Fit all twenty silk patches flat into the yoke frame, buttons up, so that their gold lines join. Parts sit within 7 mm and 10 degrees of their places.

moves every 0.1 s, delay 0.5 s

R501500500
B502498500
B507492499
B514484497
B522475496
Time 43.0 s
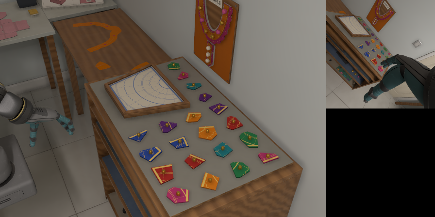C539 R423665426500600500586500551081t513490603i518589604m503590605e348641461

B528467495
B534461494
B538456493
B542452492
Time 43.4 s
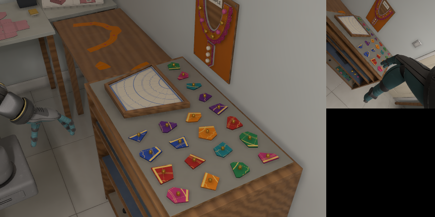C539 R425664425500600500586500551081t513490603i518589604m503590605e349641460

B544449492
B545448491
B545448491
B544449492
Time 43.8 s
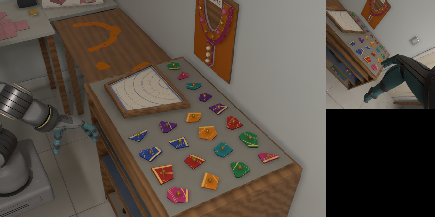C539 R443664418500600500587500549081t513490603i518589604m503590605e366641454

B542452493
B538456493
B533461494
B527468495
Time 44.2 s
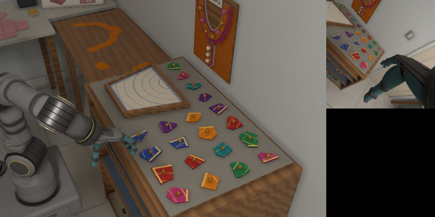C539 R469665406500600500588500547081t513490603i518589604m503590605e392641445

B521476496
B515484497
B508492499
hold
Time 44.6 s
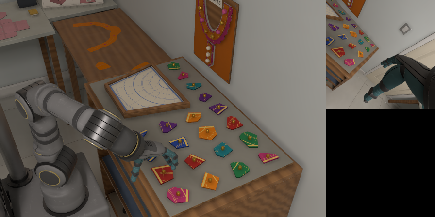C539 R493665394500600500589500545081t513490603i518589604m503590605e417641435

hold
hold
hold
hold
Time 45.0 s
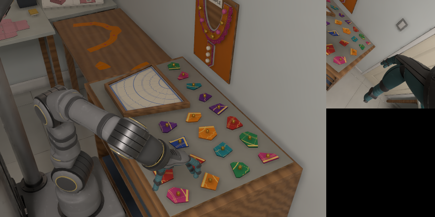C539 R504665389500600500590500544081t513490603i518589604m503590605e430641429

Rm500498500
Ri498500500m500483498
Ri496500500m500460486
Ri496500500m501453466
Ri497500500m502466461
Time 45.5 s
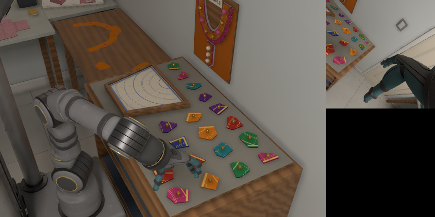C539 R504665389500600500590500544081t513490603i518589604m503590605e431641429

Rm502486472
hold
Rm500499496
Rt500501500i500499500
R506503502500502500500t500506501i500494501m500500499
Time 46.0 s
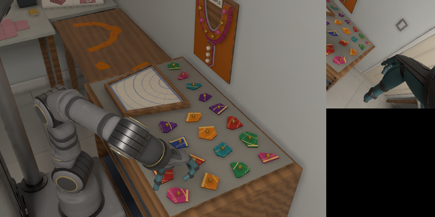C539 R504665389500600500590500544067t513490603i514589604m504551591e431641429

R513507505500506500500t500512501i500489501
R525514511500511500500t500515501i500485501
R535520517500516500500t500513500i500487500
R543527523500521500500t500512500i500487500
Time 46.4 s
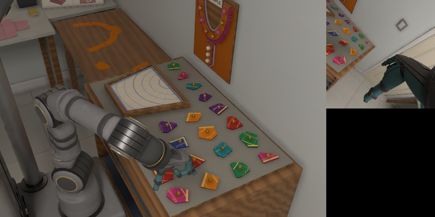C539 R504665389500600500590500544060t513490603i513589604m505536563e431641429

R547531529500525500500t500513500i500488500
R546535534500529500500t500513500i500488500
R543537538499531499500t500510500i500495500
R538540542499532499500t500502500i500495500
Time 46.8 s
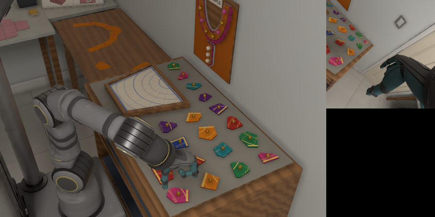C539 R508667390500600500593500538040t513503605i513575605m505537562e431641429

R532541546499533499500t500503500
R523542549500534499500t500505499i500493499
R514543551500535499500t500500499i499500500
R504543552500535498500t500501500i500501500
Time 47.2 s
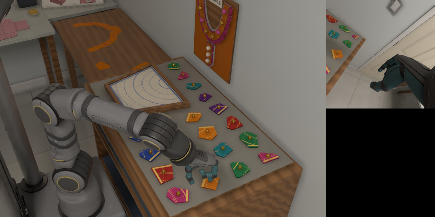C539 R522677399499600500599501512019t513517605i513560605m505537562e430641430

R495542553500535498500
R486541552500534498500
R478539550500534499500
R471538547499532499500
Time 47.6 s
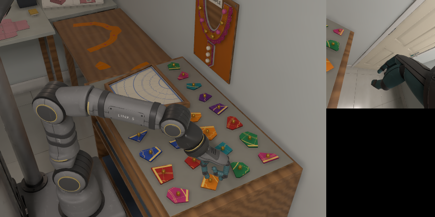C539 R531690413498600500597502477011t513522604i513555605m505537562e429641432

R466536544499531499500
R461535542500529499500
R458533540500528500500
R454532538500527500500
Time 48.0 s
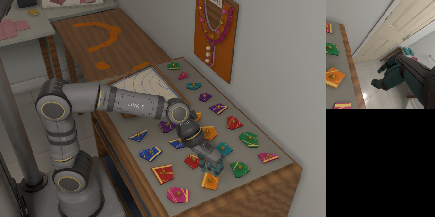C539 R529703429499600500583501444013t513522604i513557605m505537562e430641435

R452530537500526500500
R453528532500524500500
R458524527500521500500
R467518520500516500500
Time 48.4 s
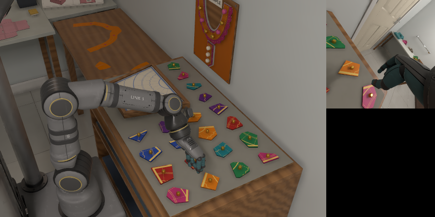C539 R519714443500600500560500420012t513522604i513557605m505537562e431641437

R476513514500511501500
R485508509
hold
hold
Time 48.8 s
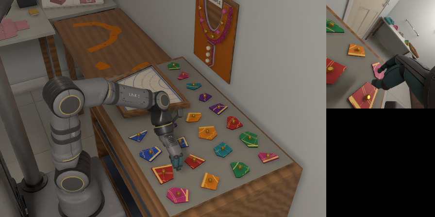C539 R504724454501600500537500407012t513522604i513557605m505537562e434641438

R500500500500501500500
hold
hold
hold
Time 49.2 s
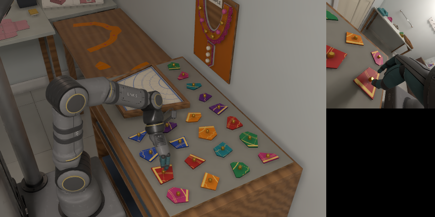C539 R497728459500600499525499403012t513522604i513557605m505537562e436642440

R501501499501500500500
R501504498
R502506497
R502507498
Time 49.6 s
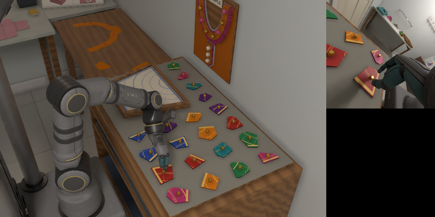C539 R496728459500600499524499403012t513522604i513557605m505537562e436642440

R501507499
R501507499
R500507499
R501507499
R501506500
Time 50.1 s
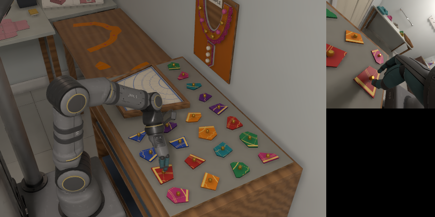C539 R496729459500600500524500403012t513522604i513557605m505537562e436642440

R501505500
R501504500
R500503500
R500503500
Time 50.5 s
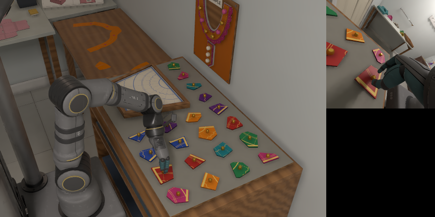C539 R496732458500600500524500403012t513522604i513557605m505537562e438642440

R500503500
R501503500
R501504499
hold
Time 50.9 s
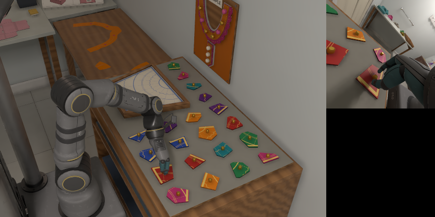C539 R497733458500600500524500403012t513522604i513557605m505537562e439642440

R501504499
R501503500
R501503500
R500503500
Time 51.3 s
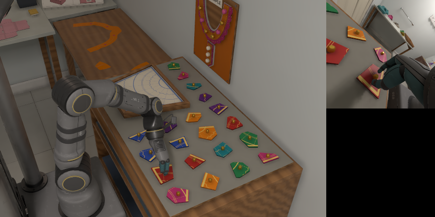C539 R496734459500600500524500403012t513522604i513557605m505537562e439642440

R500504500
R501500500i499500500
hold
hold
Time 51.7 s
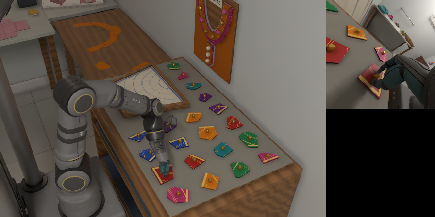C539 R496735458500600500524500403012t513522604i513557605m505537562e440642441

Rt500499500
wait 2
R500499500
R500498500t500503500i500498500
hold
R500499500t500504499i501496499m500500498
Rt500501500i500498500m499500500
Rt500502500i500498500
Rt500502500i500498500m500500499
R500500499t500503500i500497500m500500501
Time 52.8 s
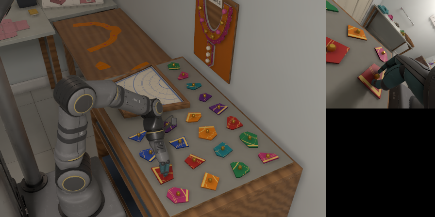C539 R496735458500600500524500403012t513522604i512557605m505537562e440642441

Rt500504500i500496500
Rm500500501
Rt499504500i500496500
Rt500502499i501498499
Rt500503499i500497499m500500498
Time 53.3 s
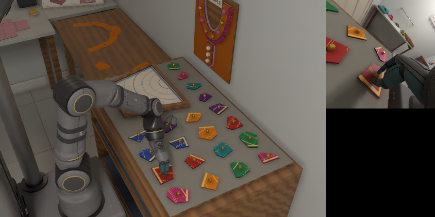C539 R496735459500600500524500403006t513526604i513553605m505536561e440642441

Rt501505499i501495499m500500497
Rt500505499
Rm500500497
hold
hold
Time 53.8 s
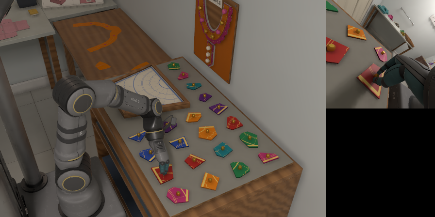C539 R496735458500600500524500403003t513528605i513551605m505536562e440642441

R501497500
R501493500
R501485500
R500480500
R500482500
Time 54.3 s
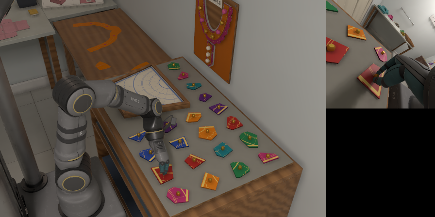C539 R496735458500600500524500403002t513528605i513550606m505537558e440642441

hold
hold
hold
hold
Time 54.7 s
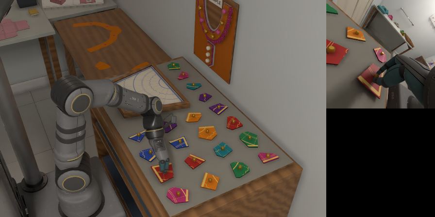C539 R496733458500600500524500403002t513528605i513550606m505537558e439642440

hold
hold
Rt501505499m500500499
R502500499
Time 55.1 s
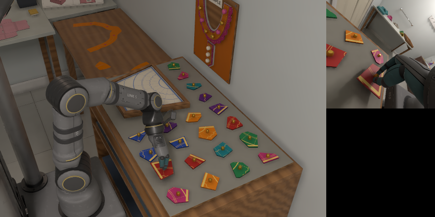C539 R496729459500600500524500403002t513528605i513550606m505537558e436642440

hold
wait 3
R502491507500493500500
R504484517500484500500
R507482530500472500500
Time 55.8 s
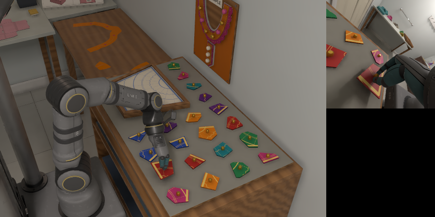C539 R496729458500600500524500403002t513529605i513550606m505537557e436642440

R509486542500461501500
R510491551500453500500
R511495558500447500500
R511498561500444500500
R510499563500443500500
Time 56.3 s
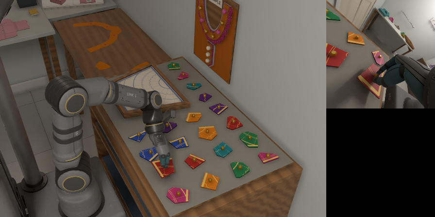C539 R497727460500600500530500405002t513529605i513550606m505537557e435641440

R509500564500443500500
R509500564501443500500
R508500564501443500500
R508500564501442500500
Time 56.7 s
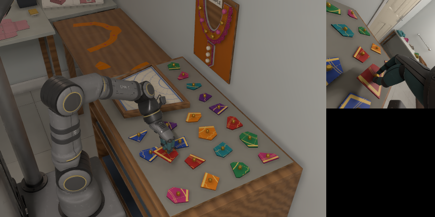C539 R500724474500600500568500427002t513529605i513550606m505537557e432641440

R507500564501442500500
R506500564502442500500
R506499563502443500500
R506499562502443500500e555517505
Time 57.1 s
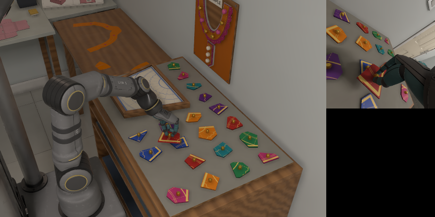C539 R502723494499600499598501479002t513529605i513550606m505537557e434642441

R505499562502443500500t502504499e568527503
R505499562502443500500e578539502
R505497561503443500500
R505497559503444501500
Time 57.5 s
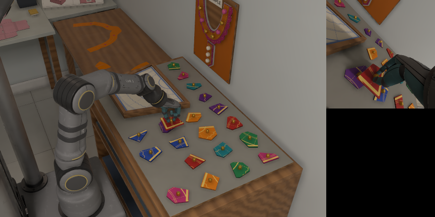C539 R504724514499600498592502539002t513529605i513550606m505537557e441643443

R505498553503448501500
R505500545502454501500
R504504534502464501500
R502507524501474500500
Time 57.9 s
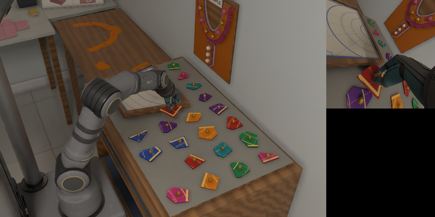C539 R505724533499600497553503585002t514528605i513550606m505537557e459649445

R502511515501483500500
R501512508t499505499
R501510504500495500500
R500506501500498500500
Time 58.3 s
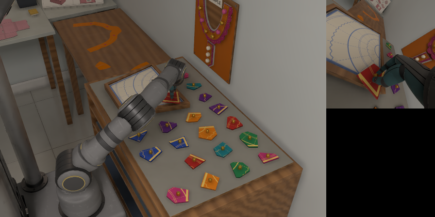C539 R506723551500600499499501600002t515528605i513550606m505537557e479668453

hold
hold
hold
hold
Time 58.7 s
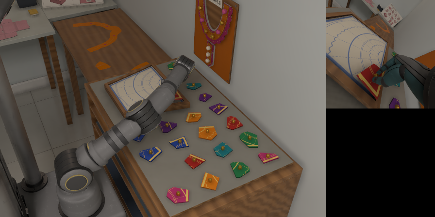C539 R507726557500600500475500597002t515528605i513550606m505537557e482679462

hold
hold
R500498499
hold
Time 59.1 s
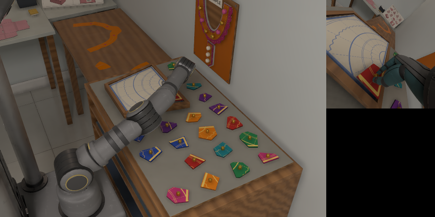C539 R507728558500600500474500596002t514529605i513550606m505537557e483680463

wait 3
R501500498500498500500
R501500497501496500500
R501502497
R501503498
R501505499
R501506499
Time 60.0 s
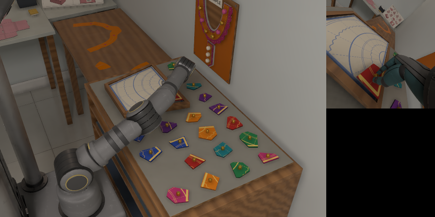C539 R507727557500600500473500596002t514529605i513550606m505537557e483680463

R503505498
R504503498
R504501498
hold
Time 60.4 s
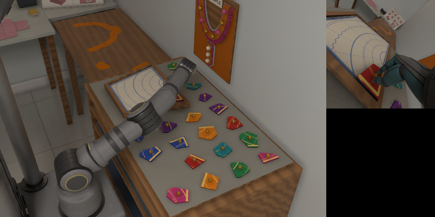C539 R507728557500600500470500595002t514529605i513550606m505537557e483681462

hold
hold
R501500499t500502499i500498499
Rt500499500i500499500
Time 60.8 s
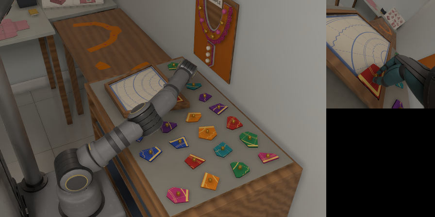C539 R508730557500600500470500595002t514529605i513550606m505537557e483682462

R501501499i500501500
Rt500498500i500502500
Rt500498500i500503500
Rt500497500i500503500
Rt500496500i500504500m500500502
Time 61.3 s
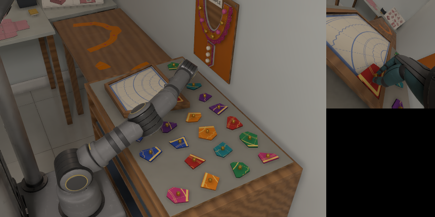C539 R508730557500600500470500595003t514528605i513551606m505537557e484682462

Rt499497500i499502500m500499503
Rm500500504
Rm500500502
R500497500m500500502
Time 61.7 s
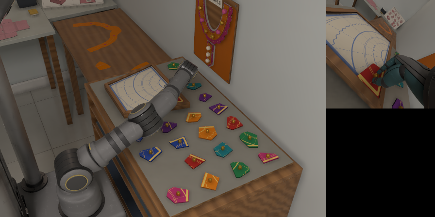C539 R508730556500600500470500595006t514526605i513553606m505537557e484682462

R500495500i500501500m500500502
R500490500t500499500
R501486498
R505484493500505500500
R510486485500512500500
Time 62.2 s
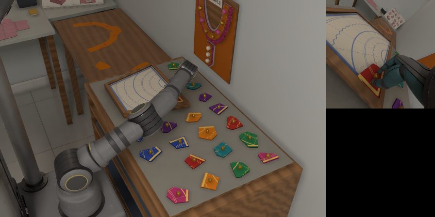C539 R508730556500600500470500595010t513523605i513556606m505536561e484682462

R519490474500523500500
R526494464500531500500
R532497456500538500500
R535500452499542500500
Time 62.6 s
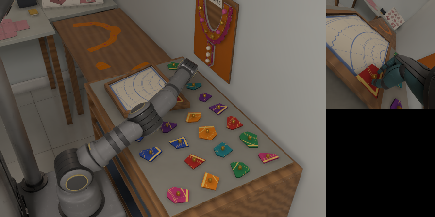C539 R508728557500600500470500595011t513522605i513557606m505536562e483682463

R534505454500540500500
R530510459500536500500
R523513469500527500500
R517514478500519500500e492490495
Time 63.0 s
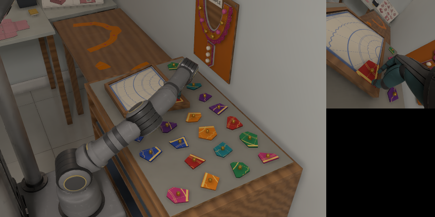C539 R513724551500600500489500599012t513522605i513557606m505536563e483675455

R510510487500511500500e497496497
hold
hold
hold
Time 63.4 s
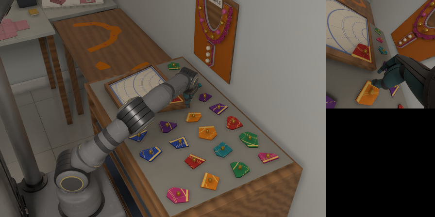C539 R523725537500600500530500595012t513522605i513557606m505536563e478663445

R500500500
hold
R500501500
R500508500
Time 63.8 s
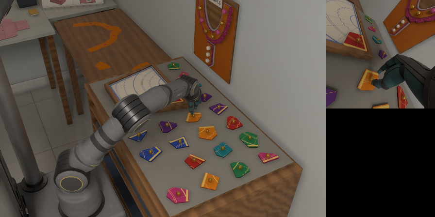C539 R527729531500600500546500589012t513522605i513557606m505536563e476661444

R499515501t500503499i500497499
R499518501
R499516501t500502500
Ri500499500
hold
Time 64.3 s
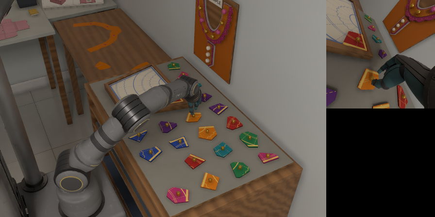C539 R527729531500600500546500589012t513522605i513557606m505536563e476661444

hold
Rt500503500i500498500
Rt500506500i500496500
Ri501496500
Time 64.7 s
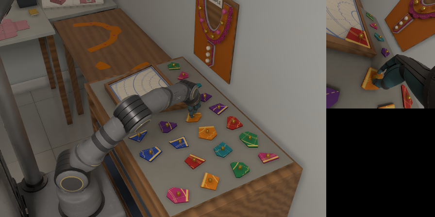C539 R527734532500600500546500589008t513524604i513554605m505536563e476662445

Rt500506500i501495500
Rt500502499i500498499
Rt500504498i500496498m500500498
Rm500500497
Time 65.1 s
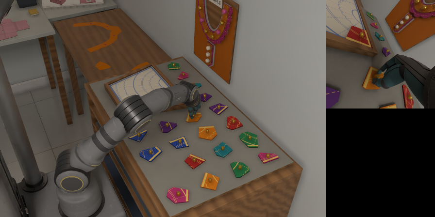C539 R527735532500600500546500589006t513526605i513553605m505536563e477662445

Rt500506498i501495499
Rm500500497
hold
hold
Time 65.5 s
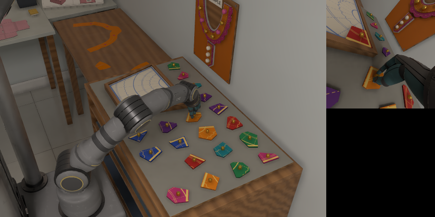C539 R527735532500600500546500589002t513529605i513551605m505536563e477662445

R501496500
R501492500
R500485500
R500480499
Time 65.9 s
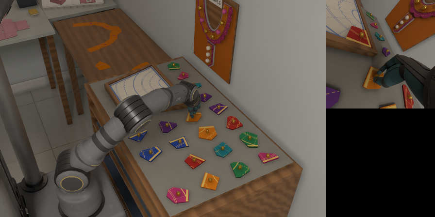C539 R527735532500600500546500589002t513529604i513551605m505536559e477662445

R500482499
hold
hold
hold
hold
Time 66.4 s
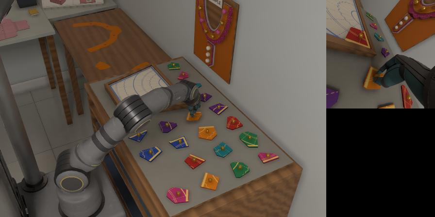C539 R527733532500600500546500589002t513529604i513551605m505536558e476662445

hold
R492492501499493500500t501506499m500500499
R483484503500484500500
R468482506500471500500
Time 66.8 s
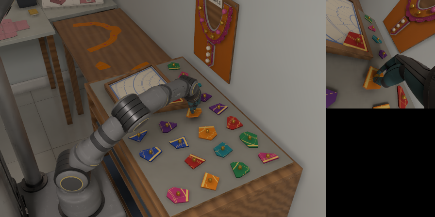C539 R527729532500600500546500589002t513529604i513551605m505536558e475661444

R457485508500459501500
R447490510500450501500
R441494511500444501500
R437496512501441501500e523531506
R436498512501440501500e520532516
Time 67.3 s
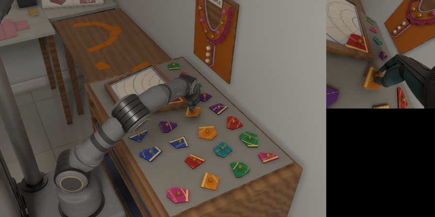C539 R525727532500600500541500591002t513530605i513551605m505536558e475661444

R436499512501440501500e516532527
R435499512501440501500
R435499512500440501500
R436499512500440501500
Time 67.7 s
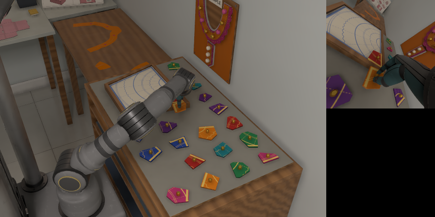C539 R510724535500600499496501600001t513530605i513551605m505536557e480665440

R441500511500445501500
R448500509500452501500
R459502506500462501500
R470504505500472500500
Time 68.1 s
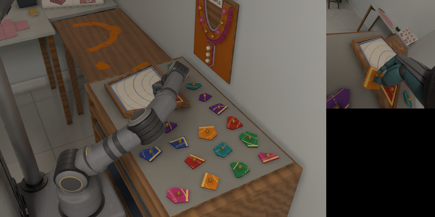C539 R491723539500600500437501578001t513530605i513551605m505536557e485674446

R481508503500482500500
R489511501500490500500
R495510500
hold
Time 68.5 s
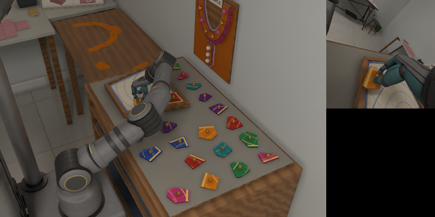C539 R472723543500600500404500528001t513530605i513551605m505536557e483681462

hold
hold
hold
R502500499500498500500
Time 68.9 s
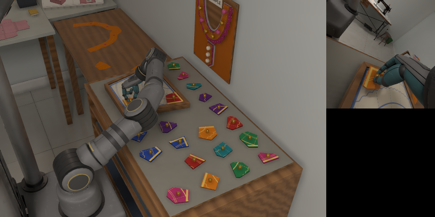C539 R464725544500600500400500503001t513530605i513551605m505536557e480683469

R503500499501497500500
R502502499
R502504499
R501505499500499500500
R501506499
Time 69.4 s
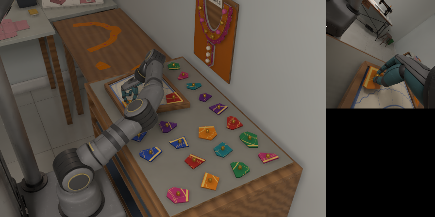C539 R463727544500600499400500502001t513530605i513551605m505536557e480684470

R499505497
R498503496
hold
R499499497
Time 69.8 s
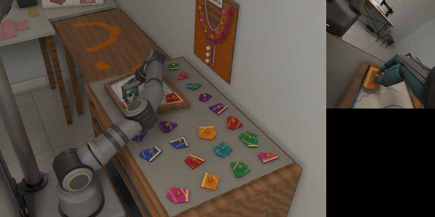C539 R464728544500600500400500499001t513530605i513551605m505536557e480684470

R500499498
hold
hold
R501500499t501504499i500496499
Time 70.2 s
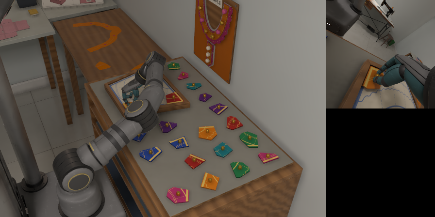C539 R464730544500600500400500499001t513530605i513551605m505536557e480685470

Rt500501500i500499500
Rt500499500i500501500
Rt500499500i500501500
R500500499t500498500i500502500
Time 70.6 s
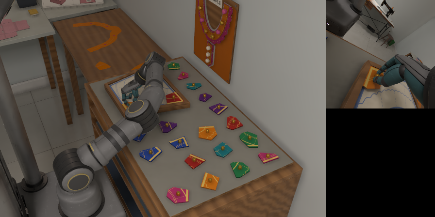C539 R463730543500600500400500499001t513530605i513551605m505536557e481685469

Rt500497500i500502500
Rt500496500i500504500
Rt500496500i500502500m500500502
hold
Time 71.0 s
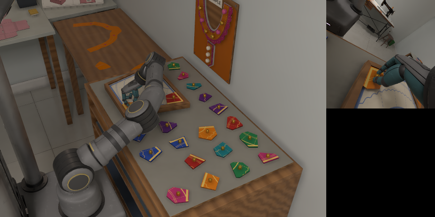C539 R464730543500600500400500499003t513529605i513552606m505536557e481685469

hold
R500497499m500500502
R500495499t500499500i499501500
R501490499t500498500m500500502
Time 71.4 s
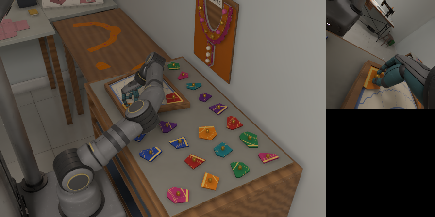C539 R463730543500600500400500499007t513526605i513554606m505536557e481685469

R501486498m500500502
R503485492500498500500
R505486483500496500500e505494488
R508491470500492500500e511494478
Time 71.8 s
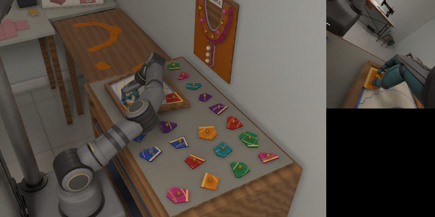C539 R463730543500600500400500499010t513523605i513556606m505536560e481685469

R511495459500490500500e515494468
R513500450500487500500e516493461
R514503444500486500500e516494457
R515506441500485500500
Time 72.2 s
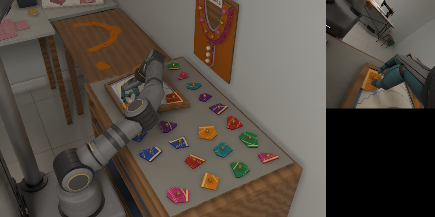C539 R464726542500600500400500498012t512522605i512557606m505536562e480683469

R515507441500485500500
R514508445500486500500
R512508453499488500500
R509508465499491500500
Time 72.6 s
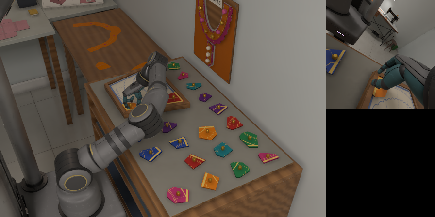C539 R467725530500600500401500487012t512521605i512557606m505536562e484681460

R506507475499493500500
hold
R502503493
R501501497
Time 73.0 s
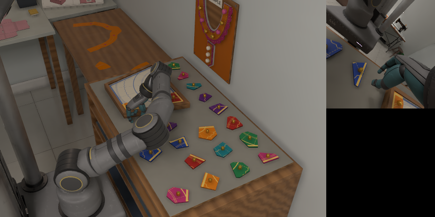C539 R471727513500600501404501472012t512521605i512557606m505536562e488680446

hold
hold
hold
R501507500
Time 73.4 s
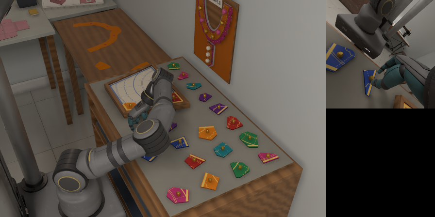C539 R473729505500600500406500466012t512521605i512557606m505536562e489679439

R501514500t500503499i500497499
R500517500
R500515500i500498500
R500510500t500501500
hold
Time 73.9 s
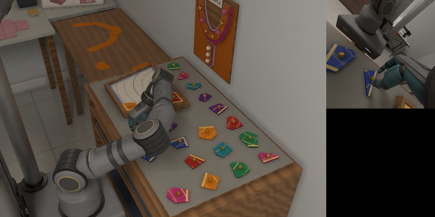C539 R473729505500600500406500465012t512521605i512557606m505536562e489679439

hold
Rt500502500i500496500
Rt500504500i501494500
Rt500504500i501494500
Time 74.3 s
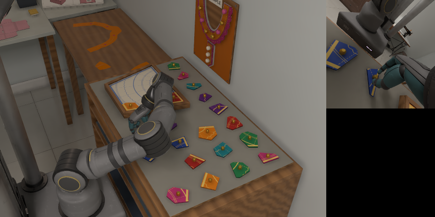C539 R473734505500600500406500465009t513524604i513554605m505536562e490681439

Rt500504500i501493500
Rt500501500i500497499
Rt501503499i501495498m500500498
hold
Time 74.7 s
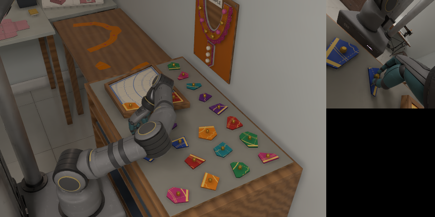C539 R473735505500600500406500465008t513525604i513554606m505536562e490681440

Rt500507498i501494498m500500497
hold
hold
R500496499t501506499i501494499m500500498
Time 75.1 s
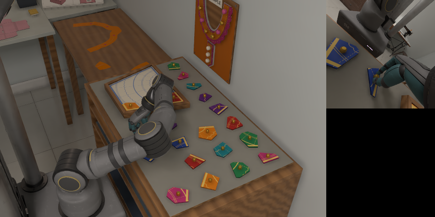C539 R473735505500600500406500465003t513527605i513549606m505536562e490681440

R500492499
R501485499500500501500
R501480499
R501482500
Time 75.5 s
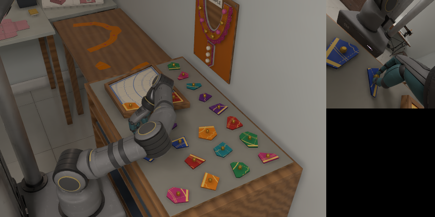C539 R473735505500600500406500465003t513527604i513548606m505536559e490681440

hold
hold
hold
R500499499
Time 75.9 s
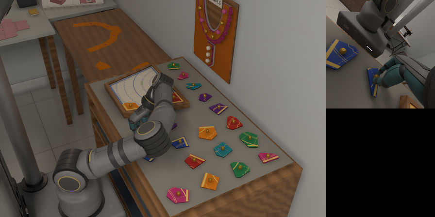C539 R473733505500600500406500465003t513527605i514549606m506536558e490681439

Re502504499
hold
hold
hold
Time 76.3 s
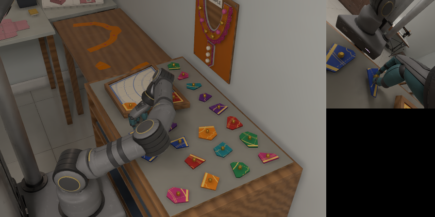C539 R473729505499600500406499465003t513527605i514549606m506536557e489679439

R501492503500507500500
R502484506500516500500
R503482511500529500500
R504485515500539500500
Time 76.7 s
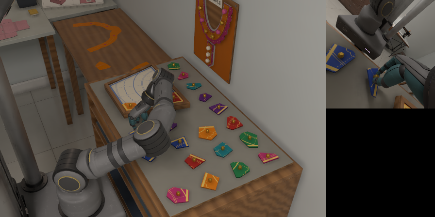C539 R473729505500600500406500465003t513527605i514549606m506536557e489680439

R505491519501548500500
R506495522501554500500
R506498523501557501500
R506499523500558501500
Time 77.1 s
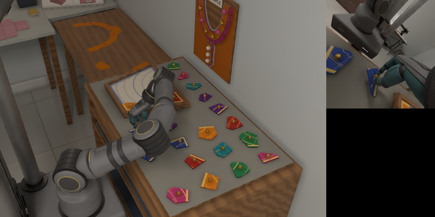C539 R474726506500600500404500474003t513527605i514549606m506536557e489679439

R506499523500558501500
R506499523500558500500
R506500523501558500500
R506500523501558500500
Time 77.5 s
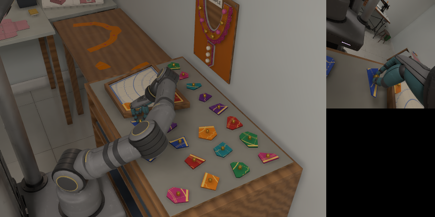C539 R475724512500600500403500523003t513527605i514549606m506536557e487675433

R507500523501558500500
R507500523501558500500
R506501523500558500500
R506502523500558500500
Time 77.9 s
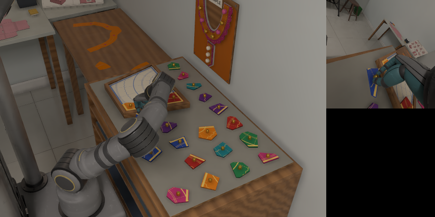C539 R477723519500600499434500575003t513527605i514549606m506536557e481666426

R506500522501555499500e435477543
R506496521502552499500e453489536
R505494521502551499500
R506495522501553499500
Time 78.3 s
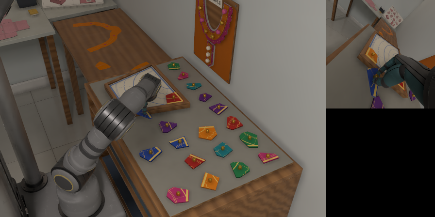C539 R478723526500600499490501600003t513527605i514549606m506536557e466653428

R507496523501556498500
R509497524501558497500
R508498523501556497500t502506499
R507499521500551497500
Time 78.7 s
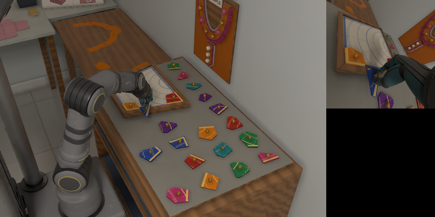C539 R480724533499600499547502588003t513527605i514549606m506536557e447644442

R505501517500543498500
R504503512500533499500
R502506507500522499500
R501511504500513499500
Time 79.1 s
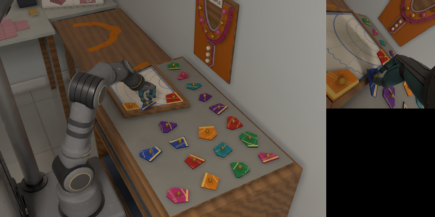C539 R481723540498600500587502548003t513527605i514549606m506536557e446646452

R501512502500507499500
hold
hold
hold
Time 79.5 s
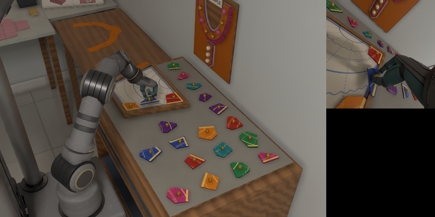C539 R483724545499600500600501506003t514527605i514549606m506536557e451653465

hold
hold
hold
R499500498500497501500
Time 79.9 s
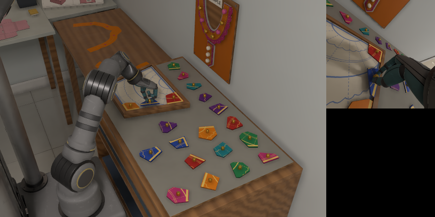C539 R483727546500600500600500497003t514527605i514549606m506536557e451656469

R498501498499494501500
R498502498
R499503499
R500505499
R501507499
R501505497
R501503496
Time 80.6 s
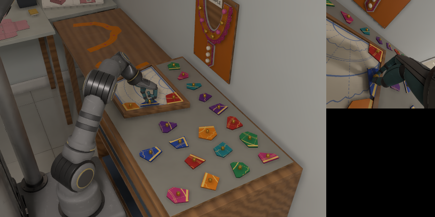C539 R483727546500600500600500499003t514527605i514549606m506536557e451656469

hold
hold
R500500498
Rt500506498
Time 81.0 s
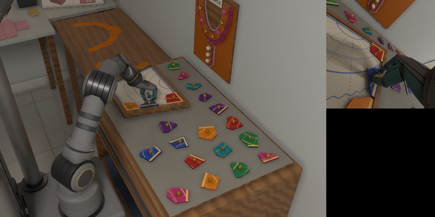C539 R483729546500600499600500502003t514527605i514549606m506536557e452656469

hold
hold
hold
hold
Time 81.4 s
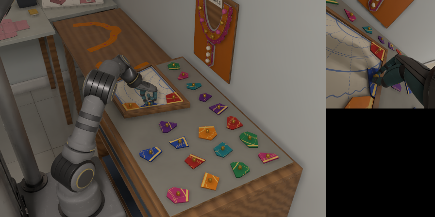C539 R483730545500600500600500502003t514527605i514549606m506536557e451655469

R501500499t500503499i500497499
Rt500500501i500499500
Rt500499500i500501500
Rt500499500i500502500
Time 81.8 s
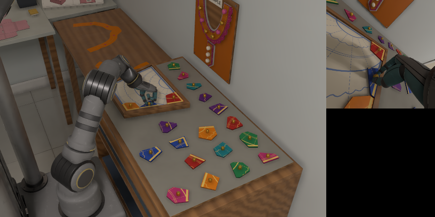C539 R483730545500600500600500502002t514527605i514549606m506536557e451655468

Rt500498499i500503499
Rt500497500i500503500
Rt499495500i499507500m500500502
Rt499498500i499505500
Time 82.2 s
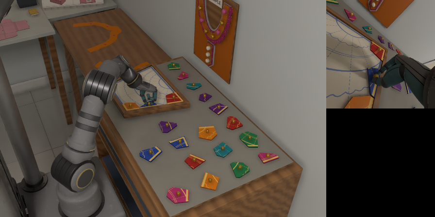C539 R483730545500600499600500502004t514526605i513549607m506536557e451655468

Ri499503499m500501503
Ri500500499m500500502
R501498499t500501500m500500502
R501496499t500499500i500501500
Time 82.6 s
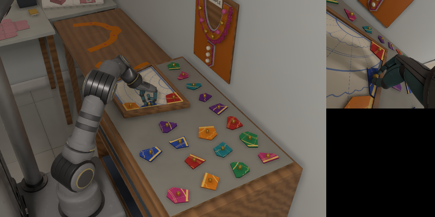C539 R483730545500600499600500502008t514524605i513552606m506536557e451655468

R501491499m500500502
R502486499
R509485495
R519487490
R533491483
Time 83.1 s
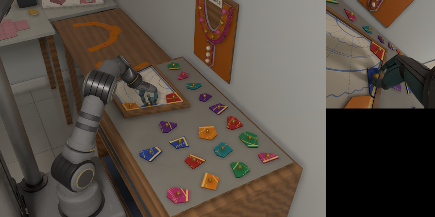C539 R483730545500600499600500502011t513523605i513556605m506536561e451655468

R546495477
R556499472500499500500
R563501469
R566503467
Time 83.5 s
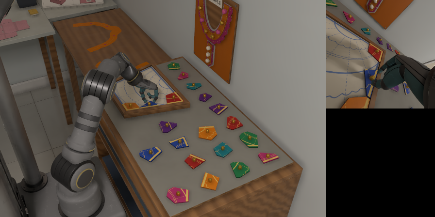C539 R484726545500600499600500502013t513521605i513557605m506536563e451654467

R567503466
R567503465501500500500
R567503465e522506486
R568503466
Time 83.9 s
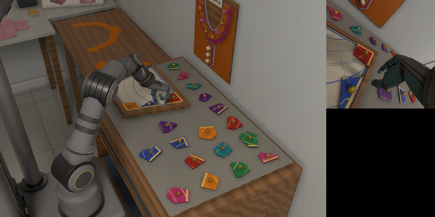C539 R497725538500600499600500503013t513521605i513557605m506536563e453653463

R568504466
R568503466
R567503466500499499500
R567503466
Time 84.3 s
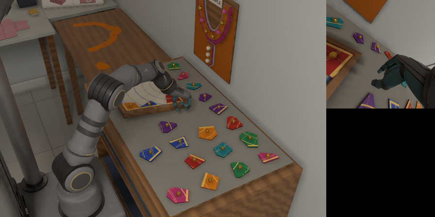C539 R518726528499600500600501503013t513521605i513557605m506536563e458653459

R567504466
R567504466
R566504466
R560503469
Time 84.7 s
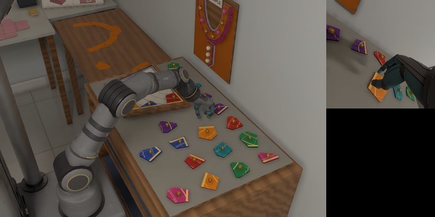C539 R538727518499600500600501503013t513521605i513557605m506536563e465656455

R552503473
R539503479
R527504486
R515502492
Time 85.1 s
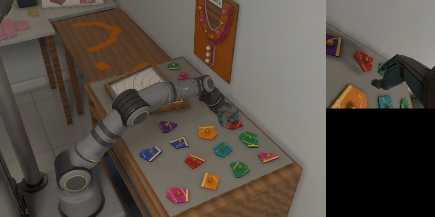C539 R559728508499600500600501504013t513521605i513557605m506536563e475663453

R508501496
hold
hold
hold
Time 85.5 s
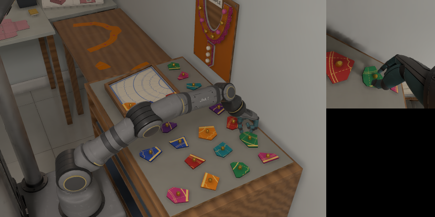C539 R575729500499600500600501504013t513521605i513557605m506536563e483673452

hold
R499506500
R498513500501500500500t500503500i500497500
R498516500t500505499i500496499m500500499
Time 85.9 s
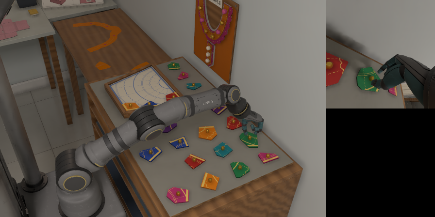C539 R577730498500600500600500504013t513521605i513557605m506536563e485677453

R499514500t500503500i500498500m499500500
R500509499t500504499i500497499m500500499
Rt500503499m500500498
Rt500499500i500501500m500500501
Rt500501501i500500501m500500501
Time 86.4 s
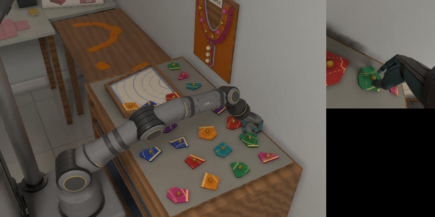C539 R577732498500600500600500504011t513523605i513555605m506536563e485677452

Rt500502501i500498501
Rt500504500
Rt500506500i501495500
Rt499501500i500497500
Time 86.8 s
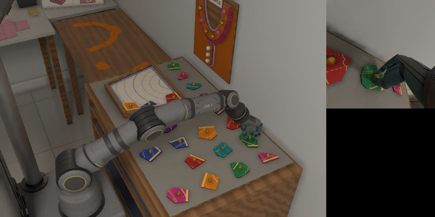C539 R577735498500600501600500504005t513527604i513552604m505536561e485677452

Rt500504498i501495498m500500499
Rm500500498
Rt501507498i501494498m500500497
hold
Rm500500497
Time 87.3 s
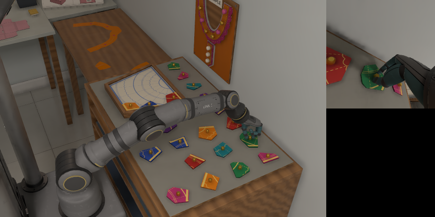C539 R577735498500600501600500504003t513528605i513551606m505536562e485677452

hold
hold
R500496500
R500492500
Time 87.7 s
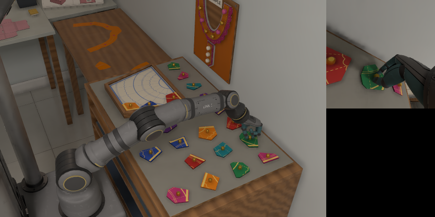C539 R577735498500600501600500504002t513528604i513550605m505537561e485677452

R500484500
R500479500499499500500
R500482500
hold
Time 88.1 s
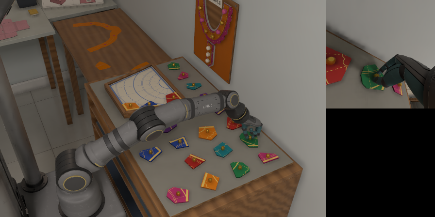C539 R577735498500600501600500504002t513529605i513551605m506537558e485677452

hold
hold
hold
R500499499
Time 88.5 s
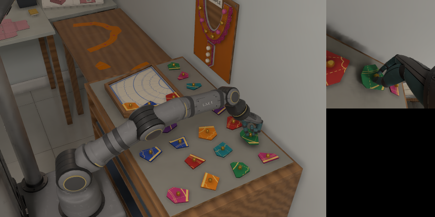C539 R577731498500600500600500504002t513529605i513551605m506537558e485677452

R499498500
R492491504
R484484510500499500500e492485497
R471483519500498500500e486476497
R460485527500497500500e481472499
R451491533500496500500e477470502
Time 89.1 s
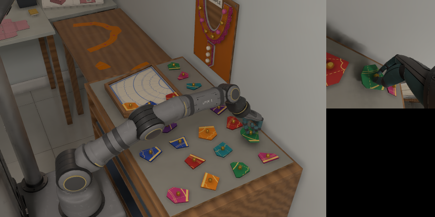C539 R577729499500600500600500505002t513529605i513551605m506537558e485676453

R445495537500496500500e475472505
R442498539500496500500
R441500539500496500500
R441500540500496500500
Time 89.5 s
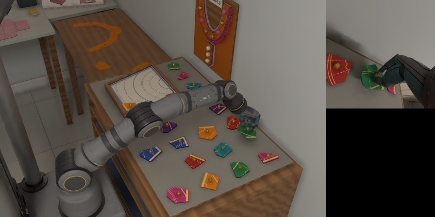C539 R573726501500600500600500505002t513529605i513551605m506537558e483673452

R441500540500495501500
R441499540500495501500
R441499540500495501500
R441500540500496500500
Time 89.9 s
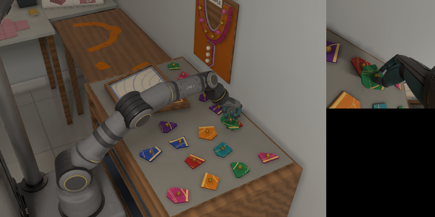C539 R557723512500600500600500509002t513529605i513551605m506537558e475664453

R441500539500496500500
R441500539500496500500e485498514
R441500539500495501500
R441500540500495501500
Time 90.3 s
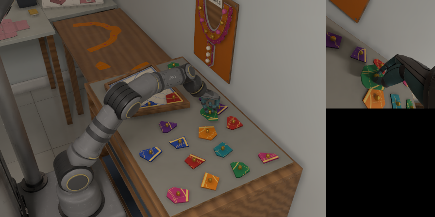C539 R539724525500600500599500514002t513529605i513551605m506537558e468658457

R442499539500495501500
R446499536500496500500
R453500531501497500500
R463502525501497500500
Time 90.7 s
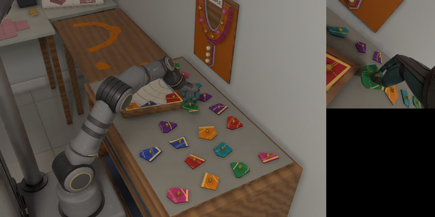C539 R521724537501600500598499519002t513529605i513551605m506537558e462656461

R474504518
R483508511
R490511506
R496510502
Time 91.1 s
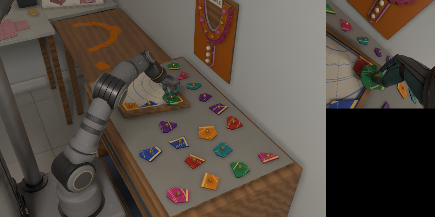C539 R503724549500600500597500524002t513529605i513551605m506537558e458657467

hold
hold
hold
hold
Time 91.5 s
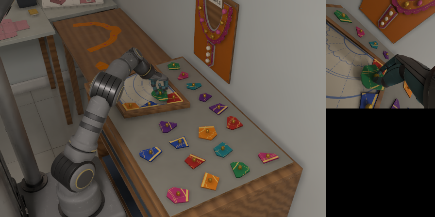C539 R493725556500600500597500526002t513529605i513551605m506537558e456659471

R500500498500499500500
R500500497
R500502497
R501504497t502506499
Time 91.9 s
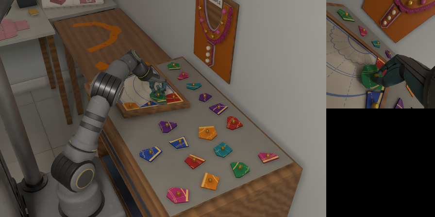C539 R492727557500600500597500526002t513529605i513551605m506537558e455660472

R501506498
R501506498
R502505496
R503503494
R503501494
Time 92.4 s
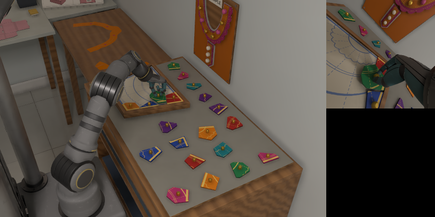C539 R492728557500600500596500527002t513529605i513551605m506537558e455660472

hold
hold
hold
hold
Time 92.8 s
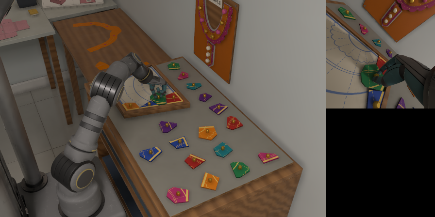C539 R492730556500600500596500527002t514529605i513551605m506537558e456660472

hold
Rt500505499i500496499
R501500499t500502500i500499500
Rt500499500i500501500
Rt500499500i500501500
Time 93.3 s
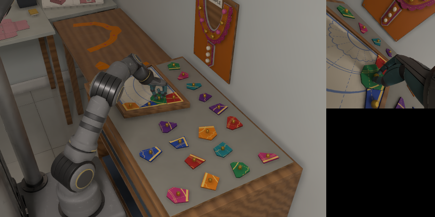C539 R492730555500600500596500527002t514529605i513550605m506537558e456659471

Rt500498500i500502500
Rt501497500i500503500
Rt500494500i500505500m500500501
Rt500496499i500503499m500500502
Rt499498499i500501500
Rm500500502
R500498499m500500502
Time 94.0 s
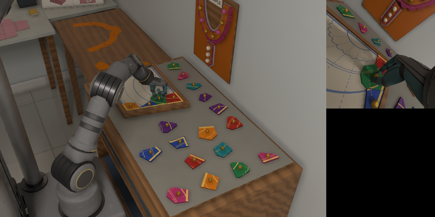C539 R492730555500600500596500527004t514527605i513552606m506537558e456659471

R500495499t499499500i499501500
R500490499m500500502
R502486498
R508484493t500499500i500501500
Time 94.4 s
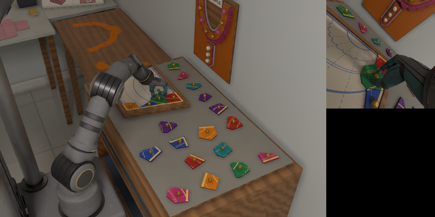C539 R492730555500600500596500527011t513523605i513556606m506536560e456659471

R516486487500501500500
R528490477500502500500
R538495468500503500500e509492480
R547497460500503500500
R552499456500503500500
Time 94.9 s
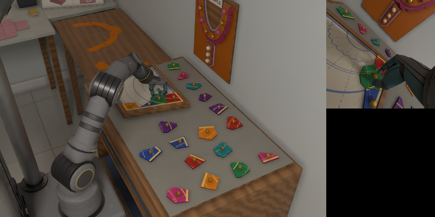C539 R492728555500600500596500527012t513522605i512557606m506536562e455658470

R555500454500504500500
R556501453499504500500
R557502453499504500500
R556503453500504500500
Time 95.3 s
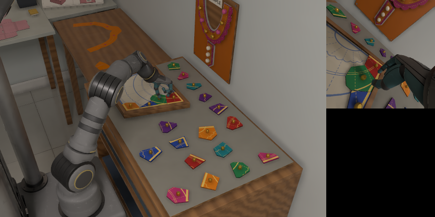C539 R499725549500600500597500525013t513522605i513557606m506536562e456656466

R556503453500504500500
R556502452500504500500
R556502452500504500500
R557503452500504500500e521509483
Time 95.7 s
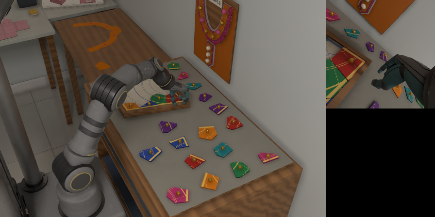C539 R515725536500600500598500522013t513522605i513557606m506536562e459654459

R557503453500504500500e523511483
R557503453500504500500e524514483
R556503453500504500500e524516485
R556503453500504499500e525519485
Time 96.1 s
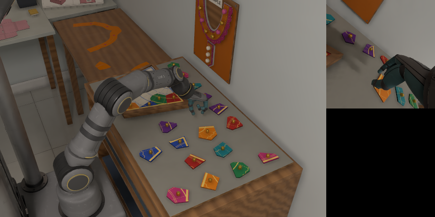C539 R532726522500600500598500518013t513522605i513557606m506536562e463654454

R556503453500504499500
R556503453500504499500
R556503453500504500500
R555503453500504500500
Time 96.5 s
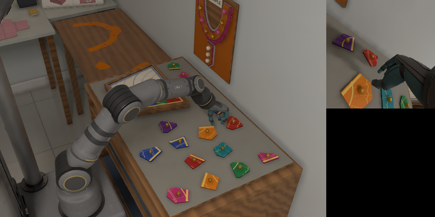C539 R550726507500600500599501514013t513522605i513557606m506536562e470657449

R550503457500504500500
R543503463
R532503472500502499500
R522503480
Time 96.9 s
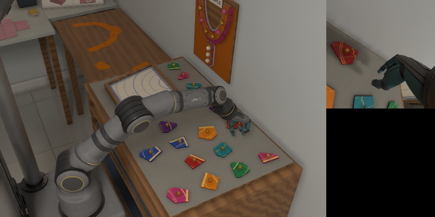C539 R567727493500600500600500510013t513522605i513557606m506536562e478664444

R513502488500501499500
hold
hold
hold
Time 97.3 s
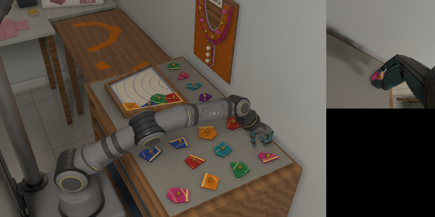C539 R583728480499600500600501506013t513522605i513557606m506536562e486675442

hold
hold
hold
hold
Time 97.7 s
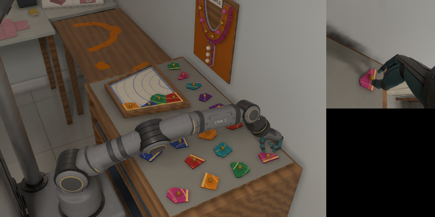C539 R589729475500600500600500504013t513522605i513557606m506536562e489681442

hold
R499500501
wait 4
R500507500
R500514500t500503500i500497500
R500518500t500504499i500495499m500500499
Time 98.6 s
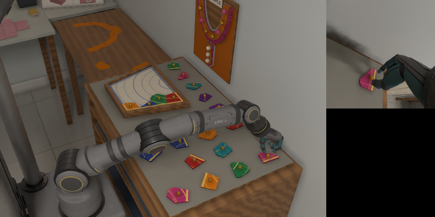C539 R589729475500600500600500504013t513522605i513557606m506536562e489681443

R500515500t500502500i500497500m499500500
R500510500t500503499i500496499
R500505500t500500501i500501500m500500501
Ri500501500
Rt500501500i500498500
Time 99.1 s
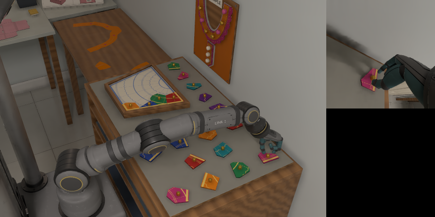C539 R589732475500600500600500504011t513523605i513556606m506536562e489681443

Rt500506500i500496500
Ri500496500
Rt500505500i501496500
Rt500502499i500498499
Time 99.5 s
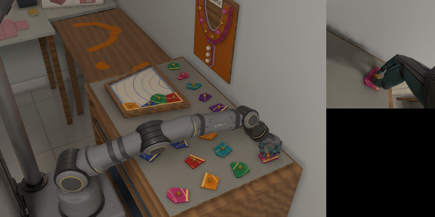C539 R589735475500600500600500504007t513525604i513553605m505536562e490682442

Rt500504498i500496498m500500498
Rt500506498i500494498m500500497
Ri501495499
Rm500500497
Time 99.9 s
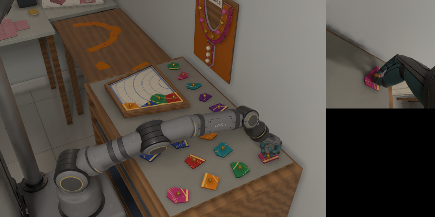C539 R589735475500600500600500504003t513528605i513551606m505536563e490682442

hold
hold
R500496500
R500492500
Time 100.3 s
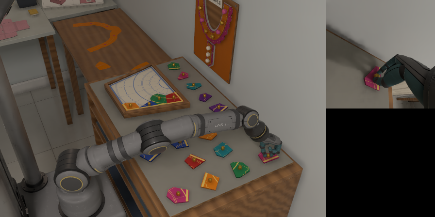C539 R589735475500600500600500504002t513529604i513550605m505537561e490682442

R500483500
R500476500
R500471500
R500470500
R500477500
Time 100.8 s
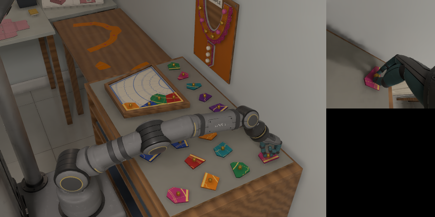C539 R589735475500600500600500504002t513529604i513551605m506537558e490682442

hold
Rt501505499m500500499
R500498499
hold
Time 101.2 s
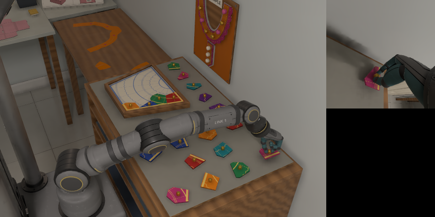C539 R589729475500600500600500504002t513529604i513551605m506537558e489681443

hold
hold
B500505500
B500514500
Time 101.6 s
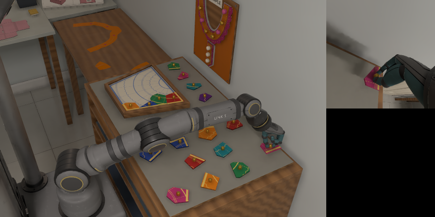C539 R589723475500600500600500504002t513529604i513551605m506537558e489681444

B500526500
B500536500
B500545500
B500552500
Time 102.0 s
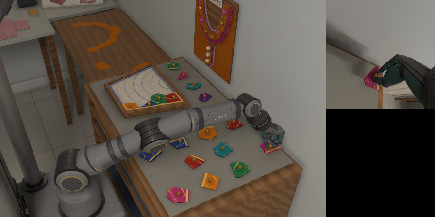C539 R589723475500600500600500504002t513529605i513551605m506537558e489681444

B500559500
B500564500
B500568501
B500570501
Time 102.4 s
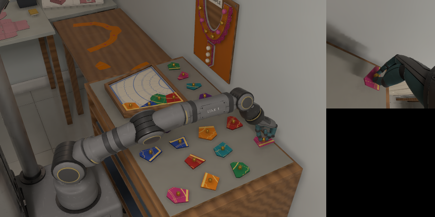C539 R584723485500600500600500504002t513529605i513551605m506537558e485681452

B500570500
B501568500
B501565500
B500560500
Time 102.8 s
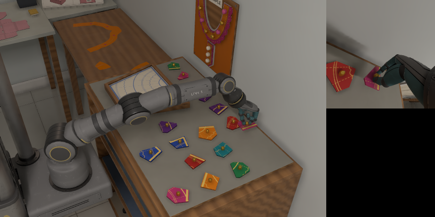C539 R572723508500600500600500504002t513529605i513551605m506537558e474681474

B499554500
B500546500
B500537500
B500527500
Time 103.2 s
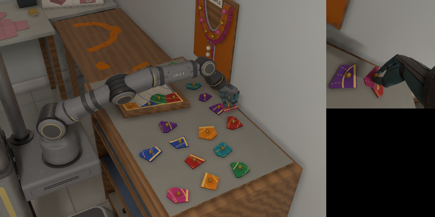C539 R559723535500600500600500504002t513529605i513551605m506537558e461681501

B500517500
Rt502505499
hold
hold
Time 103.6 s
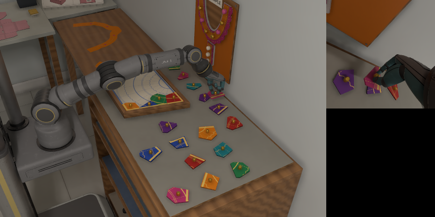C539 R549723555500600500600500504002t513529605i513551605m506537558e451681521

hold
hold
hold
R499499500500501500500
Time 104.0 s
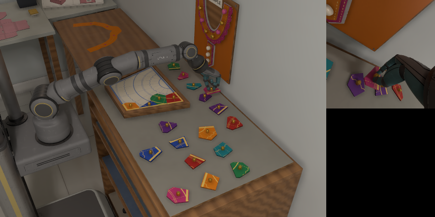C539 R547723560500600500600500504002t514529605i513551605m506537558e447681529

R491499500500504500500
R480500500500509500500
R465499500500516500500
R451500499500523500500
R439500498500529500500
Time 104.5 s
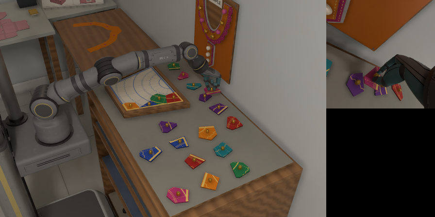C539 R547723560500600500600500504002t514529605i513551605m506537558e448681528

R432500497500532500500t499504499
R428500496500534500500
R427500497500535501500
R427500497500535501500
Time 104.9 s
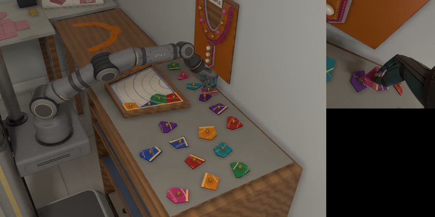C539 R543723560500600500600500497002t514529605i513551605m506537558e444673527

R427500498500535501500
R427500498499535501500
R427500499499535501500
R428499499499535501500
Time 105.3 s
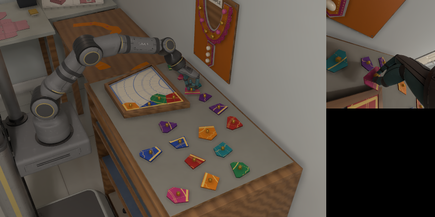C539 R523723560501600500594499466002t514529605i513551605m506537558e430658530

R428499499499535501500
R427499499499535501500
R428500500500534501500
R433500500500532501500
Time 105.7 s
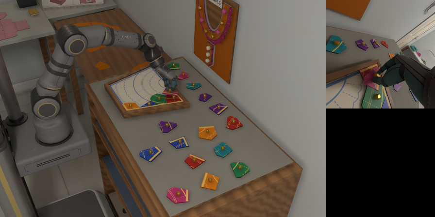C539 R501724559501600501576500435002t513529605i513551605m506537558e418650532

R441500500500528501500
R454501500499522501500
R466504500499516502500
R479508501500510502500
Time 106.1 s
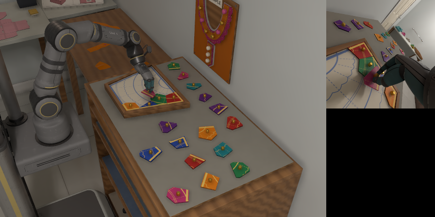C539 R479723559501600500547500412002t513529605i513551605m506537558e410646532

R488512500500506501500
R494510500
hold
hold
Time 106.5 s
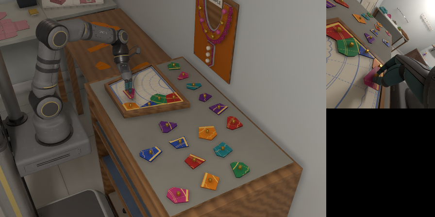C539 R460724559502600500517500401002t513529605i513551605m506537558e404644531

R500501500
hold
hold
hold
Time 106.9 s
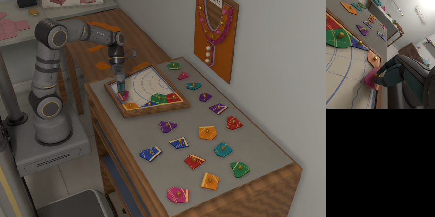C539 R454727559501600500508500400002t513529605i513551605m506537558e404644532

hold
hold
R502500499
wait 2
R501500499500498501500
R501501498500496501500
R500503498
R500504499
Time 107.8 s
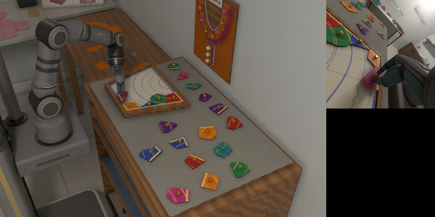C539 R454727559500600500508500400002t513529605i513551605m506537558e404644532

R500506499
R500507499
R500505498
R500503496
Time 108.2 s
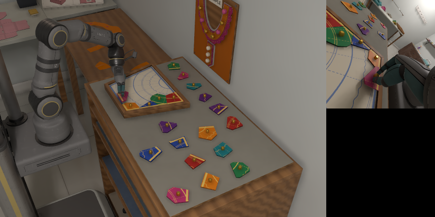C539 R454727559500600500509500400002t513529605i513551605m506537558e404644532

R500501496
hold
hold
R500500499
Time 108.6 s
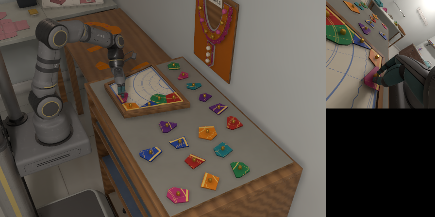C539 R454729558500600500511500401002t513529605i513551605m506537558e404644532

hold
hold
Rt500503499i500498499
Rt500500499i500499500
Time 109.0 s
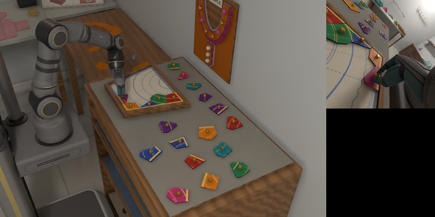C539 R454730558500600500511500401002t513529605i513551605m506537558e404644532

Rt500499500i500501500
Rt500498500i500502500
R501501500t500498500i500503500
Rt500497500i500503500
Rt500496500i500503500m500500501
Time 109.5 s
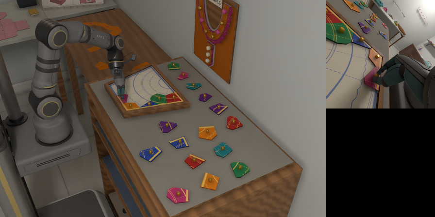C539 R454730557500600500511500401002t513529605i513551605m506537558e404644532

Rm500500502
R500499499
R500498499m500500502
R500495499t500498500i500502500m500500502
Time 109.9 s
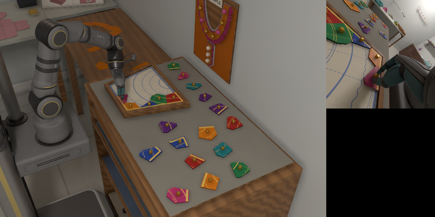C539 R454730557500600500511500401005t513527605i513553605m506537558e404644532

R500491500
R502486499t500499500m500500502
R506485493500499500500i499500500
R513486485
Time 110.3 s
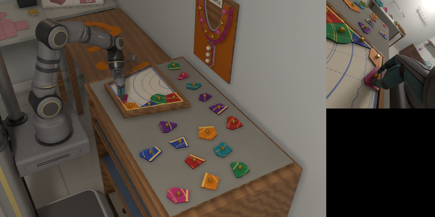C539 R454730557500600500511500401010t513523605i513555605m506537559e404644532

R522490473500498500500
R531495463500497500500
R538498454500496500500
R542499449500495500500
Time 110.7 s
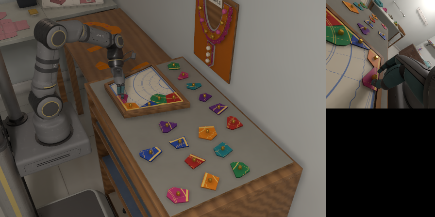C539 R454727557500600500511500401013t513522605i513557605m506536561e403644531

R544500446500495500500
R544500445500495500500
R544501444500496499500
R545502444500496499500
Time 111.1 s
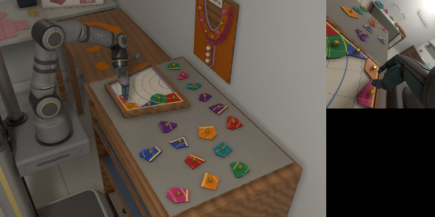C539 R460725549500600500514500401013t513522605i512557605m506536562e402643529

R545503444500496499500e521505491
R545504445500495499500
R545504445500495500500
R545504445500495499500
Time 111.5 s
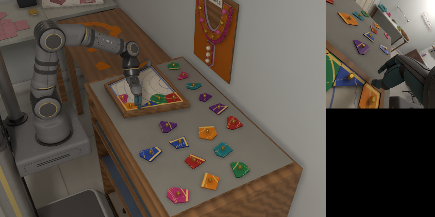C539 R474725533499600500519500402013t513522605i512557605m506536562e403643526

R545504445500496499500
R545505445500496499500
R545505445499496499500
R545505445499495499500
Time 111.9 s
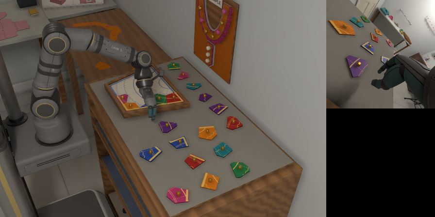C539 R487725516499600501523501403013t513522605i512557605m506536562e409645524

R545504445500495499500
R544504447500495499500
R540504451500496499500
R535504458500496499500
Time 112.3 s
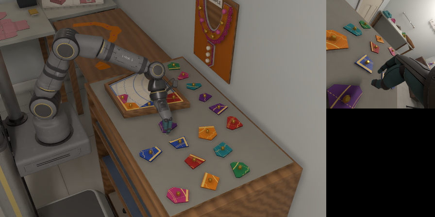C539 R501727499499600501527501404013t513522605i512557605m506536562e418648521

R526505469
R519504478
R511503488
hold
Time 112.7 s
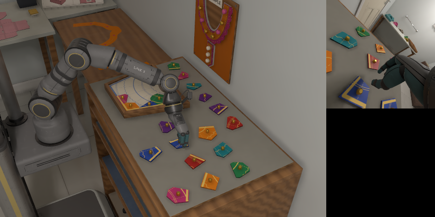C539 R515728482500600501532501405013t513522605i512557605m506536562e429655516

hold
hold
hold
hold
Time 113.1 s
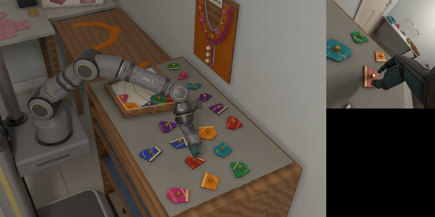C539 R523729473500600501535501406013t513522605i512557605m506536562e436662511

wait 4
R499506501499500501500
R498512501t500503500i500497500
R498516501t500505499i501495499
R498514500t500502500i500498500e501503497
R499510500t500501500
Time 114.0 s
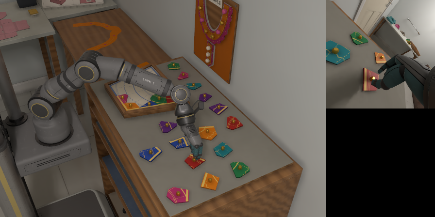C539 R524730472500600501535500406013t513522605i512557605m506536562e437664510

hold
hold
Rt500503500i500497500
Rt500505500i501494500
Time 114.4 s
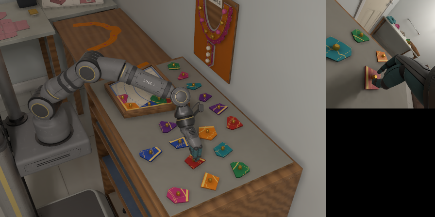C539 R523733472500600500535500406008t513525604i513554605m506536562e437664511

Rt500505500
Rt500505500i501494500
Rt500502499i500497499
Rt500504498i500495498m500500498
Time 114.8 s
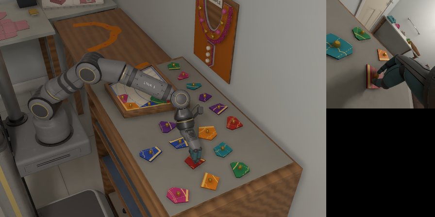C539 R523735472499600500535500406008t513525605i513555605m506536562e438665510

hold
Rt500507499i501494499m500500497
hold
hold
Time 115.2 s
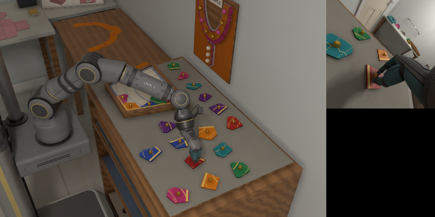C539 R523735472499600500535500406003t513528605i513550606m506536562e438665510

Ri501494498m500500498
hold
hold
R500496500
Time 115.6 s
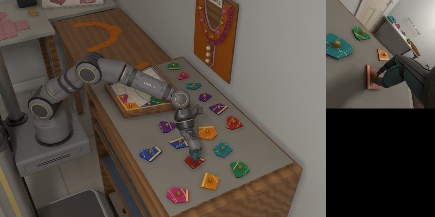C539 R523735472499600500535500406002t513528605i513550606m506537560e438665510

R500492500
R500484500
R500480500
R500482500501500500500
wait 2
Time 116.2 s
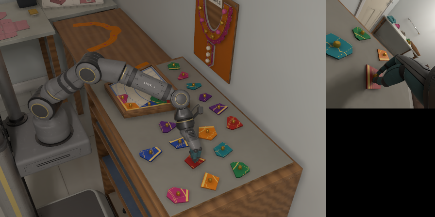C539 R523735472499600500535500406002t513528605i513550606m506537557e438665510

hold
hold
hold
R496492509500494500500
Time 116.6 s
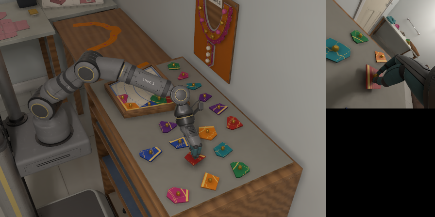C539 R523730472500600500535500406002t513528605i513550606m506537557e437664510

R492485518500487500500
R485482533500478500500
R480486545500470500500
R474492554500463500500
R470496560500460500500
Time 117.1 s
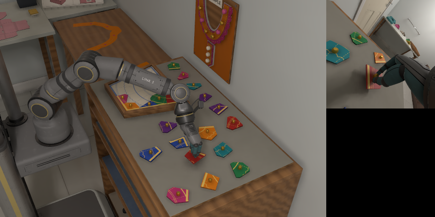C539 R523729472500600501535501406002t513528605i513550606m506537557e436663509

R467498562500458500500
R466500563500458500500t502506498
R465500563500458500500
R464500562500458500500
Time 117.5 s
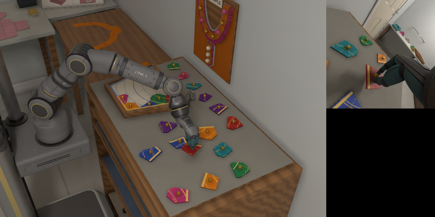C539 R519724480500600500552501414002t513528605i513550606m506537557e429656511

R463500561500458500500
R462500560500458500500
R460501559500459500500
R460500558500459500500
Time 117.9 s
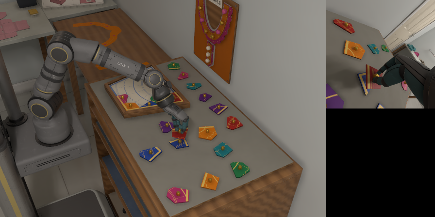C539 R510723498500600500583500444002t513529605i513550606m506537557e414647514

R459500558500459500500
R458500557501459500500
R456499557501458500500t500506498
R455499556501458501500
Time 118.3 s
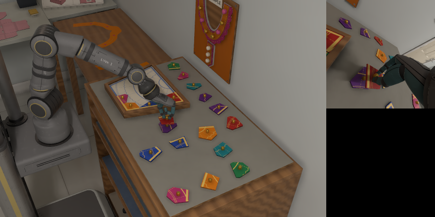C539 R498724517500600499599500486002t514528605i513550606m506537557e402643517

R453499555501458501500
R452499554502458501500
R451499552502458501500
R450499551502458501500e489500502
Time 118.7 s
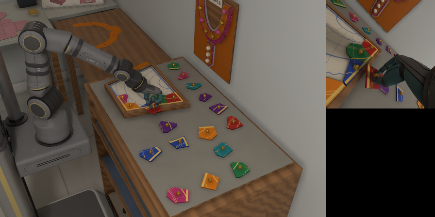C539 R485724535500600498596500529002t514528605i513550606m506537557e392641521

R453499546501460501500
R458499540501464501500
R466501531501472501500
R475504522501479501500
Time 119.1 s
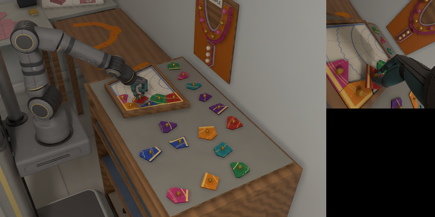C539 R471724552501600498574501567002t514528605i513550606m506537557e385641522

R484508514501487501500
R491511508501492501500
R496510504t499506499
hold
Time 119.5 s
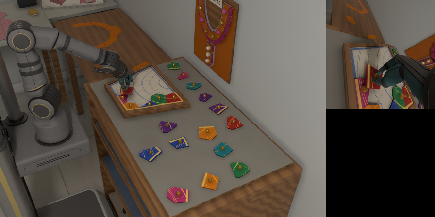C539 R456724566501600499540501592002t514528605i513550606m506537557e381641522

hold
hold
hold
hold
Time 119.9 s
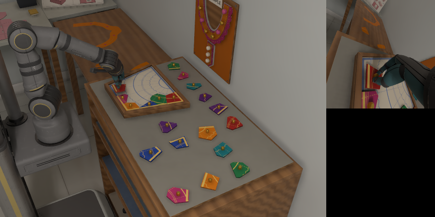C539 R450726572501600500523500597002t514528605i513550606m506537557e382641522

hold
R502500499
hold
hold
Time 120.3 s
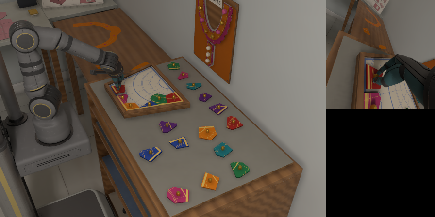C539 R449728572500600500521500598002t513528605i513550606m506537557e384641522

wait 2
R501498499
R501498497
R502500497
R501503498
R501505499
R500506499
R500505498
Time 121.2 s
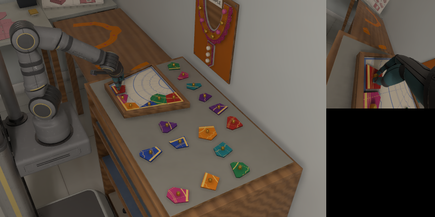C539 R449728572500600500521500598002t513528605i513550606m506537557e384641522

R499503497
R499502497
hold
hold
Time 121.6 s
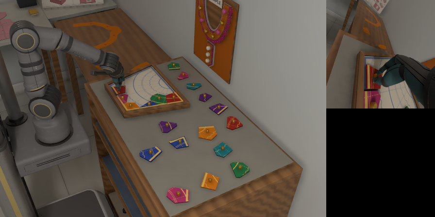C539 R450728571500600500521500598002t513528605i513550606m506537557e384641522

hold
Rt501505499i501496499
Rt500502500i500499500
Rt500499500i500501500
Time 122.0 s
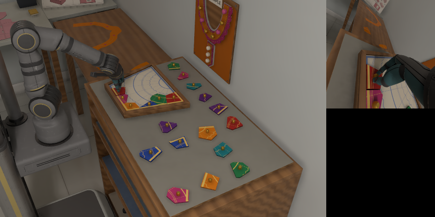C539 R449730571500600500521500598002t513528605i513550606m506537557e384641522

Rt500499500i500501500
Rt500498500i500502500
Rt500497500i500502500
Rt500495499i499505499m500500501
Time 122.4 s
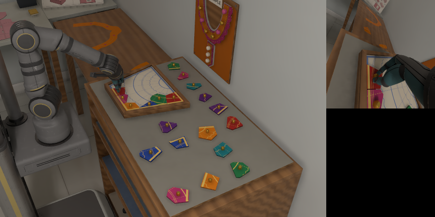C539 R449730570500600500521500598002t513528605i513550606m506537557e384641522

Rt500496499i499504499m500500502
Rt500498499m500499503
Ri500501500
R501499500m500500502
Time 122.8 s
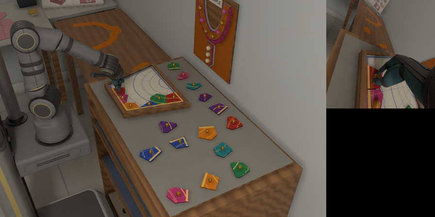C539 R449730570500600500521500598005t513527605i513551606m506537557e384641522

R501496500t500499500i500501500
R501491500m499501502
R501487498i500501500
R505486493500503500500
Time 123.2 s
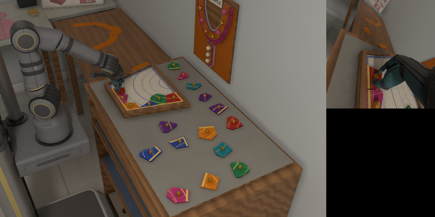C539 R449730570500600500521500598011t513523604i513556605m506536560e384641522

R511488486500507500500
R520492475500513500500
R527496464500518500500
R532498455500522500500
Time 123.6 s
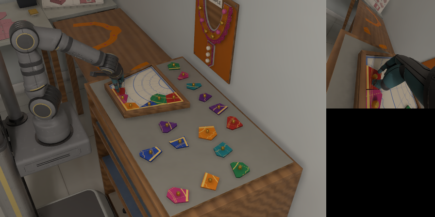C539 R449728571500600500521500598012t512522604i513557605m505536562e384641522

R534499448500525500500
R534499444499526500500
R534500442499526500500
R533500440499527500500
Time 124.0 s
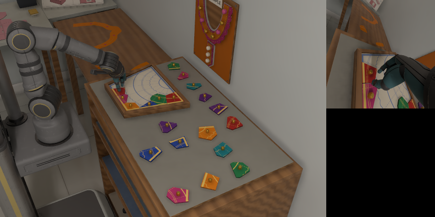C539 R453725566500600500529500596012t512522604i513557605m505537562e381641522

R531500438500527500500
R529500437500527500500
R528500436500527500500
R526502434499527500500
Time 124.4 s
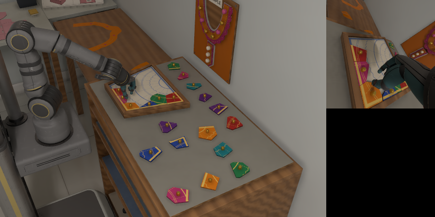C539 R463724550500600500553500585012t512522604i513557605m505537562e382641521

R524503433499527500500
R521505432499527500500
R519506431499527500500
R517506431500527500500
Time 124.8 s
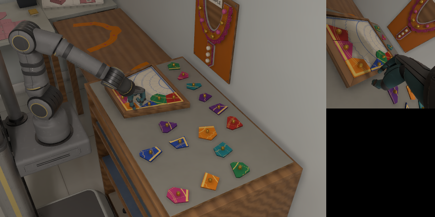C539 R472724531500600500575500567012t512522604i513557605m505537562e386641520

R515506432500526499500
R512506437500524499500
R509506445499521500500
R506507459499516500500
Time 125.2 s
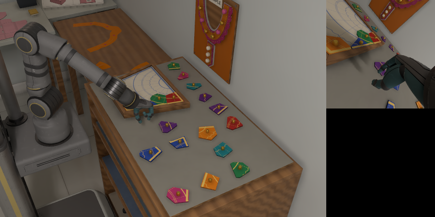C539 R479725511500600500590500543012t512522604i513557605m505537562e391641518

R504506472499511500500
R502505484
hold
hold
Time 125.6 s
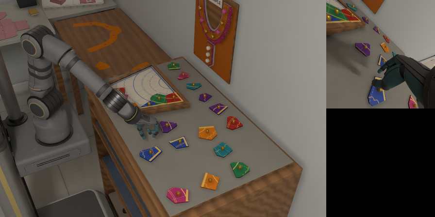C539 R484727490500600501599500517012t512522604i513557605m505537562e397642514

hold
hold
hold
hold
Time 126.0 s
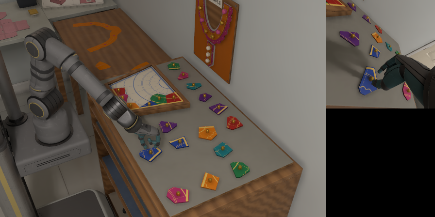C539 R485729481500600500600500505012t512522604i513557605m505537562e401643512

hold
hold
R500500501
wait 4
R500507501
R500514501t500503500i500498500
R500517501i500497500
R501515500t500504499i500496499m500500498
Rt500501500i500499500m501500500
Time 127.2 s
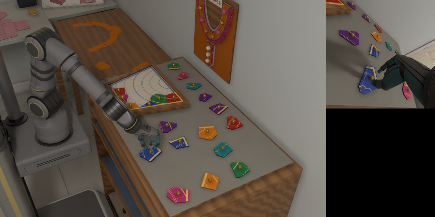C539 R485729481500600500600500505012t512522604i513557605m505537562e401643512

R500505500t500503499i500497499m500500499
Rt500499501i500500501m500500501
Rt500502500i500497500
Rt500500501i500500501
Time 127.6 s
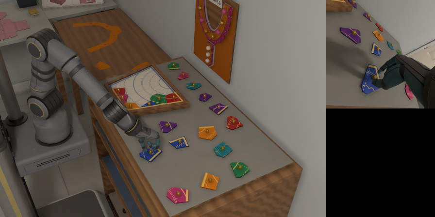C539 R485733481500600500600500505009t513524604i513555605m505537562e403643511

Rt500504500i500495500
Rt500504500i500495500
Rt500505500i501494500
Rt500502499i500497499
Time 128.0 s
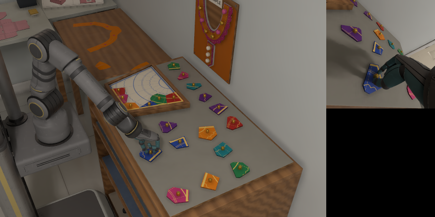C539 R485735481500600500600500505007t513526604i513554605m505537562e404643510

Rt501504498i501495498m500500498
Rm500500497
Rt501507499i501494499
Rt500506499m500500497
hold
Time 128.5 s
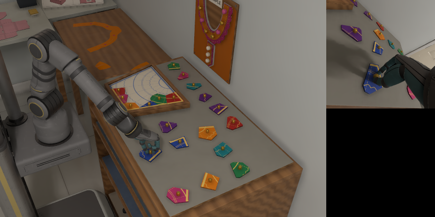C539 R485735481500600500600500505003t513528605i513550606m505537562e404643510

hold
R501497500
R501492500
R501485500501500500500
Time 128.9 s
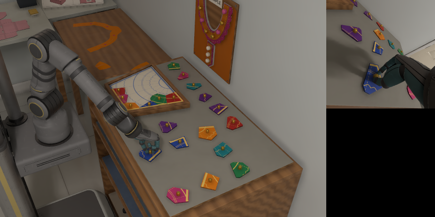C539 R485735481500600500600500505003t513528604i513549606m505537560e404643510

R500480500
R500483500
R500489500
hold
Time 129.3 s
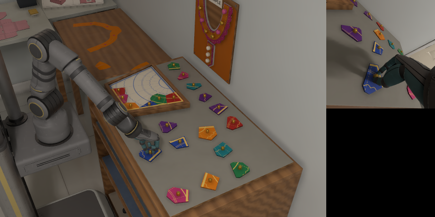C539 R485735481500600500600500505002t513528605i513549606m505537558e404643510

hold
hold
hold
R498491509500494500500
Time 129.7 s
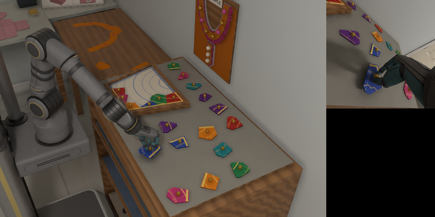C539 R485730481500600500600500505002t513528605i513549606m505537558e401643512

R495484518500486500500
R489482532500474500500
R485485544500464500500
R481491554500456500500
R479495560500452500500
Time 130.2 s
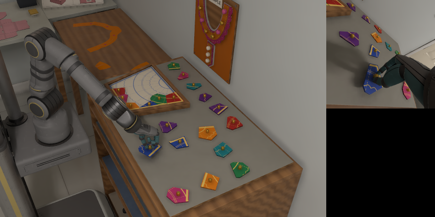C539 R485729481500600501600500505002t513528605i513549606m505537558e401643512

R478498563500449500500
R477499564501448501500
R477500565501447501500
R477500565501447501500
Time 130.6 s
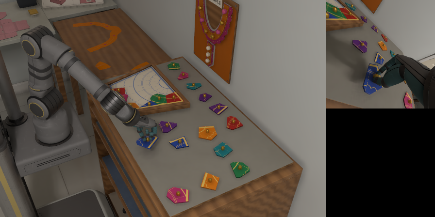C539 R482724489500600500597500526002t513528605i513549606m505537558e397642514

R477500565501447500500
R476500565501447500500
R476500565501447500500
R477500564500447500500
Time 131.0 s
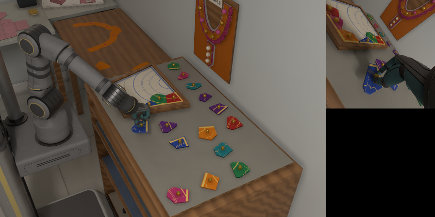C539 R475723508500600500571500570002t513528605i513549606m505537558e395641515

R477500564500447501500
R477500564500447501500
R477500564501448501500e527507507
R476499565501448500500
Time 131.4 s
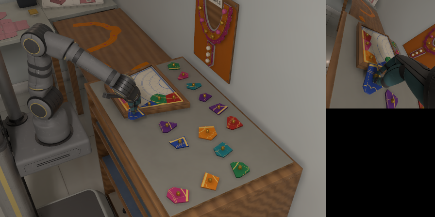C539 R468723528500600500522500598002t513528605i513549606m505537558e397642517

R477499564501448500500
R477499564501448500500
R479500558501452500500
R481500552501458500500
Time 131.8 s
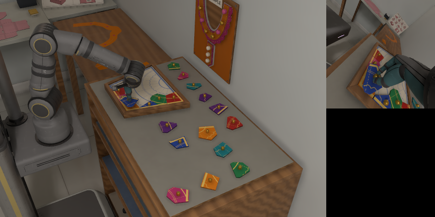C539 R461723548500600499466501594002t513528605i513549606m505537558e403643519

R485502540501468500500
R489504529501477500500
R493508518501485500500
R496511510500491500500
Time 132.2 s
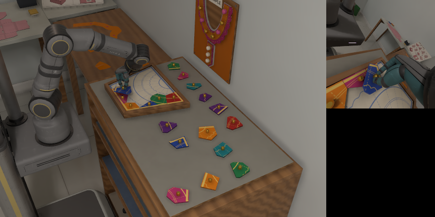C539 R454723568500600499421500561002t513528605i513549606m505537558e412646522

R498510505
hold
hold
hold
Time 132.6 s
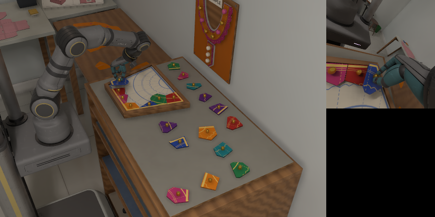C539 R449724582500600500403500526002t513528605i513549606m505537558e421650529

hold
hold
hold
Rt502506499i501494498
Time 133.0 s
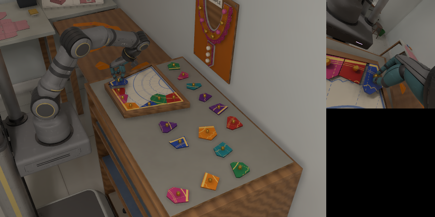C539 R448727585500600500402500518002t513528605i513549606m505537558e423652531

R501499499
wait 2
R500501498500499500500
R500502497500498500500
R500503497
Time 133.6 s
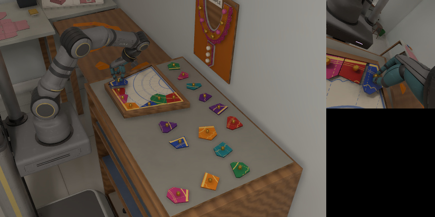C539 R447727585500600500402500518002t513528605i513549606m505537558e423652531

R500505498
R500506499
R500507500
R498505500t500506498
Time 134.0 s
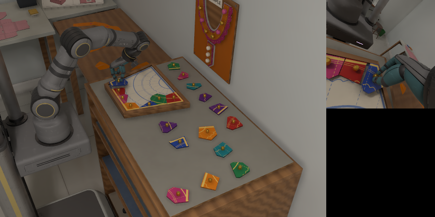C539 R448727584500600500402500518002t514528605i513549606m505537558e423652531

R496503499
hold
hold
hold
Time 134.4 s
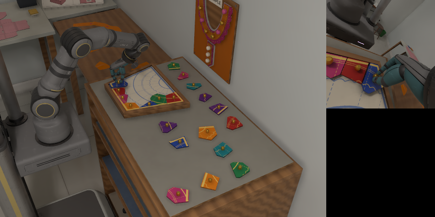C539 R447728584500600500401500517002t514528605i513549606m505537558e423653531

hold
Rt500503499i500497499
R500501499t501500500i500501500
Rt500499500
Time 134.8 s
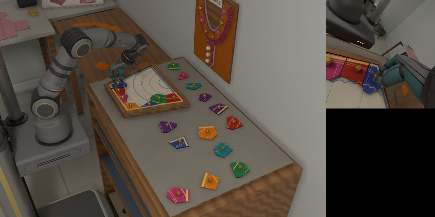C539 R447730584500600500401500517002t513528605i513549606m505537558e423652531

Rt500499500i500502500
R500500500t500498500i500502500
Rt500497500i499503500
Rt500495500i499506500m500500502
Rt500498500i500504500
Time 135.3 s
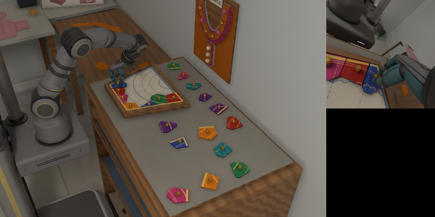C539 R446730584500600500401500517004t513527605i513550606m505537558e423652531

hold
Ri500500499m500500502
R500498499
R500495499i500501500m500500502
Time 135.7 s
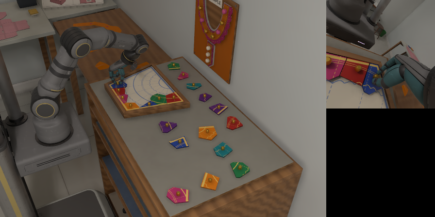C539 R446730584500600500401500517008t513524605i513552606m505537558e423652531

R500490499t500499499i500502500
R501486498m500500501
R506485493500504500500t500499500
R512487485500510500500
R521491472500518500500
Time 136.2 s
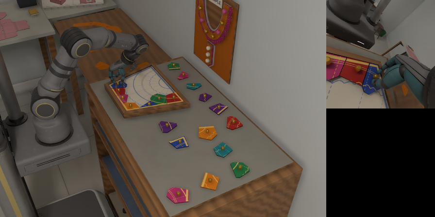C539 R446730584500600500401500517011t513523605i513555605m505537561e423652531

R529495461500526500500
R536498452500532500500
R540499447501536500500
R541500444500537500500
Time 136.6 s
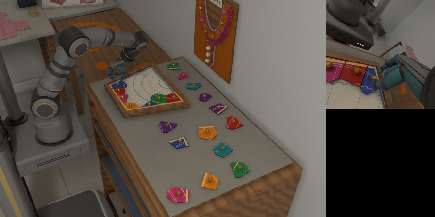C539 R447726583500600500402500519012t513522604i513557605m505537562e422651530

R542500443500538500500
R542501443500538500500
R542500443500538500500
R542500442500538500500
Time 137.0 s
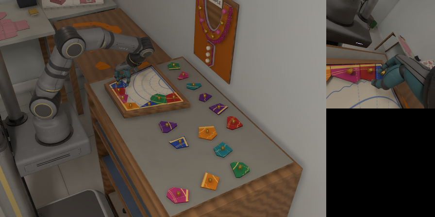C539 R456724571500600500410500544013t513522605i513557605m505537562e419649525

R542500442500538500500
R542500442500539500500
R542501443500539500500
R542502443500539500500
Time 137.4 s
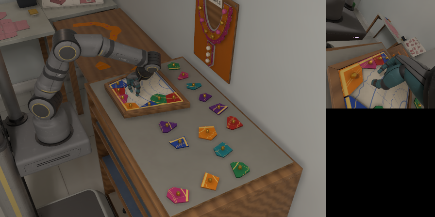C539 R468724554500600500435500576012t513522605i513557605m505537562e418648519

R542504443499538500500
R543505443499538500500
R542506443500538500500
R542507443500538500500
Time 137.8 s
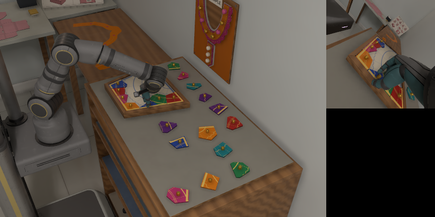C539 R481725536500600501471499596012t513522605i513557605m505537562e419649513

R541507444500538500500
R538507449499534500500
R533506456499530499500
R525506467499523499500
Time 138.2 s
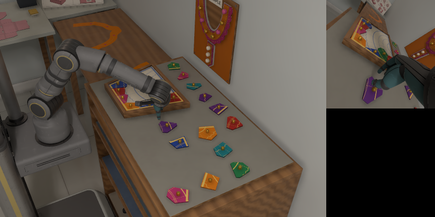C539 R494726519499600500511500599012t513522605i513557605m505537562e422652508

R517506478500516499500
R510504487
R505503494500504500500
hold
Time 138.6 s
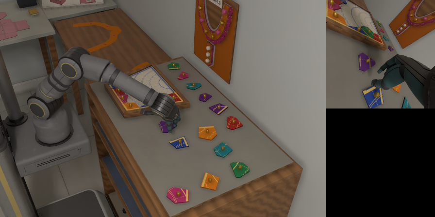C539 R507728502499600501549500587012t513522605i513557605m505537562e427656503

hold
hold
hold
hold
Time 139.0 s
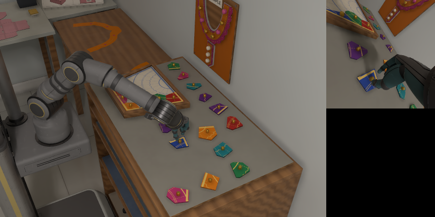C539 R512730495500600501563500578012t513522605i513557605m505537562e429659501

R500500501
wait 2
R499506502
R498512502499500499500t500503500i500498500
R497515502t500504499
R498514501t500505499i500497499m500500498
Rt500501500i500499500m500500501
R500505500t500503499i500497499m500500499
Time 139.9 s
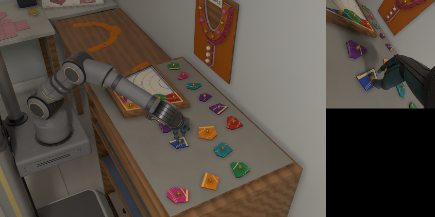C539 R512730495500600501563500577012t513522605i513557605m505537562e430659501

Ri500498500m500500498
Rt500501500i500500501m500500501
Rt500502501i500498501
Ri500497500
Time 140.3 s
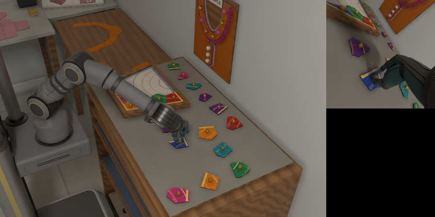C539 R512734495500600500563500577007t513526604i513554605m505537561e430659501

Rt499503501i500494500
Rt500503500i500498500
Rt500504499i500496499m500500499
Ri501496498m500500497
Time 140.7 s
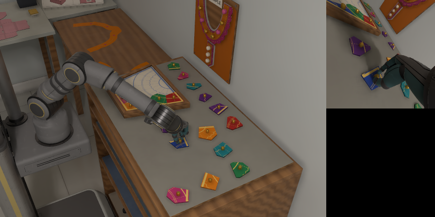C539 R512735495501600500563500577005t513527604i513553605m505537561e430659501

Rt500506498i501494498
Rm500500497
Rm500500497
hold
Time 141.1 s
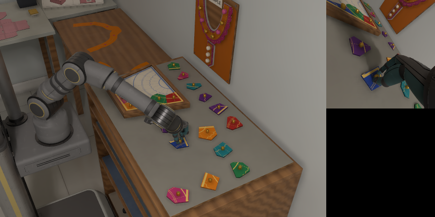C539 R512735495501600500563500577003t513528605i513551606m505537563e430659501

hold
R500496500
R500492500
R500485500
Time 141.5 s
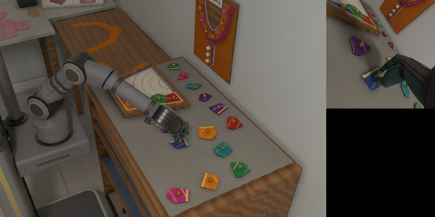C539 R512735495501600500563500577002t513529605i513550605m505537559e430659501

R500480501501500501500
R500482501
hold
hold
hold
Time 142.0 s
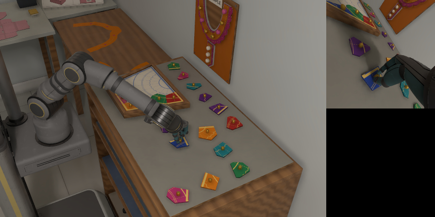C539 R512734495500600500563500577002t513529605i513551605m505537558e430659501

hold
hold
R499492508
R496484518
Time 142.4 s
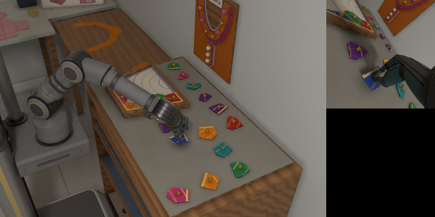C539 R511729495500600500563500577002t513529605i513551605m505537558e429658501

R492482533500499500500
R488485546499498500500
R485492556500497500500
R483496562500497500500
R482499565500497500500t502506499
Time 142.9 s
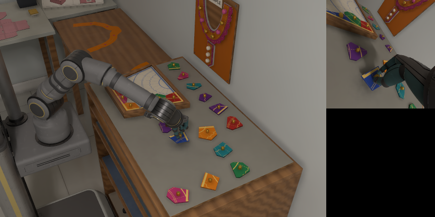C539 R511728496500600501563500577002t513529605i513551605m505537558e429658502

R482500566500497500500
R482500566500497500500
R482500566500497500500
R482500567500497500500
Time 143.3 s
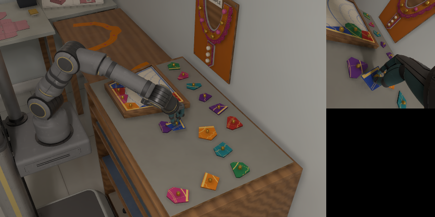C539 R508724510500600500562500579002t512529605i513551605m505537558e424653507

R482500567500497500500
R482500567500497500500
R482500566500497500500
R482500566500497500500
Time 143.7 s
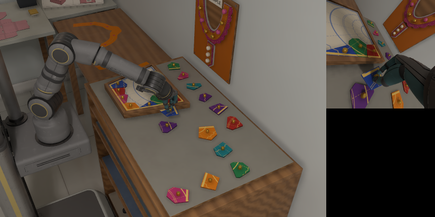C539 R502724530500600500559500580002t514529605i513551605m505537558e418648513

R482500566500497500500
R482499566501497500500
R482499567501497500500t500506498
R482500567501497500500
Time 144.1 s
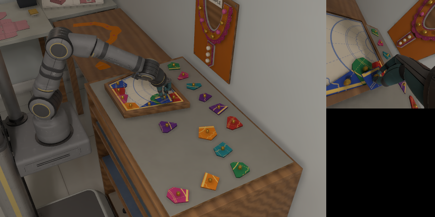C539 R497724551500600500557500582002t514529605i513551605m505537558e413646518

R482500567500497500500
R482500567500497500500
R483499565
R484500560500498500500
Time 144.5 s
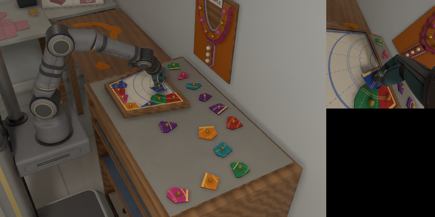C539 R491724571500600500554500584002t514529605i513551605m505537558e412646523

R486500553501498500500
R489502541500498500500
R492504530
R495508519
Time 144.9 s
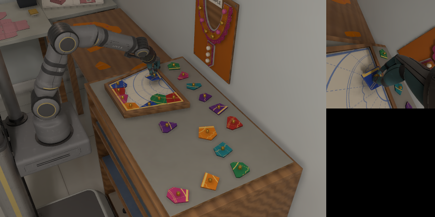C539 R486724592500600500552501586002t513529605i513551605m505537558e414647528

R497512511
R499510505
hold
hold
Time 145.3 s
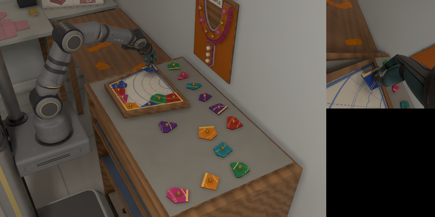C539 R482724608500600499550501587002t513529605i513551605m505537558e416649535

hold
hold
hold
hold
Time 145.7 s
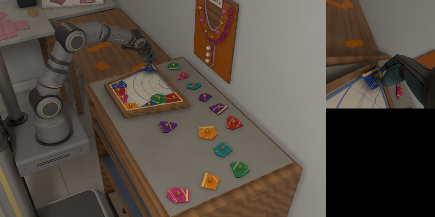C539 R481727612500600499550501587002t513529605i513551605m505537558e417651538

hold
R501500498
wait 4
R499499499501496500500t499506498
R498498498501494500500
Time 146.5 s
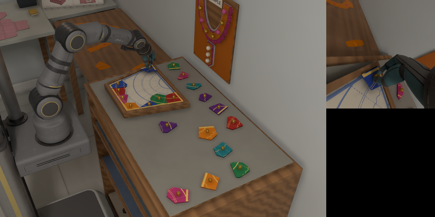C539 R481728612500600499550501587002t513529605i513551605m505537558e417651538

R498500498501494500500
R499502498
R500505499500498500500
R500507500
R501505502
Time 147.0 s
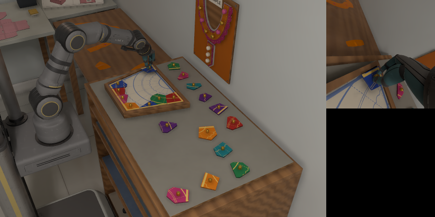C539 R481728612500600500549500587002t513529605i513551605m505537558e417651538

R501503504
R502501504
hold
R501500501
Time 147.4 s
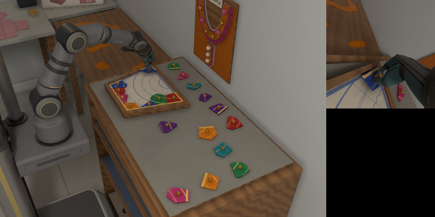C539 R480728611500600500544500590002t512529605i513551605m505537558e418651537

hold
hold
Rt500503499i500497499
R501501500t500501500i500501500
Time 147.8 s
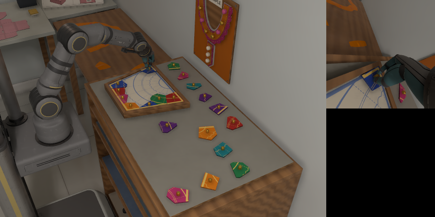C539 R480729612500600500544500590002t512529605i513551605m505537558e419652538

Rt500499500
Rt500499500i500502500
Rt500498500i500502500
Rt500497500i500503500
Rt500496500i500503500
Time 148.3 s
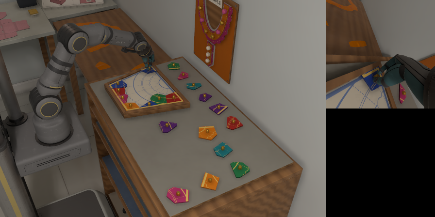C539 R480730612500600500544500590002t513529605i513550605m505537558e419652538

Rm500500501
R500499499m500500502
R500498499m500499503
R500495499t500499500i499502500m500499503
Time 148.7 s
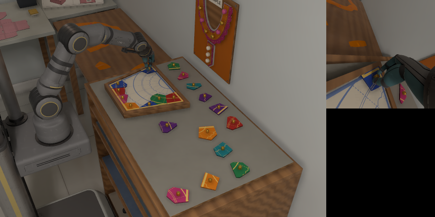C539 R480730613500600500544500590005t513527605i513552605m505537558e419652538

R500490500m500500502
R501486499500501500500t500499500m500500502
R508485498500505500500m500501501
R517487497500511500500
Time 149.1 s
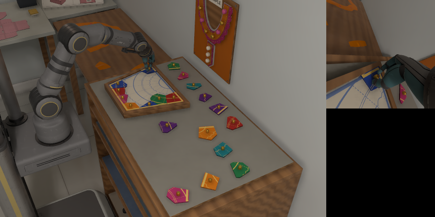C539 R480730613500600500544500590010t512523605i513555605m506537559e419652538

R531491495500521500500
R542496494500529500500
R552498492500536500500
R557499491500540499500
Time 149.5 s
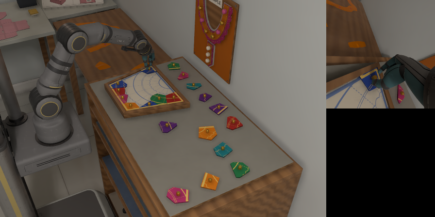C539 R480727612500600500545500589012t512522605i512557605m506536562e419652538

R560502490500542499500
R560505490500542499500
R556508491500539499500
R549510493500534499500
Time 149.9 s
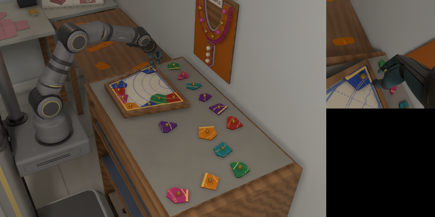C539 R490725611499600500563500578012t512522605i512557605m506537562e418653540

R537510494500526499500
R525510496500518499500
R514507497
hold
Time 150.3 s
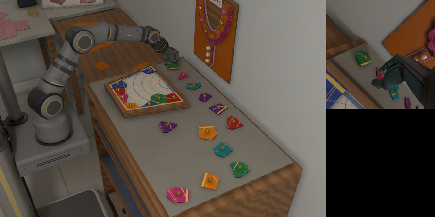C539 R508725608499600500590501544012t512522605i512557605m506537562e421660550

R503502499
hold
hold
hold
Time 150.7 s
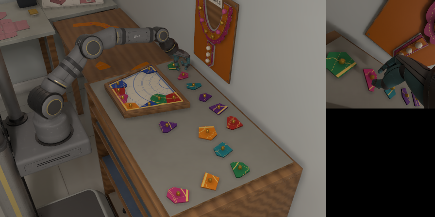C539 R519729607499600500598501517012t512522605i512557605m506537562e427671558

R500507500
R500514500t500502500i500497500
R500517500t501506499i501495499
R500515500t500502500i500497500
R500509500i500499500
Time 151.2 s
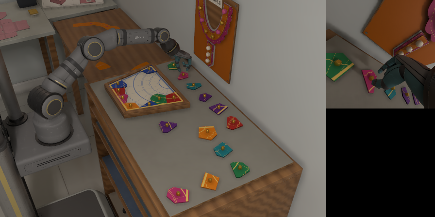C539 R520729606500600500599500515012t512522605i512557605m506537562e428674559

Rt500499500
R500502499
Rt500503500i500497500
Rt500505500i501495500
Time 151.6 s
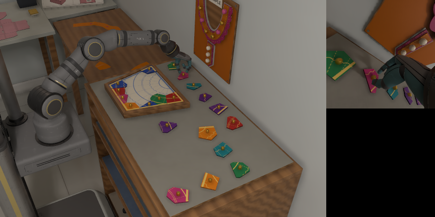C539 R520733607500600500599500515009t513524605i513555605m506537562e428674559

Rt500505500i501495500
Rt500505500i501495500
Rt500503499i500497499
Rt500504498i500496498m500500498
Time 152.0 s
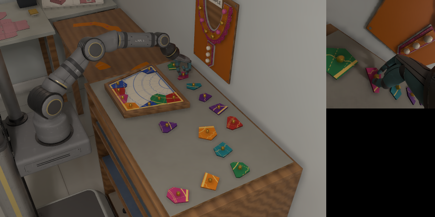C539 R520735607500600500599500515008t513525605i513554605m506537562e428675560

Rm500500497
hold
Rm500500497
hold
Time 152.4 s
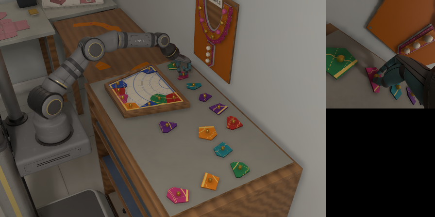C539 R520735607500600500599500515003t513528605i513551606m506537562e428675560

hold
R500496499
R500491499
R500484499
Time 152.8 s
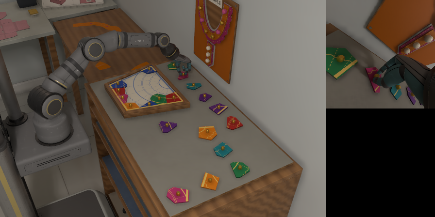C539 R520735607500600500599500515003t513528604i513550605m506537559e428675560

R500479499500500499500
R500482500
hold
hold
hold
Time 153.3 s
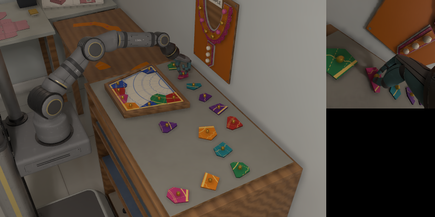C539 R520734607500600500599500515003t513528604i513550605m506537558e428675559

hold
hold
R496491494500493500500
R491484487500484501500
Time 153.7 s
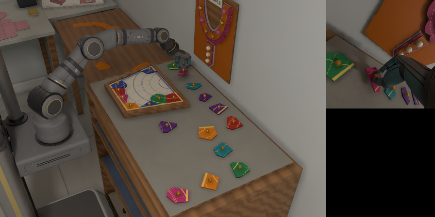C539 R520729607501600500599499515003t513528604i513550605m506537558e428673559

R483482477500471501500
R476486470500459501500
R470492464500450500500
R466495462500444500500
R464496460500440499500
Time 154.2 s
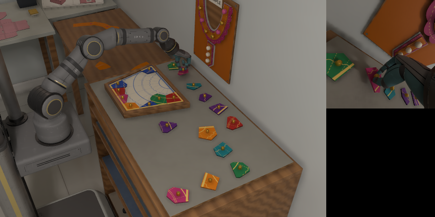C539 R520728606501600500598499518003t513528604i513550605m506537558e428673559

R464496460501439499500
R464496459501438500500
R464497459502438501500e510502466
R465497458502438501500e511506474
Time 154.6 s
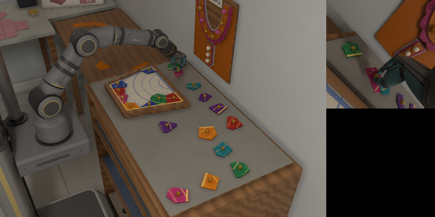C539 R512725597499600500583501556003t513528604i513550605m506537558e426660545

R465498458501438501500
R465498457501438501500
R464499457500438502500
R464500456500438502500t501504499
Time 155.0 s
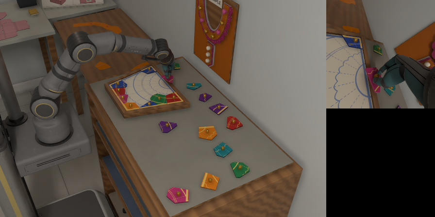C539 R501724585501600498533501594003t513528604i513550605m506537558e428655527

R465500457500439502500
R468499460500444502500
R472499465499451502500
R477501472499461502500
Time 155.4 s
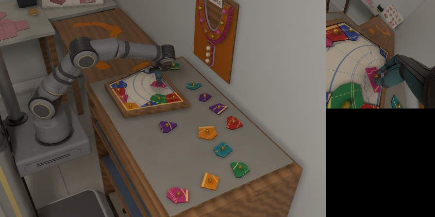C539 R490723572502600499468501595003t513528604i513550605m506537558e431657520

R484504479499472501500
R490509486499482501500
R494512492499489501500
R497510496
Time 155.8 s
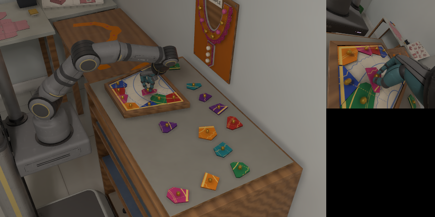C539 R480723560501600500419501558003t513528604i513550605m506537558e432658518

hold
hold
hold
hold
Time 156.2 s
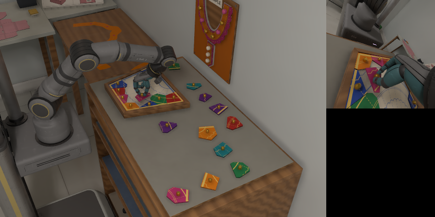C539 R475725553500600500405500531003t513528604i513550605m506537558e432657517

R501502500
R502503500501499499500
R502505500
R501505500
R501506500
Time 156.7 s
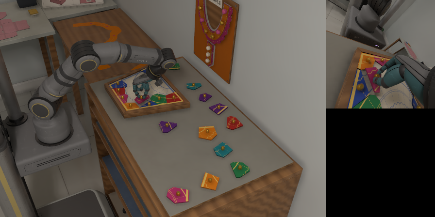C539 R474727553500600499404500528003t513528604i513550605m506537558e432658518

R500507499
R501506497
R501503494
R502501494
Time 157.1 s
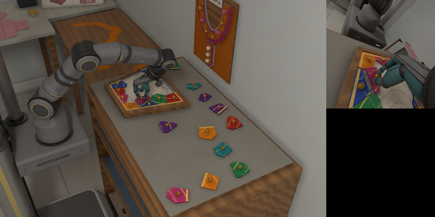C539 R474728553500600500404500527003t513528604i513550605m506537558e433658517

R501500496
hold
hold
hold
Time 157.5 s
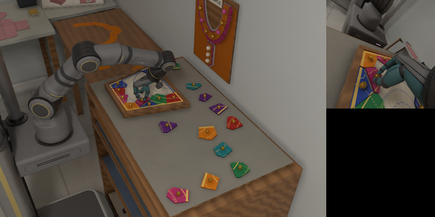C539 R475730552500600500404500527003t513528604i513550605m506537558e433659517

R500500500t500502500i500498500
R500501500t501500500i500499500
Rt500499500i500501500
Rt500498500i500502500
Rt500498500i500503500
Rt500498500i500503500
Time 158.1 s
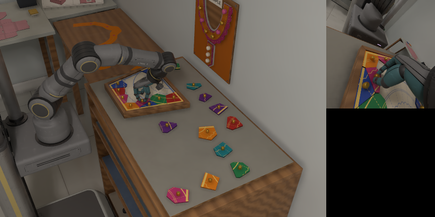C539 R475730551501600500404500527003t513528604i513550605m506537558e433659517

Ri500503500
hold
Ri499502500
Ri499502500
R501499500
R501497500
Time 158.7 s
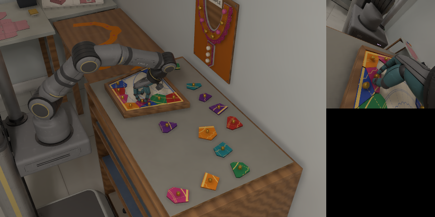C539 R475730551500600500404500527007t513525604i513553605m506537558e433659517

R500493500t500498500i500502500
R500488500t500497500m500500502
R504485497500503500500
R511484492500510500500
R522487485500520500500m500500502
R534492477500532501500
R544496470500541501500
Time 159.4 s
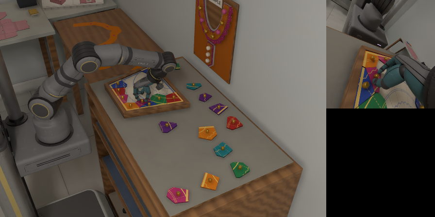C539 R475730551500600500404500527009t513524604i513556605m506537558e433659517

R552499465500548500500m499500502
R556501462500552500500
R557503461500554500500
R558504460500554500500
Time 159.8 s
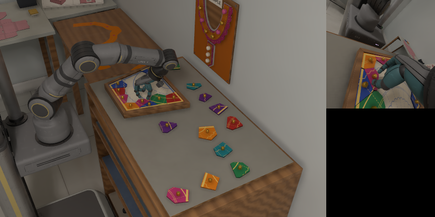C539 R477725549501600500406501535012t513522604i513557605m506537560e433658516

R558505460500555500500
R558505461500555499500
R558505460500555499500
R558505461500555499500
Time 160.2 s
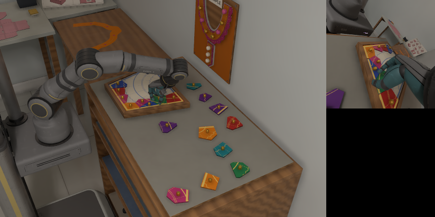C539 R492724540500600500432500573012t513522604i513557605m505537562e436663511

R559505460500555499500
R556505463500552499500
R550505467500546499500
R540505474500537499500
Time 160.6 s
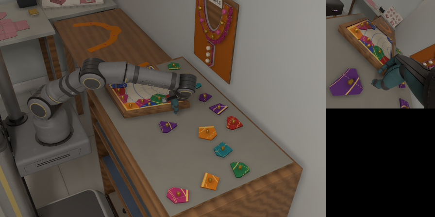C539 R510726528499600500484500599012t513522604i513557605m505537562e440669505

R529505481500527499500
R519504489500517499500
hold
R505501497
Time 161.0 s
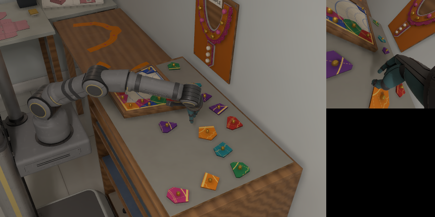C539 R527728516499600500540500591012t513522604i513557605m505537562e443674503

R502501499499502500500
hold
hold
R500499500500500500500
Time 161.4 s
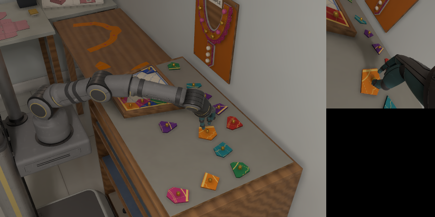C539 R538729509499600501569500573012t513522604i513557605m505537562e446679503

hold
hold
hold
R499507501
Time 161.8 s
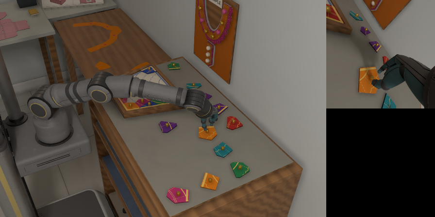C539 R539730508500600500571500570012t513522604i513557605m505537562e446680503

R498514502t500503500i500498500
R498517502
R499515501t500504499i500497499m500500498
Rt500500499i500499500m501500500
Rt500503499i500497499m500500499
Rt500502500m500500498
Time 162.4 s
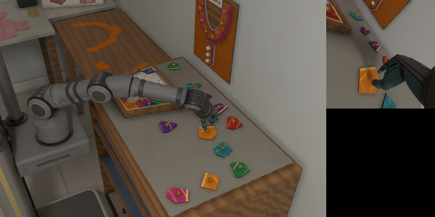C539 R539730508500600500571500570012t513522604i513557605m505537562e446680503

Rt500499501i500500501m500500501
Rt500502501i500499501
Ri500498501
Rt500504500i500495500
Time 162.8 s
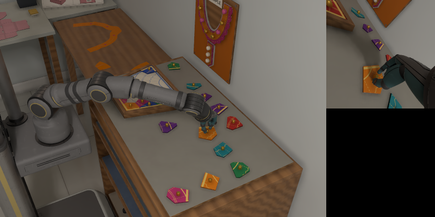C539 R539735508500600500571500570008t513525604i513555605m505537561e446680503

Rt500505500i501495500
Rt500501500i501497500
Rt500504499i501495499m500500499
Rm500500498
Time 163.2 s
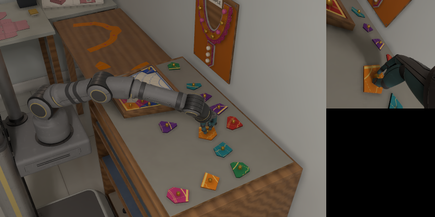C539 R539735508500600500571500570006t513526604i513554605m505536562e446680503

Rt500506498i500494498m500500497
hold
Rm500500497
Rt501505499
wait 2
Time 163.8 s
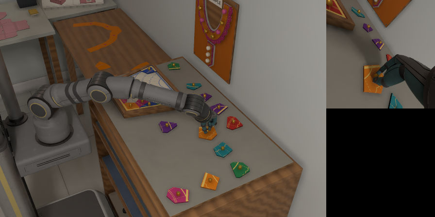C539 R539735508500600500571500570002t513529605i513551606m505537561e446680503

hold
hold
R499500501
hold
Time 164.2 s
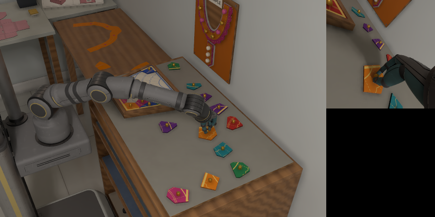C539 R539735508500600500571500570002t513528605i513550606m505537558e446680503

hold
hold
hold
R500497500
R500492500
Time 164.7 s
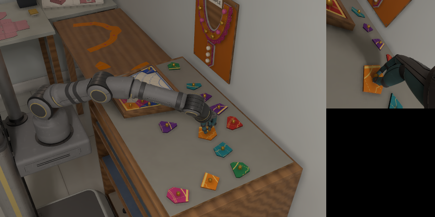C539 R539735508500600500571500570002t513528605i513550606m506537558e446680503

R500485500
R500479500500500499500
R500482500
hold
R500495500
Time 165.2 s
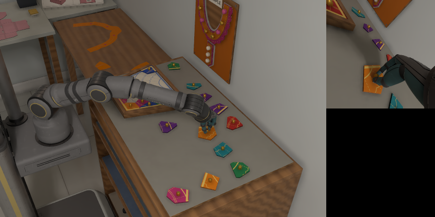C539 R538735508500600500571500570002t513528605i513550606m506537558e446679503

hold
hold
hold
R496491508500504500500
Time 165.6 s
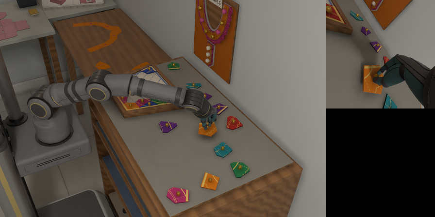C539 R538730508500600500571500570002t513528605i513550606m506537558e445678503

R491484516500508500500
R482481529500515500500
R475485539500520500500
R469491548500524500500
R465496552500527500500
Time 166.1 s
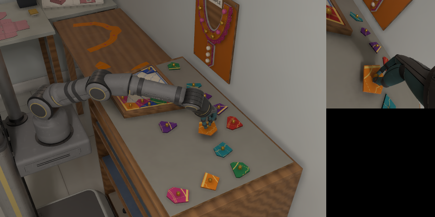C539 R538729508500600500571500570002t513528605i513550606m506537558e445678503

R463498554500529501500
R462499556500529501500
R462499556500529500500
R463500557500529500500
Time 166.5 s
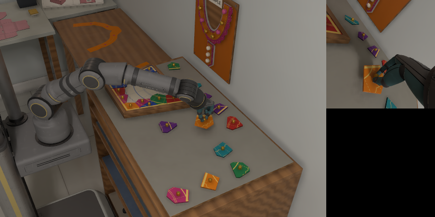C539 R535724515500600500579500561002t513528605i513550606m506537558e439666507

R463500557500530500500
R464499558501530500500
R464498558501530500500
R465498557501530499500
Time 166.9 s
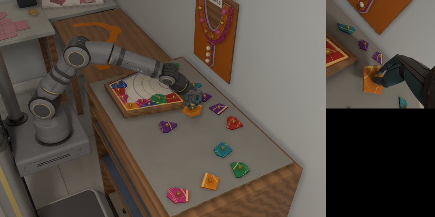C539 R524723532500600500594500535002t513528605i513550606m506537558e426653519

R468498552500527499500
R472499546500524499500
R478501536500519499500
R483503526500514500500
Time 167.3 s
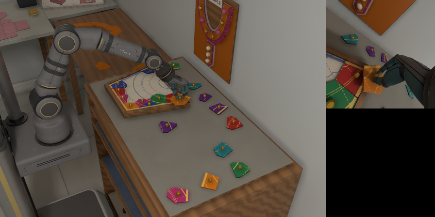C539 R512724549499600499600501504002t513528605i513550606m506537558e415648532

R489508517500509500500
R494511510
R497511505500503500500
hold
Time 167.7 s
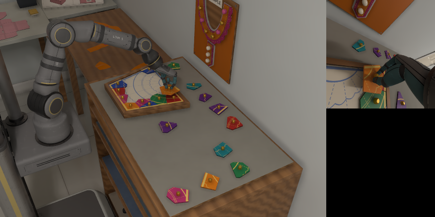C539 R502723566499600500597500475002t513528605i513550606m506537558e408649543

R500503500
hold
hold
hold
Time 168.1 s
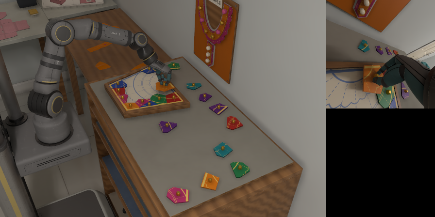C539 R498725573500600500593500463002t513528605i513550606m506537558e406651548

hold
R500500499500499500500
R500501498
R500502498
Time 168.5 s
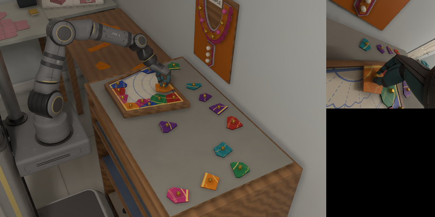C539 R497727573500600500593500462002t513528605i513550606m506537558e406651549

R501504499
R501506499
R501507499
R503505497
R505503495
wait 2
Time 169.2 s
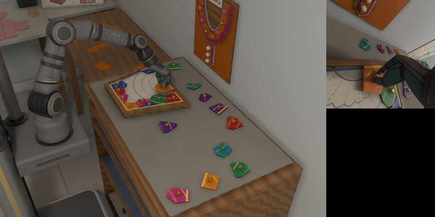C539 R497728573500600500593500463002t513528605i513550606m506537558e406651549

hold
hold
hold
hold
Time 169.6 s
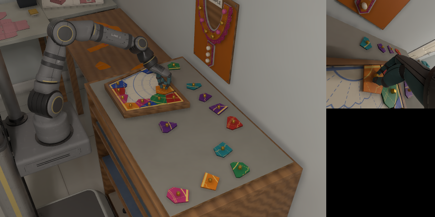C539 R498730572500600500593500463002t513528605i513550606m506537558e407652549

Rt500503499i500498499
R501501499t501500500i500499500
Rt500499500i500501500
Rt500498500i500502500
Rt500498500i500502500
Rt500497500i500503500
Rt500496500i500504500m500500502
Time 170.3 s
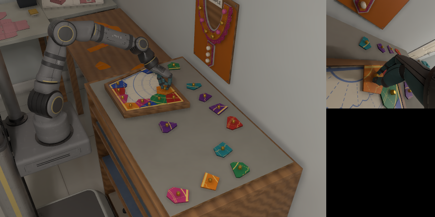C539 R498730572500600500593500463002t513528605i513550606m506537558e407652549

Rt500497500
hold
R500499500m500500502
R500498500
R500495500t500499500i500501500m500500502
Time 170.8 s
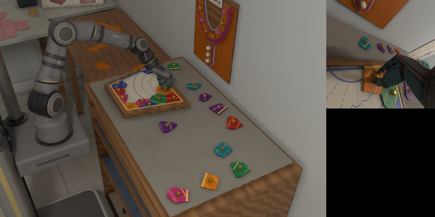C539 R499730571500600500593500463007t513526605i513553606m506537558e407652549

R500491500
R502486499500499500500m500500501
R509485498500495500500
R519487496500490500500
R532492495500482501500
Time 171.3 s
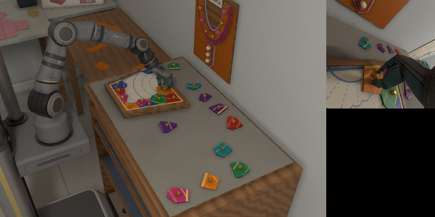C539 R499730572500600500593500463011t513523605i513556606m506537561e407652549

R545496493500474500500
R555498491500469500500
R562499489501465500500
R566502488501463499500
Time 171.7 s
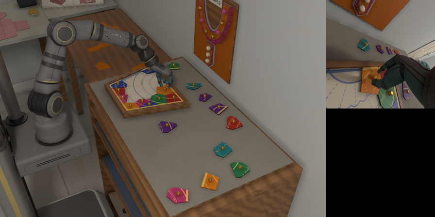C539 R499726572500600500593500464012t513522605i513557606m506537562e407651548

R567506488501463499500
R561508488502466499500
R553509490502471499500
R540509491502478499500
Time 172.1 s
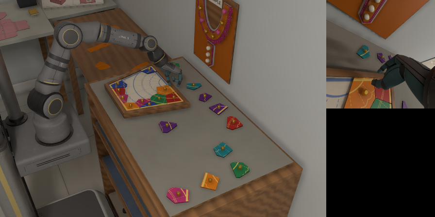C539 R510725570499600499599501486012t513522605i513557606m506537562e415653545

R528509493502485499500
R516507495501491499500
hold
hold
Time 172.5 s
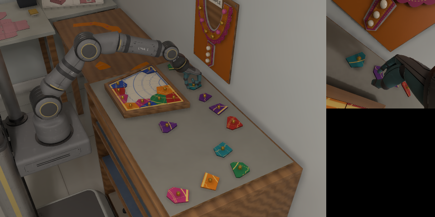C539 R530726567499600498597502524012t513522605i513557606m506537562e433662536

hold
hold
hold
R500507500
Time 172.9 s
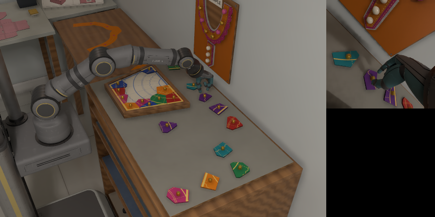C539 R540729565499600500590501543012t513522605i513557606m506537562e443673531

R500514500t500502500i500498500
R500517500t500506499i500494499m500500499
R500515500t500502500i500498500m500500501
R500510500
hold
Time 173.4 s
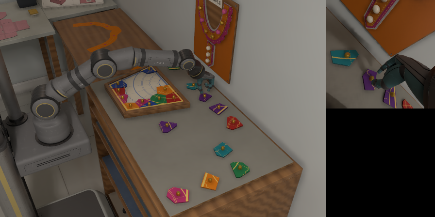C539 R541729565500600500589500545012t513522605i513557606m506537562e444674531

hold
Rt500503500i500496500
Rt500505500i500494500
Rt500506500i500494500
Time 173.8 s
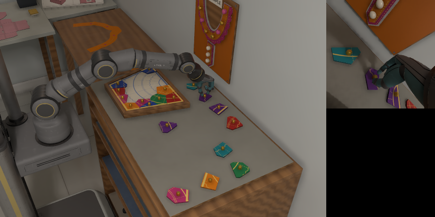C539 R541734565500600500589500545007t513526604i513553605m506536561e444675531

Rt500506500i501493500
Rt500504498i501495498m500500499
Rt500504498i501494497m500500498
Rm500500497
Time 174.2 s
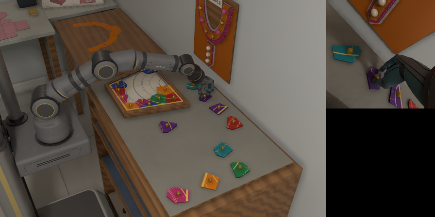C539 R541735565500600500589500545008t513525605i513554606m506536563e444675531

Ri500496499m500500497
Rm500500497
hold
hold
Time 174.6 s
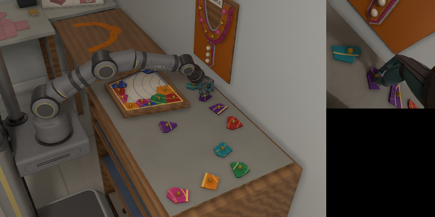C539 R541735565500600500589500545003t513528605i513550607m506537563e444675531

R500496500
R500492500
R500484500
R500479500
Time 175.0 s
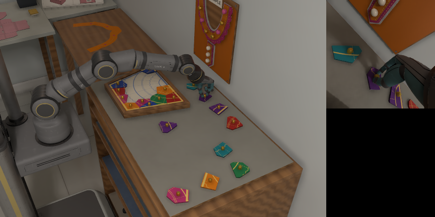C539 R541735565500600500589500545003t513528605i513550606m506537559e444675531

R500482500
hold
hold
hold
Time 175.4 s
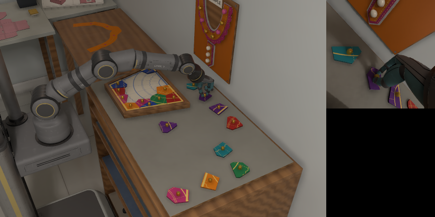C539 R541734565500600500589500545003t513528605i513550606m506537558e444675531

hold
hold
R492491499500507500500
R483484498500515500500
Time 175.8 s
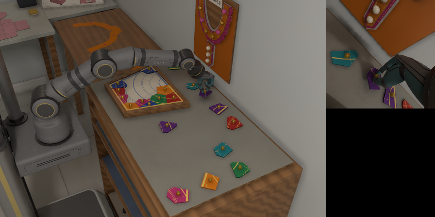C539 R541729565500600500589500545003t513528605i513550606m506537558e444674531

R469482497500527500500
R458486496500537500500
R449491495500546500500
R444495493500552500500
R442496492500555499500
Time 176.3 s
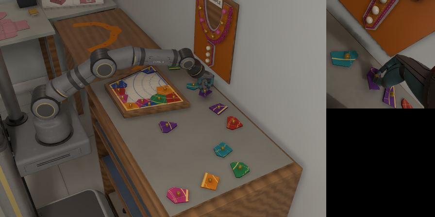C539 R540728565500600500591500542003t513528605i513550606m506537558e443673531

R441497491500556499500
R441497492500557499500
R440498492499557499500
R440498493499557500500
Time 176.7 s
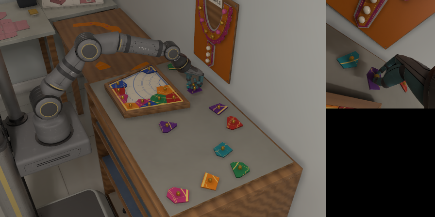C539 R528724564499600500600501505003t513528605i513550606m506537558e431661538

R440499493499556500500
R440499494499556501500
R439500494499556501500
R439499494499557501500e488505513
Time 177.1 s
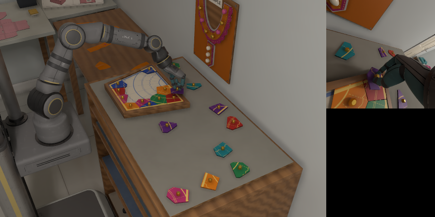C539 R510724562500600502586501449003t513528604i513550606m506537558e415655548

R440499494499556502500
R444499495499551502500
R451500496499545502500
R461502497499535502500
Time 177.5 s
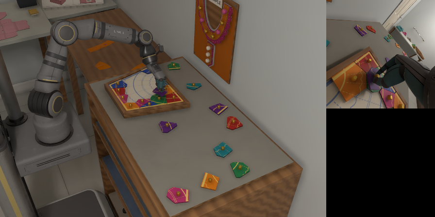C539 R491724560501600502543501410003t513528604i513550606m506537558e408655554

R472504498499526502500
R482508499499517501500
R490511499500510501500
R495510499
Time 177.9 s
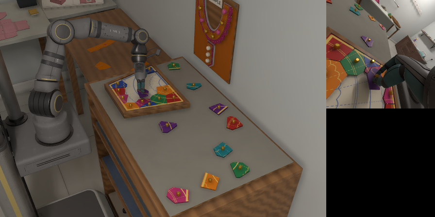C539 R473724558501600501487502401003t513528604i513550606m506537558e404655556

hold
R500503499500501500500
hold
hold
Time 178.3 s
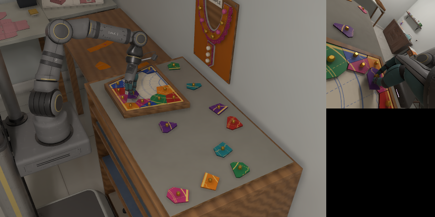C539 R464725558501600500460500408003t513528604i513550606m506537558e402655556

hold
hold
hold
R501500500500500501500
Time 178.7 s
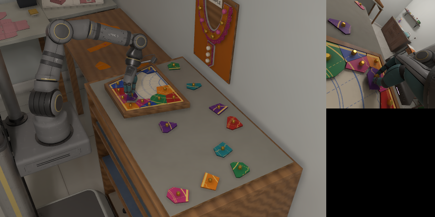C539 R463727558500600500457501410003t513528604i513550606m506537558e402655557

R502501500
R502503500
R502504500
R501506499
R500506499
R499505497
R498503496
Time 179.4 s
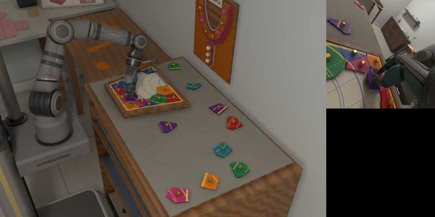C539 R464728558500600500457500410003t513528604i513550606m506537558e403656557

R498501496t502504499i501495498m500500499
hold
hold
hold
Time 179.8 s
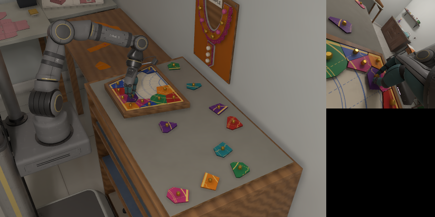C539 R464729558500600500457500410003t513528604i513550606m506537558e403656558

hold
hold
R501500499
hold
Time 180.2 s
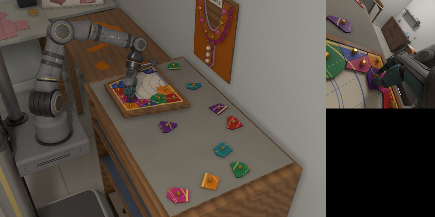C539 R463730557500600500457500410003t514527605i513549605m506537557e403656558

R501500498t499505499
hold
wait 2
Rt500504499i500497499
R500501500t500501500i500499500
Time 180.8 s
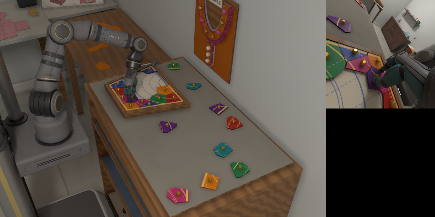C539 R463730557500600500457500410003t514527605i513549605m506537557e403656558

Rt500499500i500501500
Rt500499500i500501500
Rt500498500i500502500
Rt500497500i500503500
Rt500496500i500504500
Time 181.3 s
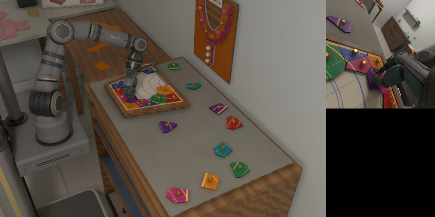C539 R463730557500600500457500410003t513527605i513549605m506537557e403656557

hold
hold
R501498499
R501495499t501498500i500502500m500500501
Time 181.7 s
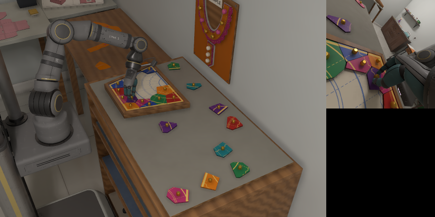C539 R463730557500600500457500410006t513525605i513551606m506537557e403656558

R501490499t500499500m500500502
R501486498i499502500
R505485492500498500500m500500502
R511486484500494500500
R519490471500489500500m500500502
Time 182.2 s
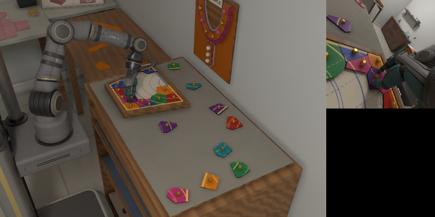C539 R463730557500600500457500410011t513522605i513554606m506537557e403656558

R526494461500485500500
R532497451500482500500m499500502
R535499446499480500500
R537499443500479500500
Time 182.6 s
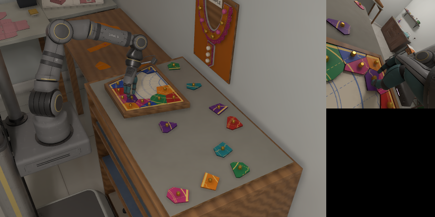C539 R464727556500600500457500410013t513521605i513556606m506537559e403655556

R538500442499478500500m500500501
R538501442500478499500
R538502441500478499500
R538502441500478499500
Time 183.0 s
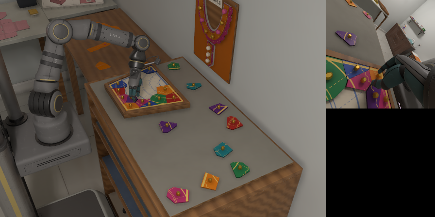C539 R470724546500600500470500405013t513521605i512557606m506536561e404653553

R538502441499478500500
R539503441499478499500
R539503441499478499500
R539503441500478499500
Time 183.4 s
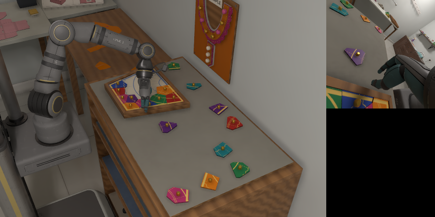C539 R482724529499600500492500400013t513521605i512557606m505536562e408652548

R538503441500478499500
R538503441500478499500
R539503441500478499500
R539503441500477499500
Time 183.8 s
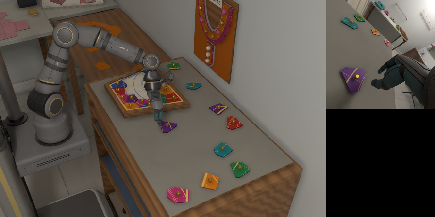C539 R493725511499600500515500401013t513521605i512557606m505536562e414652544

R539503441500477499500
R539503441500478499500
R539503441500478499500
R539503441500478499500
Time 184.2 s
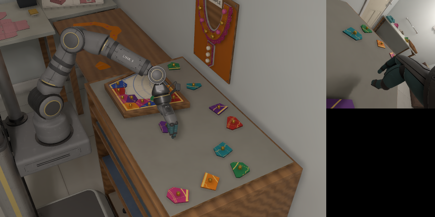C539 R505726493499600500538500407013t513521605i512557606m505536562e422653537

R538503442500478499500
R534503447501480499500
R530503454501483498500
R522503466501487498500
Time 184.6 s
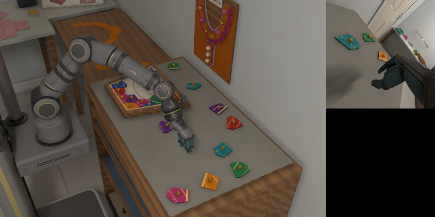C539 R517727475499600500559500419013t513521605i512557606m505536562e431657525

R515503476501491499500
R509502487500495499500
hold
R502501498
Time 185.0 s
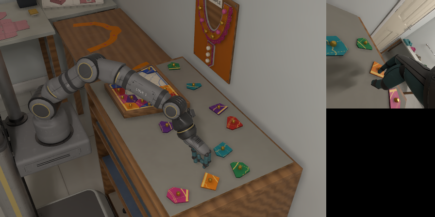C539 R528728457498600499575501434013t513521605i512557606m505536562e439667508

hold
hold
hold
hold
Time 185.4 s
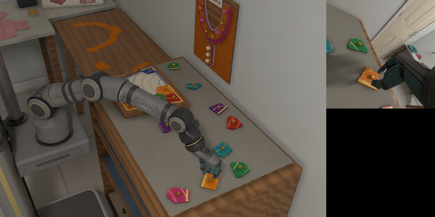C539 R534729448499600500583500444013t513521605i512557606m505536562e442676498

hold
R500499501
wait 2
R500507503
R500514504501500500500t500504500i500497500
R500517504t500506499i501495499m500500499
R500515502t500503500i500498500m500501500
hold
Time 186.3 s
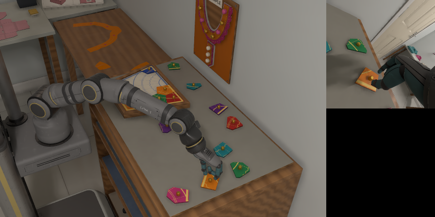C539 R535729448500600500583500444013t513521605i512557606m505536562e443677497

R500505501m500500501
hold
Rt500504500i500496500
Rt500507500i501494500
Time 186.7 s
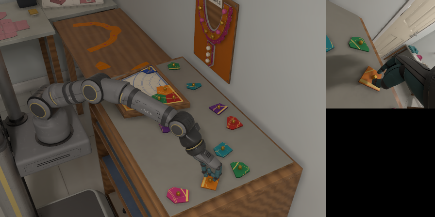C539 R535733448500600500583500444008t513525605i513554605m505536562e443677498

Ri501494500
Rt500506500i501493500
Rt500505498i500495498m500500499
Ri501494498m500500497
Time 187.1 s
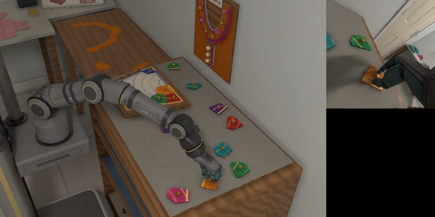C539 R535735449500600501583500444009t513524605i513555606m505537563e443677498

hold
Ri501495498m500500497
Rm500500497
hold
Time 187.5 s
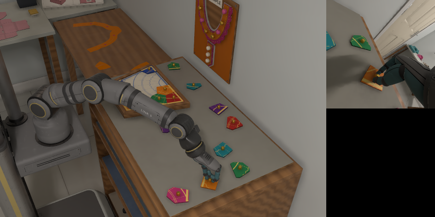C539 R535735449500600500583500444002t513529606i513551607m505536563e443677498

hold
R500496500
R500492500
R500484500
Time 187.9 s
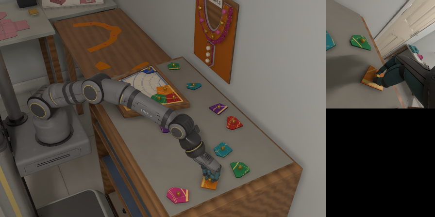C539 R535735449500600501583500444002t512528605i513550606m505537559e443677498

R500479500499500500500
R500482500
R500488501
hold
hold
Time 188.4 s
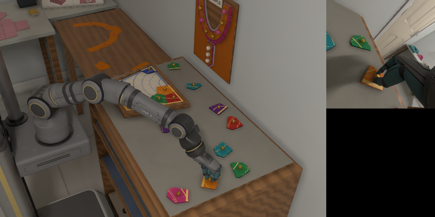C539 R535734449500600501583500444002t512528605i513550605m505537558e443677498

Rt501505499i500496499
hold
R499498501
R496492508500501500500
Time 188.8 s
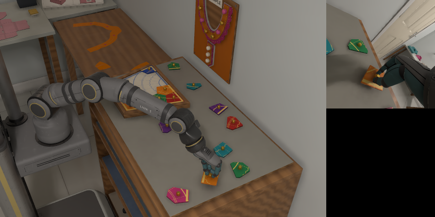C539 R535729449500600500583500444002t512528605i513550605m505537558e442676498

R491485518500502500500
R484483532500504500500
R477486545500505500500
R471491555500506500500
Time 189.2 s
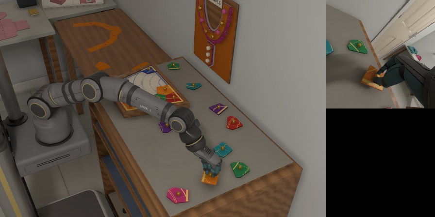C539 R535729449500600500583500444002t513528605i513550606m505537558e442676498

R468496561500507500500
R466498564500508501500
R465500565501508501500
R465500566501508501500
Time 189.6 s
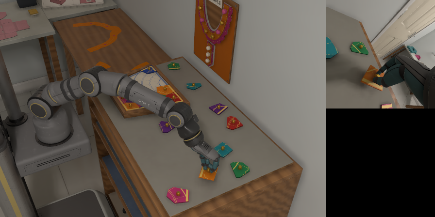C539 R533726453500600500582500443002t513529605i513550606m505537558e440670502

R465500566500508501500
R466500566500508501500
R466500566500508501500
R466500565500508500500
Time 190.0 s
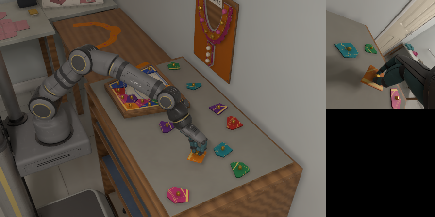C539 R524723470501600499578499437002t513529605i513550606m505537558e432658516

R466500565500508500500
R466500565500508500500
R466499565500508501500
R466499565500508501500
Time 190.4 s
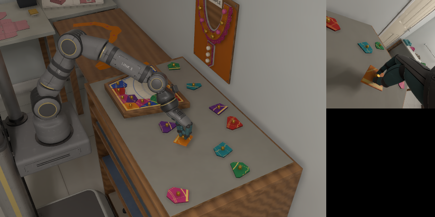C539 R513723491500600500572500431002t513529605i513550606m505537558e421650527

R466499565500508501500
R466500565500508500500
R466500565500508500500
R466500565500508500500
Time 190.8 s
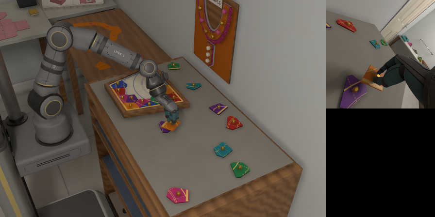C539 R503723511501600500566500425002t513529605i513550606m505537558e410647533

R466500566500507501500
R466500565500508501500
R466500566500507501500
R466500565501508500500
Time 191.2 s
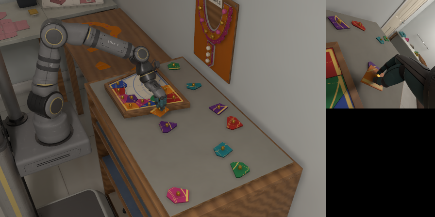C539 R492723531500600500560500420002t513529605i513550606m505537558e404645535

R466500565501508500500
R466500565501508500500
R466500564500507501500
R469500559500507501500
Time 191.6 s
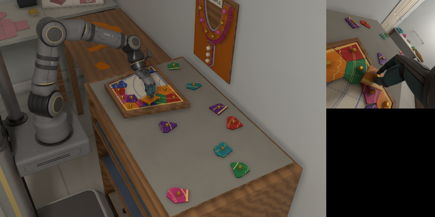C539 R482723552500600500553500415002t513529605i513550606m505537558e401646540

R473500552500506501500
R479502540500505500500
R485504529
R491509518500502500500
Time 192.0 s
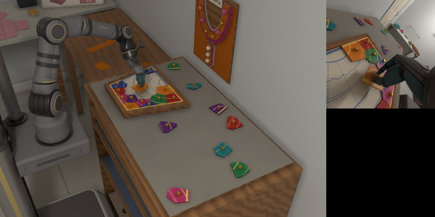C539 R471723572501600500545500411002t513529605i513550606m505537558e400649548

R495512510
R498510505501501501500
hold
R500502500
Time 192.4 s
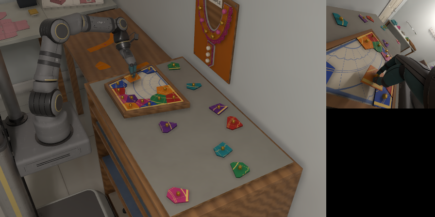C539 R462723589500600500539500408002t513529605i513550606m505537558e399654556

hold
hold
hold
hold
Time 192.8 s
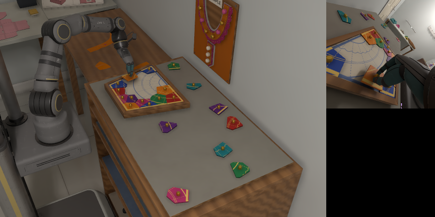C539 R459726594500600500537500407002t513529605i513550606m505537558e399657560

hold
R502499498
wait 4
R500501498500498499500
R500502498500497499500
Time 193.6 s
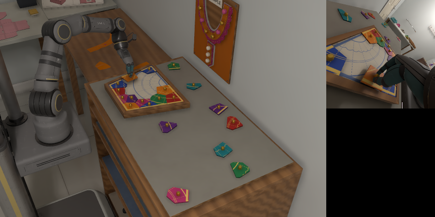C539 R459727594500600500537500407002t513529605i513550606m505537558e399657560

R500504498
R500505498
R500506499
R500507499
R499505499
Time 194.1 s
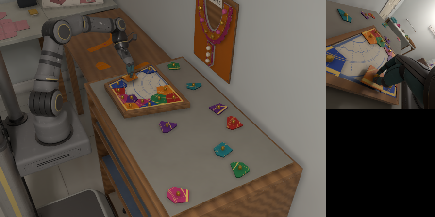C539 R460727594500600500537500407002t513529605i513550606m505537558e399657560

R497503499
R497501499
hold
hold
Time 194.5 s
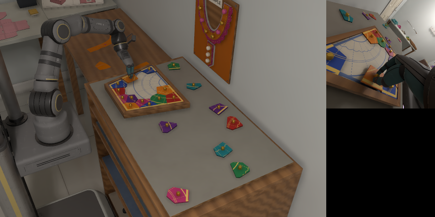C539 R459728594501600500540500408002t513529605i513550606m505537558e399656560

hold
Rt501504499i500496499
R500500499t500501500i500499500
Rt500499500i500501500
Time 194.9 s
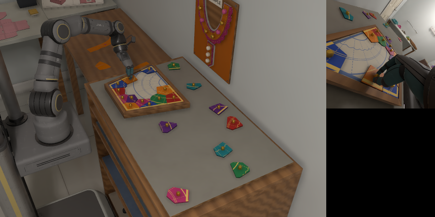C539 R459730594501600500540500408002t513529605i513550606m505537558e398656560

Rt500499500i500501500
R501500500t500498500i500502500
Rt500497500i500503500
Rt500495500i500504500m500500501
R501500499t500497500m500500502
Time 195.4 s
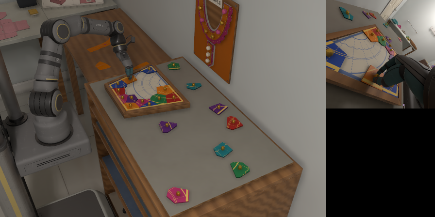C539 R458730594501600500540500408003t513528605i513551606m505537558e398656560

hold
Rm500500502
R500498499m500500502
R500495499t500499499
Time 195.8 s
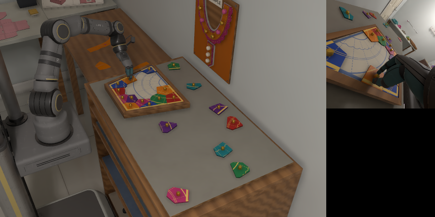C539 R458730594501600500540500408007t513526605i513553606m505537558e398656560

R500490499t500498499i500501499m500500502
R501486498t500498500
R504485491t500499500
R507487481
R511491466
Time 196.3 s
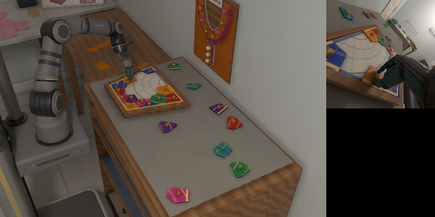C539 R458730594501600500540500408010t513523605i513556606m505537560e398656560

R515495454500499500500
R518497443
R520499437
R521499433
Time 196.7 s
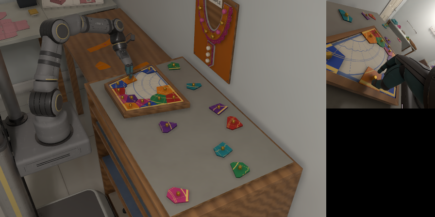C539 R459727593501600500540500408013t513521604i513557605m505537562e398655558

R521500432499499501500
R521500431
R521500431
R521500432
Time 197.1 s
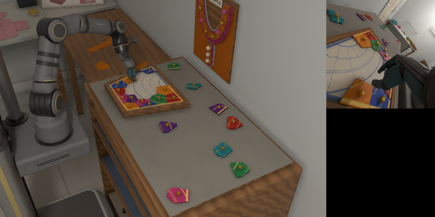C539 R462725581501600500540500408012t513522604i513557605m505537562e398650551

R522500432
R522500432500499500500
R522500432
R521501432
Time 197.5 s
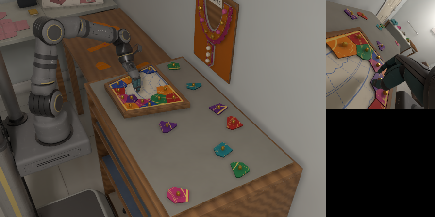C539 R469724561500600500541500409012t513522604i513557605m505537562e398646540

R521502432
R521502432
R521502432
R521502432499499499500
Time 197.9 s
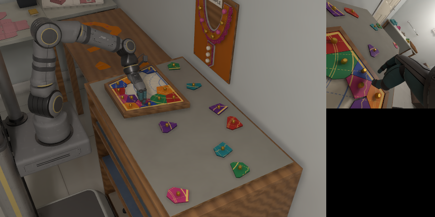C539 R475724540500600500541500409012t513522604i513557605m505537562e399643532

R522503431
R522503431
R522503431500499500500
R522502431
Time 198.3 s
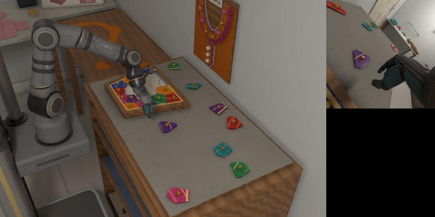C539 R482725519499600500542501409012t513522604i513557605m505537562e400643527

R521503431
R521503432
R521503432499499499500
R522503432
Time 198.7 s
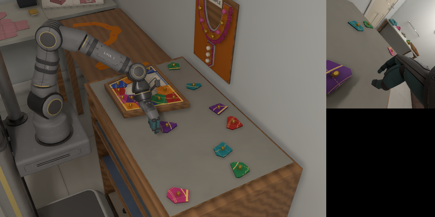C539 R488726498500600500543500410012t513522604i513557605m505537562e405644528

R521503431
R521503431
R521503433
R519503439500499500500
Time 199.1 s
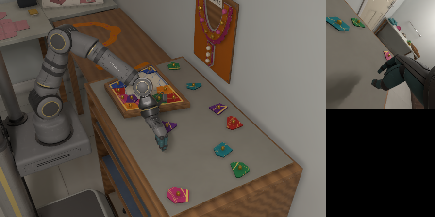C539 R495727477499600500543501410012t513522604i513557605m505537562e416648527

R516503448
R512503461
R508503473
R505502484
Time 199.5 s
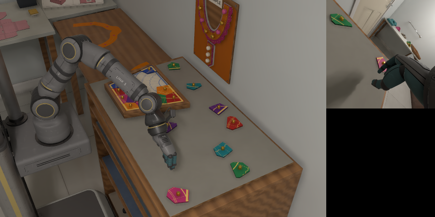C539 R502728456500600500544500410012t513522604i513557605m505537562e427654519

hold
hold
hold
hold
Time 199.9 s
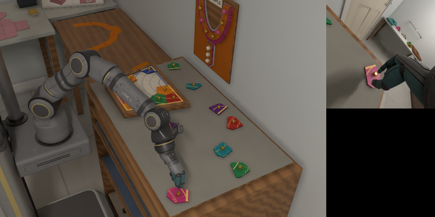C539 R507729438499600500545500410012t513522604i513557605m505537562e434661508

hold
hold
R500500501
R500500502
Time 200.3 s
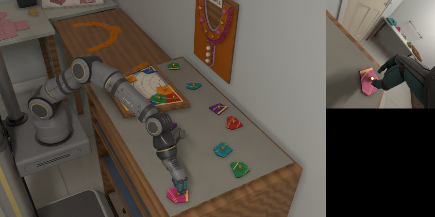C539 R508729434499600500545500411012t513522604i513557605m505537562e435663505

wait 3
R500507501
R500514502500500499500t500503500i499499500
R500518502i500499500
R500516501t500504499i500497499m500500498
Rt500499500i500499500m499500500
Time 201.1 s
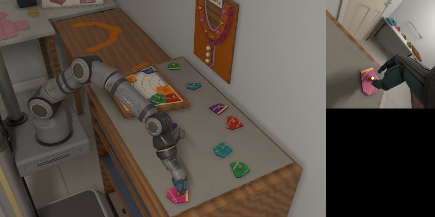C539 R508729435500600500545500410012t513522604i513557605m505537562e435663506

Rt500503500i500498500m500500499
Rt500502500m500500498
Rt500500501i500500501m500500501
Rt500503500i500497500
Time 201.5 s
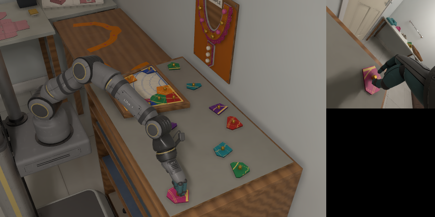C539 R508733435500600500545500410010t513524604i513556605m505537562e436664506

Rt500504500i500496500
Rt500505500i500495500
Rt500504500i500496500
Rt500502499i500498499
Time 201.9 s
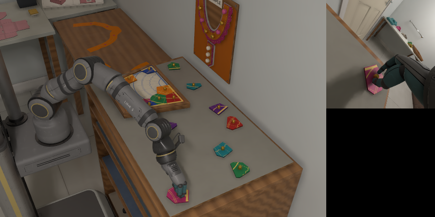C539 R508735435500600500545500410007t513526604i513554605m505537560e437664506

Rt500503498i500497498m500500498
Rt500506498i501495498m500500497
Ri501495499
Rm500500497
hold
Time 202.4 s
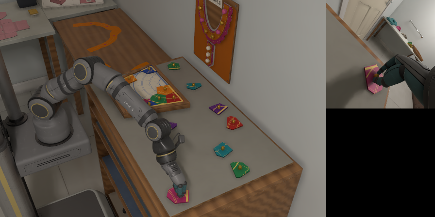C539 R508735435500600500545500410003t513529605i513551606m505537562e437664506

hold
R500497501
R500492501
R500485500501500501500
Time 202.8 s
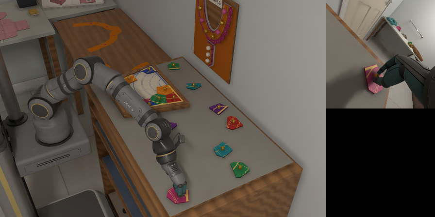C539 R508735435500600500545500410002t513529604i513551605m505537560e437664506

R500480500
R500483500
hold
hold
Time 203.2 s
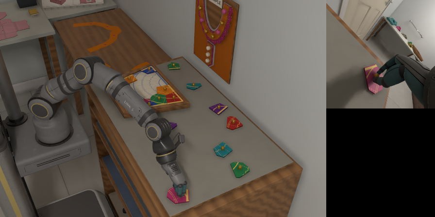C539 R508735435500600500545500410002t512529604i513551605m505537558e437664506

R500498500
Rt501505499m500500499
hold
R500498502500499500500
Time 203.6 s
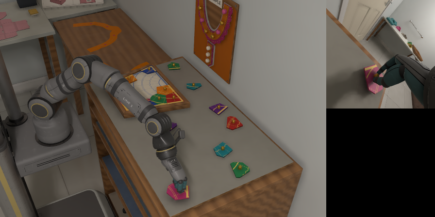C539 R508730435500600501545501411002t512529604i513551605m505537558e435663506

R500491509500497500500
R499484518500493500500
R498482533500487500500
R497485545500482500500
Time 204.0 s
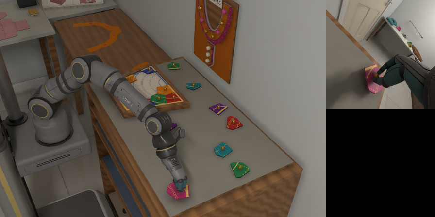C539 R508729435500600501545501411002t513529604i513551605m505537558e435663505

R496491556500478500500
R495495563500476500500
R494498566500475500500
R493499568500474500500
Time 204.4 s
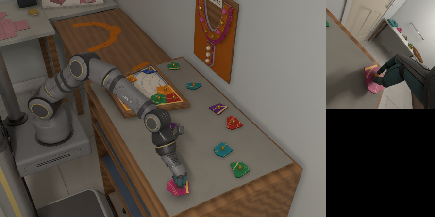C539 R508726438500600501548501412002t513529605i513551605m505537557e434661506

R492500568500474500500
R492500568500473500500
R491500568500473500500
R491500568500474500500
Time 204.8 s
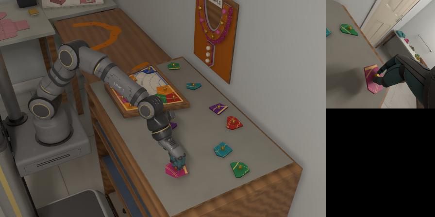C539 R507723455500600500567500425002t513529605i513551605m505537557e425653512

R490500568500474501500
R489500569500474501500
R488500568501474501500
R487500568501474500500
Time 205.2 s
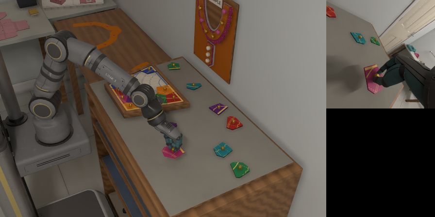C539 R504723475500600500585500447002t513529605i513551605m505537557e415647515

R487500568501474500500
R486500568500474500500
R486499567500473500500
R485499567500473500500
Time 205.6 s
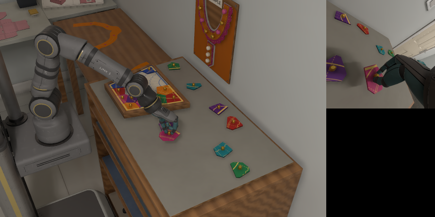C539 R501723496500600499596500472002t513529605i513551605m505537557e407644517

R484500567501473501500
R484500567501474501500
R483500566501474501500
R482500566500474500500
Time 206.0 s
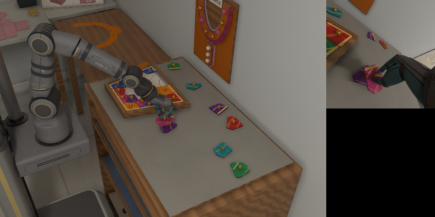C539 R497723517500600499600500500002t513529605i513551605m505537557e401642518

R481500566500474500500
R481500565500474500500
R481500565501474500500
R480500564501474500500
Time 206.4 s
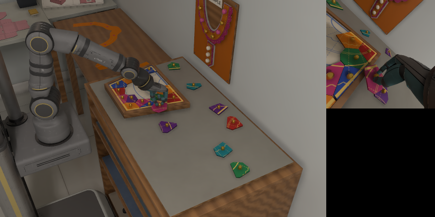C539 R492723538500600499596500528002t513529605i513551605m505537557e398642520

R480500564501474500500
R479500563501473500500
R479499562501473500500t502505499
R479500561500474500500
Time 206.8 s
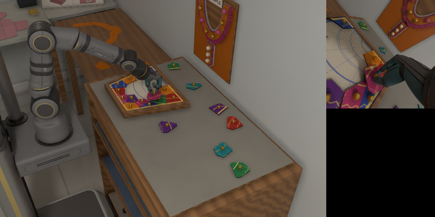C539 R486723558500600499585500553002t513529605i513551605m505537557e398642521

R480500556500476500500
R482500549500479500500
R486501538501484501500
R490504527501488501500
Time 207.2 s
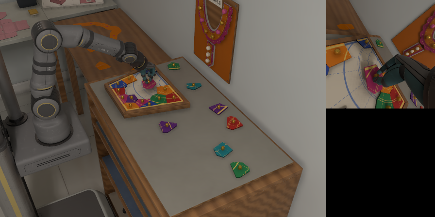C539 R480724578500600499566500575002t513529605i513551605m505537557e402643524

R494508517
R496512509500496500500
R498510504500498500500
hold
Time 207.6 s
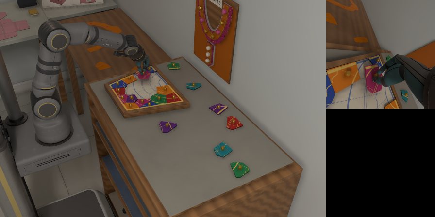C539 R474724595501600499545500589002t514529605i513551605m505537557e407644528

hold
Rt499505499
hold
hold
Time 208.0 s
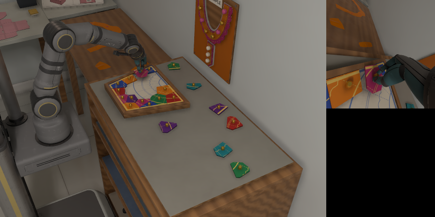C539 R472726601500600500538500593002t514529605i513551605m505537557e410646530

hold
hold
R501500499
hold
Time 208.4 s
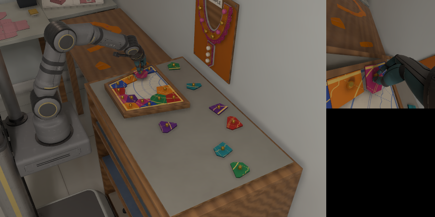C539 R472727601500600500537500593002t514529605i513551605m505537557e411646530

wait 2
R501499498501497500500
R500500496501495500500
R500501496
R500504497
R500506498
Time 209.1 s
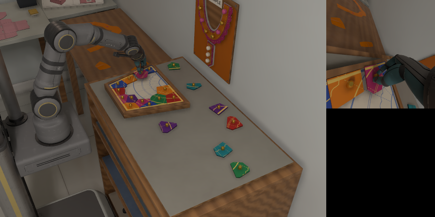C539 R472727601500600500537500593002t513529605i513551605m505537557e411646530

R500507499
R499505501
R498503503
hold
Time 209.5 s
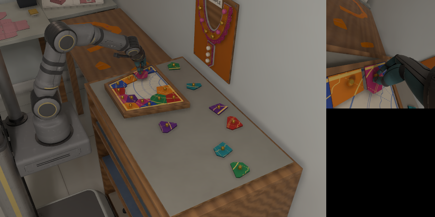C539 R472727600500600500534500594002t513529605i513551605m505537557e411646530

hold
hold
hold
Rt501504499i500496499
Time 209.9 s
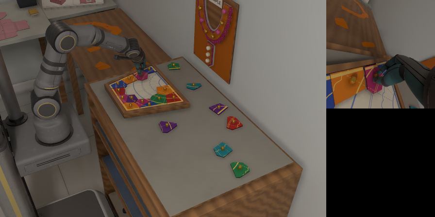C539 R472729600500600501533499594002t513529605i513551605m505537557e412647530

R501500500t500501500i500499500
Rt500499500i500501500
Rt500499500i500501500
Rt500498500i500502500
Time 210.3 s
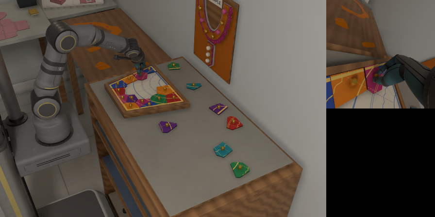C539 R471730601500600500533499594002t513529605i513551605m505537557e412647530

R500500499t500497500i500503500
Rt500494500i500504500m500500501
Ri500502500m500500502
Rt500497500m500499503
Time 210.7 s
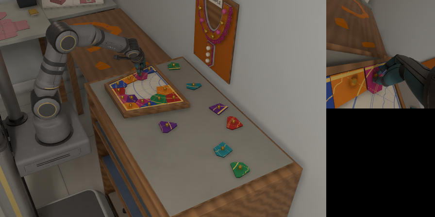C539 R471730601500600500533500594003t513529605i513552606m505537557e412647530

Rm500499503
R500498500t500501499m500500502
R501496500t500499499i500501499m500500502
R501491500
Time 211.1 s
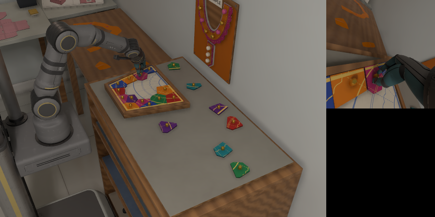C539 R471730601500600500533500594008t513525605i513555606m505537557e412647530

R502486501500501500500m500501501
R508485505500505500500i499501500
R517487511500510500500
R530492519500519500500
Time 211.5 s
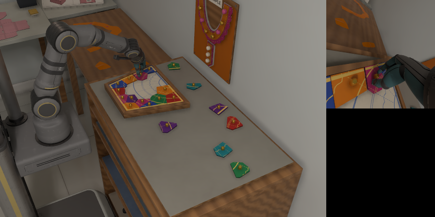C539 R471730601500600500533500594010t513523605i513556606m505536561e412647530

R541496528500526500500
R550498534500533500500
R556499538500536499500
R560499540500539499500
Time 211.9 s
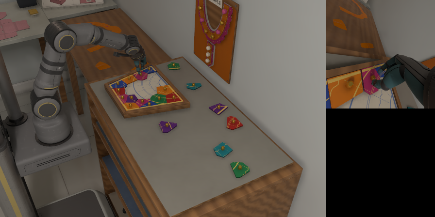C539 R472726602500600500535500594013t513522604i513557605m505537562e411646530

R560500541500539499500
R554504538500536499500
R546509533500530498500
R534513525500523498500
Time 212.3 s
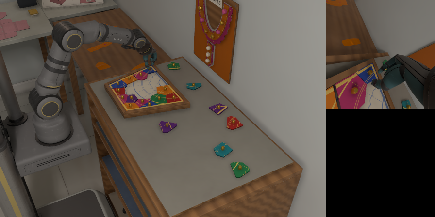C539 R484725610499600500559501581013t513522604i513557605m505537562e415650537

R523515517500516498500
R513512510
hold
hold
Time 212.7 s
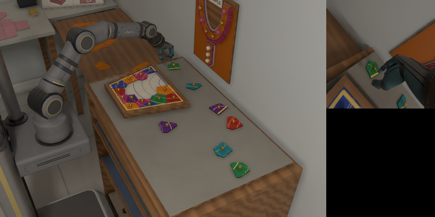C539 R502725622498600500586502551013t513522604i513557605m505537562e421663555

R501500500
hold
hold
R500506499
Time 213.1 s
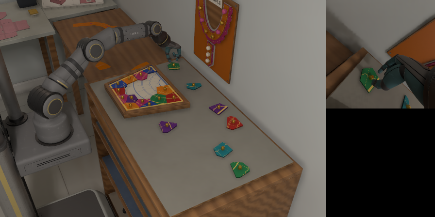C539 R509729627500600500593500536013t513522604i513557605m505537562e427678563

R500513499t500502500i500499500
R500516500
R500514500t500504500i500497500m500500499
R500509500t500502500m500500501
Rt500503500m500499500
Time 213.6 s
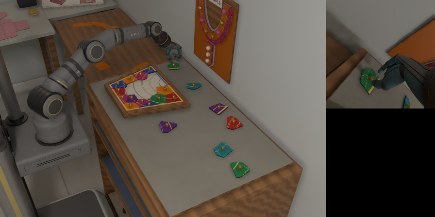C539 R510730628500600500594500535013t513522604i513557605m505537562e427680564

Rt500500501m500500501
Rt500502500i500498500
Rt500503499i501497499m500500498
Rt500505500i500497501m499500500
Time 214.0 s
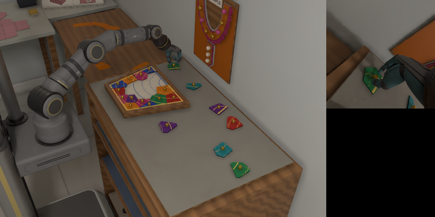C539 R510734628500600500594500535009t513524604i513556605m505537562e427680564

Ri500497501m500500501
Rt500503500m500500501
Rt500501499i500498499
Rt500504498i501495498m500500499
Rm500500497
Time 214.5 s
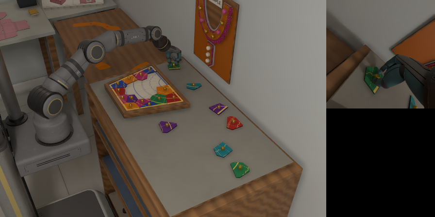C539 R510735628500600500594500535006t513527604i513553605m505537562e427681565

Rt500505499
Rm500500497
Rm500500498
Rm500500498
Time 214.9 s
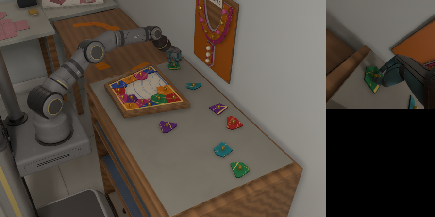C539 R510735628500600500594500535003t513529605i513552606m505536562e427681565

hold
hold
R501496499
R501492499
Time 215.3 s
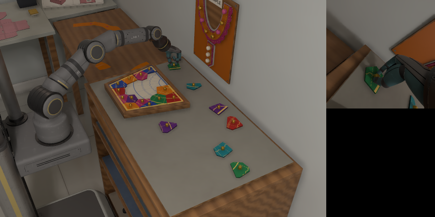C539 R510735628500600500594500535002t513529604i513551605m505537559e427681565

R501484499
R500479499
R500482499
hold
R500495499
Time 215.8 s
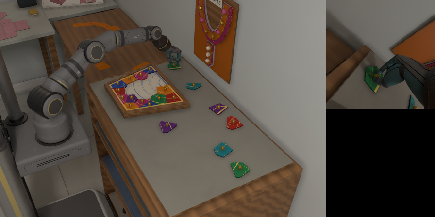C539 R510735628500600500594500535002t513529604i513551605m505537558e427681565

hold
hold
hold
R498491495500494501500
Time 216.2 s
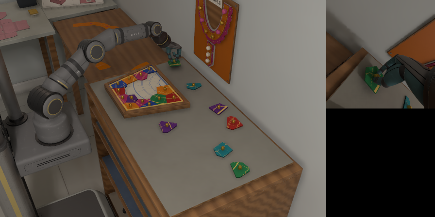C539 R510729628500600500594500535002t513529604i513551605m505537558e427680564

R494484491500486501500
R489482484501474501500
R484486479501463500500
R480492474501455500500
R477495472501450499500
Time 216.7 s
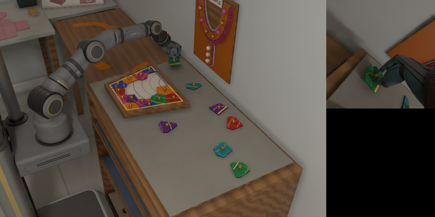C539 R510729628500600500594500535002t513529604i513551605m505537558e427680564

R475496471501447499500
R475497471501445500500t501504499
R475497471501445500500
R476497470501445500500
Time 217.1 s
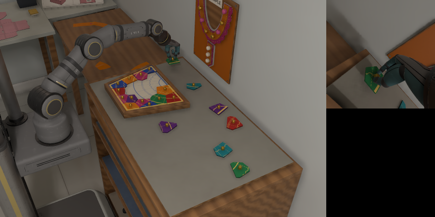C539 R507725624499600500584501555002t513529604i513551605m505537558e427671558

R476498470501445500500
R477498469501445501500
R478499471501449501500
R481500474501455501500
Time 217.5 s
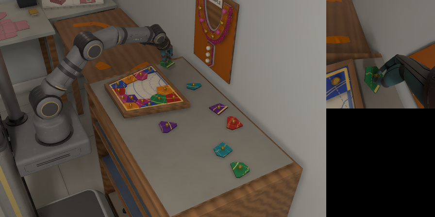C539 R500724615500600500544501590002t513529604i513551605m505537558e431663543

R485502480500465501500
R490505485500475501500
R493509490500484501500
R496512494500490501500
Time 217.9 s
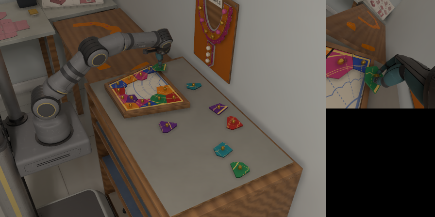C539 R492723607501600500487500599002t513529604i513551605m505537558e436665535

R498510496
hold
hold
hold
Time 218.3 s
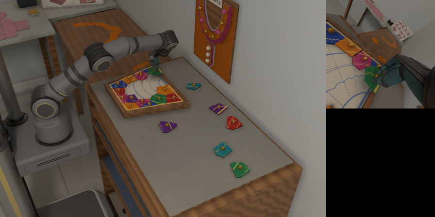C539 R487724600500600501448500585002t513529604i513551605m505537558e440669534

hold
R501501499499499500500
R502502499499499499500
R503504499
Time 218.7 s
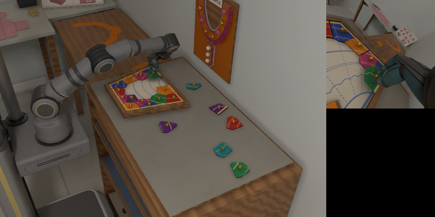C539 R486727599499600501441499581002t513529604i513551605m505537558e441671534

R502505499
R501506500
R500506500
R499505504
R499503507
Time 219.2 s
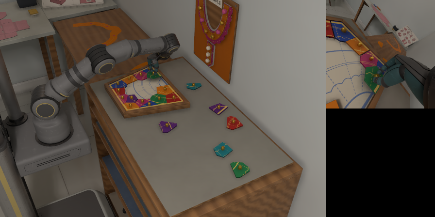C539 R486727598500600500440500580002t513529604i513551605m505537558e441672534

R499501507
hold
hold
hold
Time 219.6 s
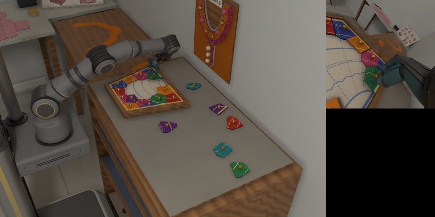C539 R487729598500600500440500580002t513529604i513551605m505537558e442672535

R500500500t501503499i500497499
Rt500501500i500499500
Rt500499500i500501500
Rt500499500i500502500
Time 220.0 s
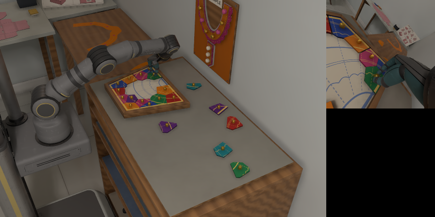C539 R486730600500600500440500580002t513529604i513551605m505537558e442673536

Rt500498500i500502500
Rt500498500i500503500
R500500499t500497500
Rt500497500m500500502
hold
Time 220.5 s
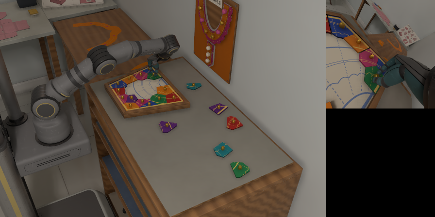C539 R486730600500600500440500580003t513528605i513551605m505537558e442673536

R500498500m500499503
R500496500t500498500i500502500m500500502
R500490500t500498500m500500502
R501486499500501500500
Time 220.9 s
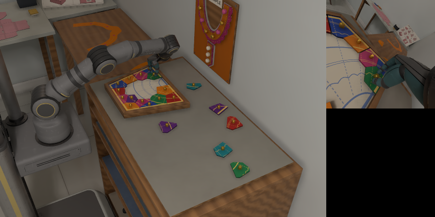C539 R486730600500600500440500580008t513525605i513554605m505537558e442673536

R507484497500507500500i499501500m500500501
R515486495500516500500m500500501
R528491490500528500500
R538495487500540500500
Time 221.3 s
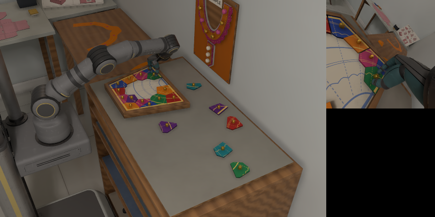C539 R486730600500600500440500580010t513523605i513556605m505536561e442673536

R547498484500549500500
R552499482500555500500
R555501481501558500500
R556504480501559499500
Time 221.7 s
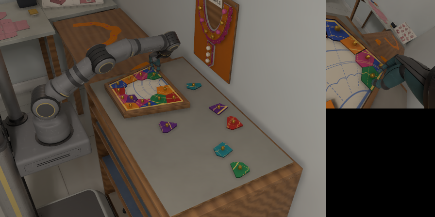C539 R489725600500600500447501585012t513522605i513557605m505536562e441672535

R556506480501560499500
R555507481500559499500
R550507483500554499500
R544506485500546499500
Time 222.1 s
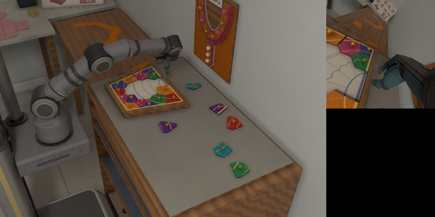C539 R503725595499600499496501600012t513522605i513557605m505536562e440669532

R533507489500535498500
R523507493500524498500
R513505496500514499500
R507502498500507499500
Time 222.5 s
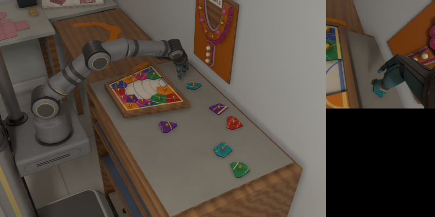C539 R520727589499600500555501583012t513522605i513557605m505536562e438667533

hold
hold
hold
hold
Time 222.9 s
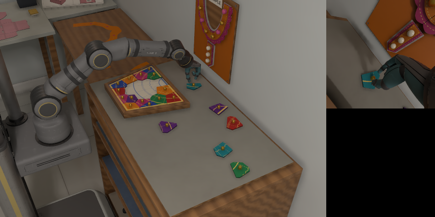C539 R530729586500600500582500557012t513522605i513557605m505536562e438670539

R499508500
R499514500t500502500i500497500
R499518500t500504499
R500515500t500505499i501496499m500500498
R500510500t500502500i500498500m500501500
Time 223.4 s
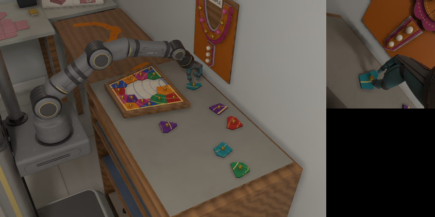C539 R531729585500600500584500554012t513522605i513557605m505536562e439670540

Rt500503499i500497499m500500499
Rt500499500i500499500m500500501
Rt500501500i500499500
Rt500502501i500498501
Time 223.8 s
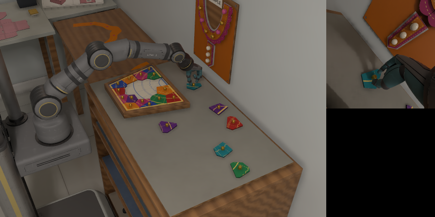C539 R531733586500600500584500554009t513524604i513555605m505536562e439671540

Ri500497501
Rt500504500i501496500
Rt500501500i501493500
Rt500504499i501495499
Ri500495498m500500498
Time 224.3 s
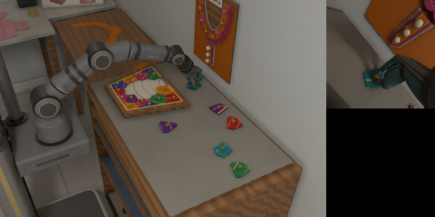C539 R531735586500600500584500554006t513526604i513553605m505536562e439672540

Rt500505499m500500497
hold
Rm500500498
hold
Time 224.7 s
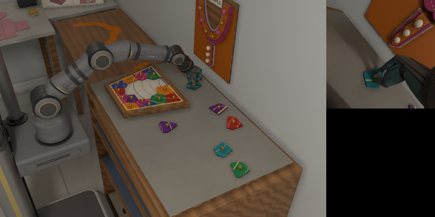C539 R531735586500600500584500554003t513528605i513551606m505536562e439672540

hold
R500496499
R500492499
R500484499
R500479500500500501500
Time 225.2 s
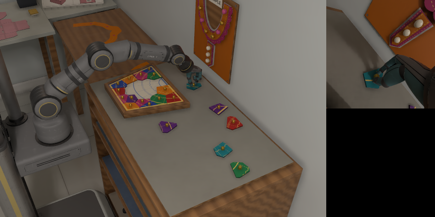C539 R531735586500600500584500554003t513528605i513550606m506537559e439672540

R500482500
hold
hold
hold
hold
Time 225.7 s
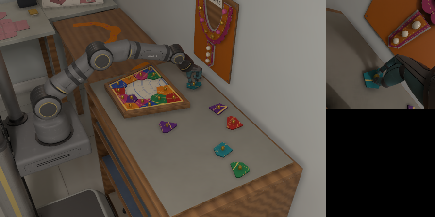C539 R531733586500600500584500554003t513528605i513550606m506537559e439671540

hold
R492491496500503500500
R482484492500506500500
R466482486500511500500
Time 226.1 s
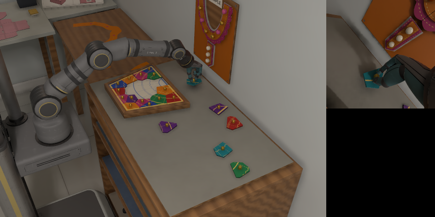C539 R531729586499600500584501554003t513528605i513550606m506537559e439671540

R453486481500514500500
R442492477500518500500
R436496474500520500500
R433498472500521500500
R432499471500521500500
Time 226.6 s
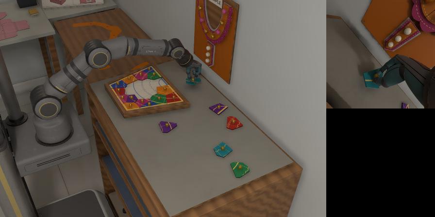C539 R529727585499600500585501552003t513528605i513550606m506537559e437668540

R432500471500521500500
R433500472500521501500
R438501474500520501500
R446501477500518501500
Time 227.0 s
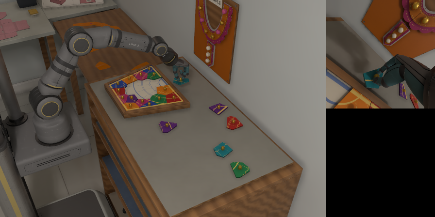C539 R513724579500600500593500537003t513528605i513550606m506537559e421653538

R458503482499514500500
R470504487499510500500
R481508492499506500500
R489511495500504500500t501505498i500497499m500500499
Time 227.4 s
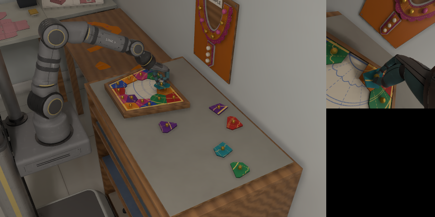C539 R492723570501600500599499515003t513528605i513550606m506537559e402644533

R495510497
hold
hold
R500501500
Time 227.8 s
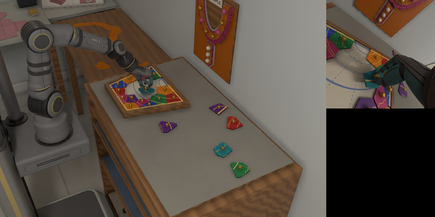C539 R477724564500600500600500499003t513528605i513550606m506537559e394641521

hold
hold
R501501500499498500500
R502501500499496501500
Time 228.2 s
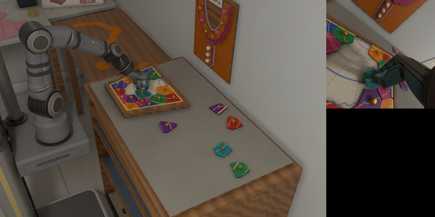C539 R474727563500600500600500496002t513529604i513551606m506537558e394641520

R502503499
R502504499
R501506499
R501507499
R501505498
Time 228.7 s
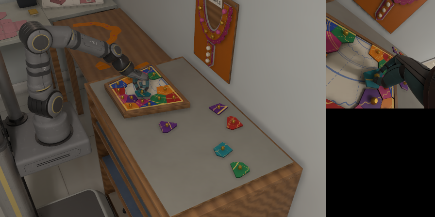C539 R474728563500600500600500496002t513529604i513551606m506537558e394641520

R501503496
R501501496
hold
hold
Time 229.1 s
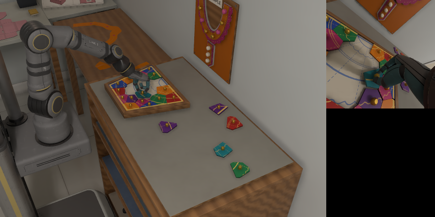C539 R475729563499600499600500499002t513529604i513551606m506537558e394641521

hold
Rt500502500
R501501499t500501500i500499500
Rt500499500i500501500
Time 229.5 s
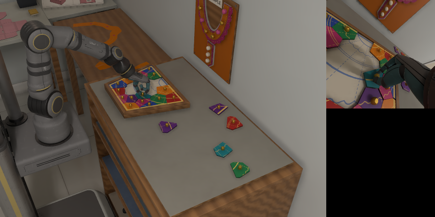C539 R475730562500600499600500499002t513529604i513551606m506537558e394641522

Ri500502500
Rt500498500i500502500
Rt500498500i499503500
Rt500497500i499504500
Rt500498500i499505500
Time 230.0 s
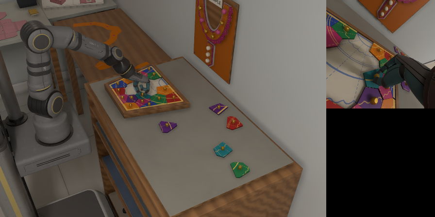C539 R475730562500600499600500499003t513528604i513551606m506537558e394641521

hold
Ri500503500
R500498500
R500496500t500498500i500504500m500500501
R500491500i500502500m500500502
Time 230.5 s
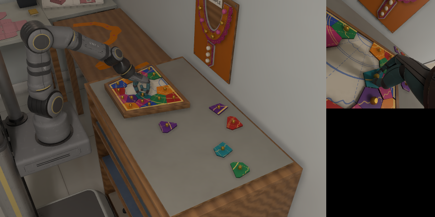C539 R475730562500600499600500499008t513525604i513554606m506537558e394641522

R502486499500501500500t500498500i500499500
R508485495500504500500t500498500m500500502
R517486488500509500500m500500502
R530490479500516500500
R541495471500522500500m500500502
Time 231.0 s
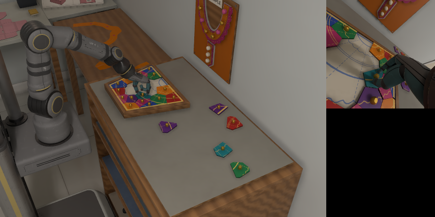C539 R475730562500600499600500499010t513524604i512558606m506537558e394641521

R551498464500527500500
R556499460500531499500e528512545
R559500458500532499500
R560500457500533499500
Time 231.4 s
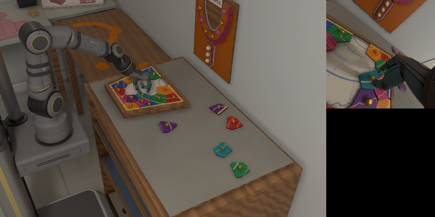C539 R476726560500600500600500495012t513522604i513558606m506536560e394641520

R560499457500533499500
R561500456500533499500
R561500457500533499500
R559501458500532499500
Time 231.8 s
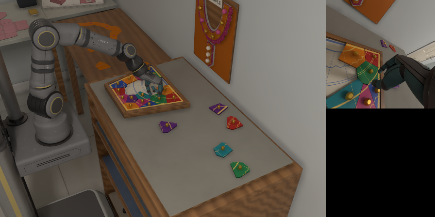C539 R490725551499600500595501470013t513522604i513557606m506536562e400643529

R554501462500529499500
R546501467500525499500
R535501475500519499500
R524500483500513499500
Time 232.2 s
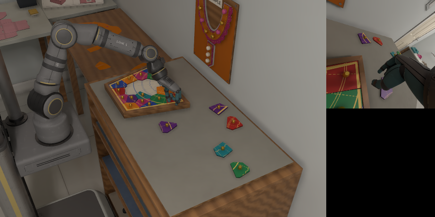C539 R509724537499600500579501438013t513522604i513557606m506536562e413651542

R514500490
hold
R502500498500501500500
hold
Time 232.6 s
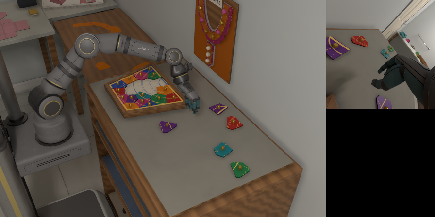C539 R526724525500600500555500416013t513522604i513557606m506536562e432665544

R500499500
hold
B500499500
B500493500
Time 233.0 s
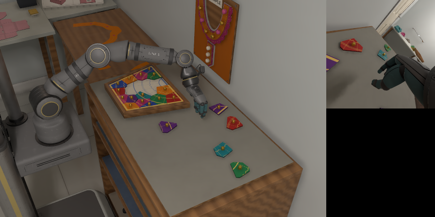C539 R532725521500600500545500411013t513522604i513557606m506536562e439672542

B500482500
B500469501
B500457501
B500447501
B500440500
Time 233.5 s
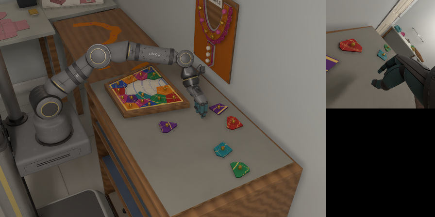C539 R532725521500600500545500410013t513522604i513557606m506536562e439672541

B500436501
B500435501
B500436501
B500440501
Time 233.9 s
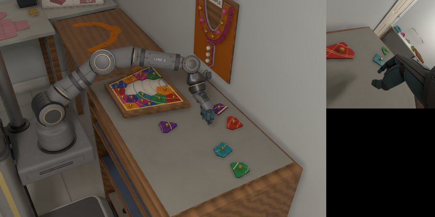C539 R538724508500600500545500411013t513522604i513557606m506536562e444672531

B500447501
B500457500
B500468500
B500480500
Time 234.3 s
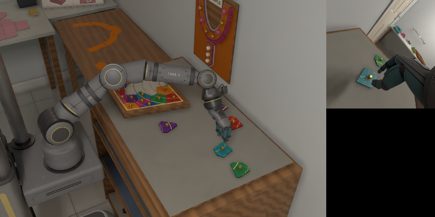C539 R550725484500600500545500411013t513522604i513557606m506536562e456672508

hold
hold
hold
hold
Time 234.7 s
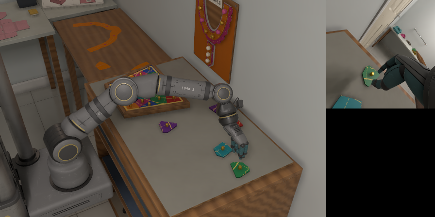C539 R560725465500600500545500411013t513522604i513557606m506536562e466672488

hold
R501511497
R502521496
R503526496
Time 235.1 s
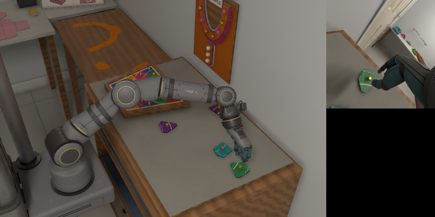C539 R561725463500600500545500411013t513522604i513557606m506536562e468672483

R502525497t500502500i500497500
R501519498t500503499i500496499
R500515499t500504499i500495499m500500498
Rt500500501i500498500m499500500
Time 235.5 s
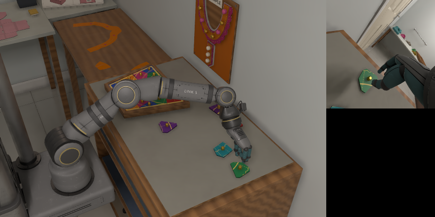C539 R561726463500600500545500411013t513522604i513557606m506536562e468673483

R500505500t500502500i500497499m500500499
Rm500500498
Rt500502500i500498500m500500501
Rt500503500i500499501
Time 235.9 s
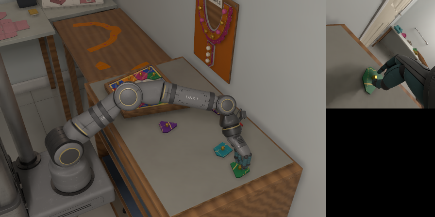C539 R562733462500600500545500411009t513524604i513554605m506536562e470675484

Rt500503500i500498501
Rt500504500i501496500
Rt500499500i500498500
Rt500503499i500496499m500500499
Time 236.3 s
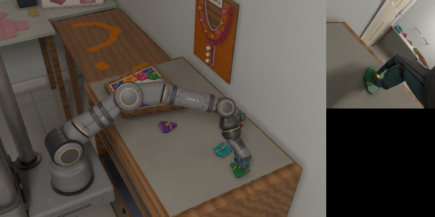C539 R562735462500600500545500411006t513526604i513551604m505536560e470676484

Rm500500498
Rt501505499i501496499m500500497
Rt500505499
Rm500500498
Rm500500498
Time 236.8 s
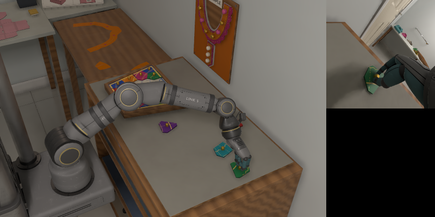C539 R562735462500600500545500411004t513527604i513550606m505536562e470676484

hold
hold
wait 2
R499500500
hold
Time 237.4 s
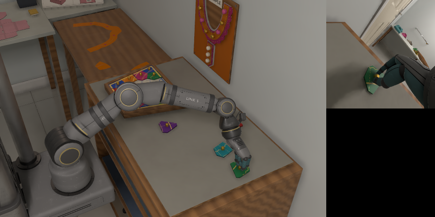C539 R562735462500600500545500411003t513528604i514550606m505536559e470676484

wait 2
R500496500
R500492500
R500484500
R500480499
R500483499
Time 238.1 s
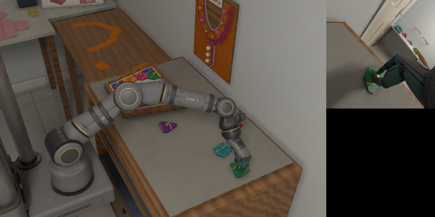C539 R562735462500600500545500411003t513528604i514550606m505536558e470675484

R500489499
Rt501504499
hold
R500499500
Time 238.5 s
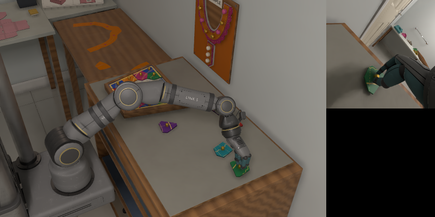C539 R562733462500600500545500411003t513528604i514550606m505536558e469675484

hold
R499498501499499500500
R494491507499493500500
R487484514500484500500
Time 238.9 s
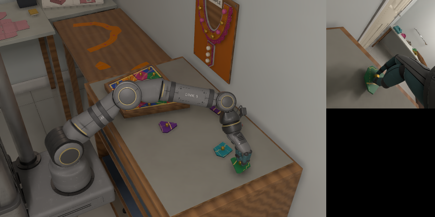C539 R562729462500600500545500411003t513528604i514550606m505536558e469674483

R477483526500472500500
R467486536500461501500
R459492545500452501500
R454496550500446501500
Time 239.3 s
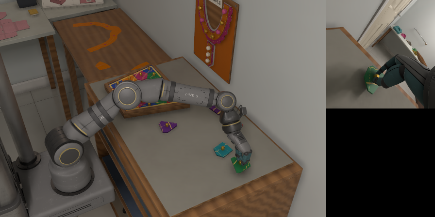C539 R562729462500600500545500411003t513528604i514550606m505536558e469674483

R452499552501443501500
R451501554501442501500
R451500554500442500500
R451500554500442500500
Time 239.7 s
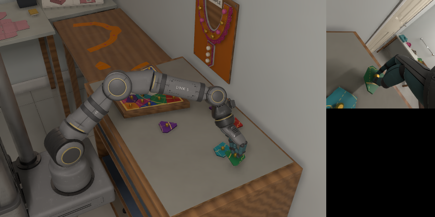C539 R556724468500600499565499424003t513528604i514550606m505536558e460663485

R451499553500442500500
R452499553500442500500
R452499553501442500500
R452499554501442501500
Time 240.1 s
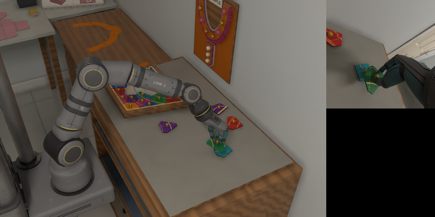C539 R542724484499600500596501473003t513528604i514550606m505536558e444649478

R452499554501441501500
R453499555502441501500
R453499555502441501500
R453499555502441502500
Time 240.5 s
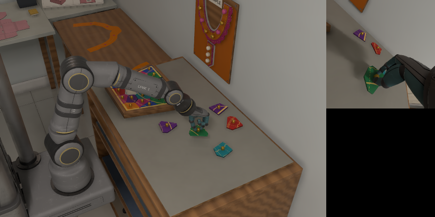C539 R527724500500600499594501534003t513528604i514550606m505536558e435644468

R452499554502441502500
R452499554502441502500
R452499554501441502500
R452499554501442502500
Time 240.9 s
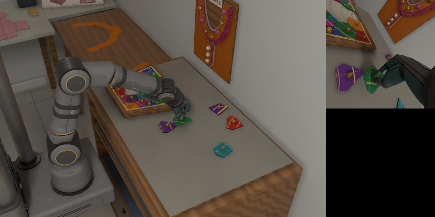C539 R512724517500600498557502582003t513528604i514550606m505536558e434643466

R452499553501442502500
R452500553501442501500
R452500552501442501500
R452500552500443501500
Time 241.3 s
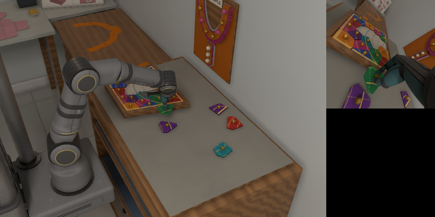C539 R497724534501600499498501600003t513528604i514550606m505536558e440646469

R456500548500448501500
R461501542500454500500
R471502532501464500500
R479504523501474500500
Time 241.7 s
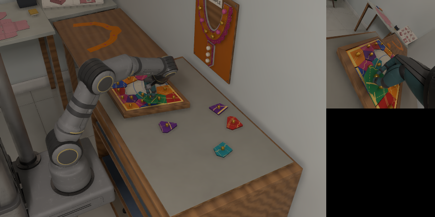C539 R482723551500600499440501580003t513528604i514550606m505536558e450652478

R487508514500484500500
R492511508500490500500
R496510504
hold
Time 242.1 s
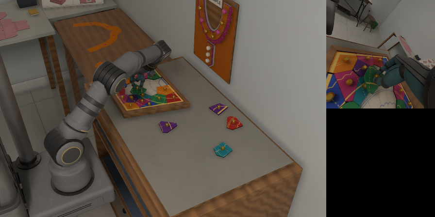C539 R468724566500600499406500533003t513528604i514550606m505536558e455665494

hold
hold
hold
R502499497
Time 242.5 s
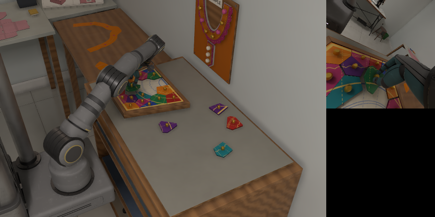C539 R463726572500600499401500510003t513528604i514550606m505536558e455674503

R503499495501500500500
R503501495
R502503497
R501505498
R500506499
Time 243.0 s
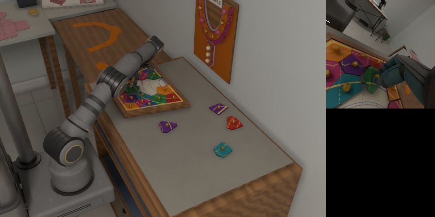C539 R462728573500600499400500508003t513528604i514550606m505536558e455675504

R499505498
R498503497
R498501496
hold
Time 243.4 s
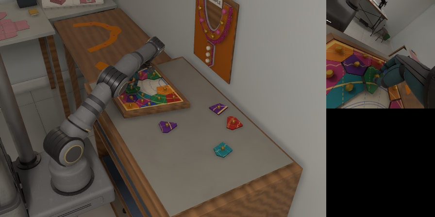C539 R463728572500600500400500508003t513528604i514550606m505536558e455674503

hold
R500499499
hold
hold
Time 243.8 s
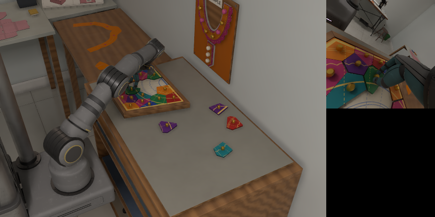C539 R462730572500600500400500508003t513528604i514550606m505536558e455674503

hold
R500500499t501503499i500497499
Rt500501500i500499500
Rt500499500i500501500
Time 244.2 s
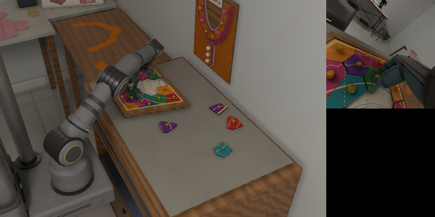C539 R462730571500600500400500508003t513528604i514550606m505536558e455673502

R501500499t500499500i500502500
Rt500498500i500502500
Rt500498500i500503500
Rt500497500i500505500m500500501
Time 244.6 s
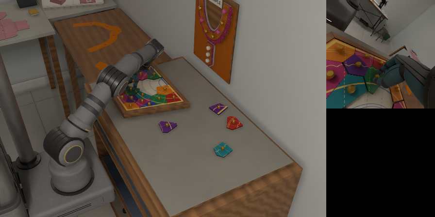C539 R462730571500600500400500508003t513528604i514550606m505536558e455673502

Rt500498500i499504500m500500502
Ri499502500m500499503
R500498500m500500502
R500495500t500498500i500502500m500500502
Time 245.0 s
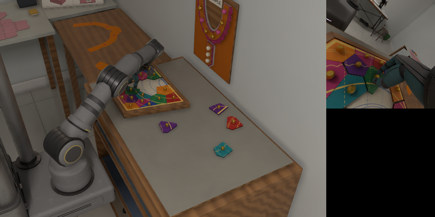C539 R462730571500600500400500508005t513526604i513551606m505536558e455673502

R500490499
R501486498
R505485492m500501501
R511486484
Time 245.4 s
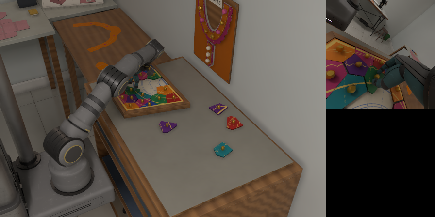C539 R462730571500600500400500508009t513524604i513556606m505536560e455673502

R520490472500501500500
R528495461500502500500
R535497453e506479471
R538499447500502500500e506481470
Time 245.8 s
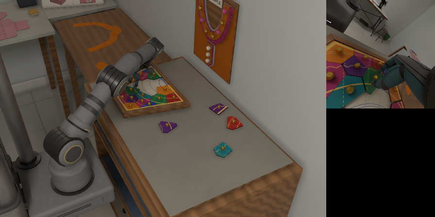C539 R462727571500600500400500508012t513522604i513557606m505536562e455673502

R540499445500502500500e505483471
R540500444500503500500
R541499444
R541500443499503500500
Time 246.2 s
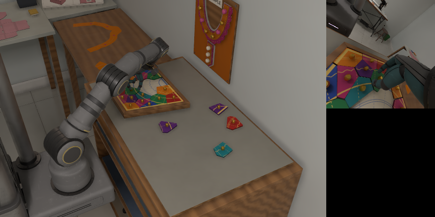C539 R468725563500600500400500509013t513522604i513558606m505537562e456669497

R540503443
R539506444499502500500
R536509449500502500500
R531510456500502500500
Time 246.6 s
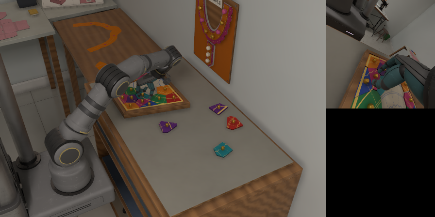C539 R480725546500600501401500512013t513522604i513558606m505537562e458663488

R524511467
R516510477
R509507487
R505504493
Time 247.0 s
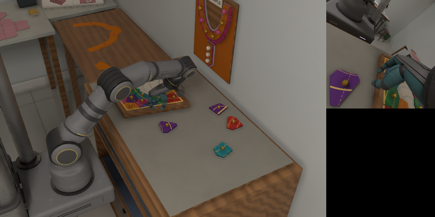C539 R492726529500600500401500514013t513522604i513558606m505537562e461661480

hold
R501500499
hold
hold
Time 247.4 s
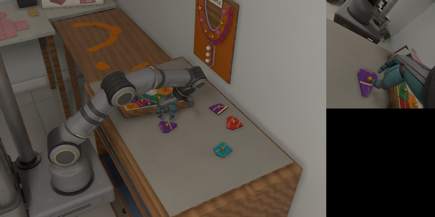C539 R500729519500600501401500516013t513522604i513558606m505537562e463662476

R500507501
R499513501t500503500i500496500
R499517501t500504499i500495499
R500515500t500502500i500497500
hold
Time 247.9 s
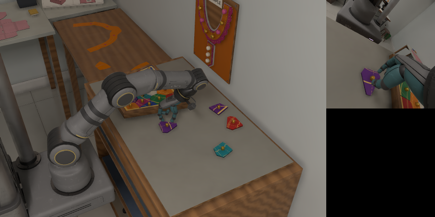C539 R500730518500600500401500516013t513522604i513558606m505537562e464663475

hold
hold
R500500500t500502500i500496500
Rt500504500i500493500
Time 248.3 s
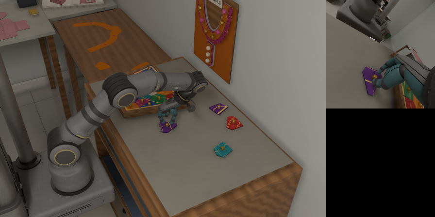C539 R500733518500600500401500516008t513524604i513554605m505537562e465664475

Rt500504500
Rt500504500i501493499
Rt500502499i501495498
Rt500504499i501494498m500500498
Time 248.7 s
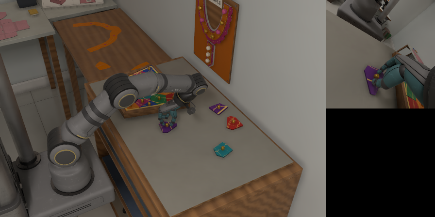C539 R500735518500600500401500516009t513524604i513554606m505537562e465664476

Rm500500497
Ri501496499
Rm500500497
hold
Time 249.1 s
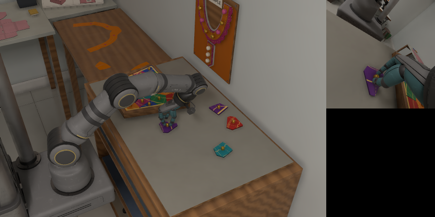C539 R500735518500600500401500516004t513526605i513549606m505537562e465664476

hold
R500496499
R500492499
R500485500
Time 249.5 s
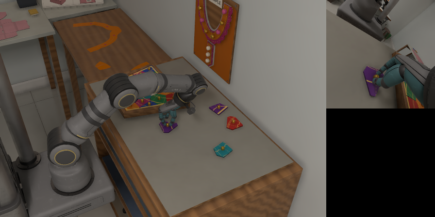C539 R500735518500600500401500516004t513526605i514548606m505537560e465664476

R500480500
R500483500499500501500
hold
R500495500
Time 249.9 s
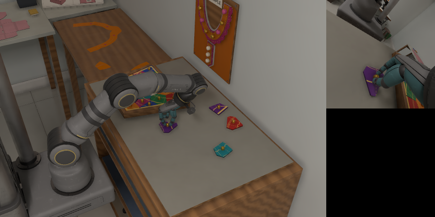C539 R500735518500600500401500516004t513526605i514548606m505537558e465664476

Rt501505499
hold
hold
R498491504500508500500
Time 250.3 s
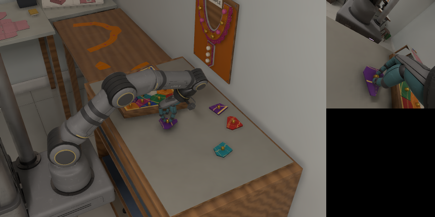C539 R500730518500600500401500516004t513526605i514548606m505537558e464663475

R495484510500517500500
R491482519500530499500
R486485527501541500500
R483491533501550500500
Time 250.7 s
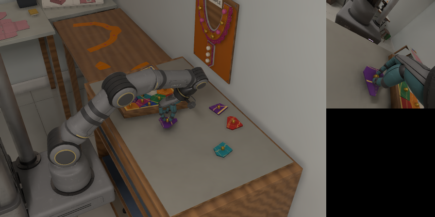C539 R500729518499600499401499516003t513527605i514548606m505537558e464663475

R482495537501556500500
R481497538501559500500
R481499539501560500500
R480499539501561501500
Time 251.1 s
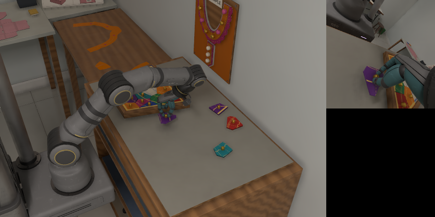C539 R498725522500600499406500534003t513527605i514548606m505537558e462661475

R480500539501561501500
R480500539501561500500
R481500538500560500500
R482499536500556499500
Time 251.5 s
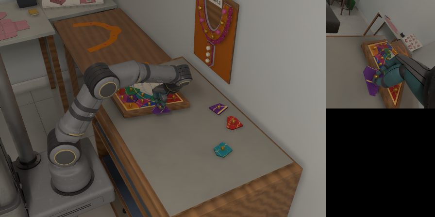C539 R493723534500600500440500580003t513527605i514548606m505537558e452652472

R484498533501550499500e472496512
R485498532502545499500e475499517
R485498531503543499500e476502523
R486497531502543499500
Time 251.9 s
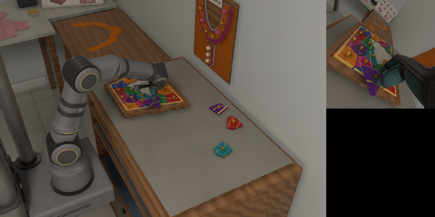C539 R487724546499600499501501600003t513527605i514548606m505537558e439646471

R485497532502546499500
R485497535501551498500
R484497538501556498500
R483497540501559498500
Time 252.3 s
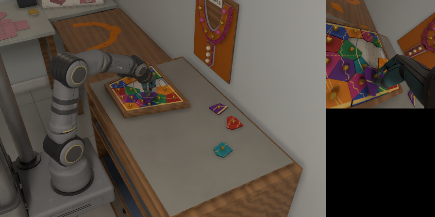C539 R482724555499600498552502586003t513527605i514548606m505537558e430644474

R482498539501559498500
R482499535501554498500
R483501529501546499500
R486503522500535499500
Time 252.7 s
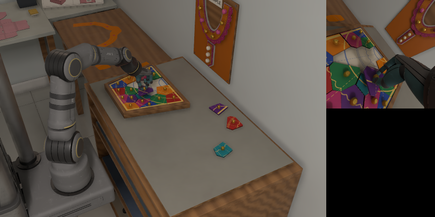C539 R477724565498600499586502551003t513527605i514548606m505537558e423646484

R490506515500525500500
R495510509500515500500
R498512505500509501500
hold
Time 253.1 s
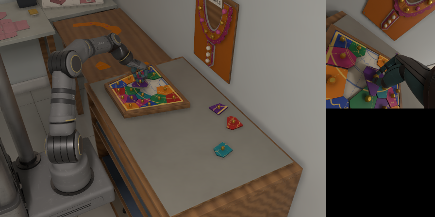C539 R472723577500600500600500493003t513527605i514548606m505537558e419657503

hold
R500501500501500500500
hold
hold
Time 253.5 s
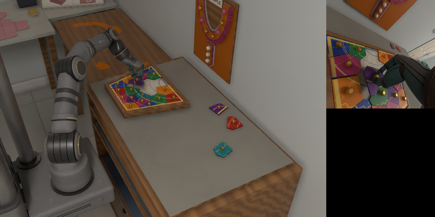C539 R469725582501600500594499466003t513527605i514548606m505537558e419669514

hold
R499500498
R498501498499499500500
R498502498
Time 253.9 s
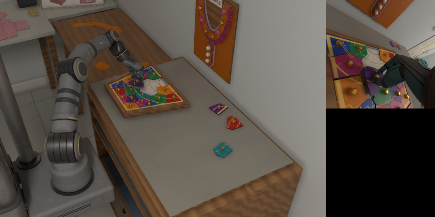C539 R468727583500600500593500464003t513527605i514548606m505537558e420671515

R499504499
R500505499
R501506499
R499505500
R498503501
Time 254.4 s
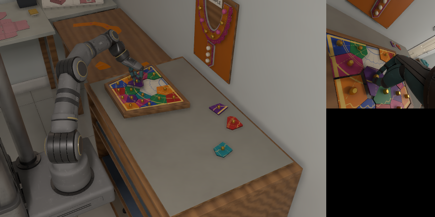C539 R468727583500600500593500464003t513527605i514548606m505537558e419671515

hold
hold
hold
hold
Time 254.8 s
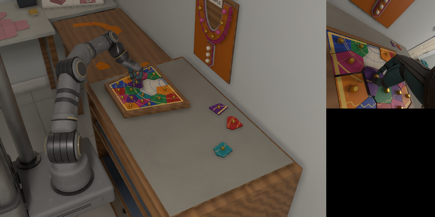C539 R468729583500600500594499465003t513527605i514548606m505537558e419671515

R500500500t501502499i500498499
Rt500499500i500499500
Ri500501500
Rt500498500i500502500
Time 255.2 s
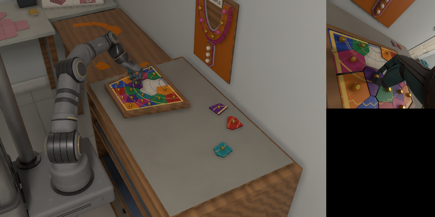C539 R467730583500600500594499465003t513527605i514548606m505537558e419672515

Rt500498500i500502500
R501500499t500497500i500503500
Rt500497500i499506500m500500502
Rt500499500i499505500
hold
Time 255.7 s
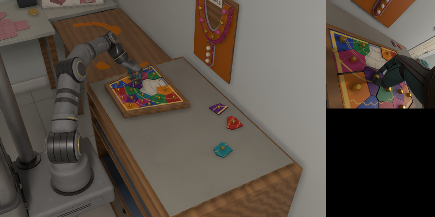C539 R467730583500600500594499465005t513526605i514549606m505537558e419672515

Rm500500502
R500499499i500500499
R500497499
R500493499t500499500i500501500m500500501
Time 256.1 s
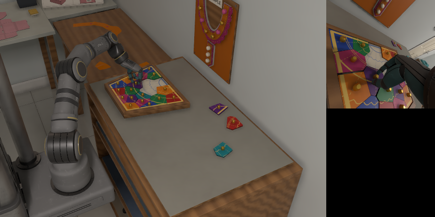C539 R467730583500600500594499465009t513523605i514553606m505537558e419672515

R501488499m500500501
R505485498
R513485494500498501500
R524489489500496501500
R537494483500494500500
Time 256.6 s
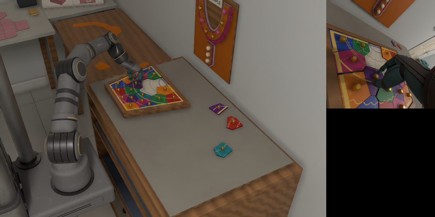C539 R467730583500600500594499465011t513523605i513555605m506537561e419672515

R547497478500492500500
R555499475500491500500
R559499473501490500500
R561499472501490500500
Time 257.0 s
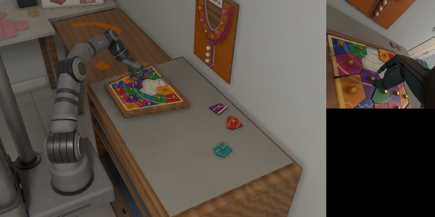C539 R469725582500600500594500466013t513522605i513557606m506537562e419671515

R562500472500490500500
R562500472500490500500
R562500472500490500500
R562499471501489500500
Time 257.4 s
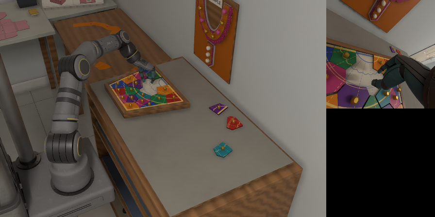C539 R483725576500600500596500473013t513522605i513557606m506537562e423666511

R562499471501489500500
R562500471501489500500
R561501472500490499500
R562504472500490499500
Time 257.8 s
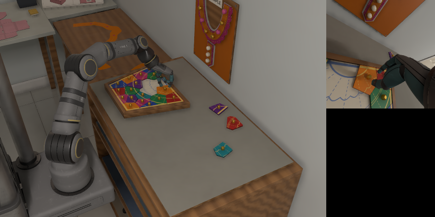C539 R501725568499600500599501484013t513522605i513557606m506537562e430663507

R562506472500490499500
R562507471501490500500
R559507473501490500500
R552507475501491500500
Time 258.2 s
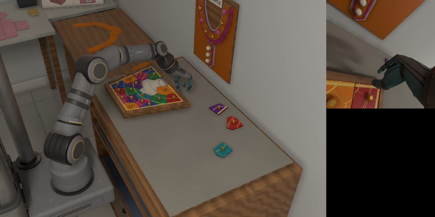C539 R520725559499600500600501496013t513522605i513557606m506537562e439662503

R542507480500493500500
R530508485500495499500
R519506491
R510504495
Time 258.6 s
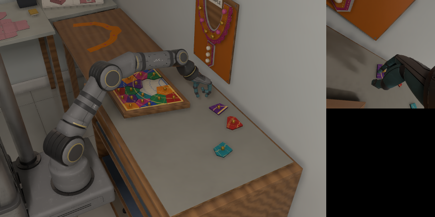C539 R539727551499600500600501506013t513522605i513557606m506537562e450667500

R505502497501499500500
hold
hold
R500499500500500500500
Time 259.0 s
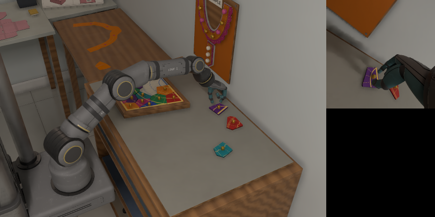C539 R552729545499600500599501514013t513522605i513557606m506537562e461674496

R500499500
hold
hold
R500506500
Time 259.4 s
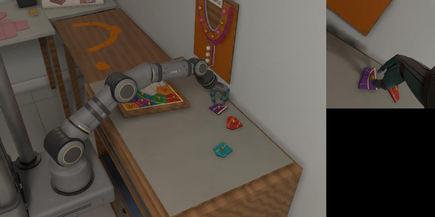C539 R554730544500600500599500515013t513522605i513557606m506537562e462675496

R500512501t500501500i500498500
R500515501t500505499i500494499m500500499
R500514501t500503500i500498500m500500501
R500509500i500499500
R500505500
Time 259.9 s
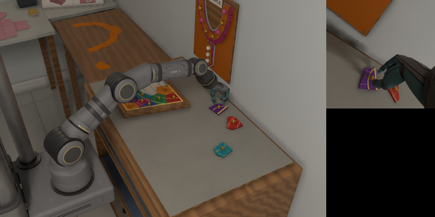C539 R554730544500600500599500515013t513522605i513557606m506537562e462675496

hold
Rt500503500i500496500
Rt500505500i500494500
Rt500505500i501494500
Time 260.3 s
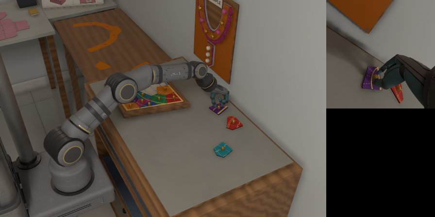C539 R554734545500600500599500515008t513525604i513554605m506537562e463676496

Ri501495500
Rt500504498i501495498m500500499
Rm500500497
Rt500505498
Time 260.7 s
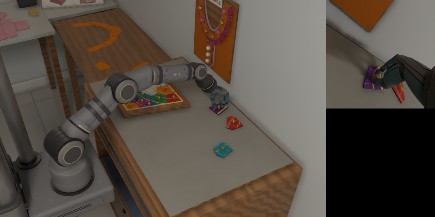C539 R554735545500600500599500515006t513526605i513552606m506537563e463677497

Rm500500497
Rt501504499m500500497
hold
hold
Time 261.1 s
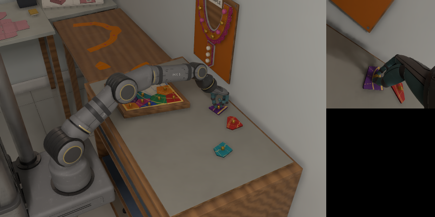C539 R554735545500600500599500515003t513527605i513549606m506537562e463677497

R500496499
R500492499
R500484499
R500479499500500499500
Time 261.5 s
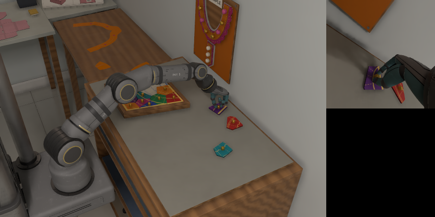C539 R554735545500600500599500515003t513528604i513549605m506537558e463677497

R500482499
hold
hold
hold
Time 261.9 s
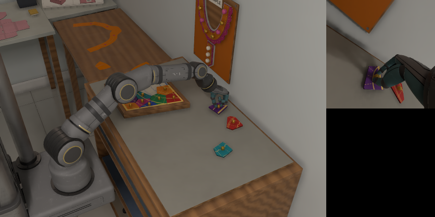C539 R554734545500600500599500515003t513527604i513549605m506537558e463676497

hold
hold
R494491504500496500500
R486484510500492500500
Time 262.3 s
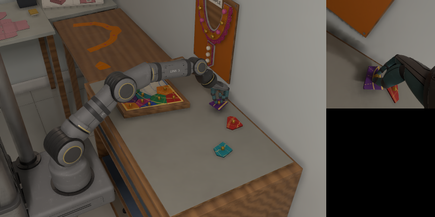C539 R554729545500600500599500515003t513527604i513549605m506537558e462675496

R474482518500486500500
R464485525500480501500
R456491530500476501500
R451495534500473501500
R448498536500471500500
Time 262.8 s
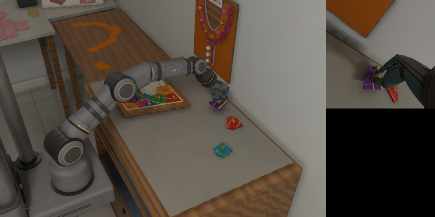C539 R553728545501600500599499517003t513527604i513549605m506537558e462675496

R446499537500471500500
R446499537500470500500
R446499536500471501500
R447499536500470501500
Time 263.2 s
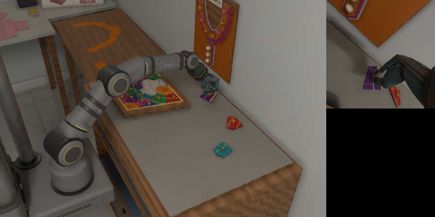C539 R542724553500600500593500536003t513527604i513549605m506537558e457668494

R447499536500471501500
R447499536501471501500
R448499536501471500500
R452499533501473500500
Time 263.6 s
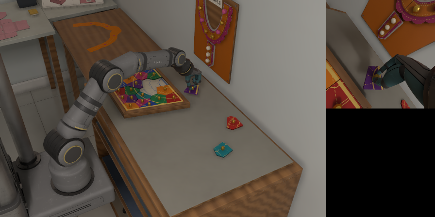C539 R526724565500600500578500563003t513527604i513549605m506537558e453662492

R457499529500476500500
R467501523500481501500
R476504516500486501500
R485508510
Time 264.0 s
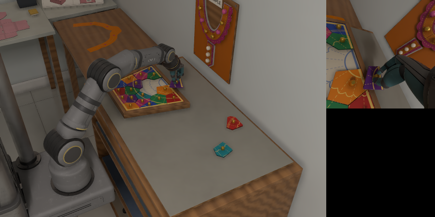C539 R509723576500600499554501584003t513527604i513549605m506537558e451660492

R491511506500495500500
R495510502
hold
hold
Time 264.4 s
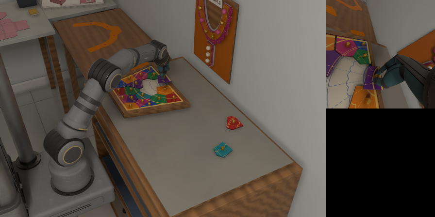C539 R496724585500600499532501595003t513527604i513549605m506537558e451661493

hold
hold
R501501499501500501500
R501502498
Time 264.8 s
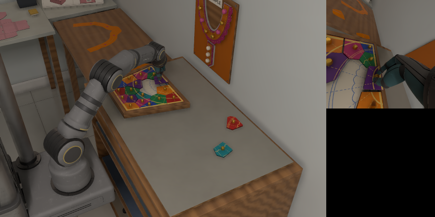C539 R493727587500600499526501597003t513527604i513549605m506537558e452663494

R501504498
R501505498t502505499
R501506499
R501506499
R502505499
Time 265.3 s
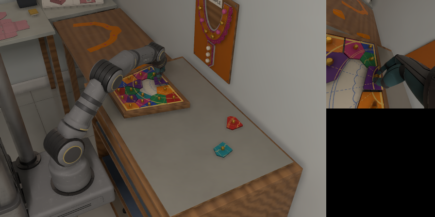C539 R493727587500600500526500597003t513527604i513549605m506537558e452663494

R503503499
R503501499
hold
hold
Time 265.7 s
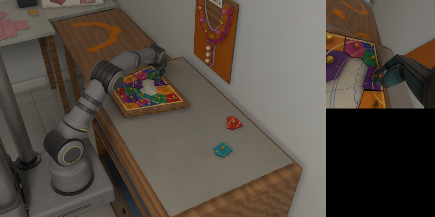C539 R493729587499600500526500597003t514528604i513550605m506537558e453663494

hold
R502499499500500499500
R502500499500499499500t500503499i500497499
Rt500501500i500499500
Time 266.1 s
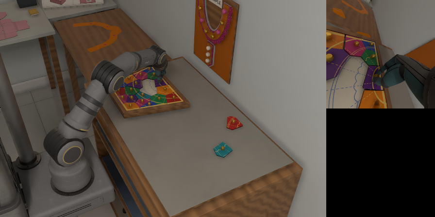C539 R494730587499600500526500597003t514528604i513549605m506537558e453664494

Rt500499500i500501500
Rt500499500i500502500
R501500499t500498500i500502500
Rt500498500i500503500
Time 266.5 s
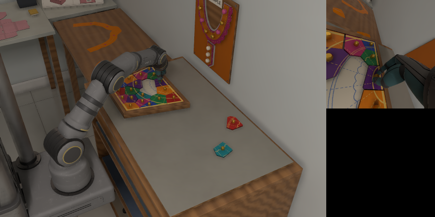C539 R494730587500600500526500597003t514528604i513549605m506537558e453664494

Rt500497500i500504500
Rt499498500m500500502
Ri499502500m500499503
hold
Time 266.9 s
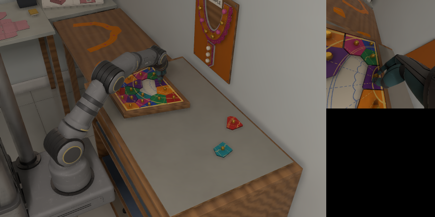C539 R495730587500600500525500597005t514526605i513551605m506537558e454664494

R500498499m500500503
R500495499t499498500i500502500
R500490499
R502486498
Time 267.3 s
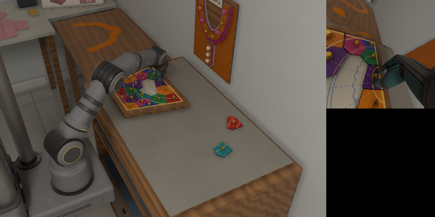C539 R495730587500600500525500597010t514523605i513555605m506537559e454664494

R507484494501502500500
R514486487501506500500
R525490477500510500500
R534494468500515500500
R542497460500518500500
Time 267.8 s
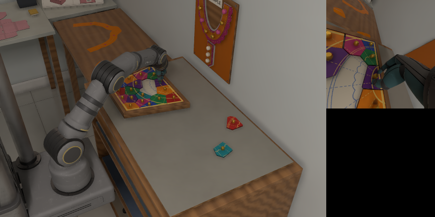C539 R495729587500600500525500597012t513522605i513556605m506537562e453664494

R547498456500520500500
R549499454500521500500
R550500453500521500500
R551501453500522500500
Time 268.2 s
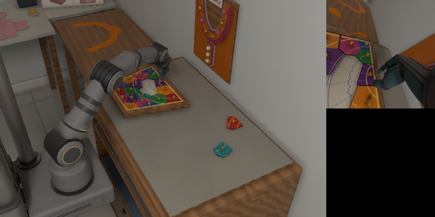C539 R498725584500600501530499596013t513522605i513557605m506537562e453662492

R551503453500522500500
R550504453500522500500
R550505453500521500500
R550504453500521500500
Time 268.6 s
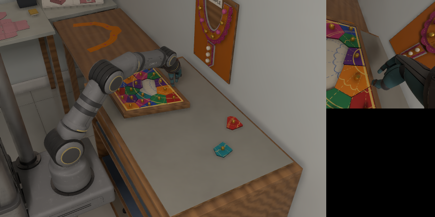C539 R511724571500600501548499588013t513522605i513557605m506537562e453659487

R551504453500521500500
R550505453500522500500
R551504453500522500500
R550505453500522500500
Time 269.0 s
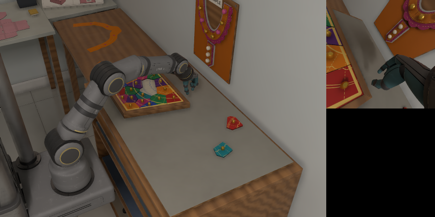C539 R527725557500600501567499574013t513522605i513557605m506537562e455659484

R549504454499521500500
R545505458499519500500
R539504464500517499500
R529504473500513499500
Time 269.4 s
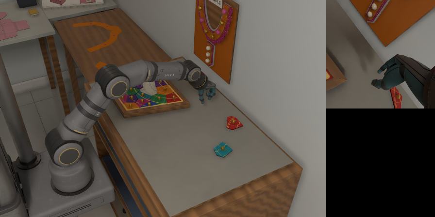C539 R542727543500600501582500557013t513522605i513557605m506537562e459661483

R520504481500509499500
R512503489
hold
R502500498
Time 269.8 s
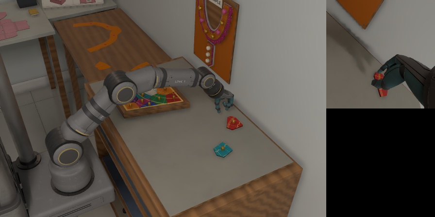C539 R557728529499600501593500537013t513522605i513557605m506537562e465667483

hold
hold
R500507500
R499513501t500503500i500497500
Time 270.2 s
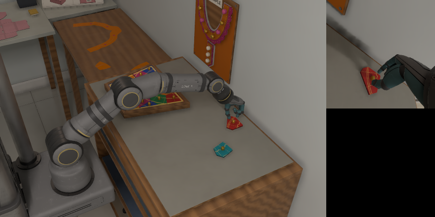C539 R565730522500600501597500526013t513522605i513557605m506537562e468672483

R499516501t500505499i500496499m500500499
R500514501499500500500t500503500i500498500m499500500
R500509500t500501500
Rm500500501
hold
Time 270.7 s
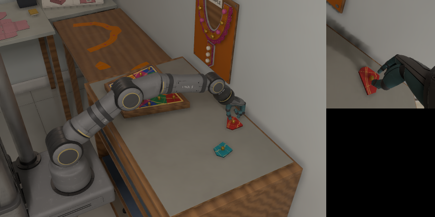C539 R566730521500600501597500526013t513522605i513557605m506537562e469673483

Rt500502500i500497500
Rt500505500i500495500
Ri500495500
Rt500505500i501494500
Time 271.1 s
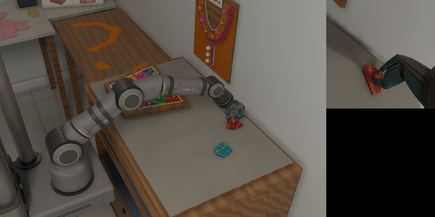C539 R565735522500600500597500526008t513525604i513554605m505537562e469674484

Rt500502499i500497499
Rt501504498i501495498m500500498
Rm500500497
Rt500506499i501494499
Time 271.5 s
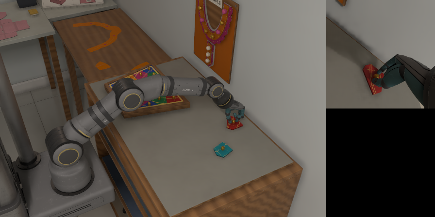C539 R565735522500600500597500526005t513526605i513552606m505537563e469674484

Rm500500497
hold
hold
hold
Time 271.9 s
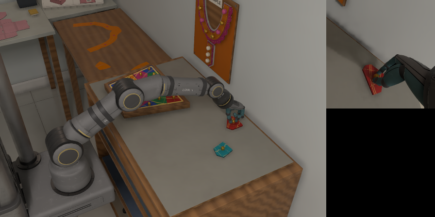C539 R565735522500600500597500526003t513528605i513550606m505537562e469674484

R500497499
R500493499
R500485499501500500500
R500479500
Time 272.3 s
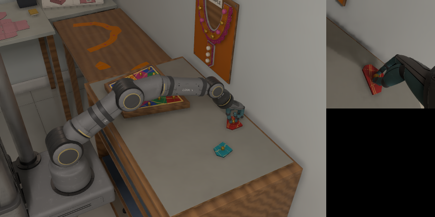C539 R565735522500600500597500526003t513528605i513550606m506537558e469674484

R500482500
R500488500
hold
hold
hold
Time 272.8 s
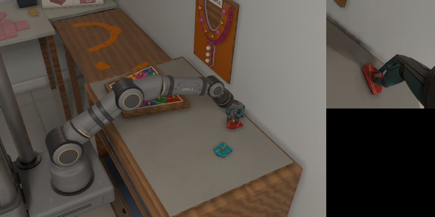C539 R565734522500600500597500526003t512528605i513550606m506537558e469674484

hold
R493491504500497500500
R484484509500494500500
R471481517500489500500
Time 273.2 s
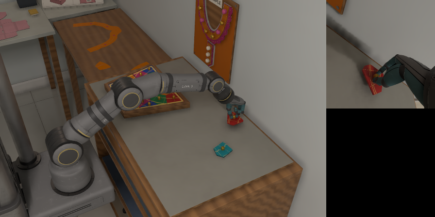C539 R565729522500600500597500526003t512528605i513550606m506537558e468673483

R460484523500485501500
R452490528500482501500
R446494532500479501500t502506498m500500499
R443497534500478500500
R442499534500478500500
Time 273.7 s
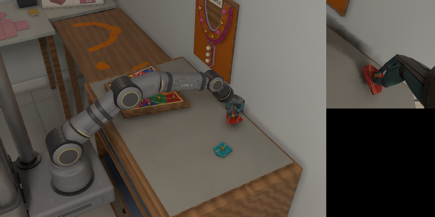C539 R564727523500600500596500528003t512528605i513550606m506537558e467671483

R442499534500478500500
R442499534500478501500
R442499534500478501500
R442499534500478501500
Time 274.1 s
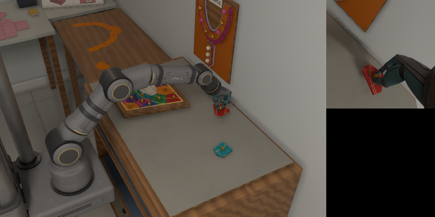C539 R551723530500600500590500544002t513528605i513550606m506537558e460661481

R442500535500478500500
R442500535500478500500
R442499535500478500500t500505499
R442499534500478501500
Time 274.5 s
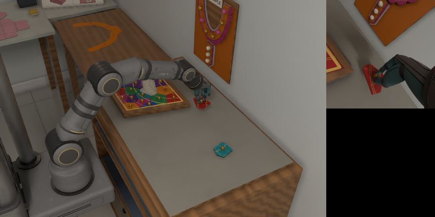C539 R533723541500600500577500564002t514528605i513550606m506537557e453655479

R442499534500477501500
R443500533500478501500
R447499531500480501500
R453499527500482500500
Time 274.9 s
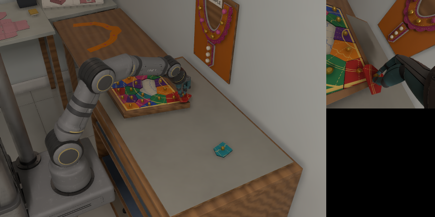C539 R515723552500600500560500580002t514528605i513550606m506537557e448651478

R464501521501486500500
R474504515501489500500
R484508510
R490511506500496501500
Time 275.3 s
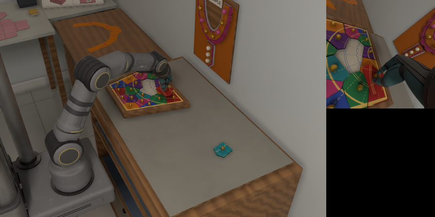C539 R497723563500600500540500592003t514528605i513550606m506537557e445650479

R495510503
hold
hold
hold
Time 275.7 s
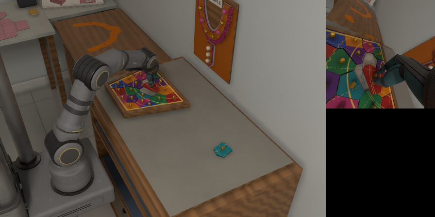C539 R484723570500600500524500597003t514528605i513550606m506537557e444650480

R501500499
hold
hold
hold
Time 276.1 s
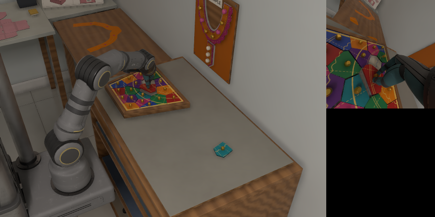C539 R481726572499600500520500598003t514528605i513550606m506537557e445651481

hold
R501499499
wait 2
R502501498500496499500
R502502498500493499500
R502504498500493499500t499505499i501494498
R501505499
R501506499
R501506499
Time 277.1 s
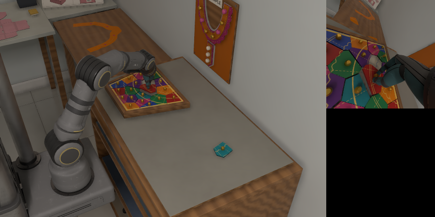C539 R482727572499600500520500598003t514528605i513550606m506537557e445651481

R501505498
hold
hold
hold
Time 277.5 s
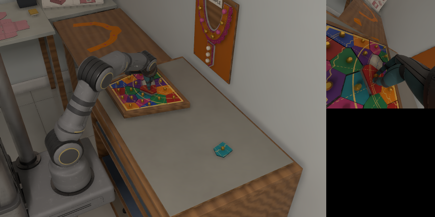C539 R482728572500600500514500599003t513528605i513549606m506537557e447652481

R500496498501500500500
R500492498
hold
R501494499
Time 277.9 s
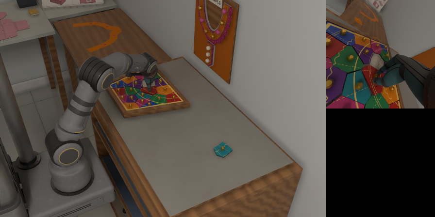C539 R482729571500600500514500599003t512528605i513549606m506537557e448652481

Rt501506498
hold
hold
hold
R499499501500505500500
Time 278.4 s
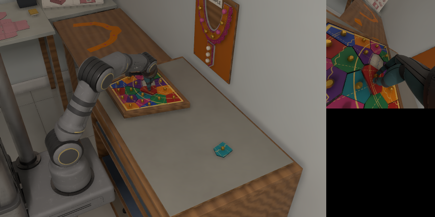C539 R482728571500600500514499599003t512528605i513549606m506537557e447652480

R498499502499508501500
R498501502499508501500
R498503501
R499506500500503500500
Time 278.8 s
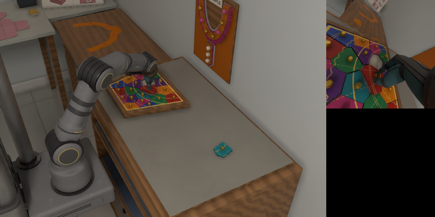C539 R482727571500600501514499599003t512528605i513549606m506537557e447652480

R500506499
R501505499
R501503498
hold
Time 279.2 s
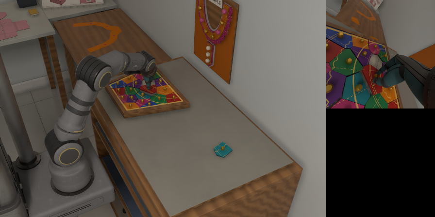C539 R482727571500600500519500598003t512528605i513549606m506537557e446651481

Rt502506499
hold
hold
Ri500495499
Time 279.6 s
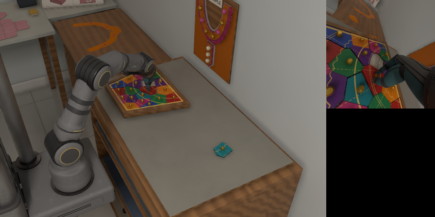C539 R481729572500600500522500598003t512528605i513549606m506537557e445651482

Rt500503499i500498499
R501500499t500499500i501500500
Ri500501500
Rt500498500i500501500
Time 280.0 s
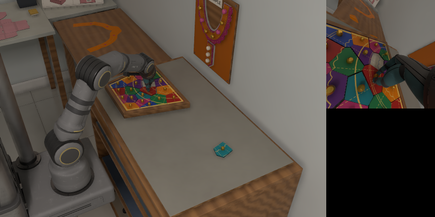C539 R482730571500600500522500598003t513528605i513549606m506537557e445651482

R500500499t500498500i499502500
Rt500496500i500503500
Ri500505500m500500502
hold
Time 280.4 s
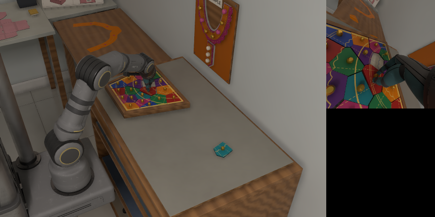C539 R482730571500600500522500598004t513527605i513550606m506537557e445651482

Rt500500499
Rm500500502
hold
R501498500m500500502
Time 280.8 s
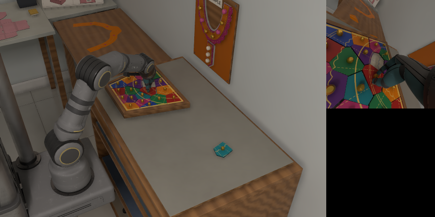C539 R482730571500600500522500598007t513525605i513552606m506537557e445651481

R501496500t500498500i500501499
R501490500m500500502
R501486498
R506485492
R512487484
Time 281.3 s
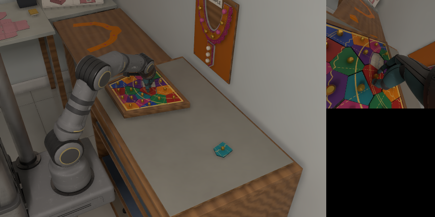C539 R482730571500600500522500598010t513523604i513556606m506537560e445651481

R522491473
R530495463
R537497454500501500500
R541499448
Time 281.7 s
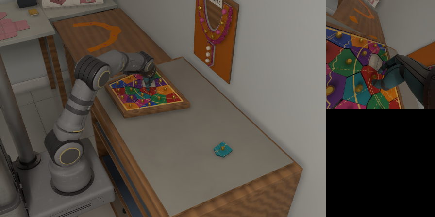C539 R482727571500600500522500598012t513522604i513557605m506537562e445651481

R543500445
R544500444
R545499444500501500500
R544500445
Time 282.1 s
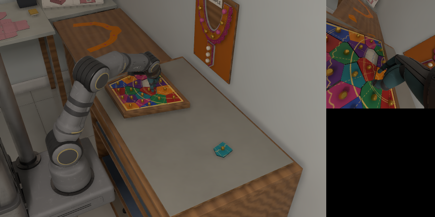C539 R488725563500600500522500598013t513521604i513557605m506537563e445649477

R544501445
R544503444
R544504444500501500500
R544504444
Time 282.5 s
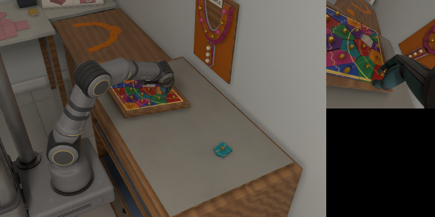C539 R501725546500600500523500597013t513521604i513557605m506537563e447649469

R544504444500501500500
R544505444
R544505444
R544505445500501500500
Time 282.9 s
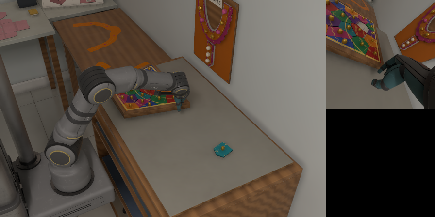C539 R515725530500600500524500597013t513521604i513557605m506537563e450650463

R544505445
R543505446
R539505450499501500500
R534505457
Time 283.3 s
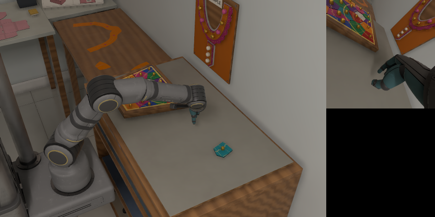C539 R528726512500600500524500597013t513521604i513557605m506537563e456654458

R525505467
R517504477500501500500
R510503487
hold
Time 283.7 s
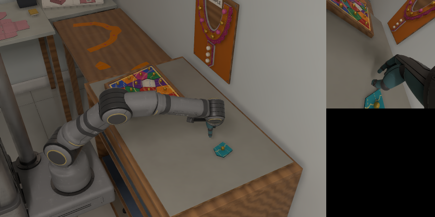C539 R542728496500600500525500597013t513521604i513557605m506537563e464661452

hold
hold
hold
hold
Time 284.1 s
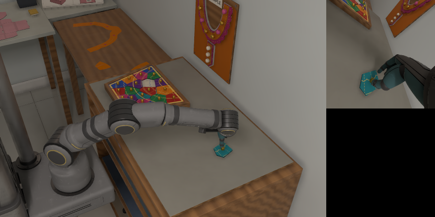C539 R550729485499600500526500597013t513521604i513557605m506537563e470668450

hold
hold
R500499501
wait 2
R499507502500500499500
R499514502t500503500i500499500
R499517502
R499514501t500504499i500497499m500500498
R499509501t500499500i499500500m499500500
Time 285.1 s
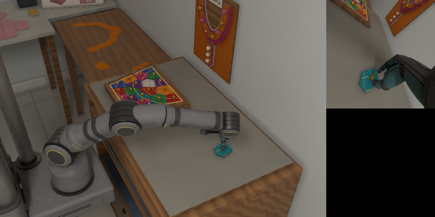C539 R550729485499600500526500596013t513521604i513557605m506537563e470669449

Rt500503500i500498500m500500499
R500502500t500502500m500500498
Rt500500501i500500501m500500501
Rt500503500i500497500
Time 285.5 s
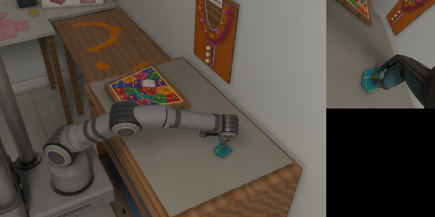C539 R550733485500600500526500597010t513524604i513556605m506537563e470670449

Rt500504500i500496500
Rt500505500i500495500
Rt499504500i500496500
Rt500501499i500498499
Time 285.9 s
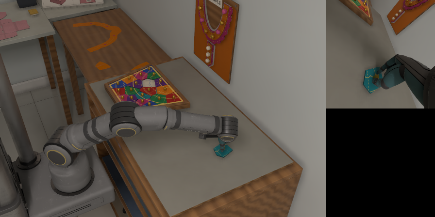C539 R550735485500600500526500596007t513526604i513554605m505537561e471670449

Rt500503499i500497499m500500498
Rt501505499i501495499m500500497
hold
Rm500500497
hold
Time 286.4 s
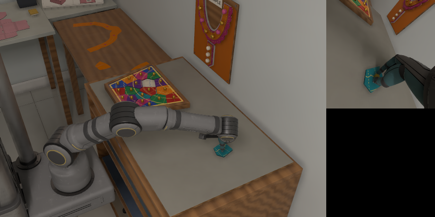C539 R550735485500600500526500596003t513529605i513551606m505537563e471670449

Rm500500498
hold
R500499500
R500496500
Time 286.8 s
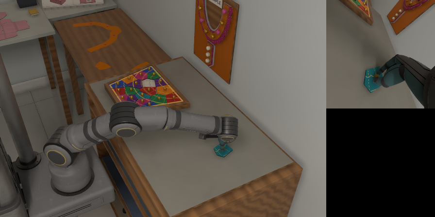C539 R550735485500600500526500596002t513529605i513551606m505537560e471670449

R500492500
R500484500
R500477500
R500471500
R500470500
R500477500
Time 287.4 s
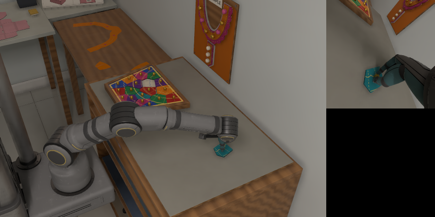C539 R550735485500600500526500597002t513529605i513551606m505537558e471670449

hold
hold
hold
hold
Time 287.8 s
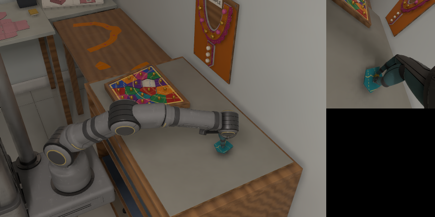C539 R550729485500600500526500596002t513529605i513551606m505537558e470668449

hold
B500504500
B500514500
B500529500
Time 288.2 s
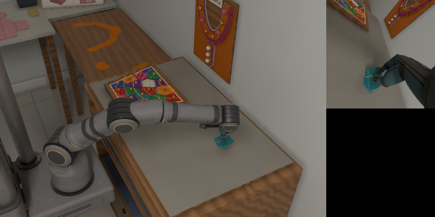C539 R550723485500600500526500596002t513529605i513551606m505537558e469667450

R499499503499500500500 B500543500
B500554500
B500559500
B500559500
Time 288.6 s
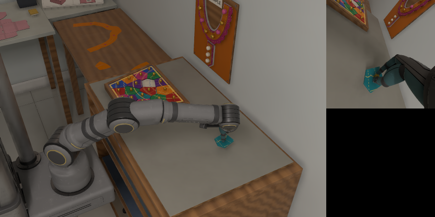C539 R550723486500600500526500596002t513529605i513551606m505537558e469667450

B500553500
B500544500
B500531500
B500516500
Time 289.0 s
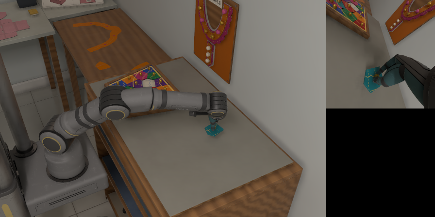C539 R541723503500600500526500596002t513529605i513551606m505537558e461667465

hold
hold
hold
hold
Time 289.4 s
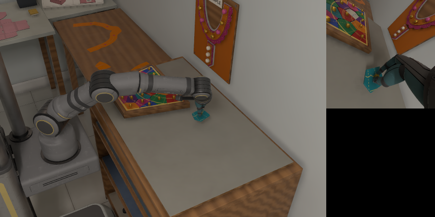C539 R531723522500600499526501596002t513529605i513551606m505537558e451667485

hold
hold
R495500507500507500500
R488500515500515500500
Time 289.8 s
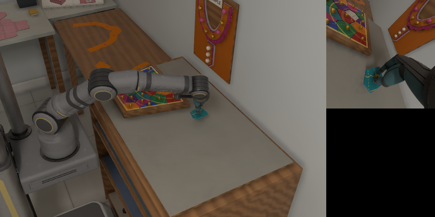C539 R531723524500600500526500596002t513529605i513551606m505537558e450667489

R478500528500527500500
R469500537500537500500
R462500545500545500500
R459500548500550500500
R459500547500549500500
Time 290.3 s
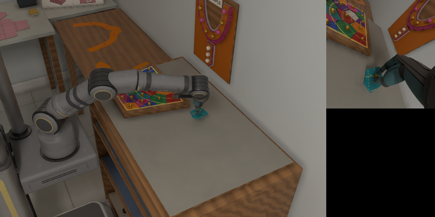C539 R531723524500600500527500596002t513529605i513551606m505537558e449667489

R462499545501547499500
R464498544501544499500
R466497543501543499500
R466497544501543499500
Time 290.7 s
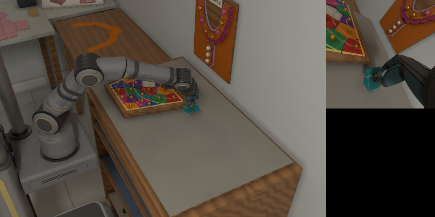C539 R523723535500600499558501582002t513529605i513551606m505537558e437654494

R465498546501546498500
R462497550501550498500
R460497553500553497500
R458498554500555498500
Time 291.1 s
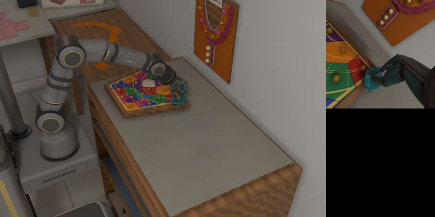C539 R510724548499600498590502543002t513529605i513551606m505537558e422646507

R460499551500552498500
R463499545500546499500
R470501535499537499500
R477504526499527500500
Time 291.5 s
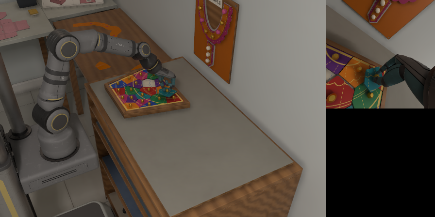C539 R499724562498600500600502498002t513529605i513551606m505537558e416646517

R485508516500518500500
R491512509500511500500
R496511504
hold
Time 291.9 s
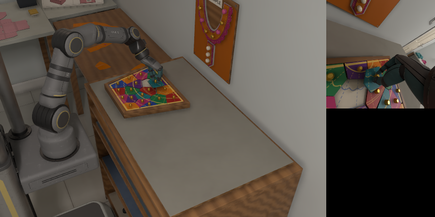C539 R487723579500600501584501445002t513529605i513551606m505537558e416653532

hold
hold
hold
hold
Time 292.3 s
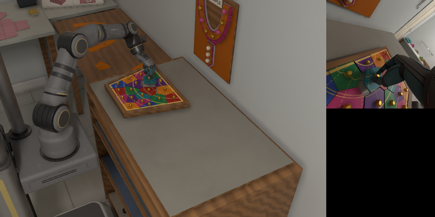C539 R481725586500600500568500426002t513529605i513551606m505537558e417660540

hold
hold
R501499498
hold
hold
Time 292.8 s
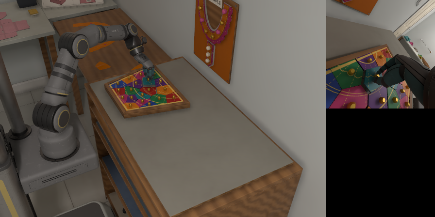C539 R481727586500600500566500425002t513529605i513551606m505537558e418661541

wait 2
R500500500
R500501500500500501500
R499502500
R500504499
R500506499
R500507499
hold
R501503500
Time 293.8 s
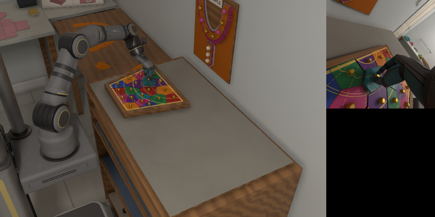C539 R481727586500600500566500425002t513529605i513551606m505537558e418661541

R501501500
hold
hold
Rt500504499i500496499
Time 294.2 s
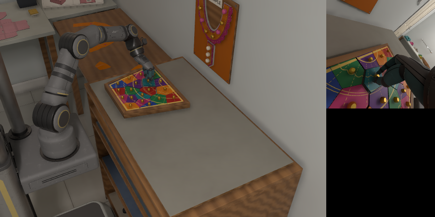C539 R480729586499600500566500425002t513529605i513551606m505537558e418661542

R500500499t500501500i500499500
Rt500499500i500501500
Rt500499500i500501500
Rt500498500i500502500
Rt500497500i500503500
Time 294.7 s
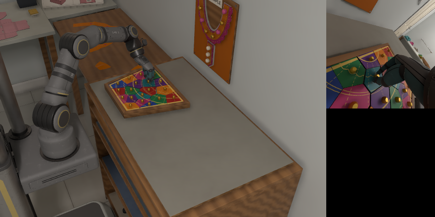C539 R480730586499600500566500425002t513529605i513551606m505537558e418662542

Rt500495500i500505500m500500501
Ri500503500m500500502
Rt500498499
Rm500500502
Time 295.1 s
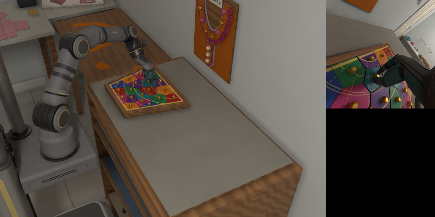C539 R480730586500600500566500425004t513528605i513552606m505537558e418662542

R501498500m500500502
R501496500t500498500i500501499
R501490499m500500502
R500484498t500498500i500502499
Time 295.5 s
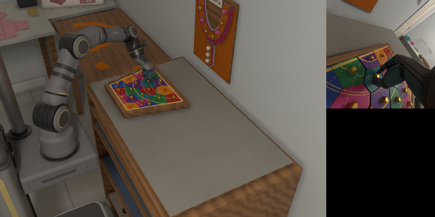C539 R480730586500600500566500425010t513523605i513556606m505537559e418662542

R499474496t500493500i500507500
R497466493t500488500i499512500
R492459485t500488500i499512500
R487456476
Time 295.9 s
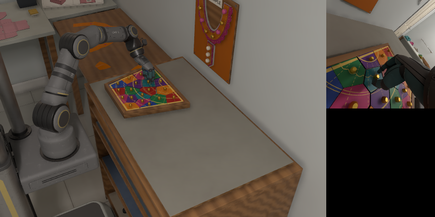C539 R480729586499600500566500425011t513522604i513556605m505537561e418662542

R481457467
R477461461
R476467458
R477474459
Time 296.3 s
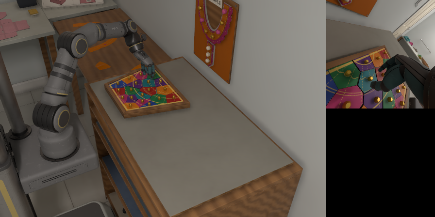C539 R480721585500600500566500425024t513514604i513565605m505537562e417660540

R481482467
R487489475
R492494485
hold
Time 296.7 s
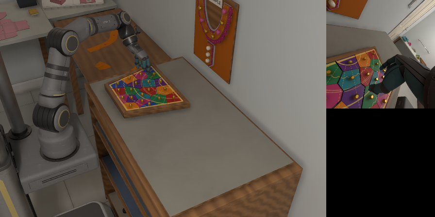C539 R474709576500600500566500425032t513508604i512570605m505537562e412651531

hold
hold
hold
hold
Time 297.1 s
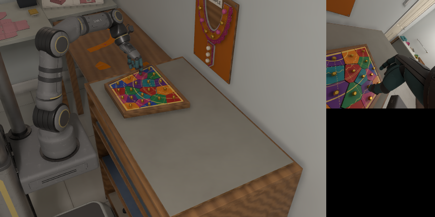C539 R468703566500600500566500425033t513508604i512570605m505537562e407645519

hold
hold
hold
hold
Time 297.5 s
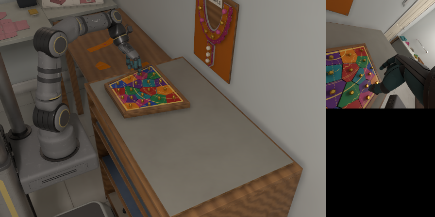C539 R467702564500600500566500425033t513508604i512570605m505537562e406644517

hold
hold
hold
hold
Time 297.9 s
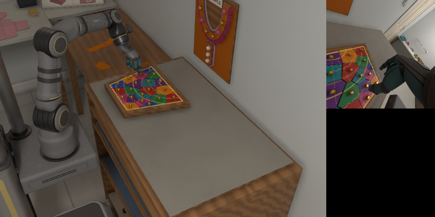C539 R467702564499600500566500425033t513508604i512570605m505537562e406644517

hold
hold
hold
hold
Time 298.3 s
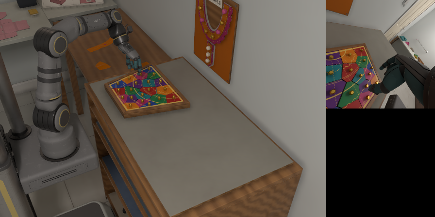C539 R467702564499600500566500425033t513508604i512570605m505537562e406644517

done
